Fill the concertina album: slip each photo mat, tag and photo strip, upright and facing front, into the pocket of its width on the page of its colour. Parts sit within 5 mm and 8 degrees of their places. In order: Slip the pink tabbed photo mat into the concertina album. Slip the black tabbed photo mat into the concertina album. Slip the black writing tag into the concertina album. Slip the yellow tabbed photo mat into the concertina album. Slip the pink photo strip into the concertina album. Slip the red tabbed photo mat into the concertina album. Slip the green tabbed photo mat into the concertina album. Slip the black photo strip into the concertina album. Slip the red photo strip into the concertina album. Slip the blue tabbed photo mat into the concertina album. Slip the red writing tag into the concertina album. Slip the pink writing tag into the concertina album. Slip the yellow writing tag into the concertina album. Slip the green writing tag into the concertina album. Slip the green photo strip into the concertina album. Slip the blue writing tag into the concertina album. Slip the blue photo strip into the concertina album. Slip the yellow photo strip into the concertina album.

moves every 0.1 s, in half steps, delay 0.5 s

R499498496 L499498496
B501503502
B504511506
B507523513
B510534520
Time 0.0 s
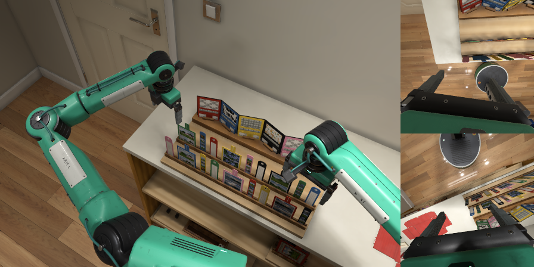C553 R572718371500600500429500570110e621676294 L471742458500600501572500430110e391708414

L493504507 B513544525
B516553530
B517558533
R499498496 B518562536
B518563536
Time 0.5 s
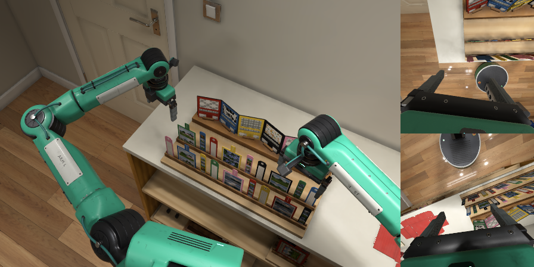C553 R563718384500600500426500567110e616676306 L459742466500600501575501434110e382708418

B518563536
B517559534
B516554531
B514546526
B511537521
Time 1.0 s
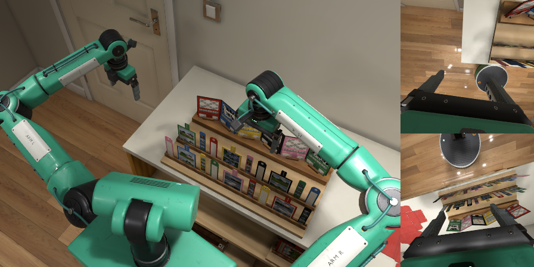C553 R532718421500600500418500557110e595676349 L418743490500600501582500443110e350708432

B508526515
B505514509
hold
hold
hold
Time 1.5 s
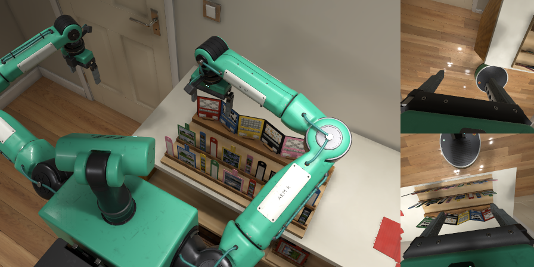C553 R506718446500600499413501550110e574676382 L387743504500600500587500451110e321708441

hold
hold
hold
hold
hold
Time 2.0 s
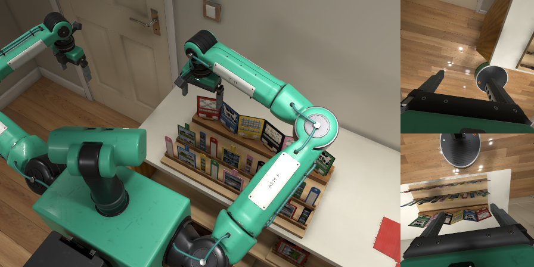C553 R503718448500600500412500548110e571676387 L383742504500600501588501452110e317708442

R507504493500508500460 L503496495
R506510491500518500460
R510518490500524500460
R516522487500526500460
R521526484500528500460
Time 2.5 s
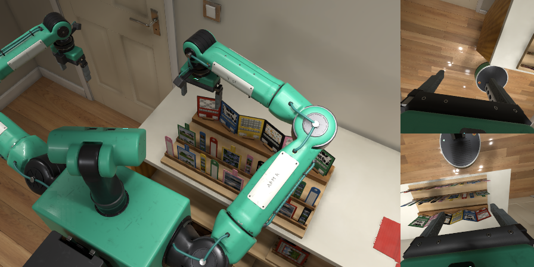C553 R503718449500600500412500548110e571676388 L383742505500600501588500452110e317708442

R525530479502528500475
R527536479502530500500
R529538479500532502500
R531540478500534502500e524510477
R532544476500536500500
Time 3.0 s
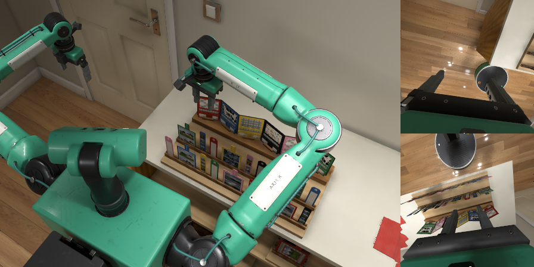C553 R506723447500600499424501565026e574677385 L383743505500600501588500452110e317708442

R532546474500536500500 L499498496
R534548474500536500500
R536550473500538500500
R536550473500538500500
R534548474500538500500
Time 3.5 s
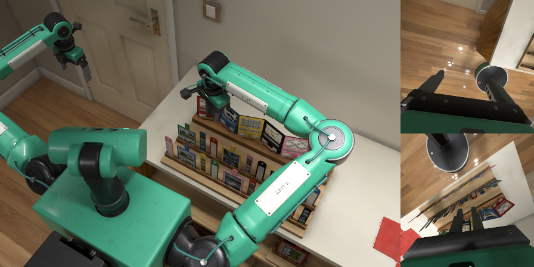C553 R513733442500600500447500585021e581680378 L383743505500600501588500452110e317708442

R534548474500538500500
R534546476500536500500e521514472
R534546476500536500500
R530542476502536500500
R528540477502536500500
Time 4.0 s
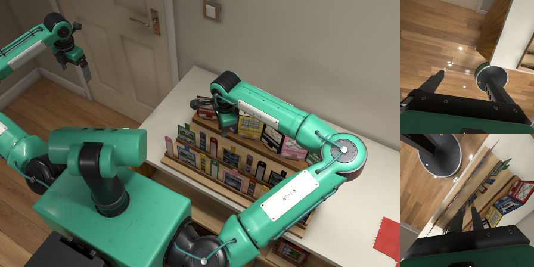C553 R523748435500600500481500598021e588685371 L383743505500600501588500452110e317708441

R527538479500536500500
R525536481500534500500
R521532484500532500500
R520526484500530500500
R514520487500528500500
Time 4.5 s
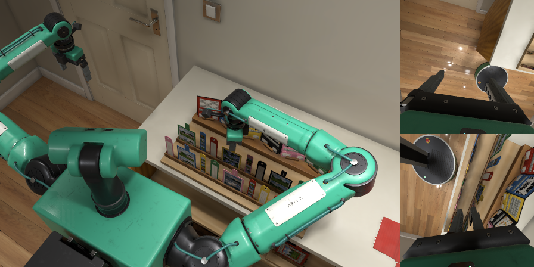C553 R531760430500600501514499599021e594689364 L383743505500600501588500452110e317708441

R510514490500526500500e503500493
R505508495502524500500
R503502495502522500500
hold
R502498498500504500500
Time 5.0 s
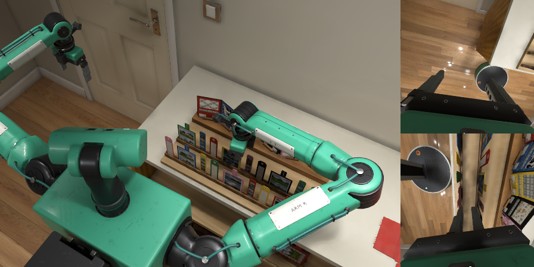C553 R536767427500600500541500591021e597693360 L383743505500600501588500452110e317708441

hold
hold
hold
hold
R501498496
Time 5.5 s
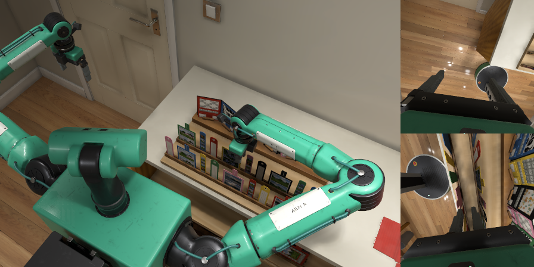C553 R536768426500600501552499585021e597693359 L383743505500600501588500452110e317708441

R501498494
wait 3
R491508485
R483518473
R480530465
R482536467498500502500
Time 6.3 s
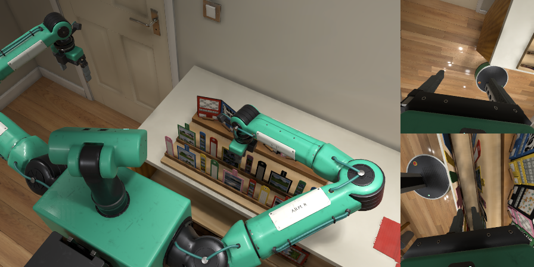C553 R536768426500600501552499585021e597692359 L383743505500600501588500452110e317708441

R488546478
R496550491e502520512
R499544496
R502532498
R501518496
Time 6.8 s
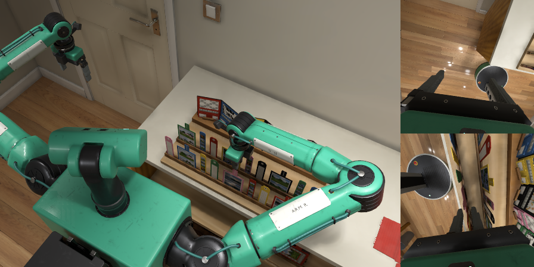C553 R532775420500600500552500585021e598695359 L383743505500600501588500452110e317708441

hold
hold
hold
R500498498502500500479
hold
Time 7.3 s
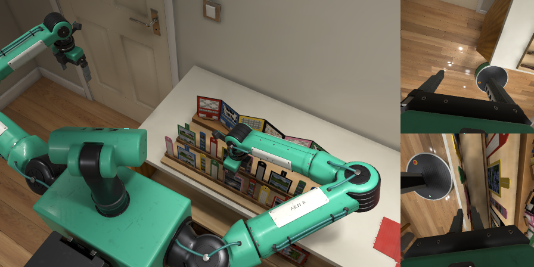C553 R532784420500600500552501585021e598699361 L383743505500600501588500452110e317708441

hold
hold
R501490496
R502476498
R500458498
R500440498
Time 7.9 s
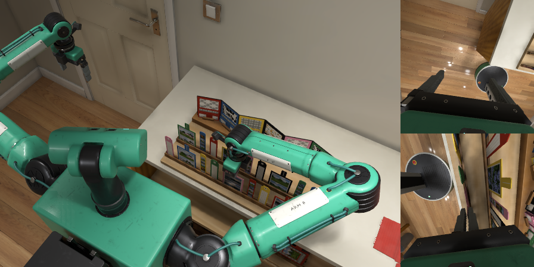C553 R532784420500600501552499585001e598699361 L383743505500600501588500452110e317708441

R510422498500498500500
R527410501e502460465
R546404506500496500500e504462455
R561406509502492500500e506472452
R574414515502490500500e508484454
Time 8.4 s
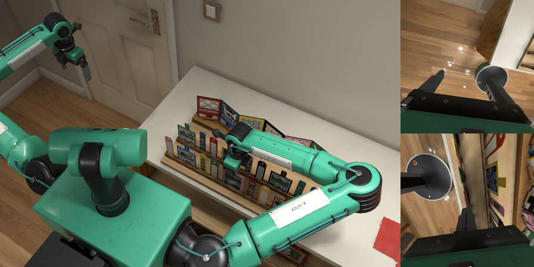C553 R532776420500600501552499585001e598696359 L383743505500600501588500452110e317708441

R585426521502488498500e507490462
R597442529504486497500e507498468
R604464536504484497500
R605488540504484497500
R605510544504484497500
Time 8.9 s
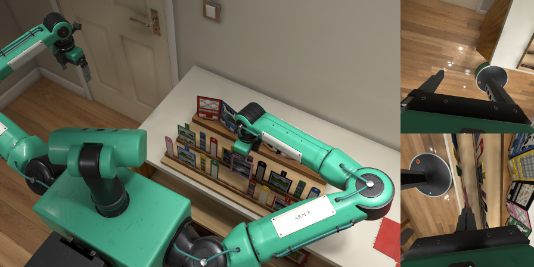C553 R542755422500600502548499588001e599688348 L383743505500600501588500452110e317708441

R604526546504486497500
R598538547506486497500e503522518
R587542545506486497500
R572542540504488497500
R550532530502492498500
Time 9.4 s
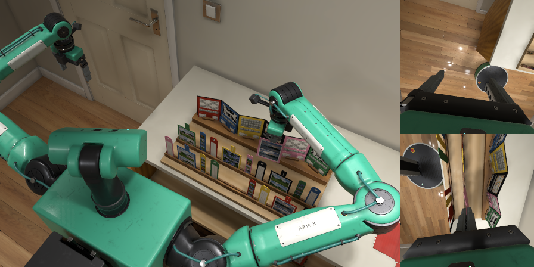C553 R567745431501600504536496593001e601691343 L383743505500600501588500452110e317708441

R524520520502494498500
R508508511
R500502502
R500498498502500500500
hold
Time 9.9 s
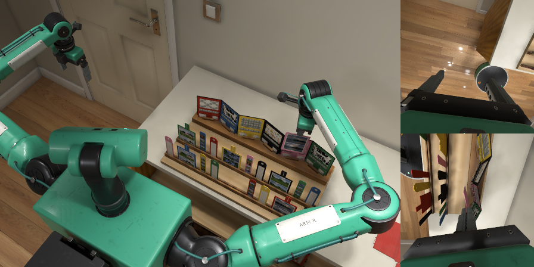C553 R590754443501600507525493597001e602696348 L383743505500600501588500452110e317708441

hold
R502504510
R504510522500502500500
R505514526
R506514523498500500500
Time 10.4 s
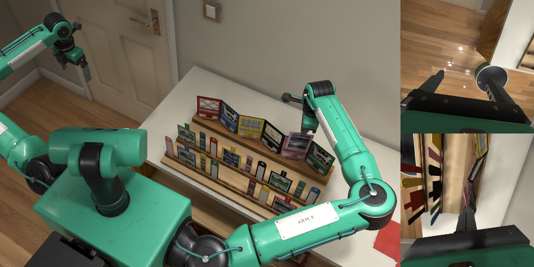C553 R592756445502600508523492597001e602697349 L383743505500600501588500452110e317708441

R504518513498500500500
R501522506498500500500
R502530502498500500500
R502536502496500501500
R500542502
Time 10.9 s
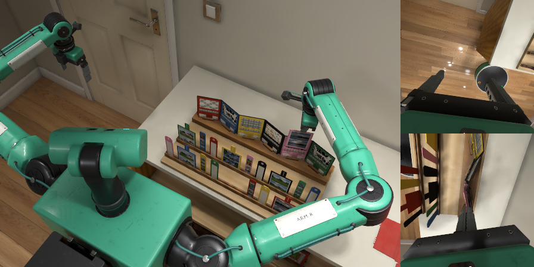C553 R593758450501600507523492597001e600698354 L383743505500600501588500452110e317708441

R500544500496500501500e495514519
R500540498e495512519
R500532500498500500500
R502524498
R502514498
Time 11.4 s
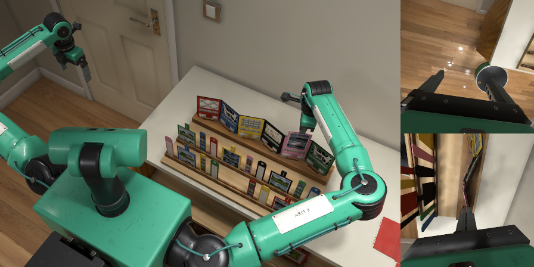C553 R593767452501600504524496597001e600702358 L383743505500600501588500452110e317708441

hold
hold
R500502498498500500520
hold
hold
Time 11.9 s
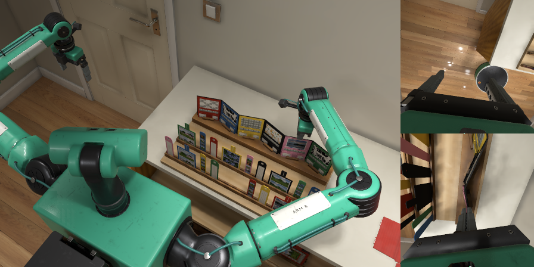C553 R593775453500600501524498597001e599704360 L383743505500600501588500452110e317708441

hold
R501488496
R501476496
R499462496
R500452498
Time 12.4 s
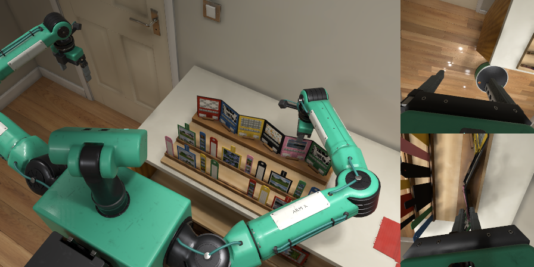C553 R593776453500600500524500597021e599705361 L383743505500600501588500452110e317708441

R496450487500502500500
R486458470502506500500
R474474448500510500500
R467488431500516500500
R462502422500520502500e516494440
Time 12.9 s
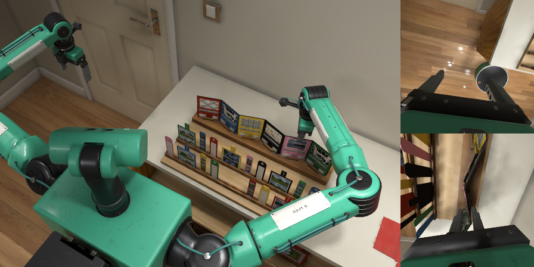C553 R593769452500600501524499597021e599702360 L383743505500600501588500452110e317708441

R459514418500524502500e515500438
R457524416498524500500e514504441
R459532418498524500500e512512445
R463538427500520502500e510516452
R469546439498514502500
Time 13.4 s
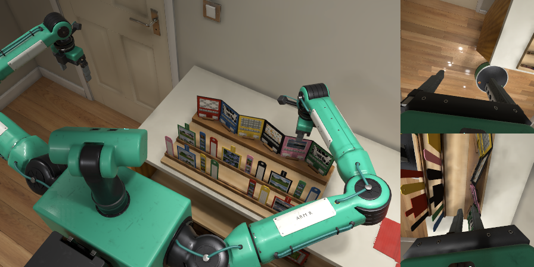C553 R586764439501600501534498594021e602699348 L383743505500600501588500452110e317708441

R480550459498508500500
R490552479
R497548494
R500540498
R500524498
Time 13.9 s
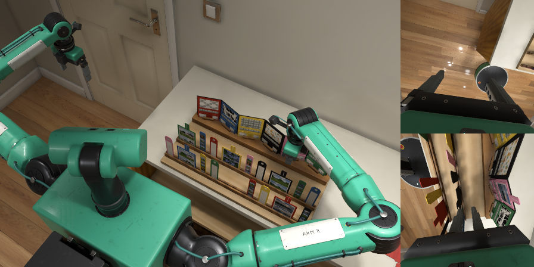C553 R577771422500600501550499586021e606702333 L383743505500600501588500452110e317708441

R499510496
hold
hold
hold
R502498500500500500479
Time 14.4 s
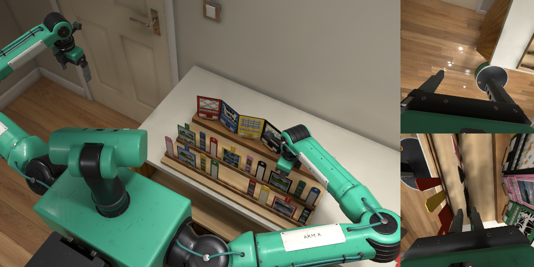C553 R575783418500600500552500585021e606706334 L383743505500600501588500452110e317708442

hold
R500498498
hold
R499492496
R499478496
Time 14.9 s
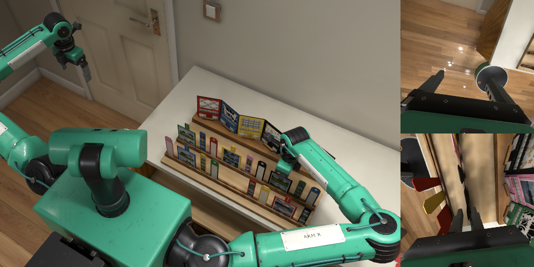C553 R575784418500600500552500585004e606706334 L383743505500600501588500452110e317708441

R500458498e498482498
R500438498e497474494
R497430509e495472505
R493434530502504500500e492474526
R488444557502508500500e488472555
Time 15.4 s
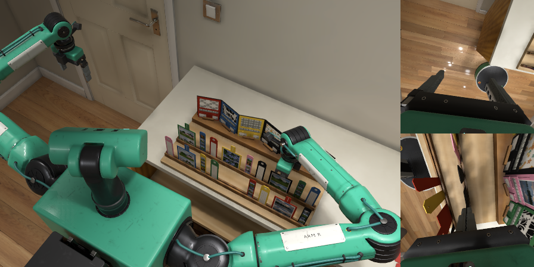C553 R575781418500600500552500585001e606706333 L383743505500600501588500452110e317708441

R485452576502512498500e483470574
R481458587504516497500e477472585
R479464595504520497500
R479472595506520497500
R480478591505520495500
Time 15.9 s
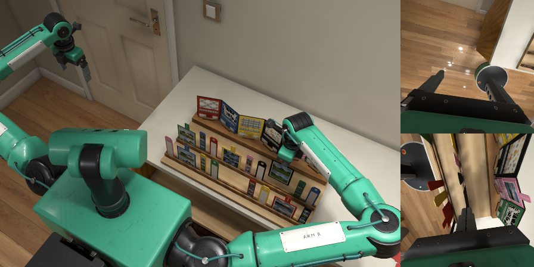C553 R573765426501600501555499583001e604699337 L383742505500600501588500452110e317708441

R484482580505520495500
R486486568506518497500
R492492546504514497500
R500496522504510499500
R505498505502506500500
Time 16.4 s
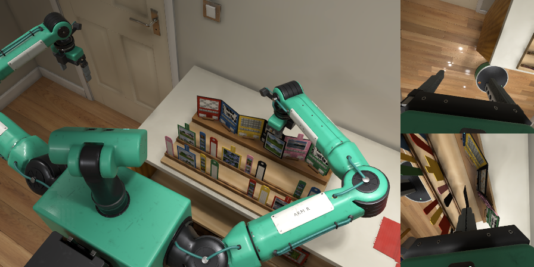C553 R568758451504600504569494572001e597693359 L383743505500600501588500452110e317708441

R506498497502502500500
hold
hold
hold
R509502504
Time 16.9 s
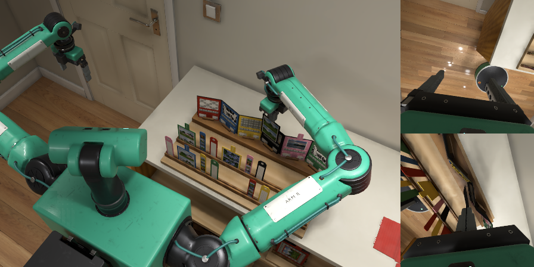C553 R567756460506600505576492565001e592692369 L383743505500600501588500452110e317708441

R518508511
R523512514498500502500
R521514515
R516518509498500502500e493508518
R509524503
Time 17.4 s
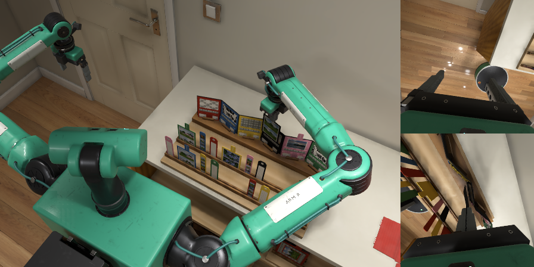C553 R568757461506600506576492565001e592692369 L382743505500600501588500452110e317708441

R506528499498500502500
R504536499498500502500
R504542499498500502500
R502544500498500502500
R502540500498500502500
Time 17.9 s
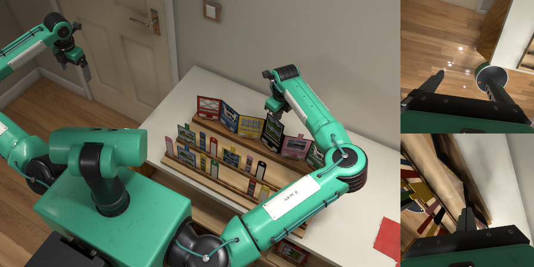C553 R572761464504600504576495565001e591695372 L383743505500600501588500452110e317708441

R502534500498500502500
R502522498
R502512498
R501506496
hold
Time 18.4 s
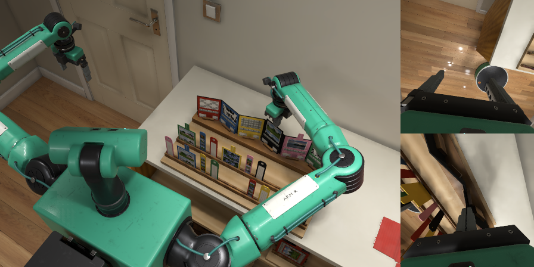C553 R572773465501600501576499565001e592701374 L383743505500600501588500452110e317708441

hold
hold
R502500498500500500520
hold
hold
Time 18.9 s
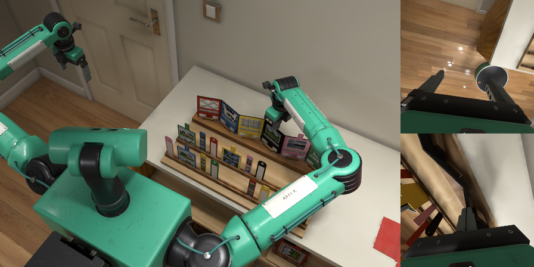C553 R573775465501600501576499565001e592702375 L383743505500600501588500452110e317708441

hold
R499490496
R499476496
R502462498
R502450498
R498450486500498500500
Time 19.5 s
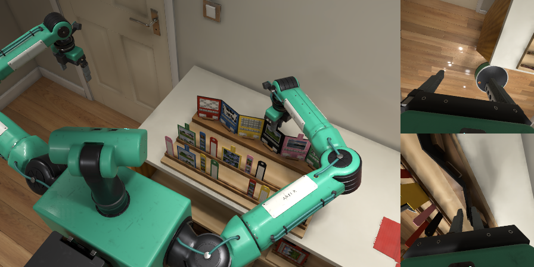C553 R573776465501600500576499565021e592703375 L383743505500600501588500452110e317708441

R488458468500494500500
R480476445500490502500e516484465
R473488430500484502500e520486454
R469502418500478500500
R466512413500476500500
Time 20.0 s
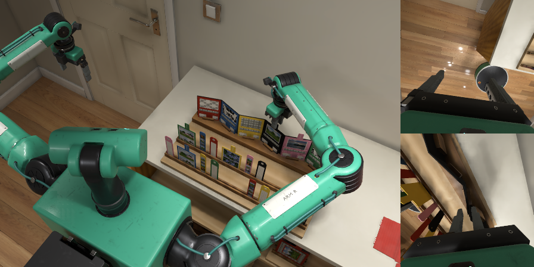C553 R573767465501600501576499565021e592698373 L383743505500600501588500452110e317708441

R464524413498476500500
R464532415498476502500
R468540424498480502500e517514460
R473544438500486500500
R480548459500492500500
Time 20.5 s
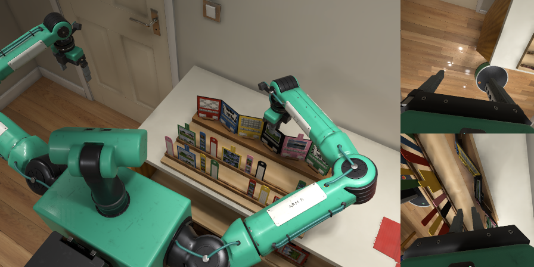C553 R565764447501600501565498576021e598696360 L383743505500600501588500452110e317708441

R490554479
R499550492
R502540498
R502524498
hold
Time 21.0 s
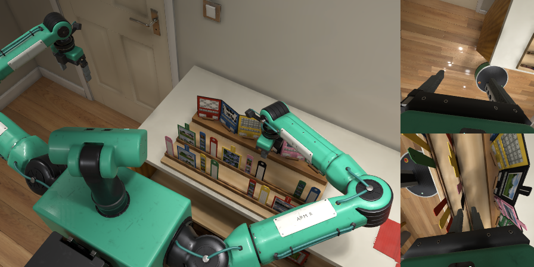C553 R558775430501600501552499585021e602700350 L383743505500600501588500452110e317708441

hold
R500498498
hold
hold
R502498498500500500479
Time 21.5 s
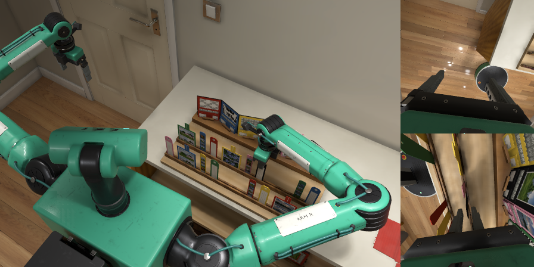C553 R557784429500600501552499585021e602704351 L383743505500600501588500452110e317708441

hold
hold
hold
R500496498
R500484498
R500468498
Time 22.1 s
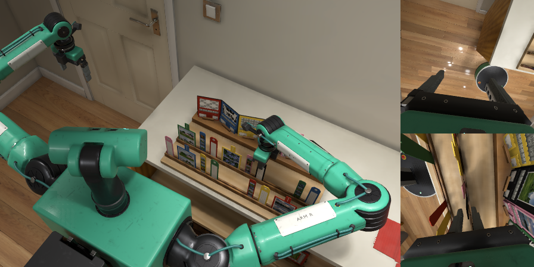C553 R557784429500600501552499585002e602704351 L383743505500600501588500452110e317708441

R499448496e497476494
R502434500e495468495
R504434524502504500500
R505446552502508500500
R508460578502514498500
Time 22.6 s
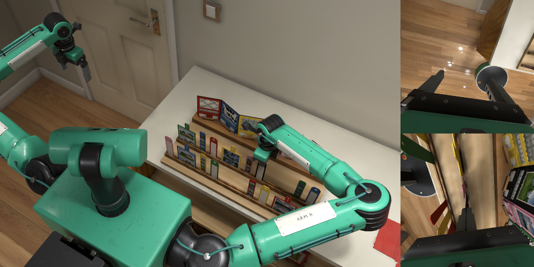C553 R557780429500600501552499585000e602703351 L383743505500600501588500452110e317708441

R510468592503518495500
R509478596505522495500
R509484594507524495500e462490574
R509490584507524495500e463492568
R511492571508522497500e468498557
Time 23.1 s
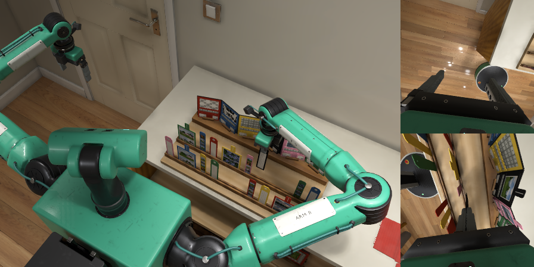C553 R558766439501600502557498582000e599696356 L383742505500600501588500452110e317708441

R510498543506518497500
R511500518504512497500
hold
hold
hold
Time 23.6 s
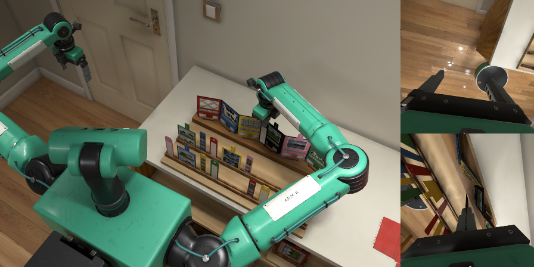C553 R561763464505600505573492568000e590694373 L383743505500600501588500452110e317708441

hold
R507502505500502500500
R517506513
R519510515498502502500
R518514511
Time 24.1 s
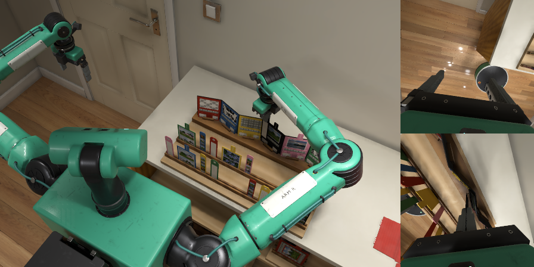C553 R562763465507600506575491565000e589694375 L383742505500600501588500452110e317708441

R513518506500500502500
R507522503500500502500
R506526501498500502500
R506530501497500505500
R506532501495500505500
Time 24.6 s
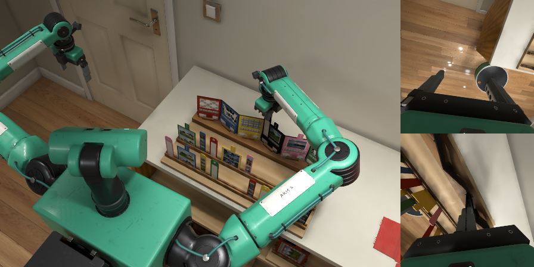C553 R565766469506600505576493564000e588696377 L383743505500600501588500452110e317708441

R505526503497498505500
R502518500
R502510498500500500500
R502504498
hold
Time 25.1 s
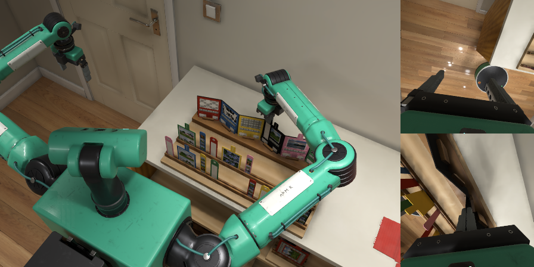C553 R567773470501600501576498564000e588701379 L383743505500600501588500452110e317708441

hold
R502500498500500502521
hold
hold
hold
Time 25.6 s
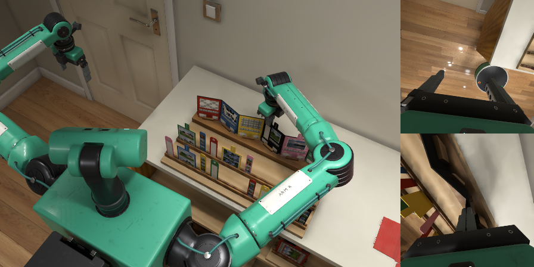C553 R567775470501600501576499565000e588703380 L383743505500600501588500452110e317708441

R499494496
R499484496
R499470496
R502456498
R497448494
R481454483500496500500
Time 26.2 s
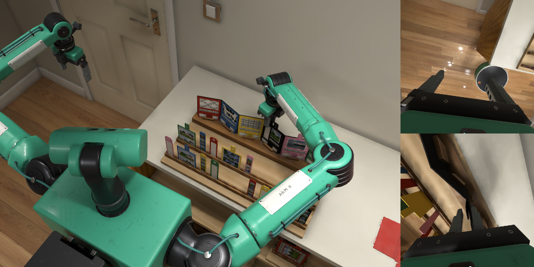C553 R567775470500600501576500565022e588703380 L383743505500600501588500452110e317708441

R460466471500492500500e500474490
R440482458500486500500
R426496448500482500500
R416508440500476500500
R414518438500474500500
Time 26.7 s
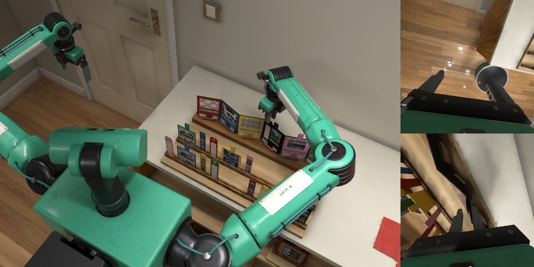C553 R566766469500600501576499565022e588699379 L383743505500600501588500452110e317708441

R418526440498476500500
R425534442498478500500e497504507
R438542450498484500500
R454548458500488502500
R475552474
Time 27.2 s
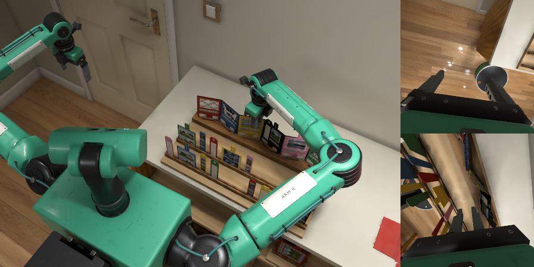C553 R548764458500600501565499576022e590695375 L383743505500600501588500452110e317708441

R492550489
R499542496
R502534498
R502518498
hold
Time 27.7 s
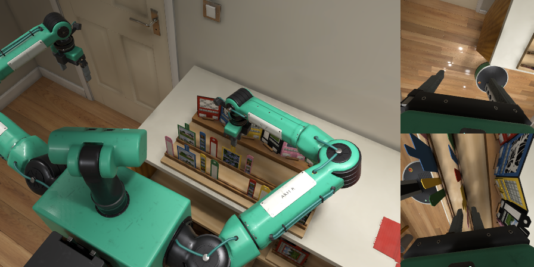C553 R532776445500600501552499585022e590698376 L382743505500600501588500452110e317708441

hold
R499498496500500500479
hold
hold
R502498498
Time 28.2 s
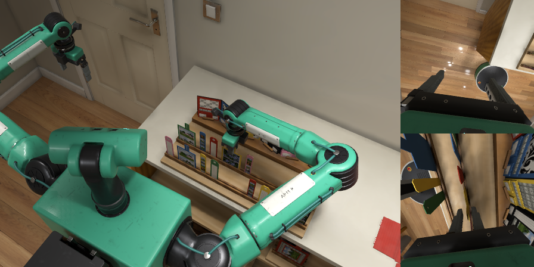C553 R532784445500600501552500585022e590702377 L383743505500600501588500452110e317708441

R502496498
R502484498
R499468496
R499448496e497472494
R502434500e497464492
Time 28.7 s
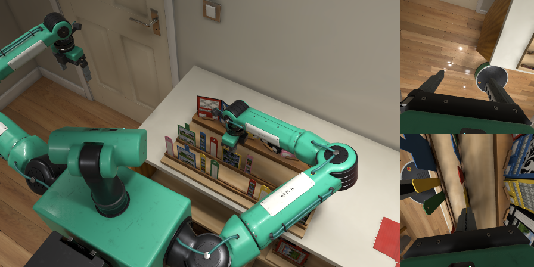C553 R532784445500600501552499585001e590702378 L383743505500600501588500452110e317708441

R515430516502496500500
R530436533502492500500
R543446549502486500500
R550452562504480497500
R553458568506476497500
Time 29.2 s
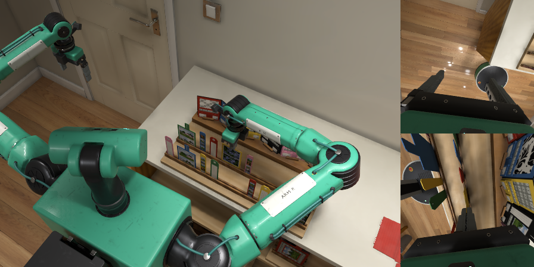C553 R532774445500600501552499585001e590697376 L383743505500600501588500452110e317708441

R552466566508476497500
R547472559508478497500
R539480548506480497500e485502521
R526488534504484497500e487500517
R513494518504488497500e492500512
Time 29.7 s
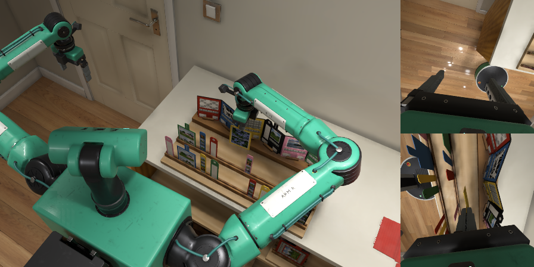C553 R542761459501600503540497592001e588694377 L383743505500600501588500452110e317708441

R503498506
R500498498502498500500
hold
hold
R504504509
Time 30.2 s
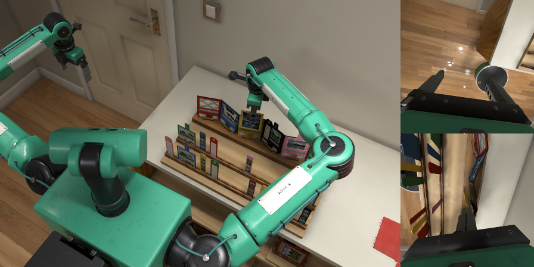C553 R551756471502600508523492597001e585694381 L383743505500600501588500452110e317708441

R506508521
R507512525498502502500
R508514523
R506518513498500500500
R503522506
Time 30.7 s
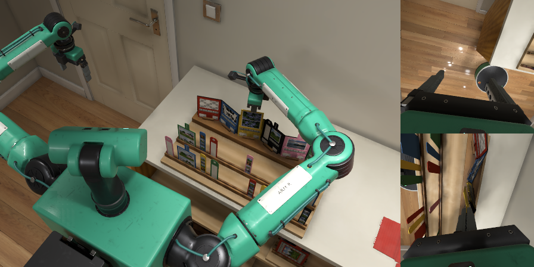C553 R551757472502600508523491597001e585694381 L383743505500600501588500452110e317708441

R502530502498500500500
R502536502496500501500
R502542502496500501500
R502542500496500501500
R502538498
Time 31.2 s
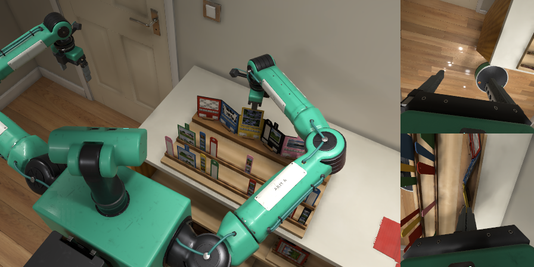C553 R552762477501600506524494597001e582698386 L383743505500600501588500452110e317708441

R500534498498500500500
R500524498
R502512500
R502504498
hold
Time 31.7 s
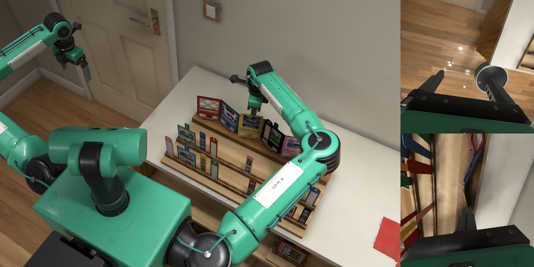C553 R552772478501600502524498597001e581703389 L383743505500600501588500452110e317708441

hold
hold
R500500498500500500520
hold
hold
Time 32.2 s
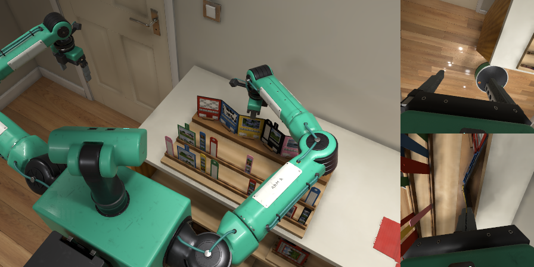C553 R552775478500600501524499597001e581705390 L383743505500600501588500452110e317708441

hold
R501490496
R501478496
R501462496
R499450496
R499448484e501472492
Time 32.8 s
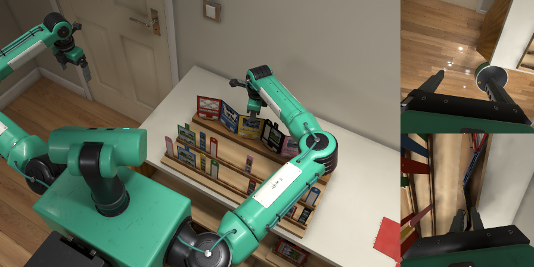C553 R552776478500600501524499597021e581705390 L383743505500600501588500452110e317708441

R497460462500504500500e514472475
R497474436500512500500e529476456
R495488416498518502500
R493500402498520502500
R491512396500522500500
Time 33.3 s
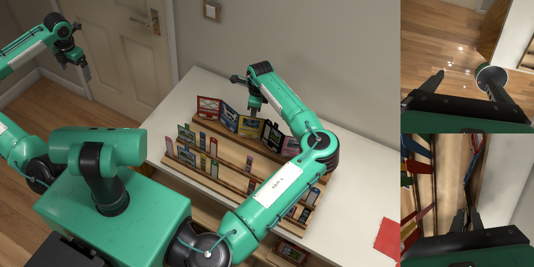C553 R552768478500600501524499597021e581701389 L383743505500600501588500452110e317708441

R489522396500524500500
R488532399498524500500
R486540411498520500500e526506451
R485546428498514502500
R490548453
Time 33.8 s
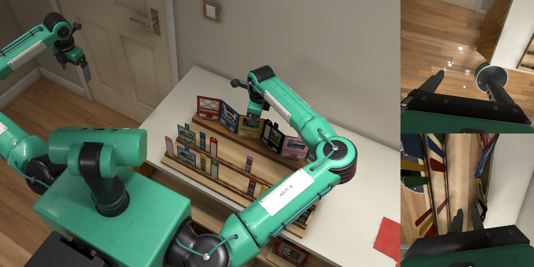C553 R550764456500600501538499592021e591696373 L383743505500600501588500452110e317708441

R496552476498502500500
R501548492
R502540498
R500526498
hold
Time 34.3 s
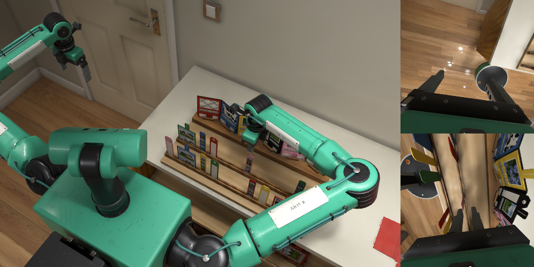C553 R547775436500600501551499586021e598699361 L383743505500600501588500452110e317708441

hold
hold
hold
R502500498500500500479
hold
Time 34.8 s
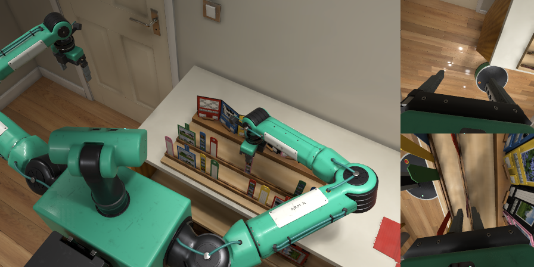C553 R547784436500600500552500586021e598703363 L383743505500600501588500452110e317708441

hold
hold
R501490496
R501476496
R499456496
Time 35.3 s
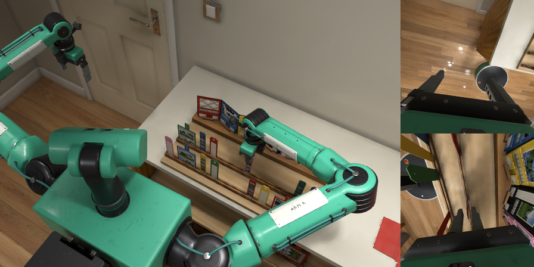C553 R547784436500600500552500586001e598703363 L383743505500600501588500452110e317708441

R499438496e497468492
R512432498502500500500
R533438502502498500500
R556452506502494500500
R574462507502492500500
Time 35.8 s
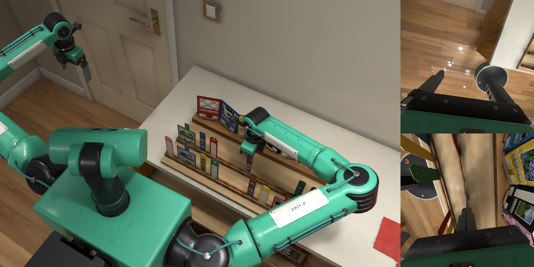C553 R547780436500600500552500586000e598702362 L383743505500600501588500452110e317708441

R591472508504488497500
R597478511504484497500
R604486512504484497500e508504476
R606492511506482497500
R601496510506482497500
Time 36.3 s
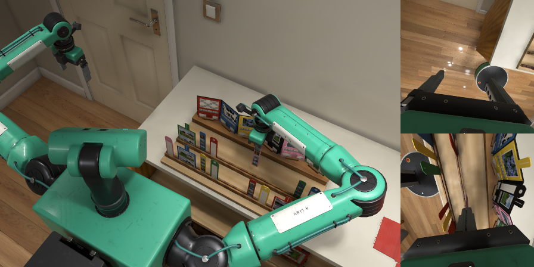C553 R557765437501600502549498587000e600697355 L383743505500600501588500452110e317708441

R595498509506482497500
R583500509504484497500
R568502508504486497500
R546502506504490497500
R521500502504494499500
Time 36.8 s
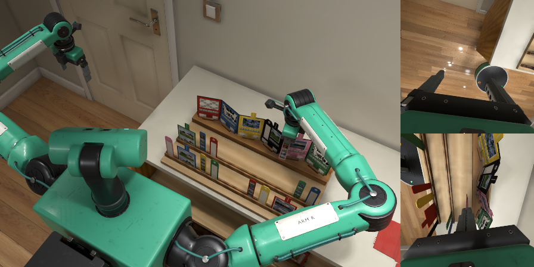C553 R583762441502600506535494594000e602699347 L383743505500600501588500452110e317708441

R504500501502496500500
hold
hold
hold
hold
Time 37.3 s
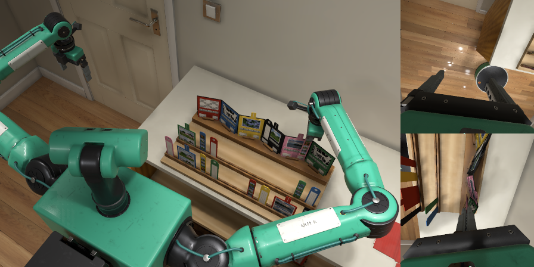C553 R598763443502600509524491597000e603701346 L383743505500600501588500452110e317708441

hold
R501500508
R503504518498500500500
R504510524
R504514522498500500500
R504518511498500500500
R503522504498500500500e495504519
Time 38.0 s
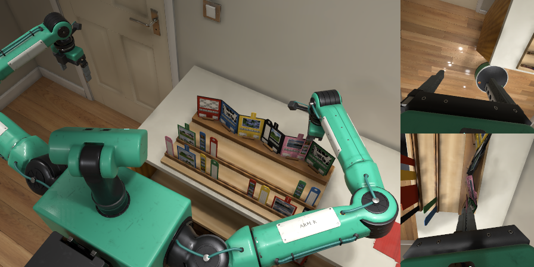C553 R598763443502600509523491597000e603701346 L383743505500600501588500452110e317708441

R502528502496500501500
R503530504496500501500
R503530504494500501500
R501526504494500501500
R500520502
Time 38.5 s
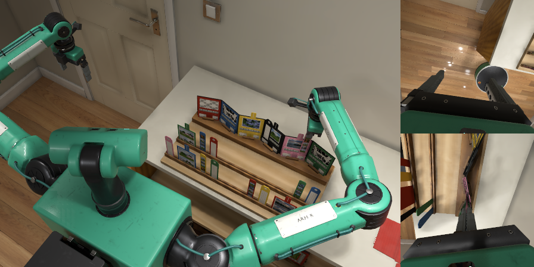C553 R599767448502600506523494597000e602703353 L383743505500600501588500452110e317708441

R500512498
hold
hold
hold
hold
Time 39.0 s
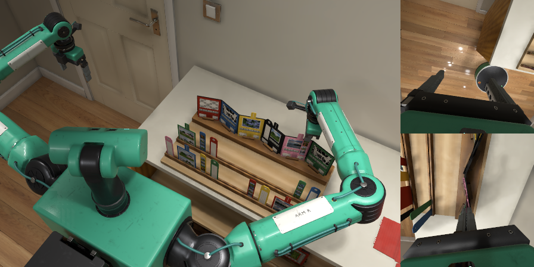C553 R599775450501600501523499597000e601705357 L383743505500600501588500452110e317708441

R502500498498500500521
hold
hold
R500498498
R500490498
R500478498
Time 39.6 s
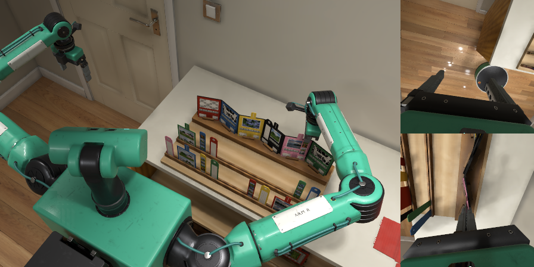C553 R599775450501600501523499597000e601706358 L383743505500600501588500452110e317708441

R500462498
R499450496
R495448483
R484458456500504500500
R473470428502508500500e515482438
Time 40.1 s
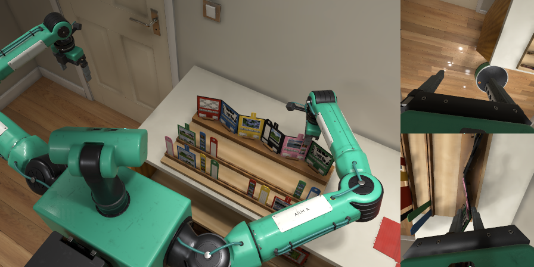C553 R600774450501600500523500597022e600705358 L383743505500600501588500452110e317708441

R465482407500512500500e518488420
R461492395500516502500e517496414
R458502390500520502500
R456512390498520502500
R456520390498520502500
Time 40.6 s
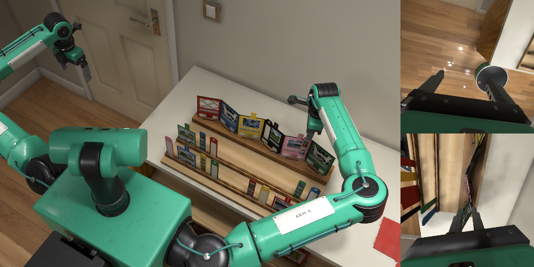C553 R596763443501600501526499597022e602700349 L383743505500600500588500452110e317708441

R456526392498520502500
R455534394498518500500e501524414
R458540404498514500500e497526427
R463544419500510502500e495524436
R474550444500506502500e495524462
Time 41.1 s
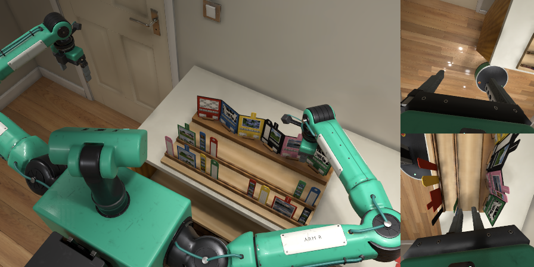C553 R587764418500600501540499592022e606702325 L383742505500600501588500452110e317708441

R487554474
R497550492
R500540500
R500524498
R499510496
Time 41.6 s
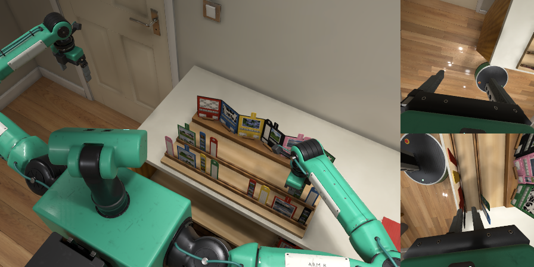C553 R576775394500600501551499586022e606709306 L383742505500600501588500452110e317708442

hold
hold
hold
hold
hold
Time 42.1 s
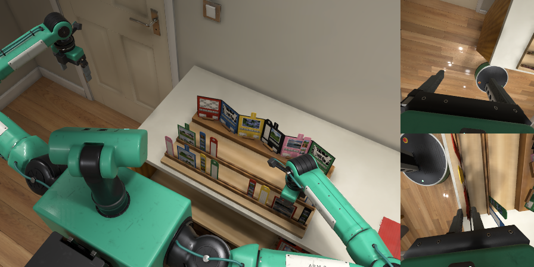C553 R576784393500600501551499586022e606712307 L383743505500600501588500452110e317708442

R500498500
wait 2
R500500498
hold
R500500498500502500479
hold
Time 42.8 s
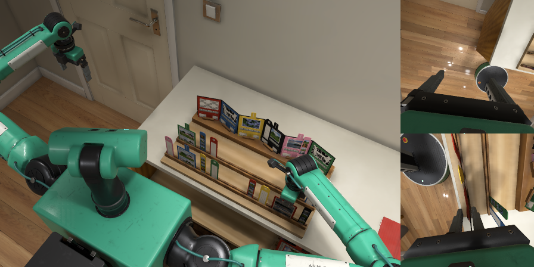C553 R575784393500600501551499586022e606711307 L383743505500600501588500452110e317708442

R500498498500500500500
hold
R500496498
R500484498
R500468498
R500448498500500500500
R498434500
R490430522e501468526
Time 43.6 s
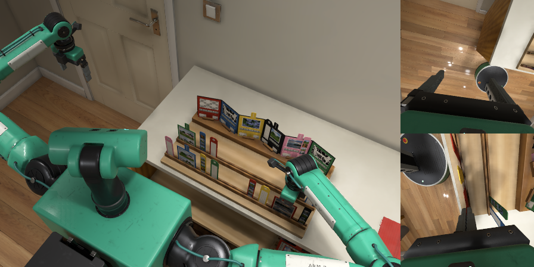C553 R575784393500600501552500585001e606711307 L383743505500600501588500452110e317708442

R478438547 L500498498
R464448570500498500500
R452456584500496500500
R445464591502494500500
R439470592504492499500e486460614
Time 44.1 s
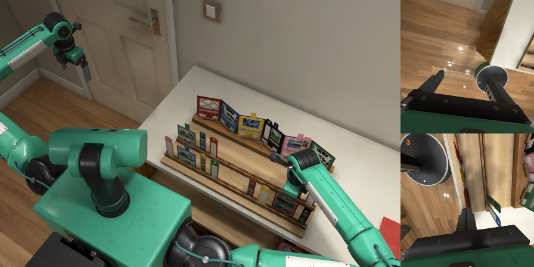C553 R575773394500600501552500585001e606708308 L383742505500600501588500452110e317708442

R437478591504492499500
R435480593504492499500
R435486593502490500500
R435488593504490499500e459480611
R433492593504490499500
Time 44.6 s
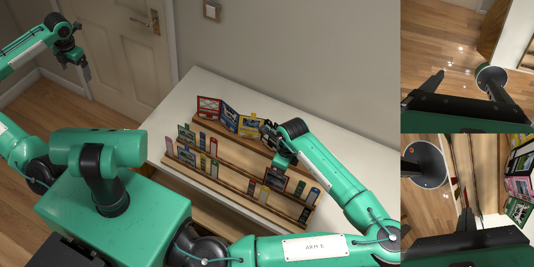C553 R564761414500600501549499587001e605697334 L383743505500600501588500452110e317708442

R433494593504490499500
R433496593504488499500
R435496593504488499500
R435496591504490499500e435500591
R435496593506490499500e429502590
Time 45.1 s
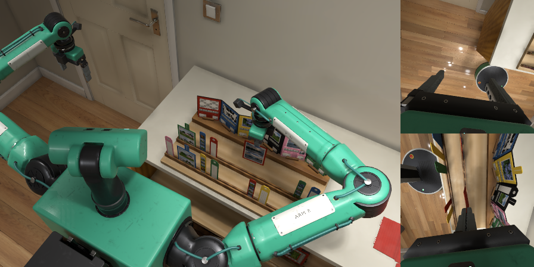C553 R547757439501600503542497591001e595691363 L383743505500600501588500452110e317708442

R433498593506490499500e424506587
R435498593504490499500
R439498590504492499500
R445498587504492499500
R453500578504494499500
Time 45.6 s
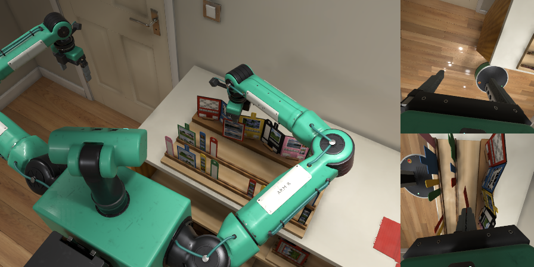C553 R528756467501600505532495595001e579691387 L383743505500600501588500452110e317708441

R465498563504496499500
R483498540504496499500
R497498519
hold
hold
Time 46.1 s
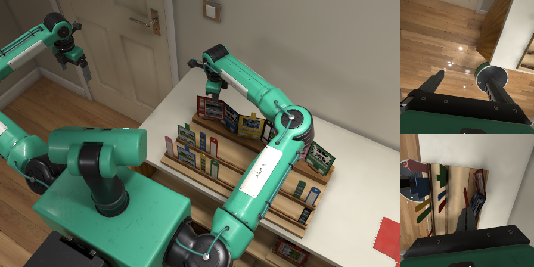C553 R512756491501600507525493597001e558695406 L383743505500600501588500452110e317708441

hold
hold
hold
hold
hold
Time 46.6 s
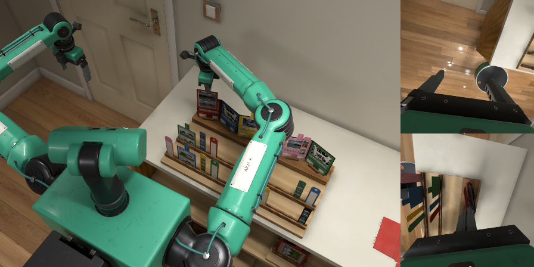C553 R509756496501600509523491597001e553696410 L383742505500600501588500452110e317708442

R503496495
hold
hold
hold
R503502508498500500500
R507506519
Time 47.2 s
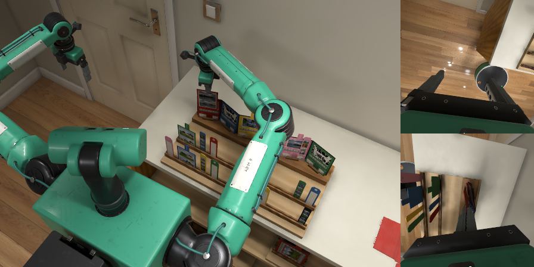C553 R509756497501600509523491597001e553696410 L383743505500600501588500452110e317708441

R506512523498500500500
R506514521498500500500
R504518513498500500500
R505522505498500500500
R502528502498500500500
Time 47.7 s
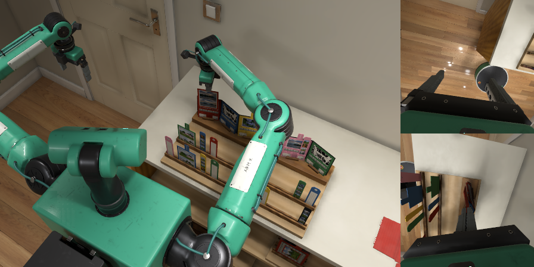C553 R510757499501600508523492597001e551697411 L383743505500600501588500452110e317708441

R502536502498500500500
R502542502496500501500
R502544500
R500540498498500500500
R502534498
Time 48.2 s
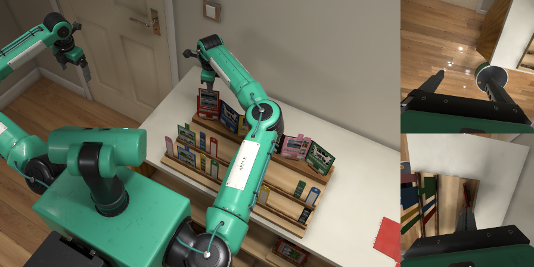C553 R511763502501600504523496597001e547702414 L383742505500600501588500452110e317708441

R502522498498500500500
R502512498
hold
hold
hold
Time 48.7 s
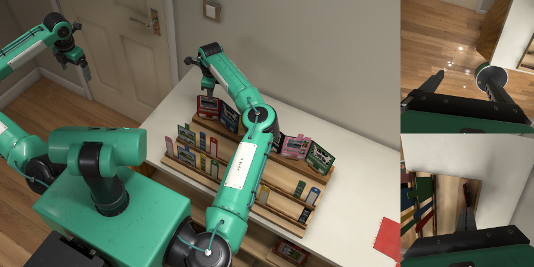C553 R511774503500600501523499597001e545709416 L383743505500600501588500452110e317708441

R501498496500500500520
hold
hold
hold
R501490496
R501478496
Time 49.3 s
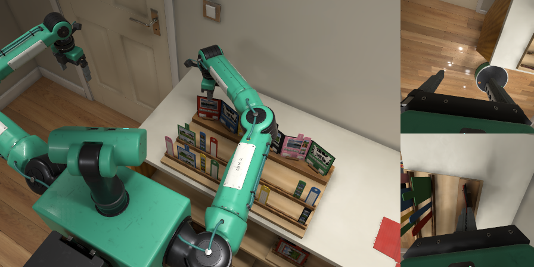C553 R511775503500600501523499597001e544710416 L383743505500600501588500452110e317708441

R502462498
R502448498
R494448487500502500500
R480460469500506500500
R467476451500510502500
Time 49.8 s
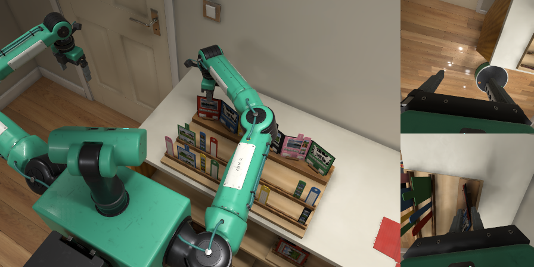C553 R511773503500600500523500597021e544709416 L383743505500600501588500452110e317708441

R458488438500516502500e525472483
R452500427500520500500
R445512420498524500500
R443524421498524500500
R448532424498524500500
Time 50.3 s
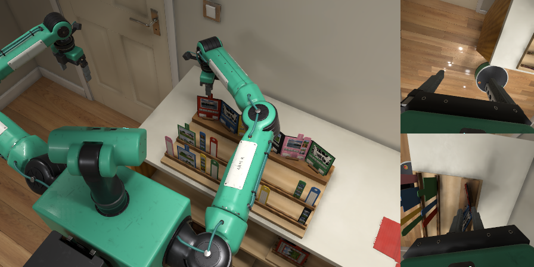C553 R507763498500600501527499596021e547702413 L383743505500600501588500452110e317708441

R455538433500520500500
R463544444500514502500
R475548460498508502500
R488550480
R497548494500500500500
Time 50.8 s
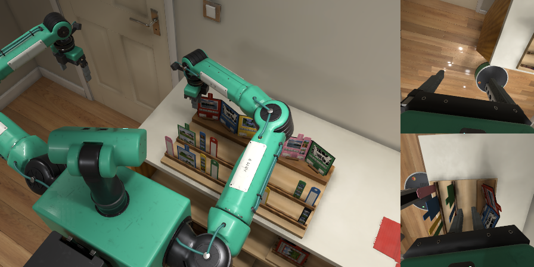C553 R494768480501600500546499589021e553697409 L383743505500600501588500452110e317708441

R502538498
R501524496
R501510496
hold
hold
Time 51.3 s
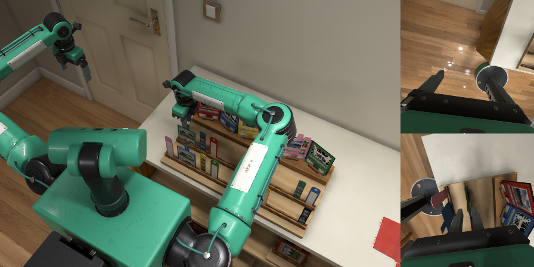C553 R488780472500600500552500585021e554702410 L383743505500600501588500452110e317708442

hold
R502498498500500500479
hold
hold
hold
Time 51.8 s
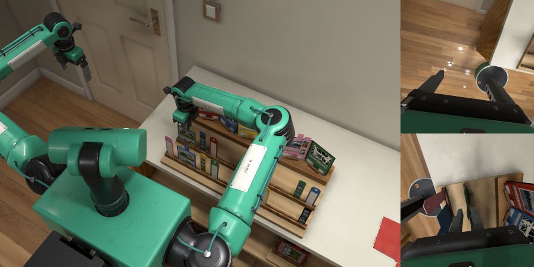C553 R488784471500600500552500586021e554704410 L383743505500600501588500452110e317708442

R500490498
R500476498
R500456498
R501438496
R518432497
R546434498500502500500
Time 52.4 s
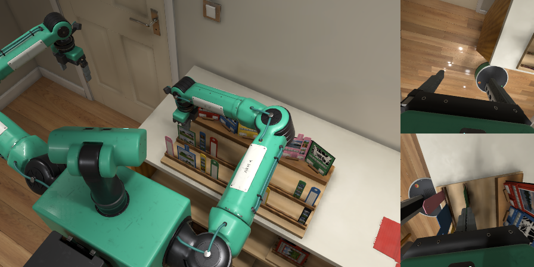C553 R488784472500600500552500586001e554704410 L383743505500600501588500452110e317708442

R578444492e543470466
R598454482500504500500
R607464475502506500500
R610472468502506498500
R609478462502506498500
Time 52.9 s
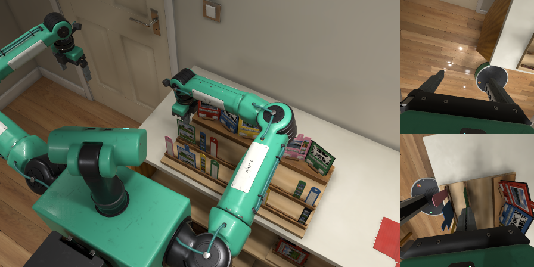C553 R492769472500600500552500585001e557697407 L382743505500600501588500452110e317708442

R611482460502508498500
R610486458502510498500e559494431
R610490458500510498500e553496432
R608492456500510498500e550502430
R610492456502510498500e548504428
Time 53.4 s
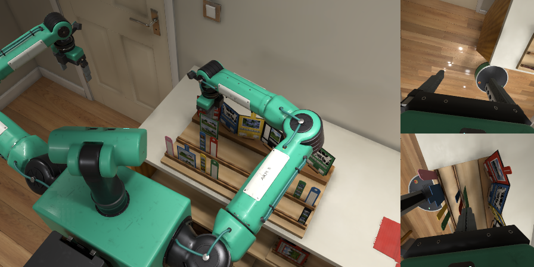C553 R516761467501600501555498583001e575692392 L383743505500600501588500452110e317708441

R610494456502510498500e544504427
R612494456502512498500
R610496456502512498500
R610496456502510498500
R610494458502510498500
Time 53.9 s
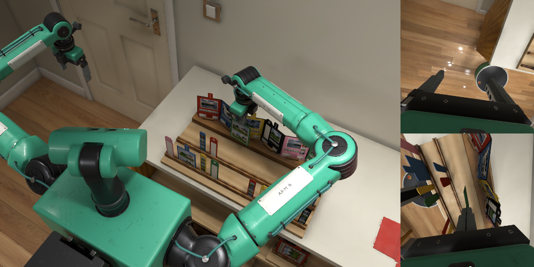C553 R545758456502600503562497578001e590691372 L383743505500600501588500452110e317708441

R610494458502510498500e523512437
R610496458502508498500e518508442
R610496458502508498500e515510447
R605498461502506500500e513514457
R592498469502506500500
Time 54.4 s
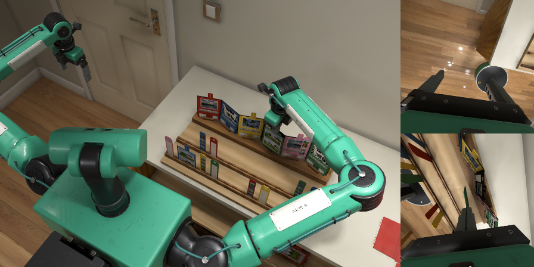C553 R576757445504600504570494571001e600694353 L383743505500600501588500452110e317708441

R567498480
R535498492500502498500
R512498500500502498500
R502498502
hold
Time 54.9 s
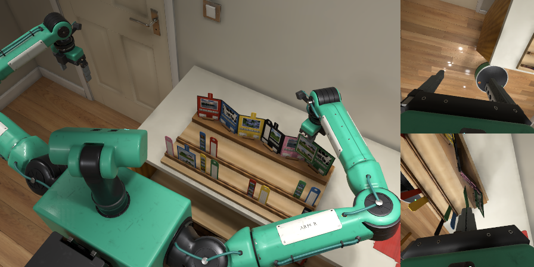C553 R604757435505600505575493566001e604697339 L383742505500600501588500452110e317708441

hold
hold
hold
hold
R498498498
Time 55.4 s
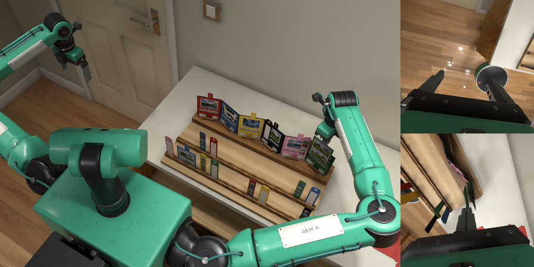C553 R609757435506600505576492565001e604698339 L383743505500600501588500452110e317708441

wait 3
R509502504
R517504513
R521510517498500502500
R519514515
R514520510
R507522503500500500500
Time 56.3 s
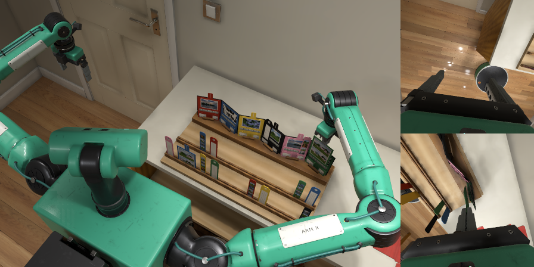C553 R609757435506600505576492565001e604698339 L383742505500600501588500452110e317708441

R504528501498500502500
R504536501498500502500
R504542501498500502500
R502542500498500502500
R502542498
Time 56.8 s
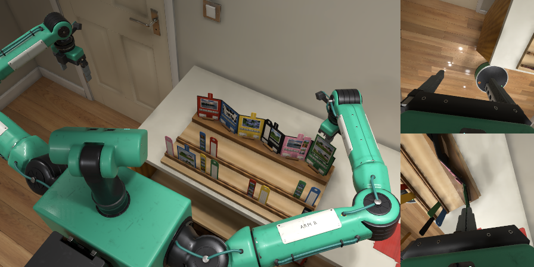C553 R613761439504600503576495565001e603700344 L383743505500600501588500452110e317708441

R502534498500500502500e499508514
R502524498e498504513
R500512500500500500500e498504511
R500504498
hold
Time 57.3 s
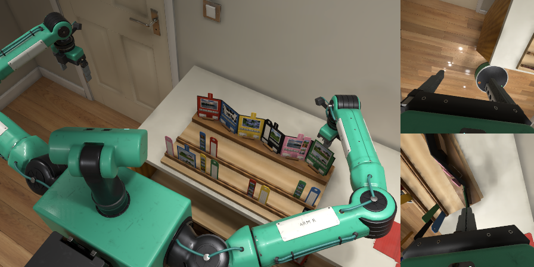C553 R614772439501600501576498565001e604704347 L383743505500600501588500452110e317708441

hold
hold
R500500498500500500520
hold
hold
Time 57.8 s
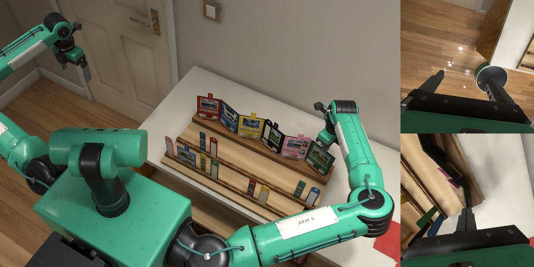C553 R614775440500600501576499565001e603705348 L383743505500600501588500452110e317708441

hold
R500494498
R500484498
R500470498
R499456496
R499448492
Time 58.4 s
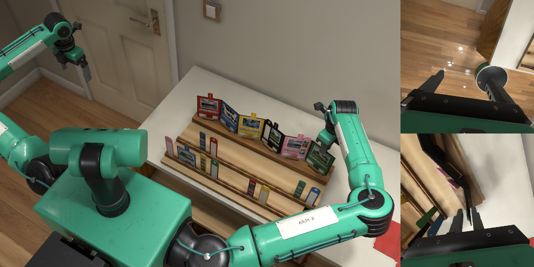C553 R614776440500600500576499565021e603705348 L383743505500600501588500452110e317708441

R491452471500498500500
R480464445500494500500
R469476418500490500500
R462486403500486500500
R459498396500482502500e508506407
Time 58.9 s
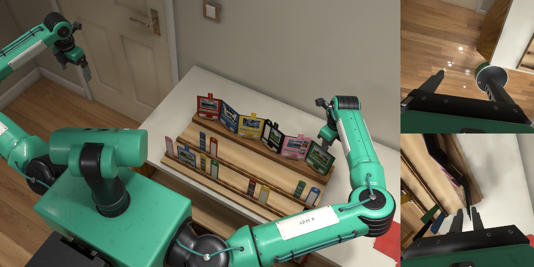C553 R613766439501600501576499565021e603702347 L383743505500600501588500452110e317708441

R458508392498480502500
R456514390498480500500
R454522392498480500500
R457530396500480500500
R458538402500482502500
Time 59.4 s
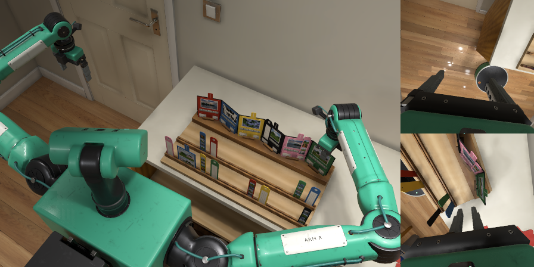C553 R606762420501600501569499572021e606702326 L383742505500600501588500452110e317708441

R462544413498488502500
R470546432498492500500
R481550463
R491552485
R498546498
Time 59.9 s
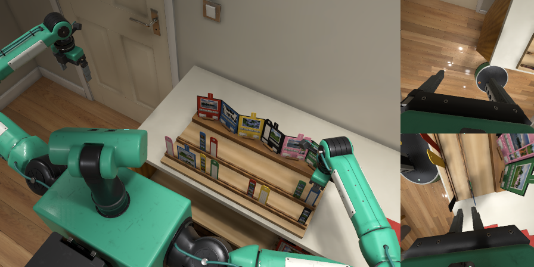C553 R595769393501600502555498583021e604710300 L383742505500600501588500452110e317708442

R500534498
R500518498
hold
R500498498
hold
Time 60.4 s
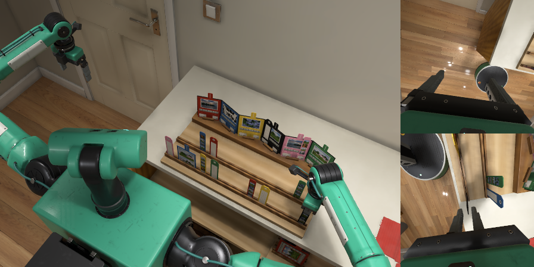C553 R590782384501600501552499585021e603716292 L383743505500600501588500452110e317708442

R500498498500500502479
Re500494502
R500498498500500500500
hold
R500498498
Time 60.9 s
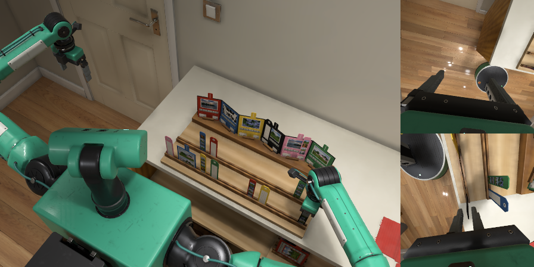C553 R590784384501600501552499585021e603716292 L383742505500600501588500452110e317708442

R500484498
R500468498
R500448498
R498436502
R490434522
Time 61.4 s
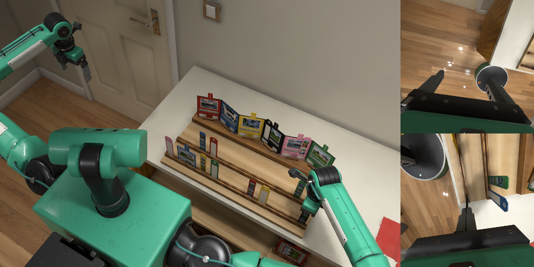C553 R591784384500600500552500585000e603715293 L383743505500600501588500452110e317708442

R481444550500502498500e515462560
R473456578500506498500
R468464595502510498500
R463474602504512499500
R462480606504512499500
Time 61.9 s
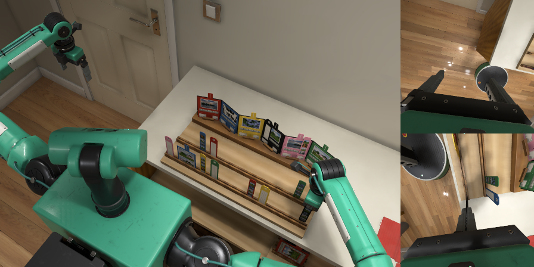C553 R589770387500600501552499585000e603713294 L383742505500600501588500452110e317708442

R464488606504514497500e497462618
R465492610504516497500e489464620
R469496609506516497500e482474617
R469500609506516497500e478482614
R472502607506514497500
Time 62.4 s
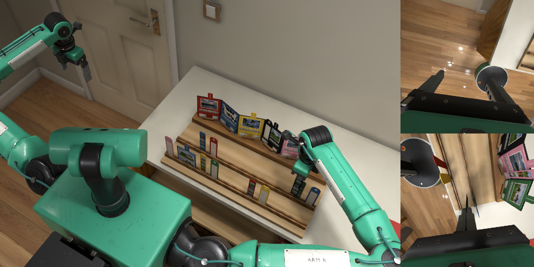C553 R582763410502600502559498581000e606702320 L383743505500600501588500452110e317708442

R474502602506514497500
R479504587504512497500
R486504568504510497500
R495502540
R503500516504504499500
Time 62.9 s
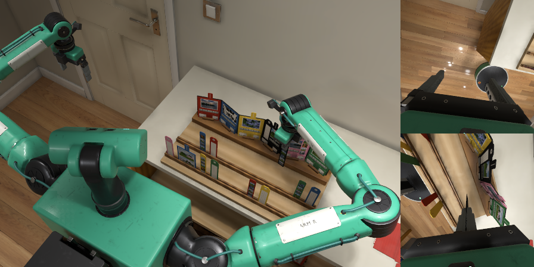C553 R573762442505600504571493571000e601695350 L383743505500600501588500452110e317708441

R506498501
hold
hold
hold
R509502504
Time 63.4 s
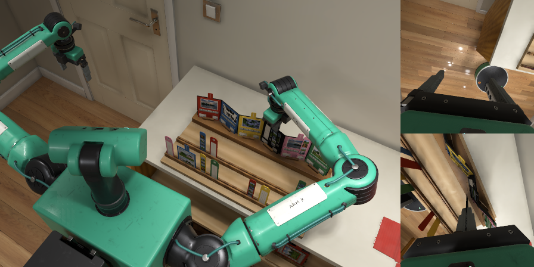C553 R570763455507600506575491565000e596695364 L383743505500600501588500452110e317708441

R518506511498502500500
R521510515498502502500
R519514513
R513518506500500502500
R506522501498500502500
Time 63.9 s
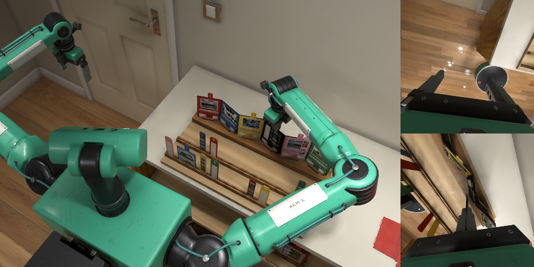C553 R571763456507600506575491565000e596696364 L383743505500600501588500452110e317708441

R506526501498500502500
R506530501496500503500
R506532501497500505500
R504528501497500505500e495512515
R502520500
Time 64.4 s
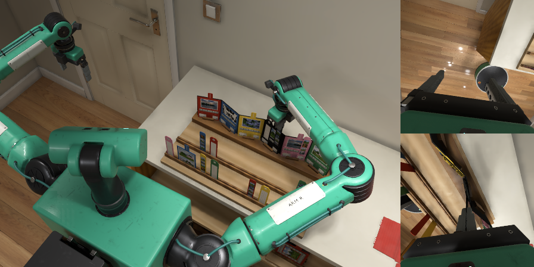C553 R575768459504600504576494565000e595699367 L383743505500600501588500452110e317708441

R502510500500500500500
R502504498
hold
hold
R502500498500500502521
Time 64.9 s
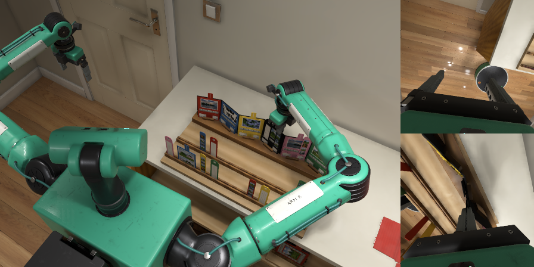C553 R575775459501600501576499565000e595702370 L383743505500600501588500452110e317708441

hold
R502500498500500500500
hold
R499496496
R499484496
R501470496
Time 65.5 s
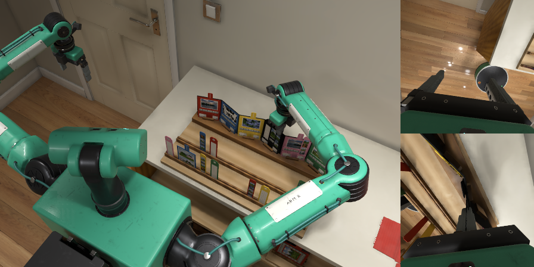C553 R576776460500600500576500565022e595703370 L383743505500600501588500452110e317708441

R501456496
R499448492
R488450478500496500500
R476462456500494500500
R464476433500490500500
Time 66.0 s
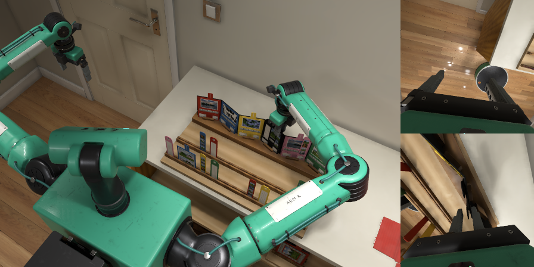C553 R576773460500600501576499565022e595702369 L383743505500600501588500452110e317708441

R455486417500486500500e519486446
R448496406500482500500e520490442
R443506398498480502500e520498442
R443516398498480502500e518504444
R443524400498480500500
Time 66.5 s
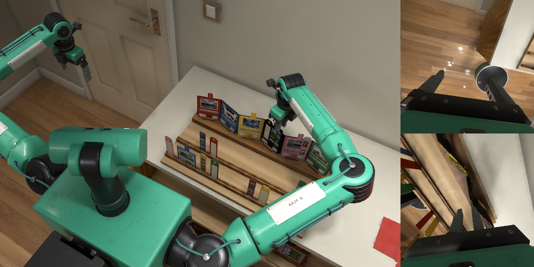C553 R572763454501600501574499567022e597697362 L383743505500600501588500452110e317708441

R447530406500480500500
R450536412500482502500
R458544426498488502500
R467548443498492500500
R482552467e504520501
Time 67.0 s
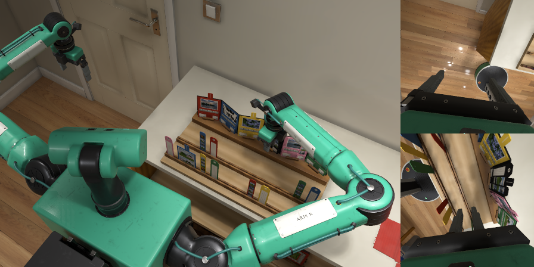C553 R558764430501600501562499578022e602696347 L383743505500600501588500452110e317708441

R494550487e501514508
R499544496
R500532498
R502518498
hold
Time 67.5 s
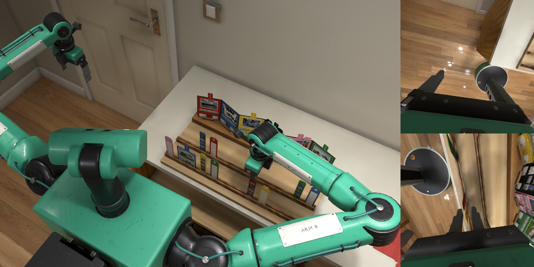C553 R547776411501600501552499585022e604702341 L383742505500600501588500452110e317708442

hold
hold
R500498498500500502479
hold
hold
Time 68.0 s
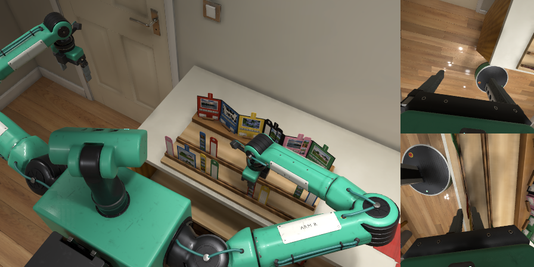C553 R547784411500600500552499585022e605704342 L383743505500600501588500452110e317708442

hold
R499490496
R499478496
R499458496500500498500
R501440496
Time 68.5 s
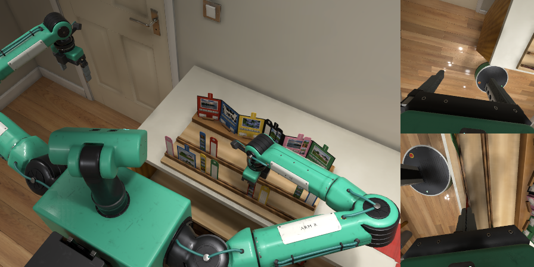C553 R547784411500600500552500585000e605704342 L383743505500600501588500452110e317708442

R494432511500498500500
R484438537
R473450566500496500500e476464571
R463460588502494500500e468466591
R457468599502492500500e461474600
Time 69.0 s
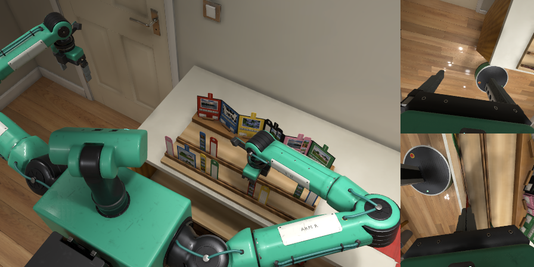C553 R547774411500600500552499585000e604701340 L383743505500600501588500452110e317708442

R455476602504490497500e457486601
R456484603504488497500e451494602
R456490603504488499500e448498597
R458494605506486499500e445502591
R458496605506486499500e441506588
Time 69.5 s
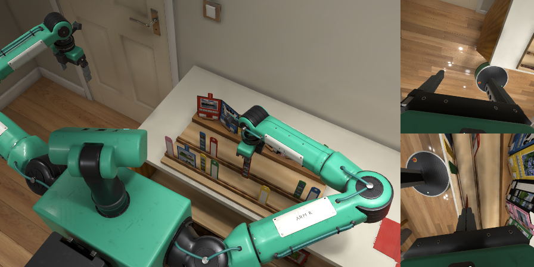C553 R538763431501600501548499588000e598693358 L383743505500600501588500452110e317708442

R458500605506486499500e436512587
R458504605506486499500e432514583
R460504607506486499500
R462504606506488497500
R465504598506490497500
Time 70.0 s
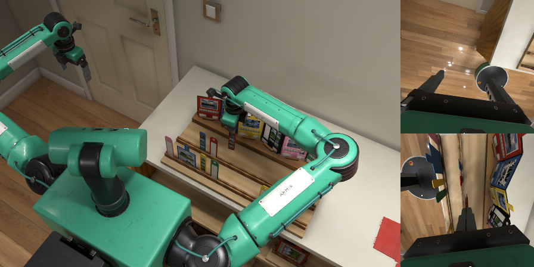C553 R527761459502600504537496593000e584692382 L383743505500600501588500452110e317708442

R471504587504490499500
R483504562504492499500
R496502535504494499500
R504500513
hold
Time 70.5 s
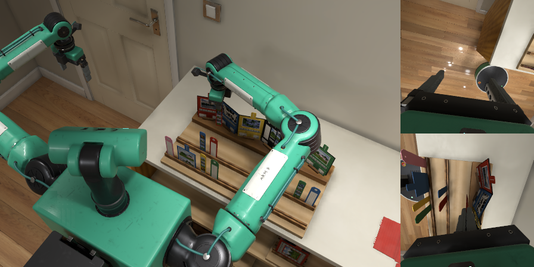C553 R516762487503600507526493596000e565696402 L383743505500600501588500452110e317708441

hold
hold
R502498498
hold
hold
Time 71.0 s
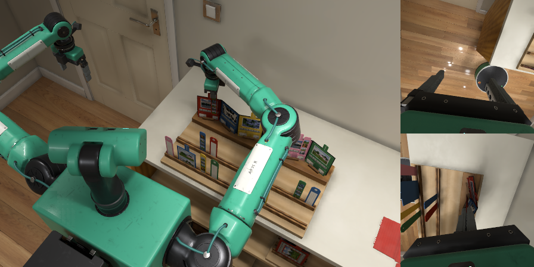C553 R515763494502600508523491597000e557699408 L383742505500600501588500452110e317708441

R503498495
R503498495
hold
hold
R503500508
R507504519498500500500
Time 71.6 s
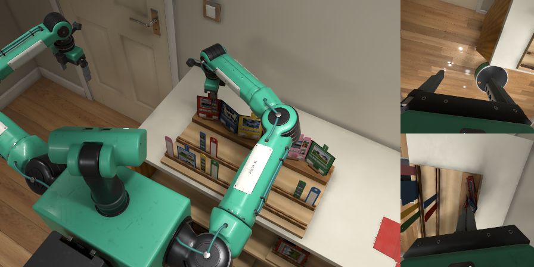C553 R515763494503600509523491597000e557699408 L383743505500600501588500452110e317708441

R508510521
R506514519498500500500
R504518511498500500500
R503522504498500500500
R502528502498500500500
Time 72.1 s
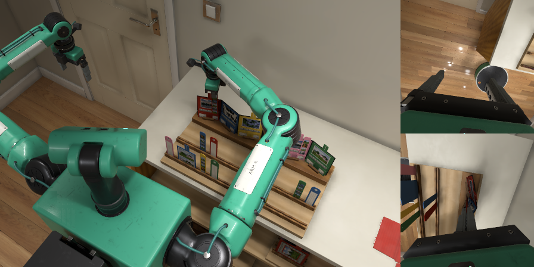C553 R516763496502600508523492597000e556700409 L383743505500600501588500452110e317708441

R503530504496500501500
R503530504494500501500
R503526504494500501500
R502518500
R502510498
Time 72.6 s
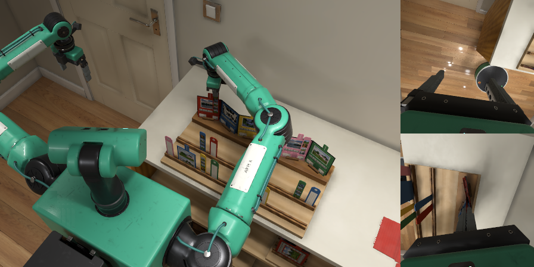C553 R517769500502600505523495597000e552705412 L383743505500600501588500452110e317708441

R502502498
R502500498
hold
hold
R502500498500500500521
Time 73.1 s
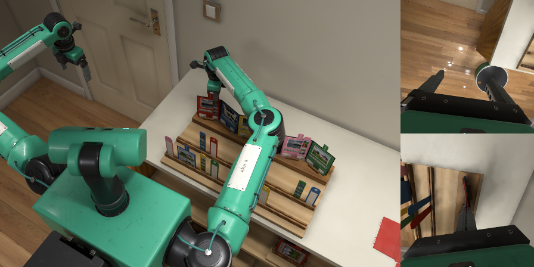C553 R517775501501600500523499597000e549709414 L383743505500600501588500452110e317708441

hold
hold
hold
R499490496
R499478496
R499462496
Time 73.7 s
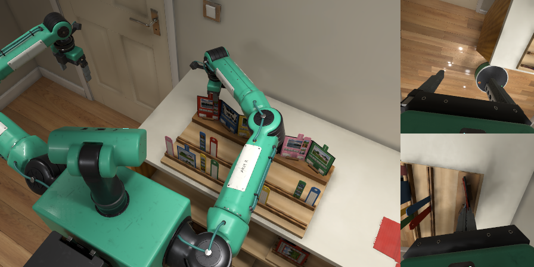C553 R517775501501600500523500597019e549710414 L383743505500600501588500452110e317708442

R501448496
R495448483
R482456458500504500500
R468470433500508502500
R458480412500512502500
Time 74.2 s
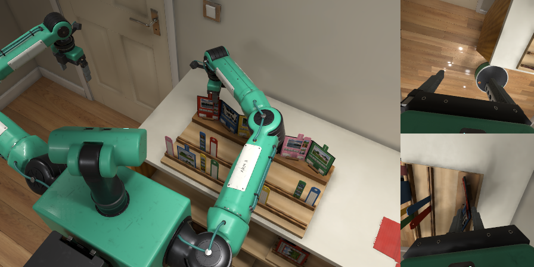C553 R517772501501600501523499597022e549707413 L383743505500600501588500452110e317708441

R453492399498516500500e539466469
R448500393498520500500e534472472
R446510394498520502500e530482474
R446518394500522502500
R449526395498520502500
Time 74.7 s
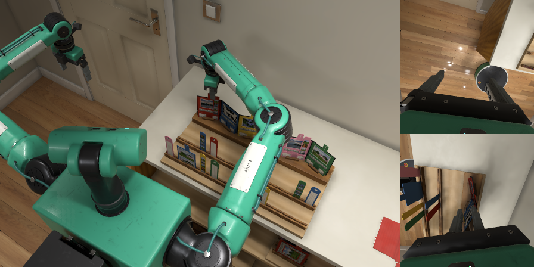C553 R511762489501600501528499596022e557700408 L383743505500600501588500452110e317708441

R449532397498518502500
R453540407498516500500
R460546422500510500500
R472550446500506502500
R487552472e494522511
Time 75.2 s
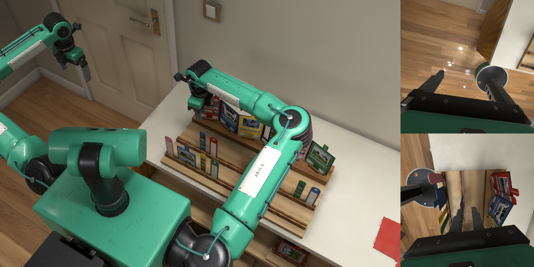C553 R497765463500600501544499590022e565693401 L383743505500600501588500452110e317708442

R498548490498500500500
R502538498
R502524498
R500510498
hold
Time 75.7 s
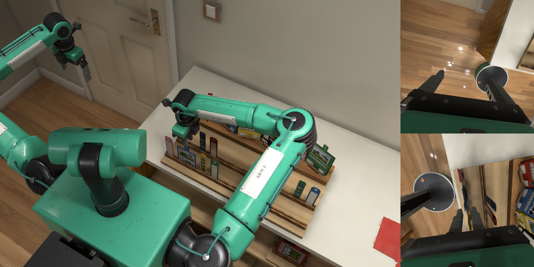C553 R489776447500600501552499585022e566696401 L382743505500600501588500452110e317708442

hold
hold
R502498498500500500479
hold
hold
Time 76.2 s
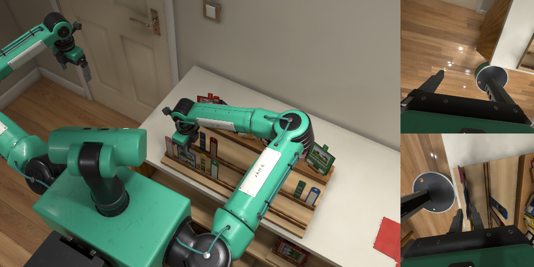C553 R489784447500600500552500586022e565699403 L383743505500600501588500452110e317708442

hold
R501490496
R501476496
R501456496
R499438496
R502424500500502500500
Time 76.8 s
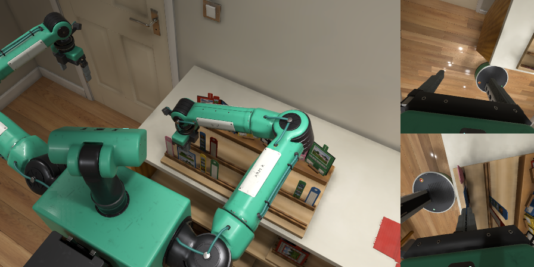C553 R489784447500600500552500586001e565699403 L383743505500600501588500452110e317708442

R511418502
R518412509502504500500
R525412514502508500500e502456479
R534418522502512498500
R540426531502512498500
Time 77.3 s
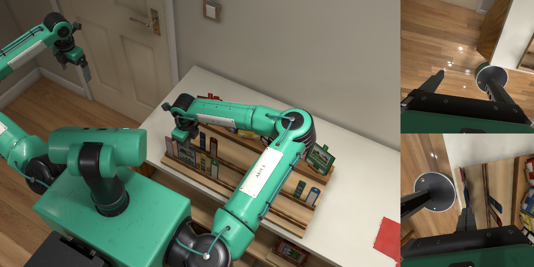C553 R489772446500600500552500585001e566693400 L383743505500600501588500452110e317708442

R550442542502514498500
R559458555504516497500
R565478566504516497500
R570500573504514497500
R571522579504514497500
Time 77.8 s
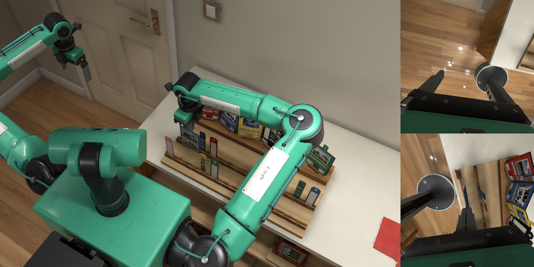C553 R495752451501600502558498582001e568683394 L383743505500600501588500452110e317708442

R571536579503514495500e486528525
R566540573503514495500
R558540565504512497500
R543534545504508499500
R527520526504506499500
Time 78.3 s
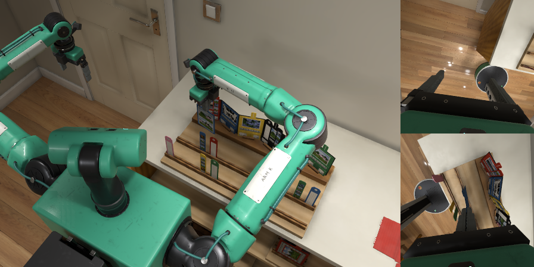C553 R511746468503600503568495573001e568685395 L383743505500600501588500452110e317708442

R514508510504504497500
hold
hold
hold
hold
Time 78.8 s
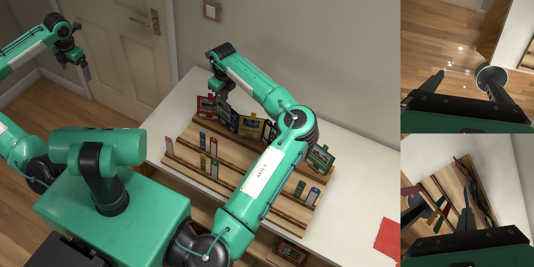C553 R526756485505600505575493566001e566692400 L383743505500600501588500452110e317708441

hold
R509502504
R517506513498500502500
R521510517
R521514515498500502500
R516518509
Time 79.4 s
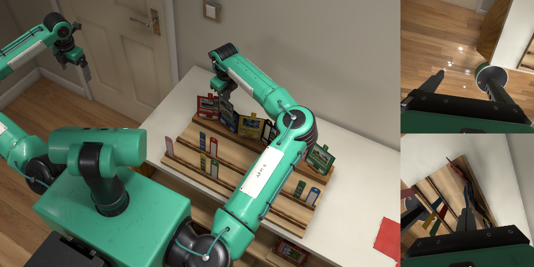C553 R526756485507600506576491565001e565692400 L383743505500600501588500452110e317708441

R509522503498500502500
R506530499498500502500
R504536499498500502500
R504540499498500502500
R504542499498500502500
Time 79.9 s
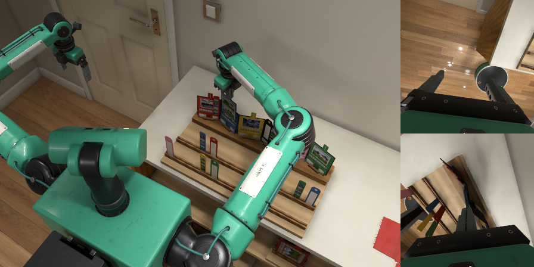C553 R530759489505600504576494565001e565695402 L383743505500600501588500452110e317708441

R502540500498500502500
R502536500500500502500
R502524498500500502500
R502512498
hold
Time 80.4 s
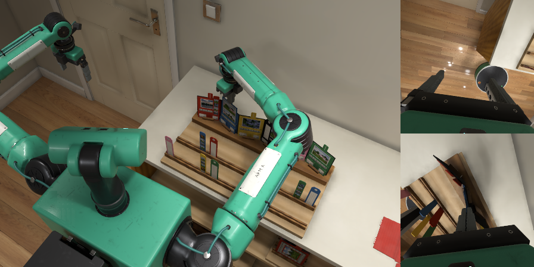C553 R531768490502600501576498565001e565702403 L383743505500600501588500452110e317708441

R501500496
hold
hold
R502498498500500500520
hold
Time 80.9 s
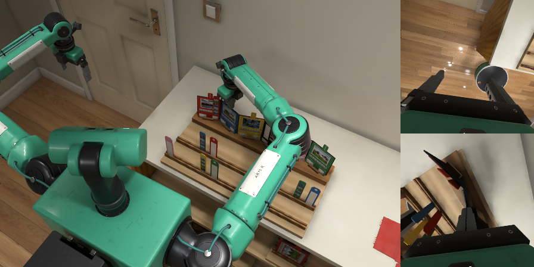C553 R531775490500600501576499565001e565705404 L383743505500600501588500452110e317708441

hold
hold
R499496496
R499486496
R501470496
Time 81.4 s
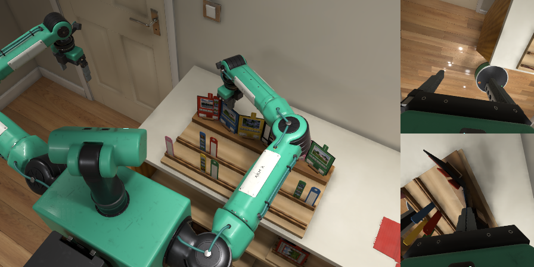C553 R531775490500600501576499565021e565705404 L383743505500600501588500452110e317708441

R502454498
R499446494
R490452477500496500500
R482468456500492500500e515470481
R475484438500486500500
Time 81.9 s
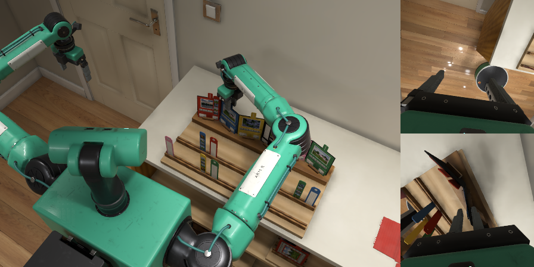C553 R531772490501600501576499565021e565704404 L383743505500600501588500452110e317708441

R466494425500480500500
R461506418498476500500
R460518416498476500500
R461528418500476502500
R462534422500478502500
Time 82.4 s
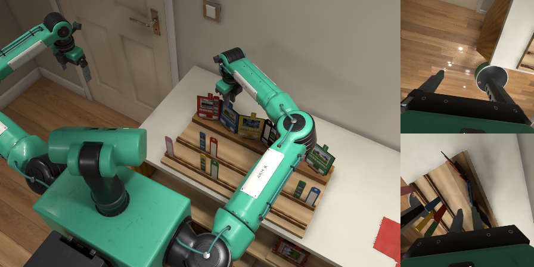C553 R528763483501600501572499569021e568696399 L383743505500600501588500452110e317708441

R467542431498484500500
R474546448498490500500
R486550470
R496552487
R499544496e494518511
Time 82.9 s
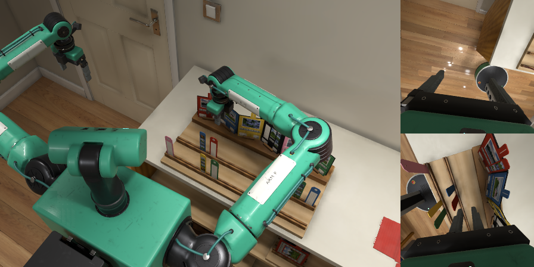C553 R517770461500600501555499584021e576696392 L383743505500600501588500452110e317708441

R500532498e497514507
R502516498e499512504
Re500510502
R502498498
hold
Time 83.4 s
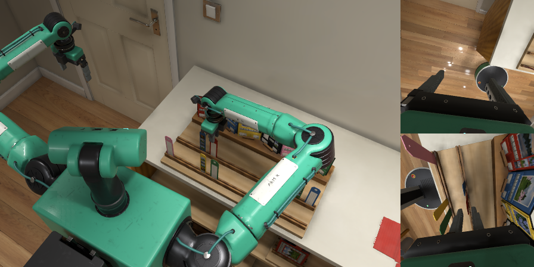C553 R514782456500600500552500585021e577701393 L383743505500600501588500452110e317708442

R500498498500498500479
hold
hold
hold
R501496496
R501484496
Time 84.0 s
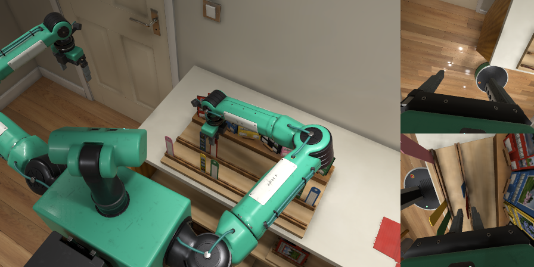C553 R514784456500600500552500585021e577703393 L383743505500600501588500452110e317708441

R502466498
R502444498
R500432500
R493434518502498500500
R485446541502494500500
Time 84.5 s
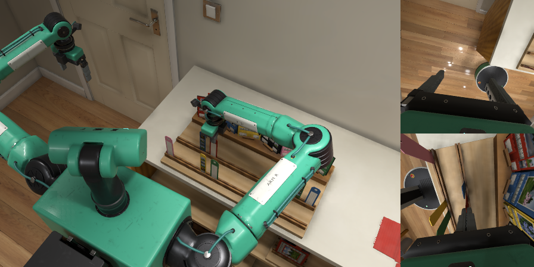C553 R514783456500600500552500586000e577702393 L383743505500600501588500452110e317708441

R479458565502490500500e454486539
R473468578504486497500
R471476587506482497500
R470484591506480497500
R474490590506480499500
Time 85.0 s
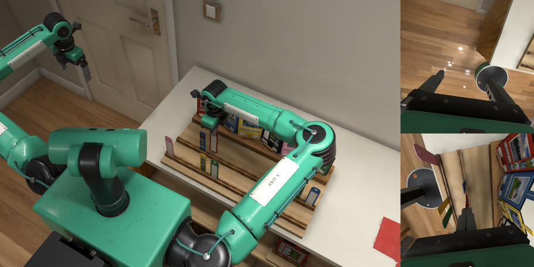C553 R513768460500600501550499586000e575696393 L383742505500600501588500452110e317708441

R475494586508480499500
R481498573508480497500
R484500560506482497500
R493500538506488499500
R500498520504492499500
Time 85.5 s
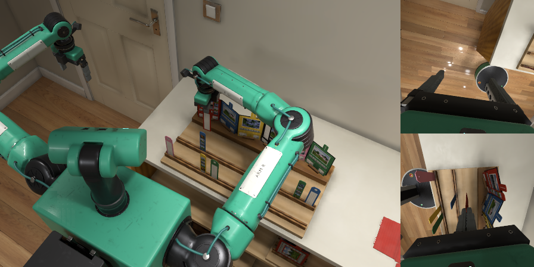C553 R505763483502600504536496593000e559697406 L383743505500600501588500452110e317708442

hold
R504498497502498500500
hold
hold
R501502508
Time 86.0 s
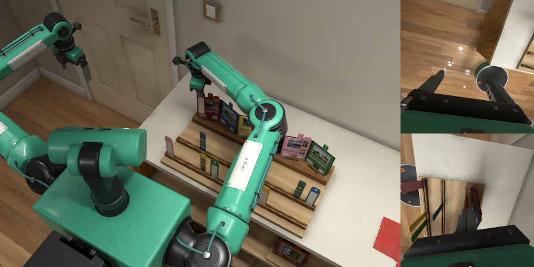C553 R502763497502600508524491597000e548700413 L383743505500600501588500452110e317708442

R505504517
R506510521498500500500
R506514519
R504520511498500500500
R503522504498500500500
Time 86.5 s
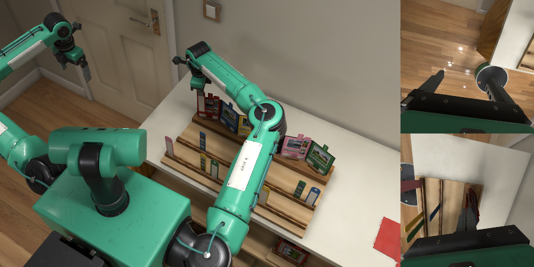C553 R502763497502600509523491597000e548700413 L383743505500600501588500452110e317708441

R503526504496500501500
R503530504496500501500
R503530504494502501500
R502526502496500503500
R502518500498500502500
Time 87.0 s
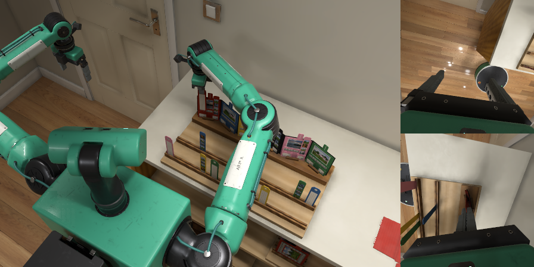C553 R503767502502600506523493597000e543705416 L383743505500600501588500452110e317708442

R502510498500500500500
hold
hold
hold
hold
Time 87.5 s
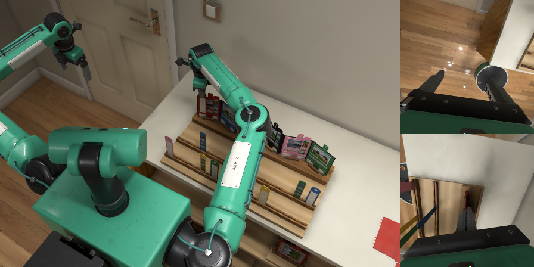C553 R504775504500600501523499597000e540710417 L383743505500600501588500452110e317708442

hold
R500500498
hold
hold
R500500498500500500521
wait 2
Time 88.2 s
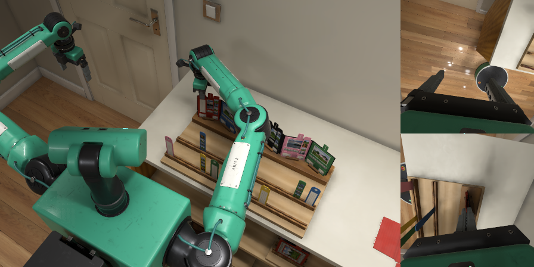C553 R504775504501600501523499597000e539710418 L383743505500600501588500452110e317708442

hold
R501490496
R501476496
R501462496
R501450496
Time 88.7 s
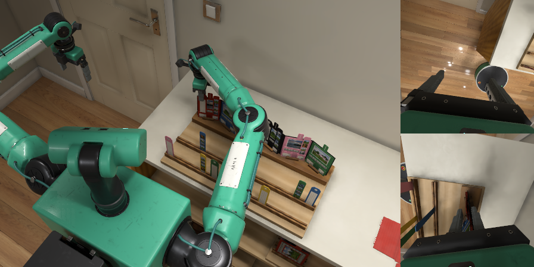C553 R503776504501600501523499597022e539711418 L383743505500600501588500452110e317708442

R493448485
R480454467500504500500
R464468446500508502500
R452480427500512502500e529466483
R444492415500516500500e527470483
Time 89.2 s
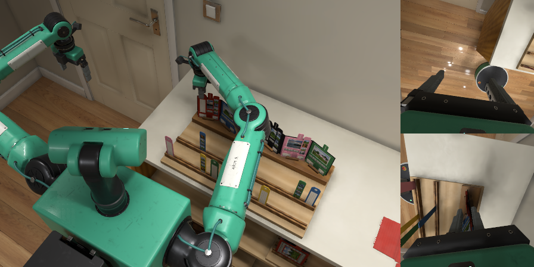C553 R503769504501600501523499597022e539707417 L383743505500600501588500452110e317708441

R439502407498520500500e522480486
R434510402498520502500e518486489
R434518402498520502500
R438526405500520500500
R441534411498518500500
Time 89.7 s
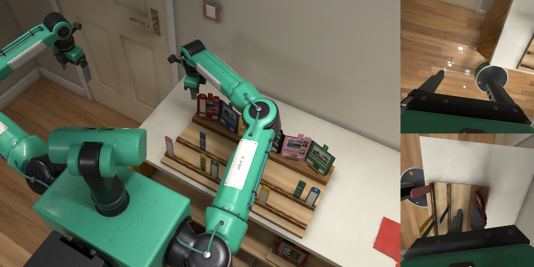C553 R494762490501600501531498595022e546698413 L383742505500600501588500452110e317708441

R448540424498514502500
R458546436498510502500
R473548454500506500500
R488550478
R497548492
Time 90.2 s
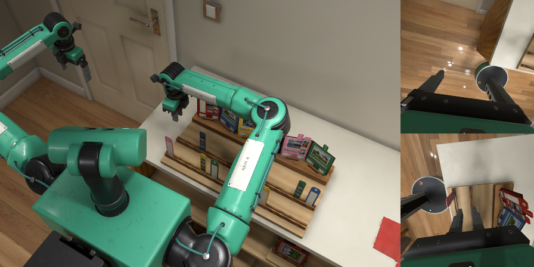C553 R476769464500600501548499588022e550695411 L383743505500600501588500452110e317708442

R502540498
R502524498
hold
hold
hold
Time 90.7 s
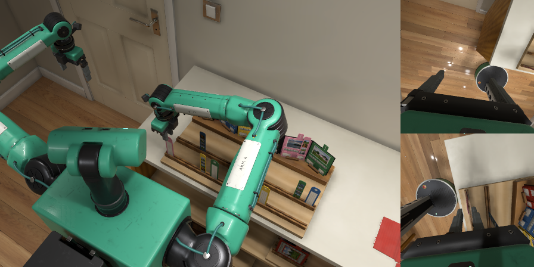C553 R471781457500600501552499586022e548700413 L383743505500600501588500452110e317708442

hold
R502500498500500500479
hold
hold
hold
R500490498
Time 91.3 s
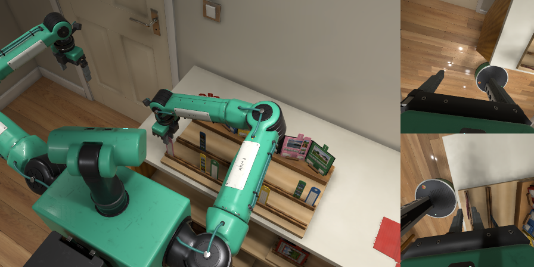C553 R471784457500600501552499586022e548702413 L383743505500600501588500452110e317708442

R500476498
R499454496e499472494
R501436496500500500500
R513428496
R533434494
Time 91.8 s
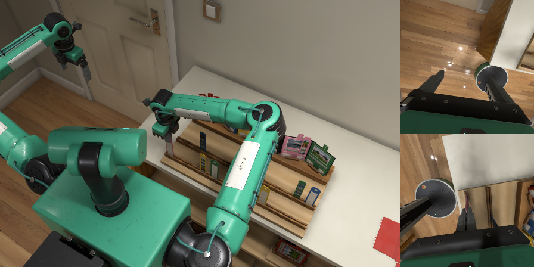C553 R471784457500600501552499586000e548702413 L383743505500600501588500452110e317708442

R557444492500498500500
R577454488500496500500
R593462487502496500500
R603470486502494500500
R611476486502492500500
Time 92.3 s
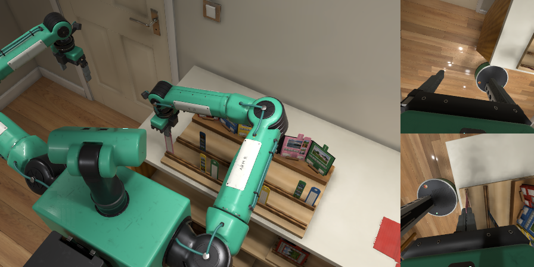C553 R474769457500600501552499585000e551693410 L382743505500600501588500452110e317708442

R615480485502492498500e572496436
R615486485502492498500e566498435
R616490487502490498500e562504436
R618496487502490498500e559510434
R615500485504490497500
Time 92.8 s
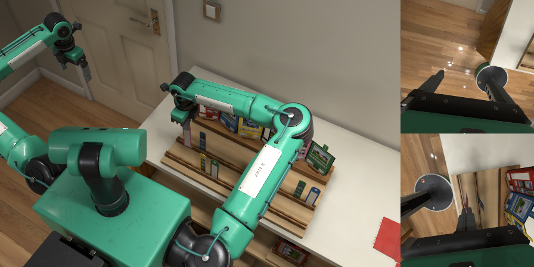C553 R498760455500600502548498588000e569690396 L383743505500600501588500452110e317708442

R615502485504490499500
R615502485502490500500
R617504485502490498500
R617506485504490497500e534516441
R615508485504490497500e530512442
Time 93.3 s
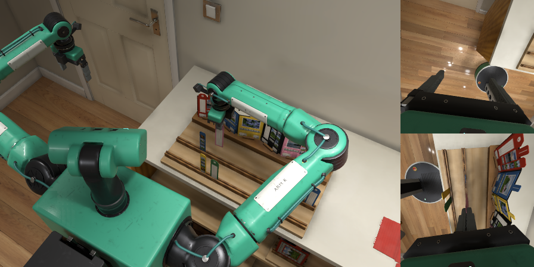C553 R528759452501600504540496592000e586691379 L383743505500600501588500452110e317708441

R613508486504490497500
R607508487502492498500
R599508488502492500500
R586508491502494500500
R570506492502494498500
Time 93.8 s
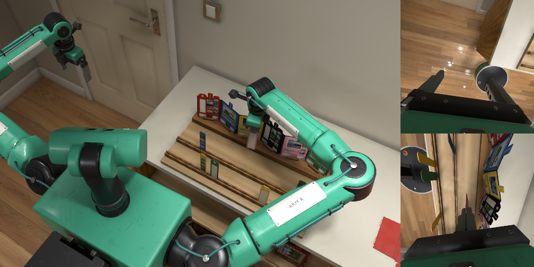C553 R555760449501600507532493595000e597696361 L383743505500600501588500452110e317708441

R546504494502496498500
R522500496
hold
hold
R500498498
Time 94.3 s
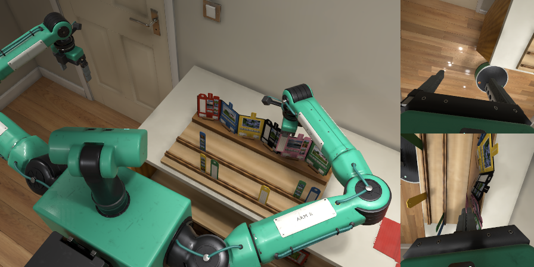C553 R582763447502600509524491597000e602701351 L383743505500600501588500452110e317708441

hold
hold
R504502509500498500500
R506504519498498500500
R504510524
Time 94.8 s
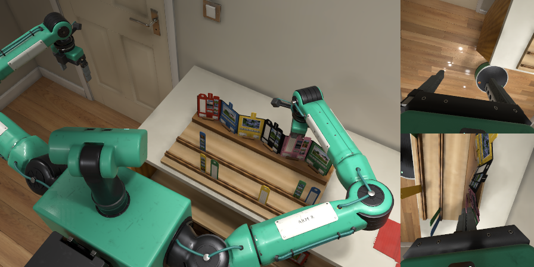C553 R585763446502600509524491597000e602701351 L383743505500600501588500452110e317708441

R504514522498500500500
R504520511498500500500
R503522504498500500500
R503528504498500500500e495506517
R503530504496500501500
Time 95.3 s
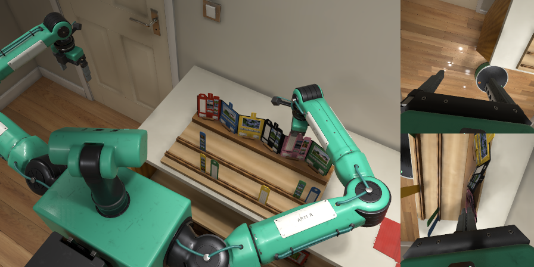C553 R586764450502600508523492597000e601702354 L383743505500600501588500452110e317708441

R501530506494500501500
R501528504494500501500
R500520502
R502512498
hold
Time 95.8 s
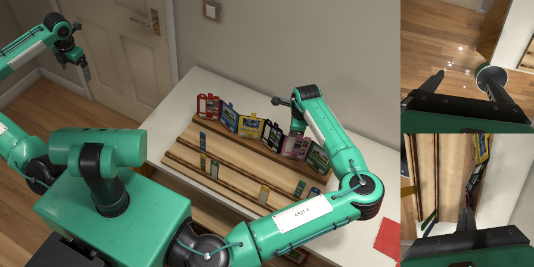C553 R586771452501600504523496597000e600704359 L383742505500600501588500452110e317708441

R502500498
hold
hold
hold
hold
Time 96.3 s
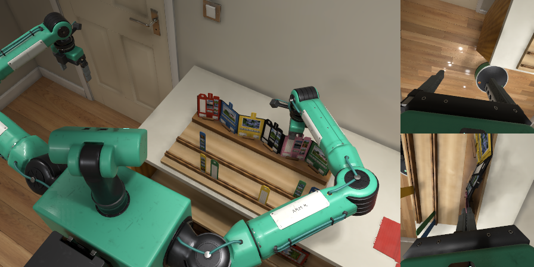C553 R586775453501600501523499597000e599706362 L383743505500600501588500452110e317708441

R500498498500500502521
hold
hold
hold
R501492496
R501478496
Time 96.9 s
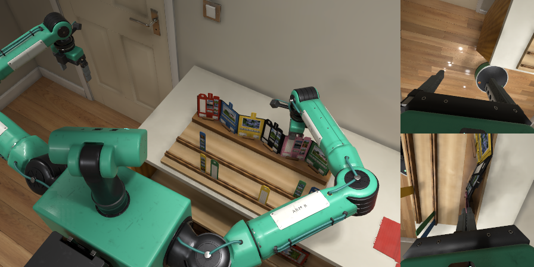C553 R586775453500600500523500597017e599706362 L383743505500600501588500452110e317708441

R502464498
R500450498
R494448487500502500500
R481456465500504500500
R469470441500508500500
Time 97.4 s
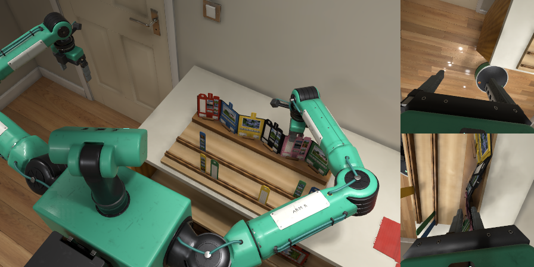C553 R586773453500600501523499597022e599705362 L383743505500600501588500452110e317708441

R460480424500512500500e514482445
R452492411500516500500
R446502402498520500500
R443512396498520502500
R443520396498520502500
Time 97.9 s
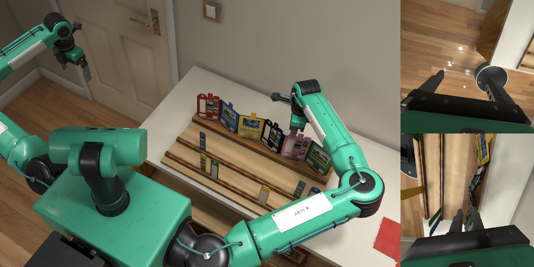C553 R582763445500600501527499596022e600701356 L383743505500600501588500452110e317708441

R445528400500520502500e511508435
R449534408500518500500e509514446
R455538419498514500500e507518458
R461546432498510502500e505522469
R474548456498506502500
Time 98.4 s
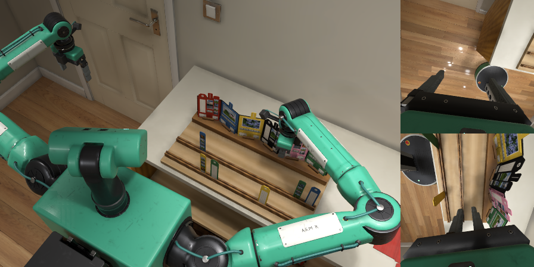C553 R569764423500600501541499591022e605701337 L383743505500600501588500452110e317708441

R488552478
R497548494500502500500
R502540498
R502526498
hold
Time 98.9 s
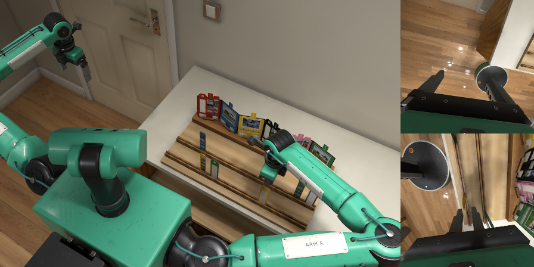C553 R558775405500600501551499586022e607705326 L383743505500600501588500452110e317708442

R500500498
hold
hold
hold
R500498498500500500479
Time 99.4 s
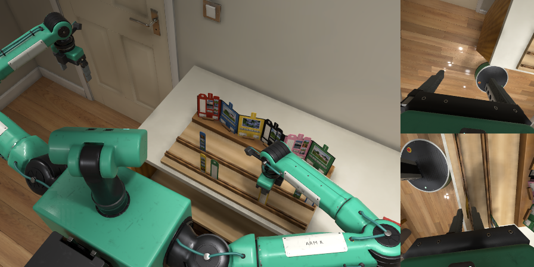C553 R558784404500600501552500585022e607708328 L383742505500600501588500452110e317708442

hold
hold
hold
R502498498
R502486498
R499468496
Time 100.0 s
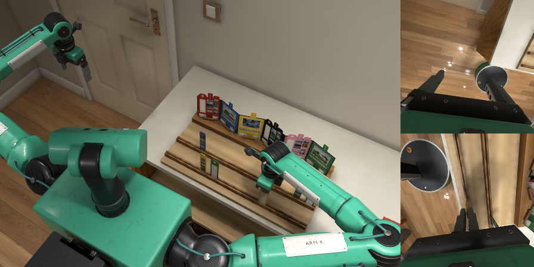C553 R558784404500600500552500585000e607708328 L383743505500600501588500452110e317708442

R499448496
R498434500e497472494
R495434519500498500500e495466517
R489444543500496500500
R484456568502494500500
R480464583502492500500
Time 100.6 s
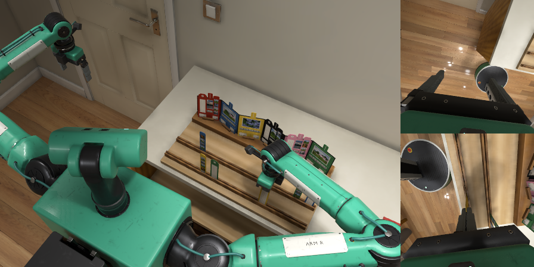C553 R558778404500600500552500585000e607707326 L383743505500600501588500452110e317708442

R479474595504488497500
R476480602504486497500e473478600
R475486608506486499500e467482601
R475490610506486499500
R475498610506484499500
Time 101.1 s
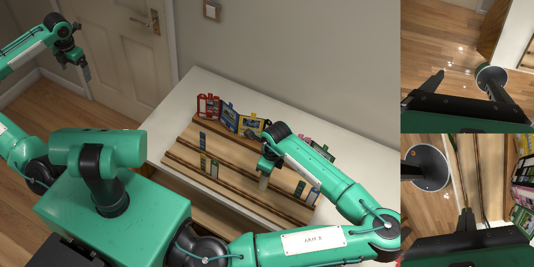C553 R556765415500600501549499587000e604699339 L383743505500600501588500452110e317708442

R477500610506484497500
R478504605506484497500
R482504595506486499500
R486504578506488499500
R491502563506490499500
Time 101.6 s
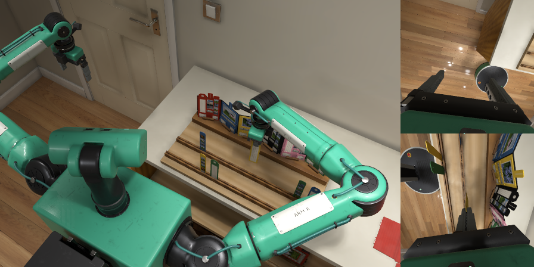C553 R548761446501600504537496593000e596696364 L383743505500600501588500452110e317708442

R497502537504492499500
R503502518
R505500505502498500500
hold
hold
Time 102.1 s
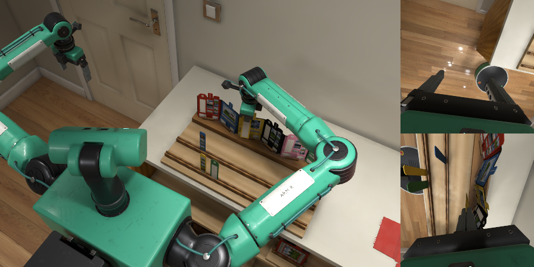C553 R544762468502600507526492596000e585698383 L383743505500600501588500452110e317708441

hold
R503502508
R505504517e485500519
R506510521498500500500
R505514517
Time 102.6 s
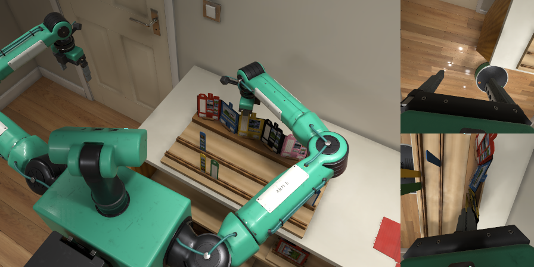C553 R544763472502600509523491597000e584699384 L383743505500600501588500452110e317708441

R504518509498500500500
R503522506498500500500
R503528504496500501500
R503530504496500501500
R503530504494500501500
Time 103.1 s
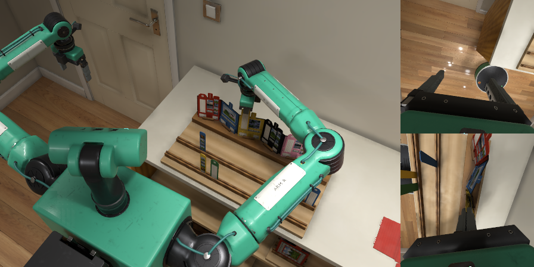C553 R545766477501600507523493597000e582700388 L383743505500600501588500452110e317708441

R503526504496500501500
R500518502498500500500
R500510498
R502504498500500500500
R502502498
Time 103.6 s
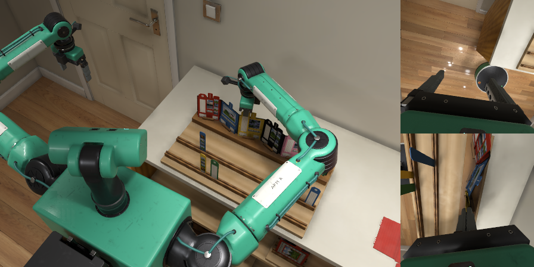C553 R545773478501600502523498597000e579704391 L383743505500600501588500452110e317708441

hold
hold
R502502498500498500521
hold
R500502498500500500500
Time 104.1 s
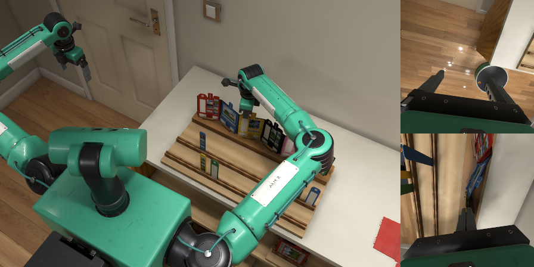C553 R545775479500600501523499597000e578706393 L383743505500600501588500452110e317708441

R499496496
R501488496
R501476496
R501464496
R499450496
R494448487
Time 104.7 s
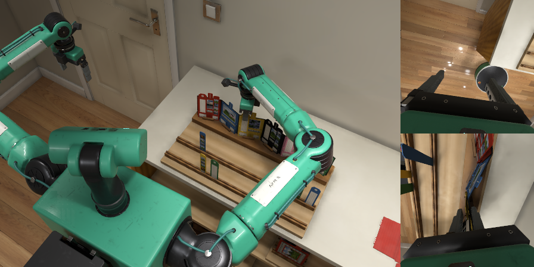C553 R545776479500600500523500597022e578706393 L383743505500600501588500452110e317708441

R480456467500504500500
R465470443500508500500
R456478425500512500500
R448492412500516500500e522476466
R443502407500520502500e519478468
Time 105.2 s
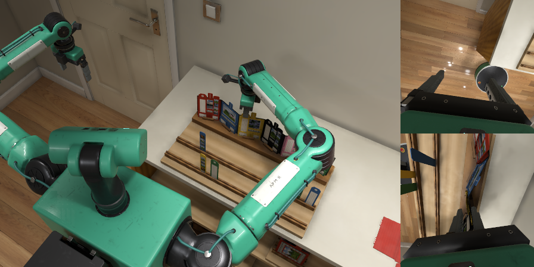C553 R545766478500600500523500597022e579702391 L383743505500600501588500452110e317708441

R440512401498522502500
R437518400498522502500
R440526403498520500500
R445534410498518500500
R451540419500514500500
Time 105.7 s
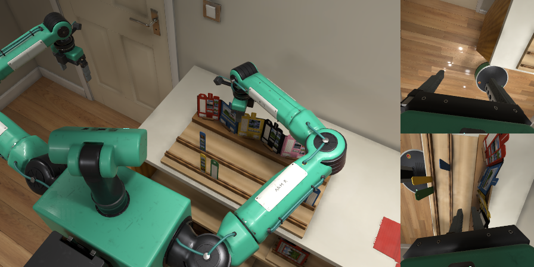C553 R533762459500600501534499594022e584695383 L383742505500600501588500452110e317708441

R459544432500510502500e502512502
R473548454498506502500e499516508
R488552478
R497550492
R502540498
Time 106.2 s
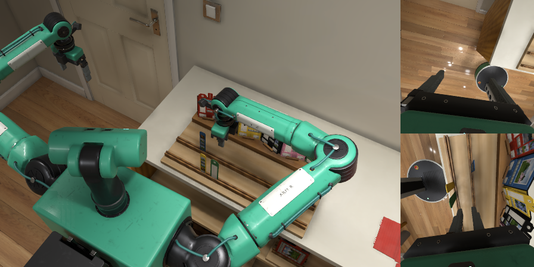C553 R518770436501600501550499587022e588695378 L383743505500600501588500452110e317708442

R502524498
hold
hold
hold
hold
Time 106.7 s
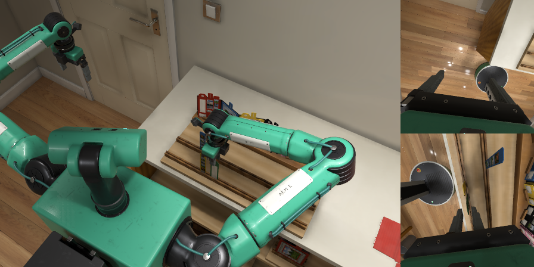C553 R515782431500600500552500585022e588700380 L383743505500600501588500452110e317708442

R502500498502500500479
hold
hold
hold
R500490498
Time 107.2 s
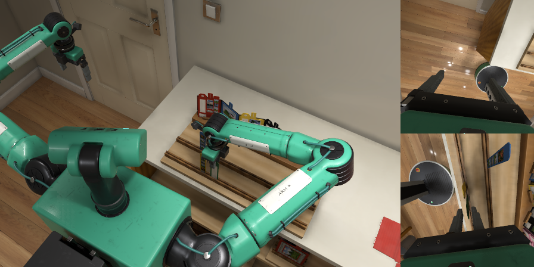C553 R514784431500600500552500585022e588701381 L383743505500600501588500452110e317708441

R499476496
R499456496
R501438496
R516432497
R543438500500502500500e514470463
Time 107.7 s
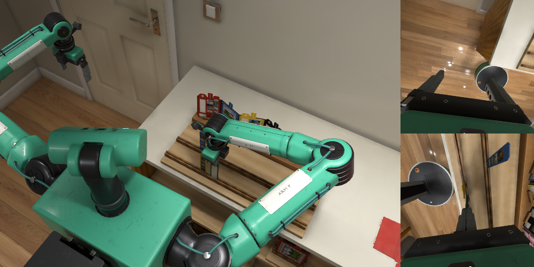C553 R514783431500600501552499585000e588701380 L383743505500600501588500452110e317708441

R574450503500504500500
R596460505502506498500
R611468505502508498500
R613476506502510498500
R615484506502512498500e527508438
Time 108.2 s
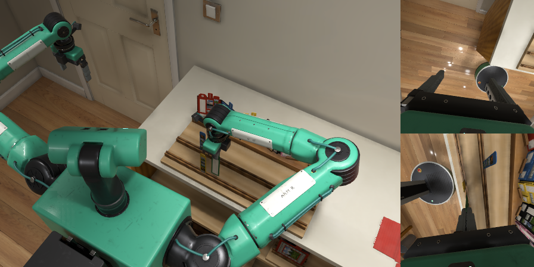C553 R520768431500600501553499585000e590694375 L382743505500600501588500452110e317708441

R617490507504514497500e522506443
R617494507503514495500e519510450
R617496505503514495500e515512459
R617500507504514497500e514516463
R617502507504514497500e511514470
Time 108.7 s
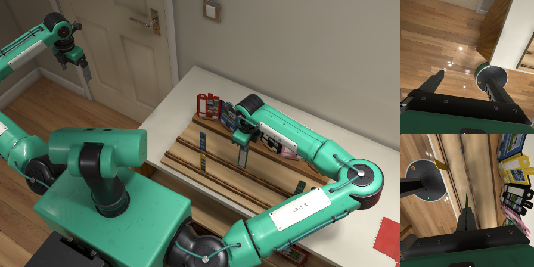C553 R548762433501600502560497580000e598694357 L383743505500600501588500452110e317708441

R615504508503512495500e508514478
R616504510503512495500e506512487
R606504511504510497500e503510495
R591502510504510497500
R567502510502508498500
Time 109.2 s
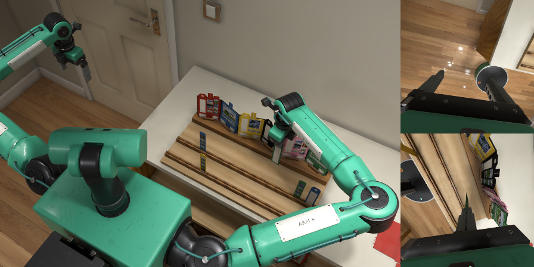C553 R579762436504600505569494572000e603697345 L383743505500600501588500452110e317708441

R538500509
R513500506502502498500
R502498502
hold
hold
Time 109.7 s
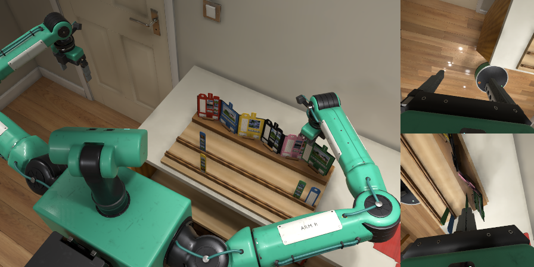C553 R602763439506600506575492566000e604700343 L383742505500600501588500452110e317708441

hold
R507502505500502500500
R514504512498502502500
R519508515
R517512513
R511518506500500500500
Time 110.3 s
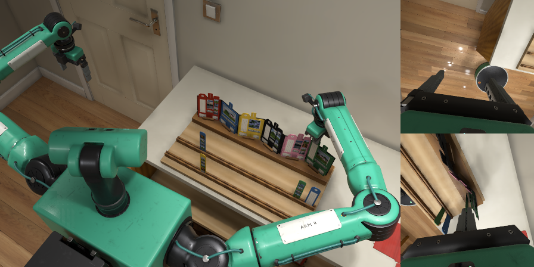C553 R603763440507600506575491565000e604700344 L383743505500600501588500452110e317708441

R506524501498500502500
R506528501496500503500
R507530503497500505500
R505530503497500505500
R504528501498500502500
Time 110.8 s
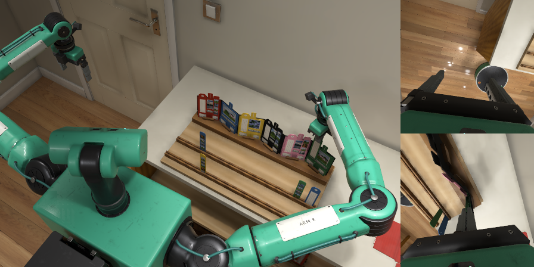C553 R607765443506600505576492564000e603702348 L383743505500600501588500452110e317708441

R502518500498500502500
R502510498
hold
R500500498
hold
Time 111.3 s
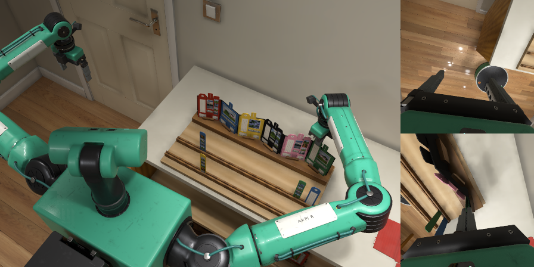C553 R608773444501600501576498565000e603705351 L383743505500600501588500452110e317708441

hold
hold
R502498498500500500521
hold
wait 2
R499496496
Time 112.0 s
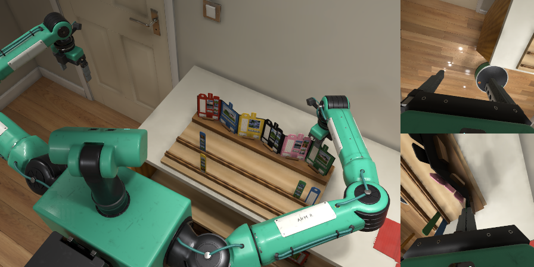C553 R608775444500600501576499564000e602706352 L383743505500600501588500452110e317708441

R499486496
R500472498
R500456498
R497448494e496476501
R490454477500496500500
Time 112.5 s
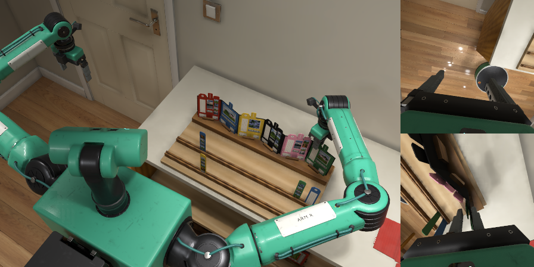C553 R608775444500600501576499564022e602706352 L383743505500600501588500452110e317708441

R480466457500492500500
R470482436500486500500
R464496423500480500500
R460508416500476500500
R458518414500476500500
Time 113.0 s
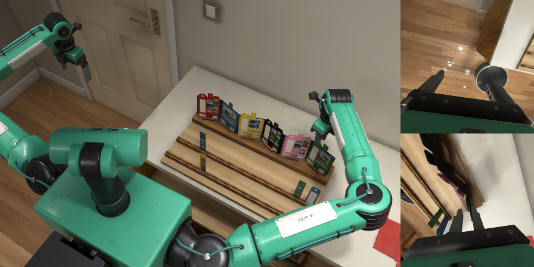C553 R607764442501600501575499566022e602701350 L383743505500600501588500452110e317708441

R458528414498476502500e508516430
R459536418498478502500e504516434
R465542431498482500500e503516447
R472548446500488500500
R484552470
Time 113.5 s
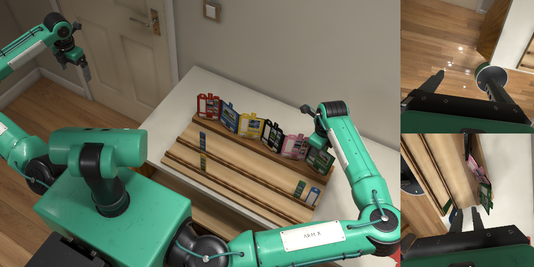C553 R598765424501600501563498577022e606703331 L383742505500600501588500452110e317708441

R494552489
R500544498
R500534500
R500518498
hold
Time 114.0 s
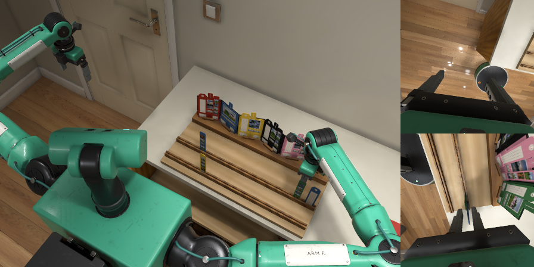C553 R590776409501600501552499585022e607708318 L383742505500600501588500452110e317708442

hold
hold
hold
hold
hold
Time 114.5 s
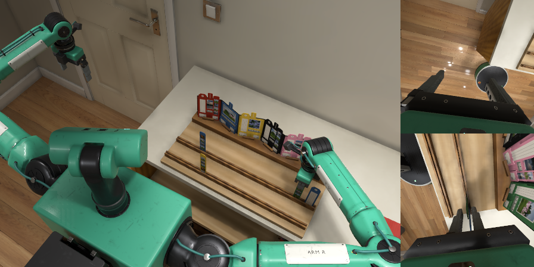C553 R590784409501600501552499585022e607710319 L383743505500600501588500452110e317708442

R500498498
hold
hold
R500498498500498500479
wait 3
R500492498
R500478498
R500456498
R500438498500500500500
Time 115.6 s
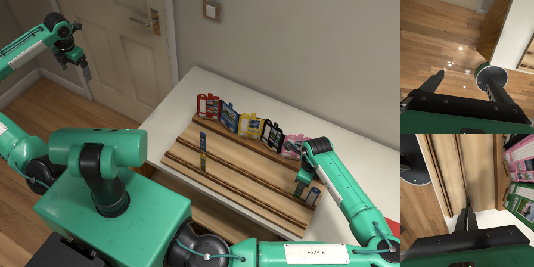C553 R590784409500600501552499586001e607710319 L383743505500600501588500452110e317708442

R507432505500502500500e497476507
R522440518502506500500e497474517
R539452536504510497500
R553464545504516497500
R558474551503522495500
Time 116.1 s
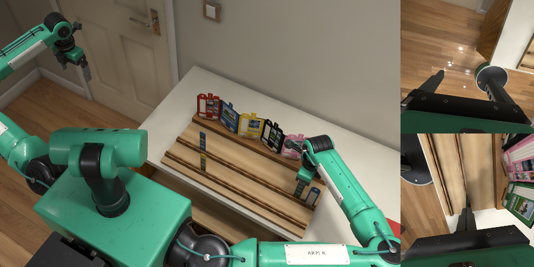C553 R590778409500600501552499586000e607708318 L383743505500600501588500452110e317708442

R558480553505524495500
R554486549505524495500
R549492544505524495500
R537496534505520495500
R524498520506514497500
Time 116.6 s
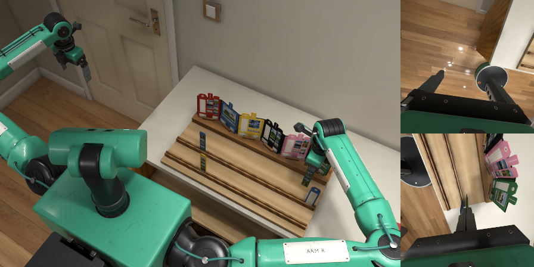C553 R601765419502600503561497579000e606703325 L383743505500600501588500452110e317708442

R511498506504508497500
R504498499
hold
hold
hold
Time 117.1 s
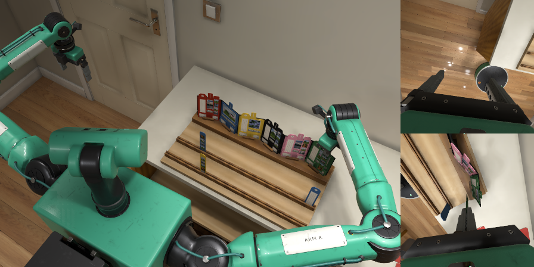C553 R611763429506600506575492566000e606703333 L383743505500600501588500452110e317708441

R507502505e497492517
R514506512e496492525
R519508515498500502500e497500527
R517512513
R511518506498500502500
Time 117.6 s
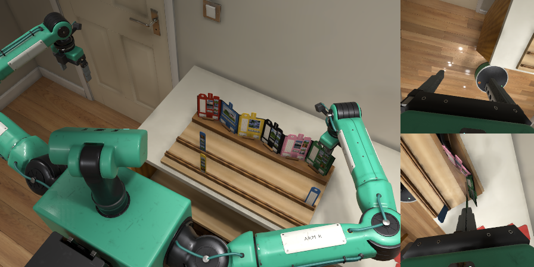C553 R612763430507600506575491565000e606703333 L383743505500600501588500452110e317708441

R506524501
R504528501498500502500
R505530503497500505500
R505530503497500505500
R504526501496500503500
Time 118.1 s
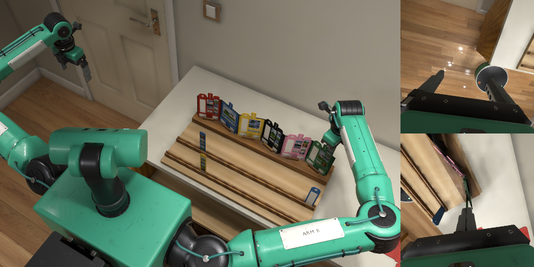C553 R616766433505600505576493565000e605703338 L383743505500600501588500452110e317708442

R504520499498500502500
R502510500
R500504498
R500500498
hold
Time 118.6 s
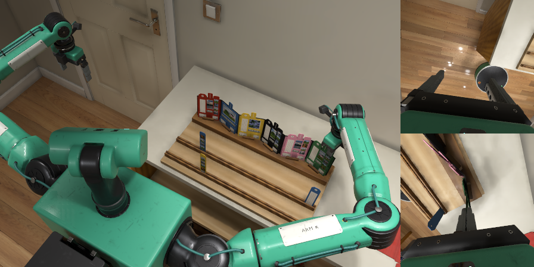C553 R617774434501600501576498565000e605706342 L383743505500600501588500452110e317708442

hold
R500500498500500500521
hold
hold
hold
R499490496
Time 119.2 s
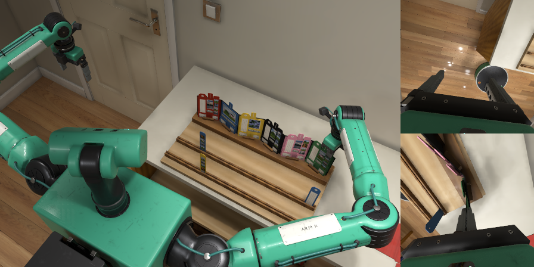C553 R617775434500600501576499565000e605707342 L383743505500600501588500452110e317708441

R500478498
R500462498
R500450498
R496450487500498500500
R486460470500496500500
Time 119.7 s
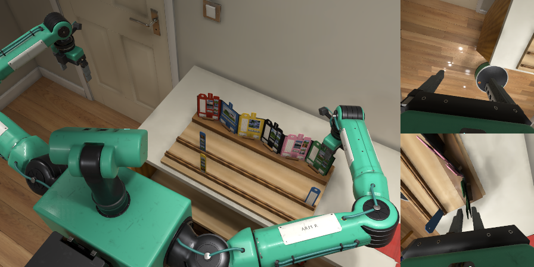C553 R617775434500600501576499565022e605706342 L383743505500600501588500452110e317708441

R477474453500490500500
R471488438500484500500e506498444
R465502427500478500500e505500438
R462514422498476500500
R460524422498474500500
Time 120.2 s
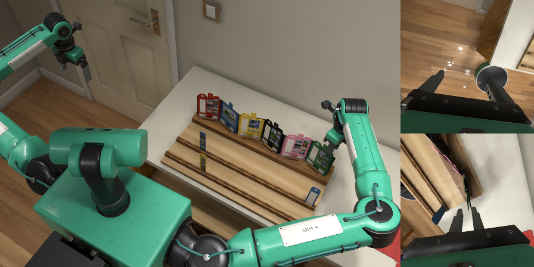C553 R616764432501600501575499566022e605703339 L383743505500600501588500452110e317708441

R460532426500476502500
R466538435500480502500
R472544446500486500500
R481548463498492500500
R491552481
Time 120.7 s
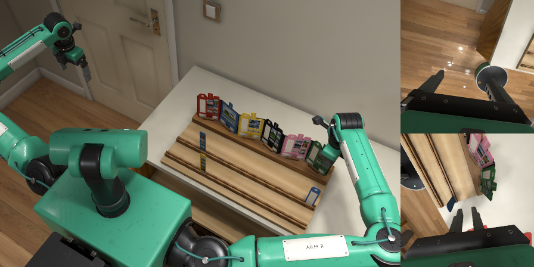C553 R607766414501600501561499579022e607705321 L383742505500600501588500452110e317708441

R497548494
R500540498
R500526498e501500508
hold
hold
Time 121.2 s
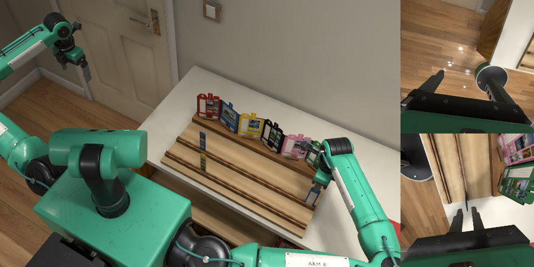C553 R601778403501600500552499586022e606711311 L383742505500600501588500452110e317708442

hold
hold
R500498498500500500479
hold
hold
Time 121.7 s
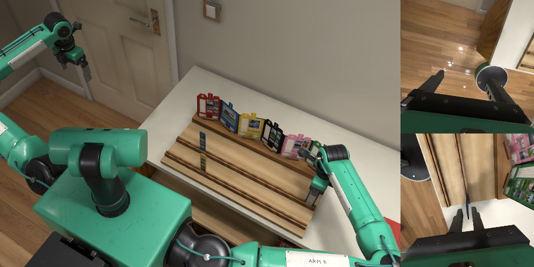C553 R601784402500600500552500586022e607711311 L383743505500600501588500452110e317708442

hold
R500490498
R500478498
R500456498
R498438498
R489430508502500500500
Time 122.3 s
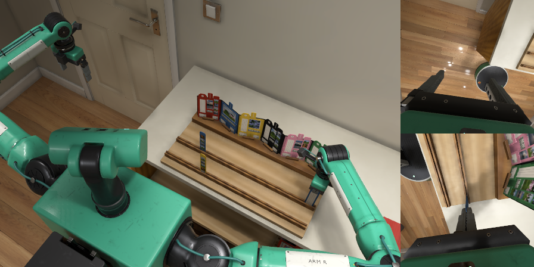C553 R601784403500600500552500586000e607711311 L383743505500600501588500452110e317708442

R474436525
R456446547500502500500e502468555
R440456564500504500500e500462577
R432464573500506498500
R427472578502506498500
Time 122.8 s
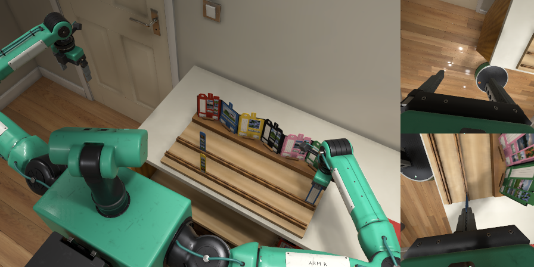C553 R600772403500600501552499585000e606709310 L383742505500600501588500452110e317708442

R423478581502506500500
R421484583502508500500e482474605
R421490583504510499500e476476606
R420494586504510499500e470476605
R421498583504510499500
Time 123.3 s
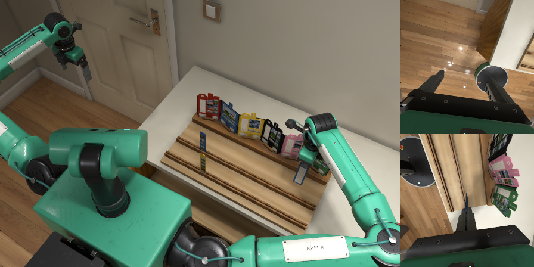C553 R583761422502600501555498583000e606701329 L383743505500600501588500452110e317708442

R421498583504510497500
R423500583504510497500
R421502583504510499500
R423504583504510499500
R423506581504510497500e436498595
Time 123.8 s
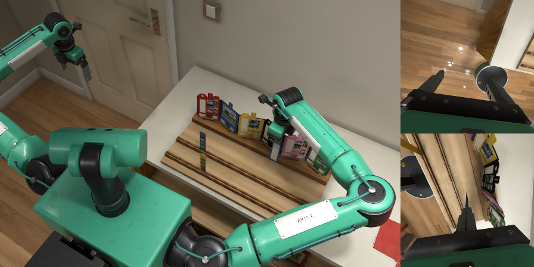C553 R563759445503600503563496578000e599695356 L383743505500600501588500452110e317708441

R423504583504510497500e428496594
R423504583504510499500
R425506581504508499500
R428508576504508499500
R437504566504506499500
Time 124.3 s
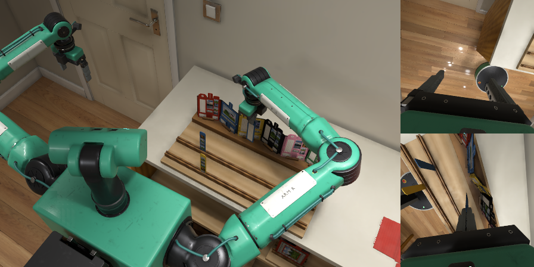C553 R544761465505600504569494572000e585694381 L383743505500600501588500452110e317708441

R449504554502506500500
R466502535502504498500
R484500515
R498498500502502500500
hold
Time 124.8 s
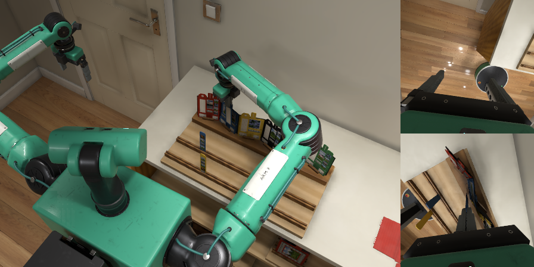C553 R523762487506600506574492566000e566696401 L383743505500600501588500452110e317708441

hold
hold
hold
hold
hold
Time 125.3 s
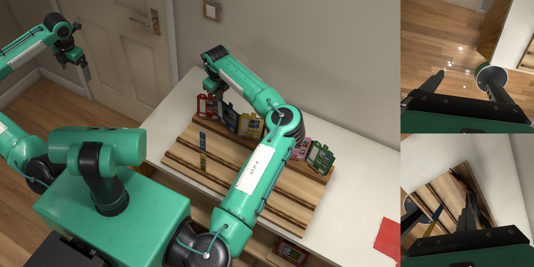C553 R520763491507600506576491565000e560697406 L383742505500600501588500452110e317708441

R503498495
hold
R501498496
hold
hold
R509498503
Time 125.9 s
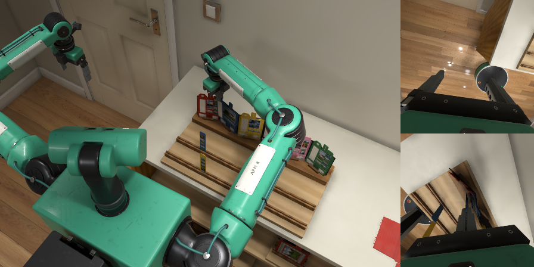C553 R520763491507600506576491565000e560697406 L383743505500600501588500452110e317708441

R516502511500500502500
R519508515
R518514511498500502500
R513518506498500502500
R506522501498500502500
R504526501498500502500
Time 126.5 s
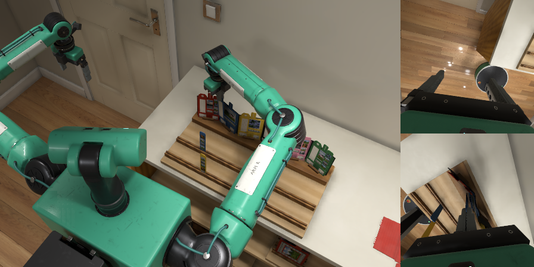C553 R522763492507600506576491565000e560698406 L383743505500600501588500452110e317708441

R504530501497500505500
R506530501497500505500
R504526499497500505500
R502520500
R502510498500500502500
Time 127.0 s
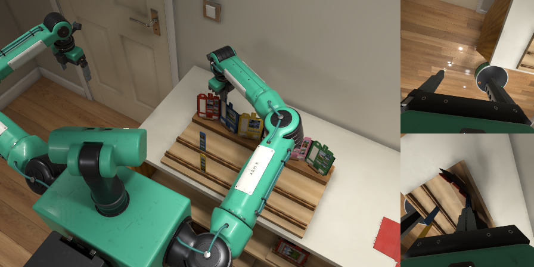C553 R524770494504600503576495565000e559702407 L383743505500600501588500452110e317708441

R502502498
hold
hold
hold
hold
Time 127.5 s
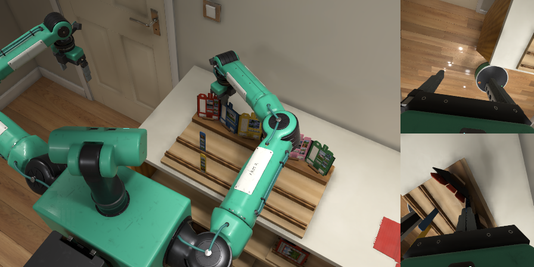C553 R525775495501600501576499565000e559707408 L383743505500600501588500452110e317708441

R499500496500500500521
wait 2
R502498498500500502500
R502490498
R501478496
R501462496
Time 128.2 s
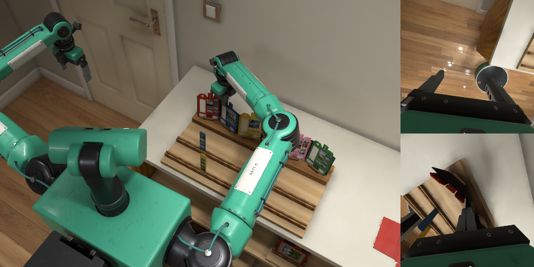C553 R525775495501600501576499565021e558707409 L383743505500600501588500452110e317708441

R501448496
R494446487500498500500
R482458469500494500500
R469476451500488500500e517476483
R460490436500484500500e523480480
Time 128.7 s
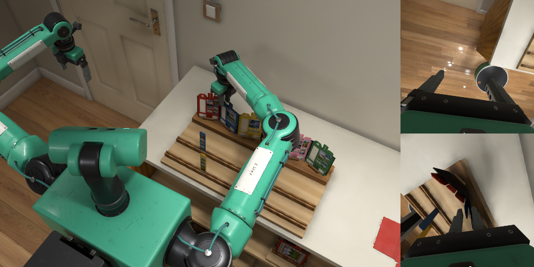C553 R525772495500600501576499565022e559706408 L383743505500600501588500452110e317708441

R452502425500478500500e523482480
R449512420500476500500e523492482
R449522418498476500500
R449530422498478500500
R455538431500480500500
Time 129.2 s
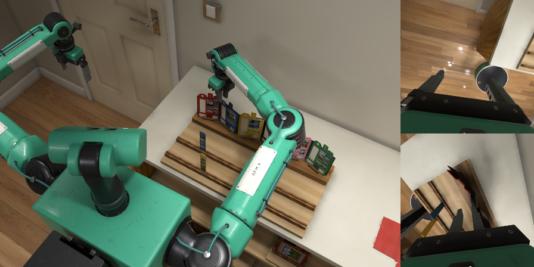C553 R519763486500600501571499570022e563698404 L383743505500600501588500452110e317708441

R463544442500486502500
R476548458498492502500
R490552479498496500500
R499548494
R500540498
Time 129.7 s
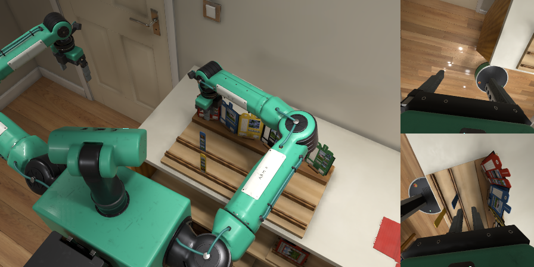C553 R507769469501600501557499582022e568698400 L383743505500600501588500452110e317708441

R500524498
hold
hold
R501498496
hold
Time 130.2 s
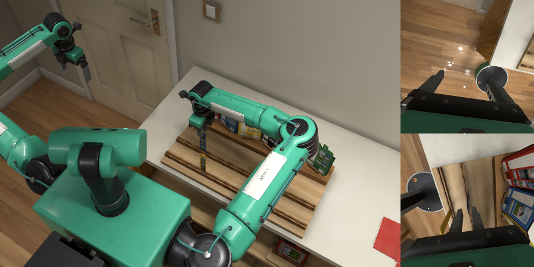C553 R503781462501600500552499586022e569704401 L383743505500600501588500452110e317708442

R502498498500500500479
hold
hold
hold
R499490496
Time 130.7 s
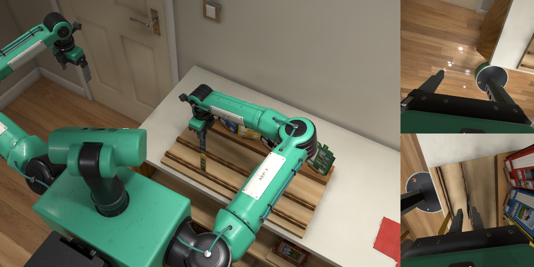C553 R503784462501600500552499585022e569705401 L383743505500600501588500452110e317708441

R499476496
R499456496
R501438496
R511432502500502500500e499464492
R529440515502506500500
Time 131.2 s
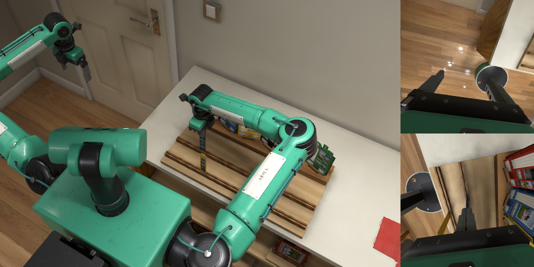C553 R503783462501600500552499585000e569705401 L383743505500600501588500452110e317708441

R548452530504510499500
R564464539504516497500
R571472544503522495500
R569480545505524495500
R567486543505524495500
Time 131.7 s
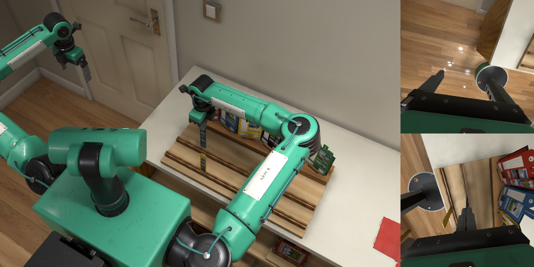C553 R507768465501600502554498584000e570697398 L382743505500600501588500452110e317708441

R559492536505522495500
R546496528506520497500
R528498517504514497500
R513498506504508497500
hold
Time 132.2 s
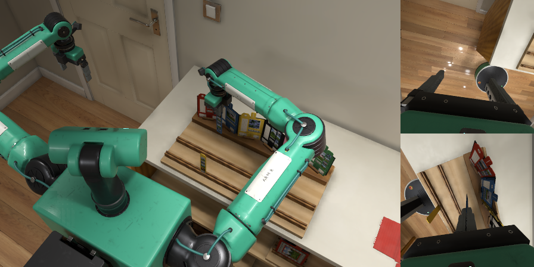C553 R522763475504600504568494573000e571695396 L383743505500600501588500452110e317708441

hold
hold
R502498498
R505500503
R512502508498500502500
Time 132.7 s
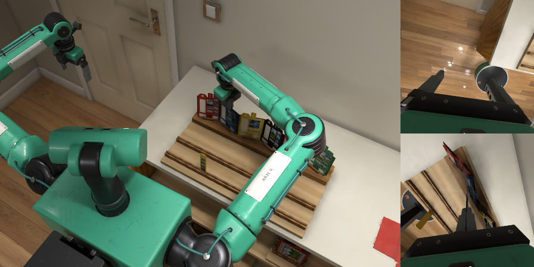C553 R529763480507600506575490565000e571695397 L383743505500600501588500452110e317708441

R518506511
R521512513498500502500
R516516509
R509520504
R504524501498500502500
R506530501497500505500
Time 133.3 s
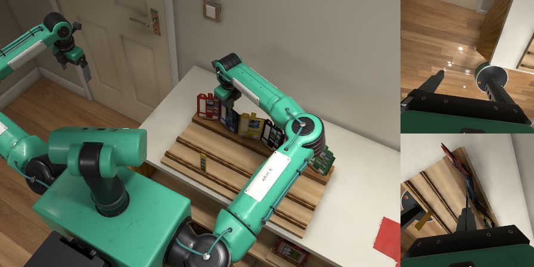C553 R531763482506600506575492565000e571697397 L383743505500600501588500452110e317708441

R507530503497500505500
R506530501497500505500
R504522499
R502514500498500502500
R502506498
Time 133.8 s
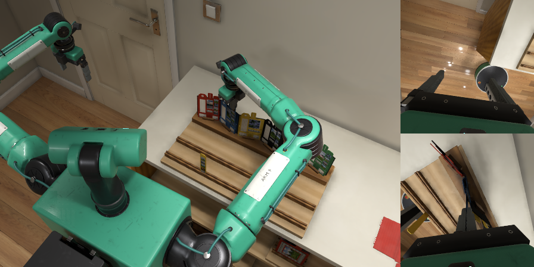C553 R533769484504600504576495565000e571701399 L383743505500600501588500452110e317708441

R502502498
hold
hold
R501498496500500500521
hold
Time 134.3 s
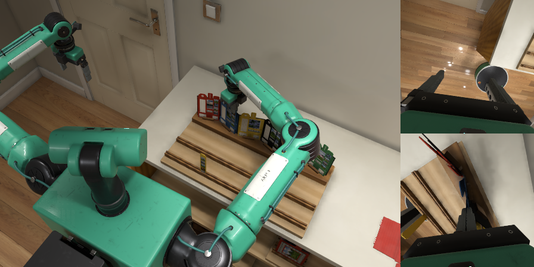C553 R534775485501600500576499565000e570705400 L383743505500600501588500452110e317708441

hold
hold
R500496498
R500484498e492488503
R502470498
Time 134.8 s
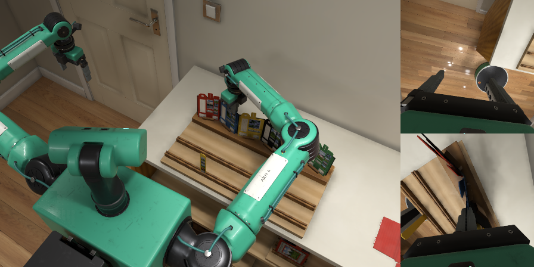C553 R534775485501600500576499565022e570705400 L383743505500600501588500452110e317708441

R501456496
R499448492
R488450476500498500500
R474462456500494500500
R460476434500490500500
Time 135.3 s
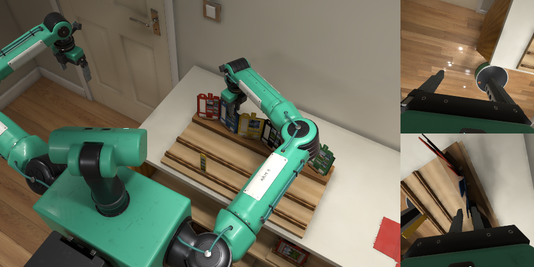C553 R534771485501600500576499565022e570703400 L383743505500600501588500452110e317708441

R451486419500486500500
R443496409500482500500
R440508403498480502500
R438516401498480502500e515492481
R440524401500480500500
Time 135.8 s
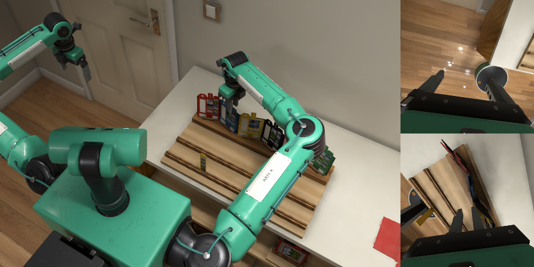C553 R528762475501600501572499569022e573697395 L383743505500600501588500452110e317708441

R443530407500480500500
R446538414498484502500
R457544429498488502500
R467548443498492500500
R482550467
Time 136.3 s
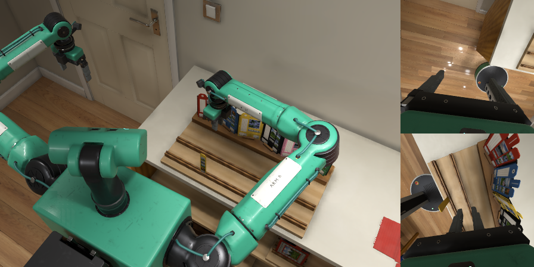C553 R514765453501600501560498580022e579693389 L383743505500600501588500452110e317708442

R493550485500498500500
R499544496e496520511
R502534498
R502516498
hold
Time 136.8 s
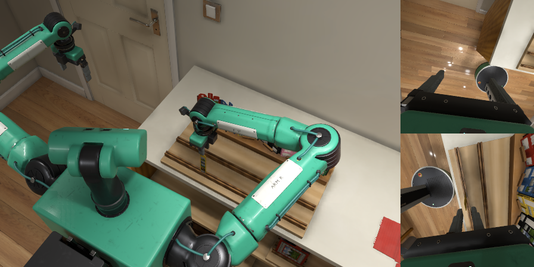C553 R504776437501600501552499585022e579698389 L383743505500600501588500452110e317708442

R500498498
hold
hold
hold
R502498498500500500479
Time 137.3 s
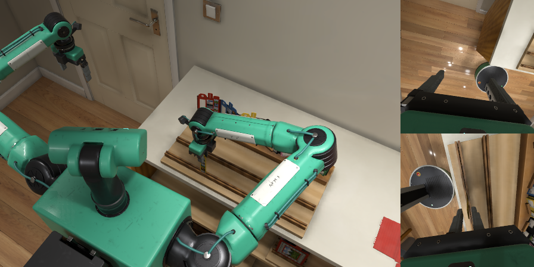C553 R504784437501600501552499586022e579701391 L383743505500600501588500452110e317708442

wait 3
R501490496
R501476496
R499456496
R499440496
R513432504
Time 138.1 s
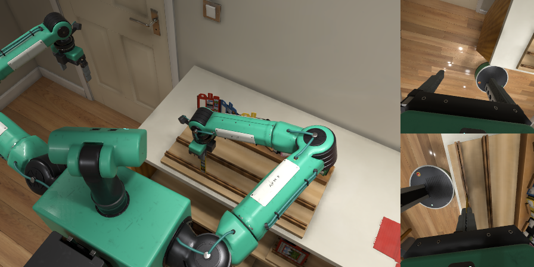C553 R504784437501600501552499585000e579701391 L383743505500600501588500452110e317708442

R536438518500498500500
R561452532502494500500
R580462540502490500500
R592470547504486499500e523498469
R597478552504484497500e521500472
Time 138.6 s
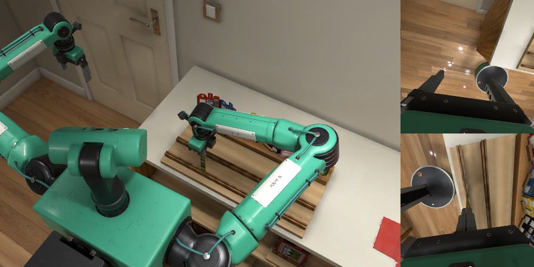C553 R504772437501600501552499586000e580695388 L383743505500600501588500452110e317708442

R601486553506484497500e517506479
R601492555506484497500
R601494555506482497500
R599498553506482497500
R588500547506484497500
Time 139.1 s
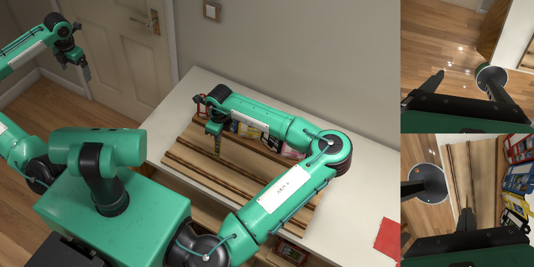C553 R525763449501600503543497590000e586694380 L383743505500600501588500452110e317708442

R573502542504486497500
R550500532504488497500
R526500520504492497500
R507498507
R500498500
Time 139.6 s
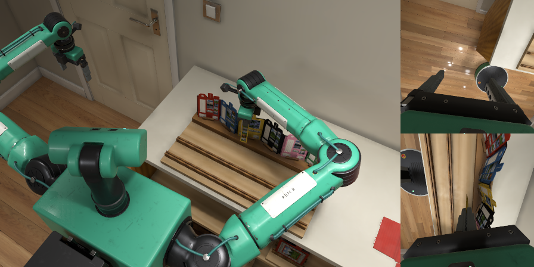C553 R548762462502600507530493595000e590698376 L383743505500600501588500452110e317708441

hold
hold
R503502508
R506506519498500502500
R506510523
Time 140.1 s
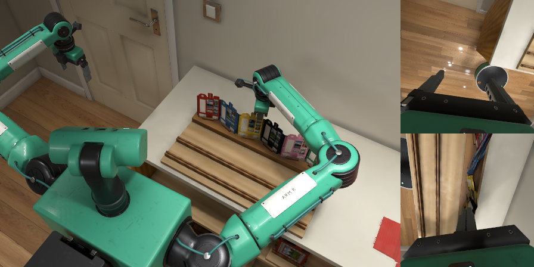C553 R557763469503600509523491597000e589699377 L383743505500600501588500452110e317708441

R506514519498500500500
R504520511498500500500
R503522504498500500500
R503528504498500500500
R503530504496500501500
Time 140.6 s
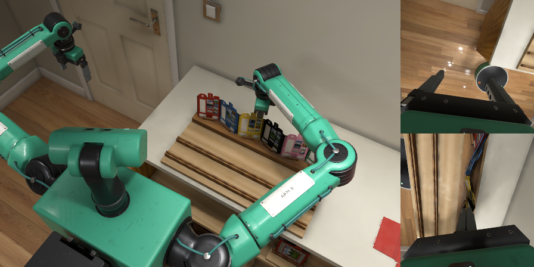C553 R558764473502600508523492597000e588701380 L383743505500600501588500452110e317708441

R503532504494500501500
R503526504494500501500
R500518502
R500510498
R502504498
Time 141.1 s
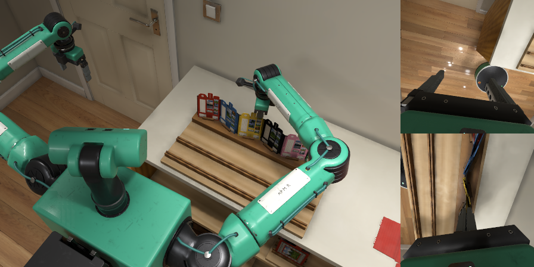C553 R558771475501600503523496597000e585705384 L383743505500600501588500452110e317708441

hold
R502498498
hold
R502498498500500500521
hold
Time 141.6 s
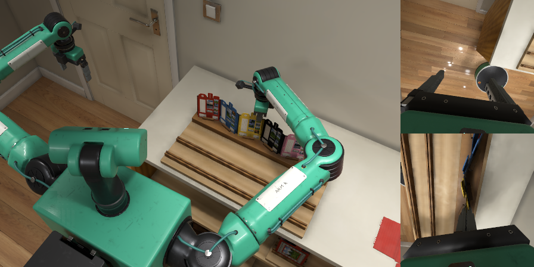C553 R558775475501600501523499597000e584707386 L383743505500600501588500452110e317708441

hold
hold
R501496496
R501484496e495488505
R500470498
R500456498
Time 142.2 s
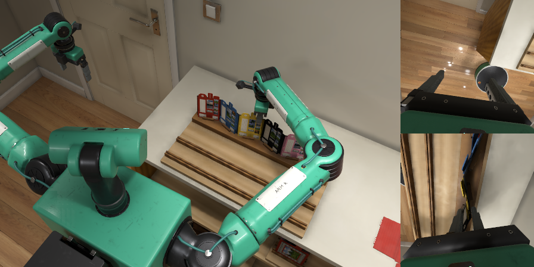C553 R558775475501600501523499597022e584707387 L383743505500600501588500452110e317708441

R497448492500500500540
R483446471500504500540
R462452448500508500540
R444458427500514502540
R434464414500518502540
R428474407498522502522e516468463
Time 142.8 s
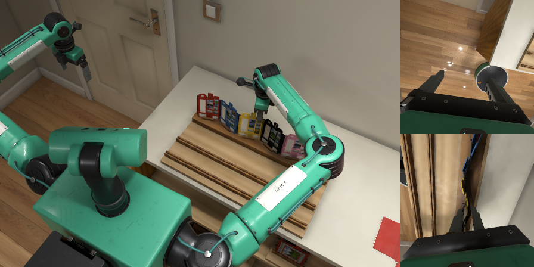C553 R558767475501600501523499597027e584702386 L383743505500600501588500452110e317708441

R429480409498524500500e512472467
R436484414498524500500e510478474
R444488425498522502500e507486481
R462494446498518502500e504488487
R478498467500512502500
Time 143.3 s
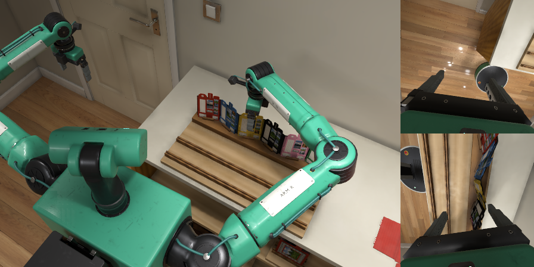C553 R546758460501600502534498594110e589694376 L383743505500600501588500452110e317708441

R493500485
R499500492
R501498496498500500500
hold
hold
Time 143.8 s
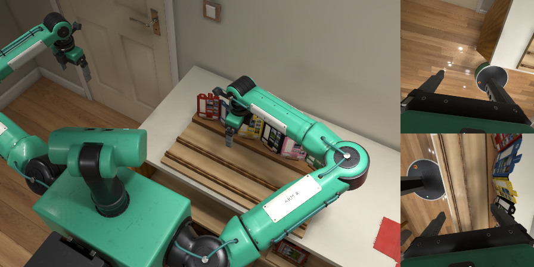C553 R532755442500600501551499586110e591690370 L383742505500600501588500452110e317708442

hold
hold
hold
hold
hold
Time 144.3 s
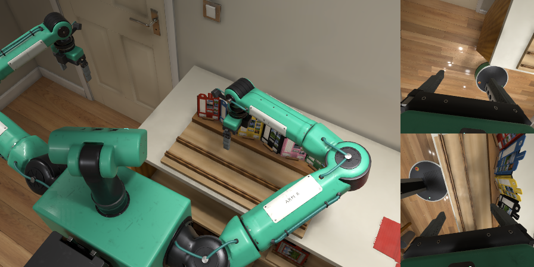C553 R531755441500600500552500585110e591690370 L383743505500600501588500452110e317708441

hold
hold
hold
hold
hold
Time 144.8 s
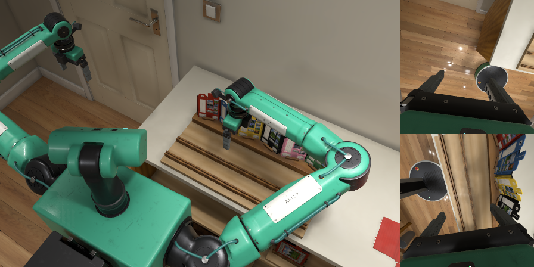C553 R531755441500600500552500586110e591690370 L383743505500600501588500452110e317708441

hold
hold
hold
hold
hold
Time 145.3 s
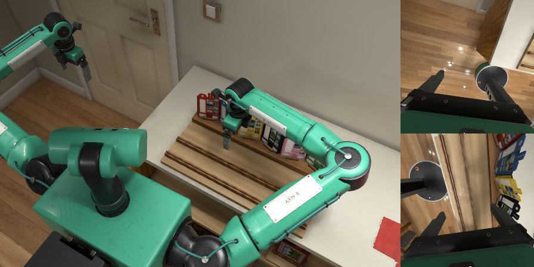C553 R531755441500600500552500586110e591690370 L383743505500600501588500452110e317708441

done
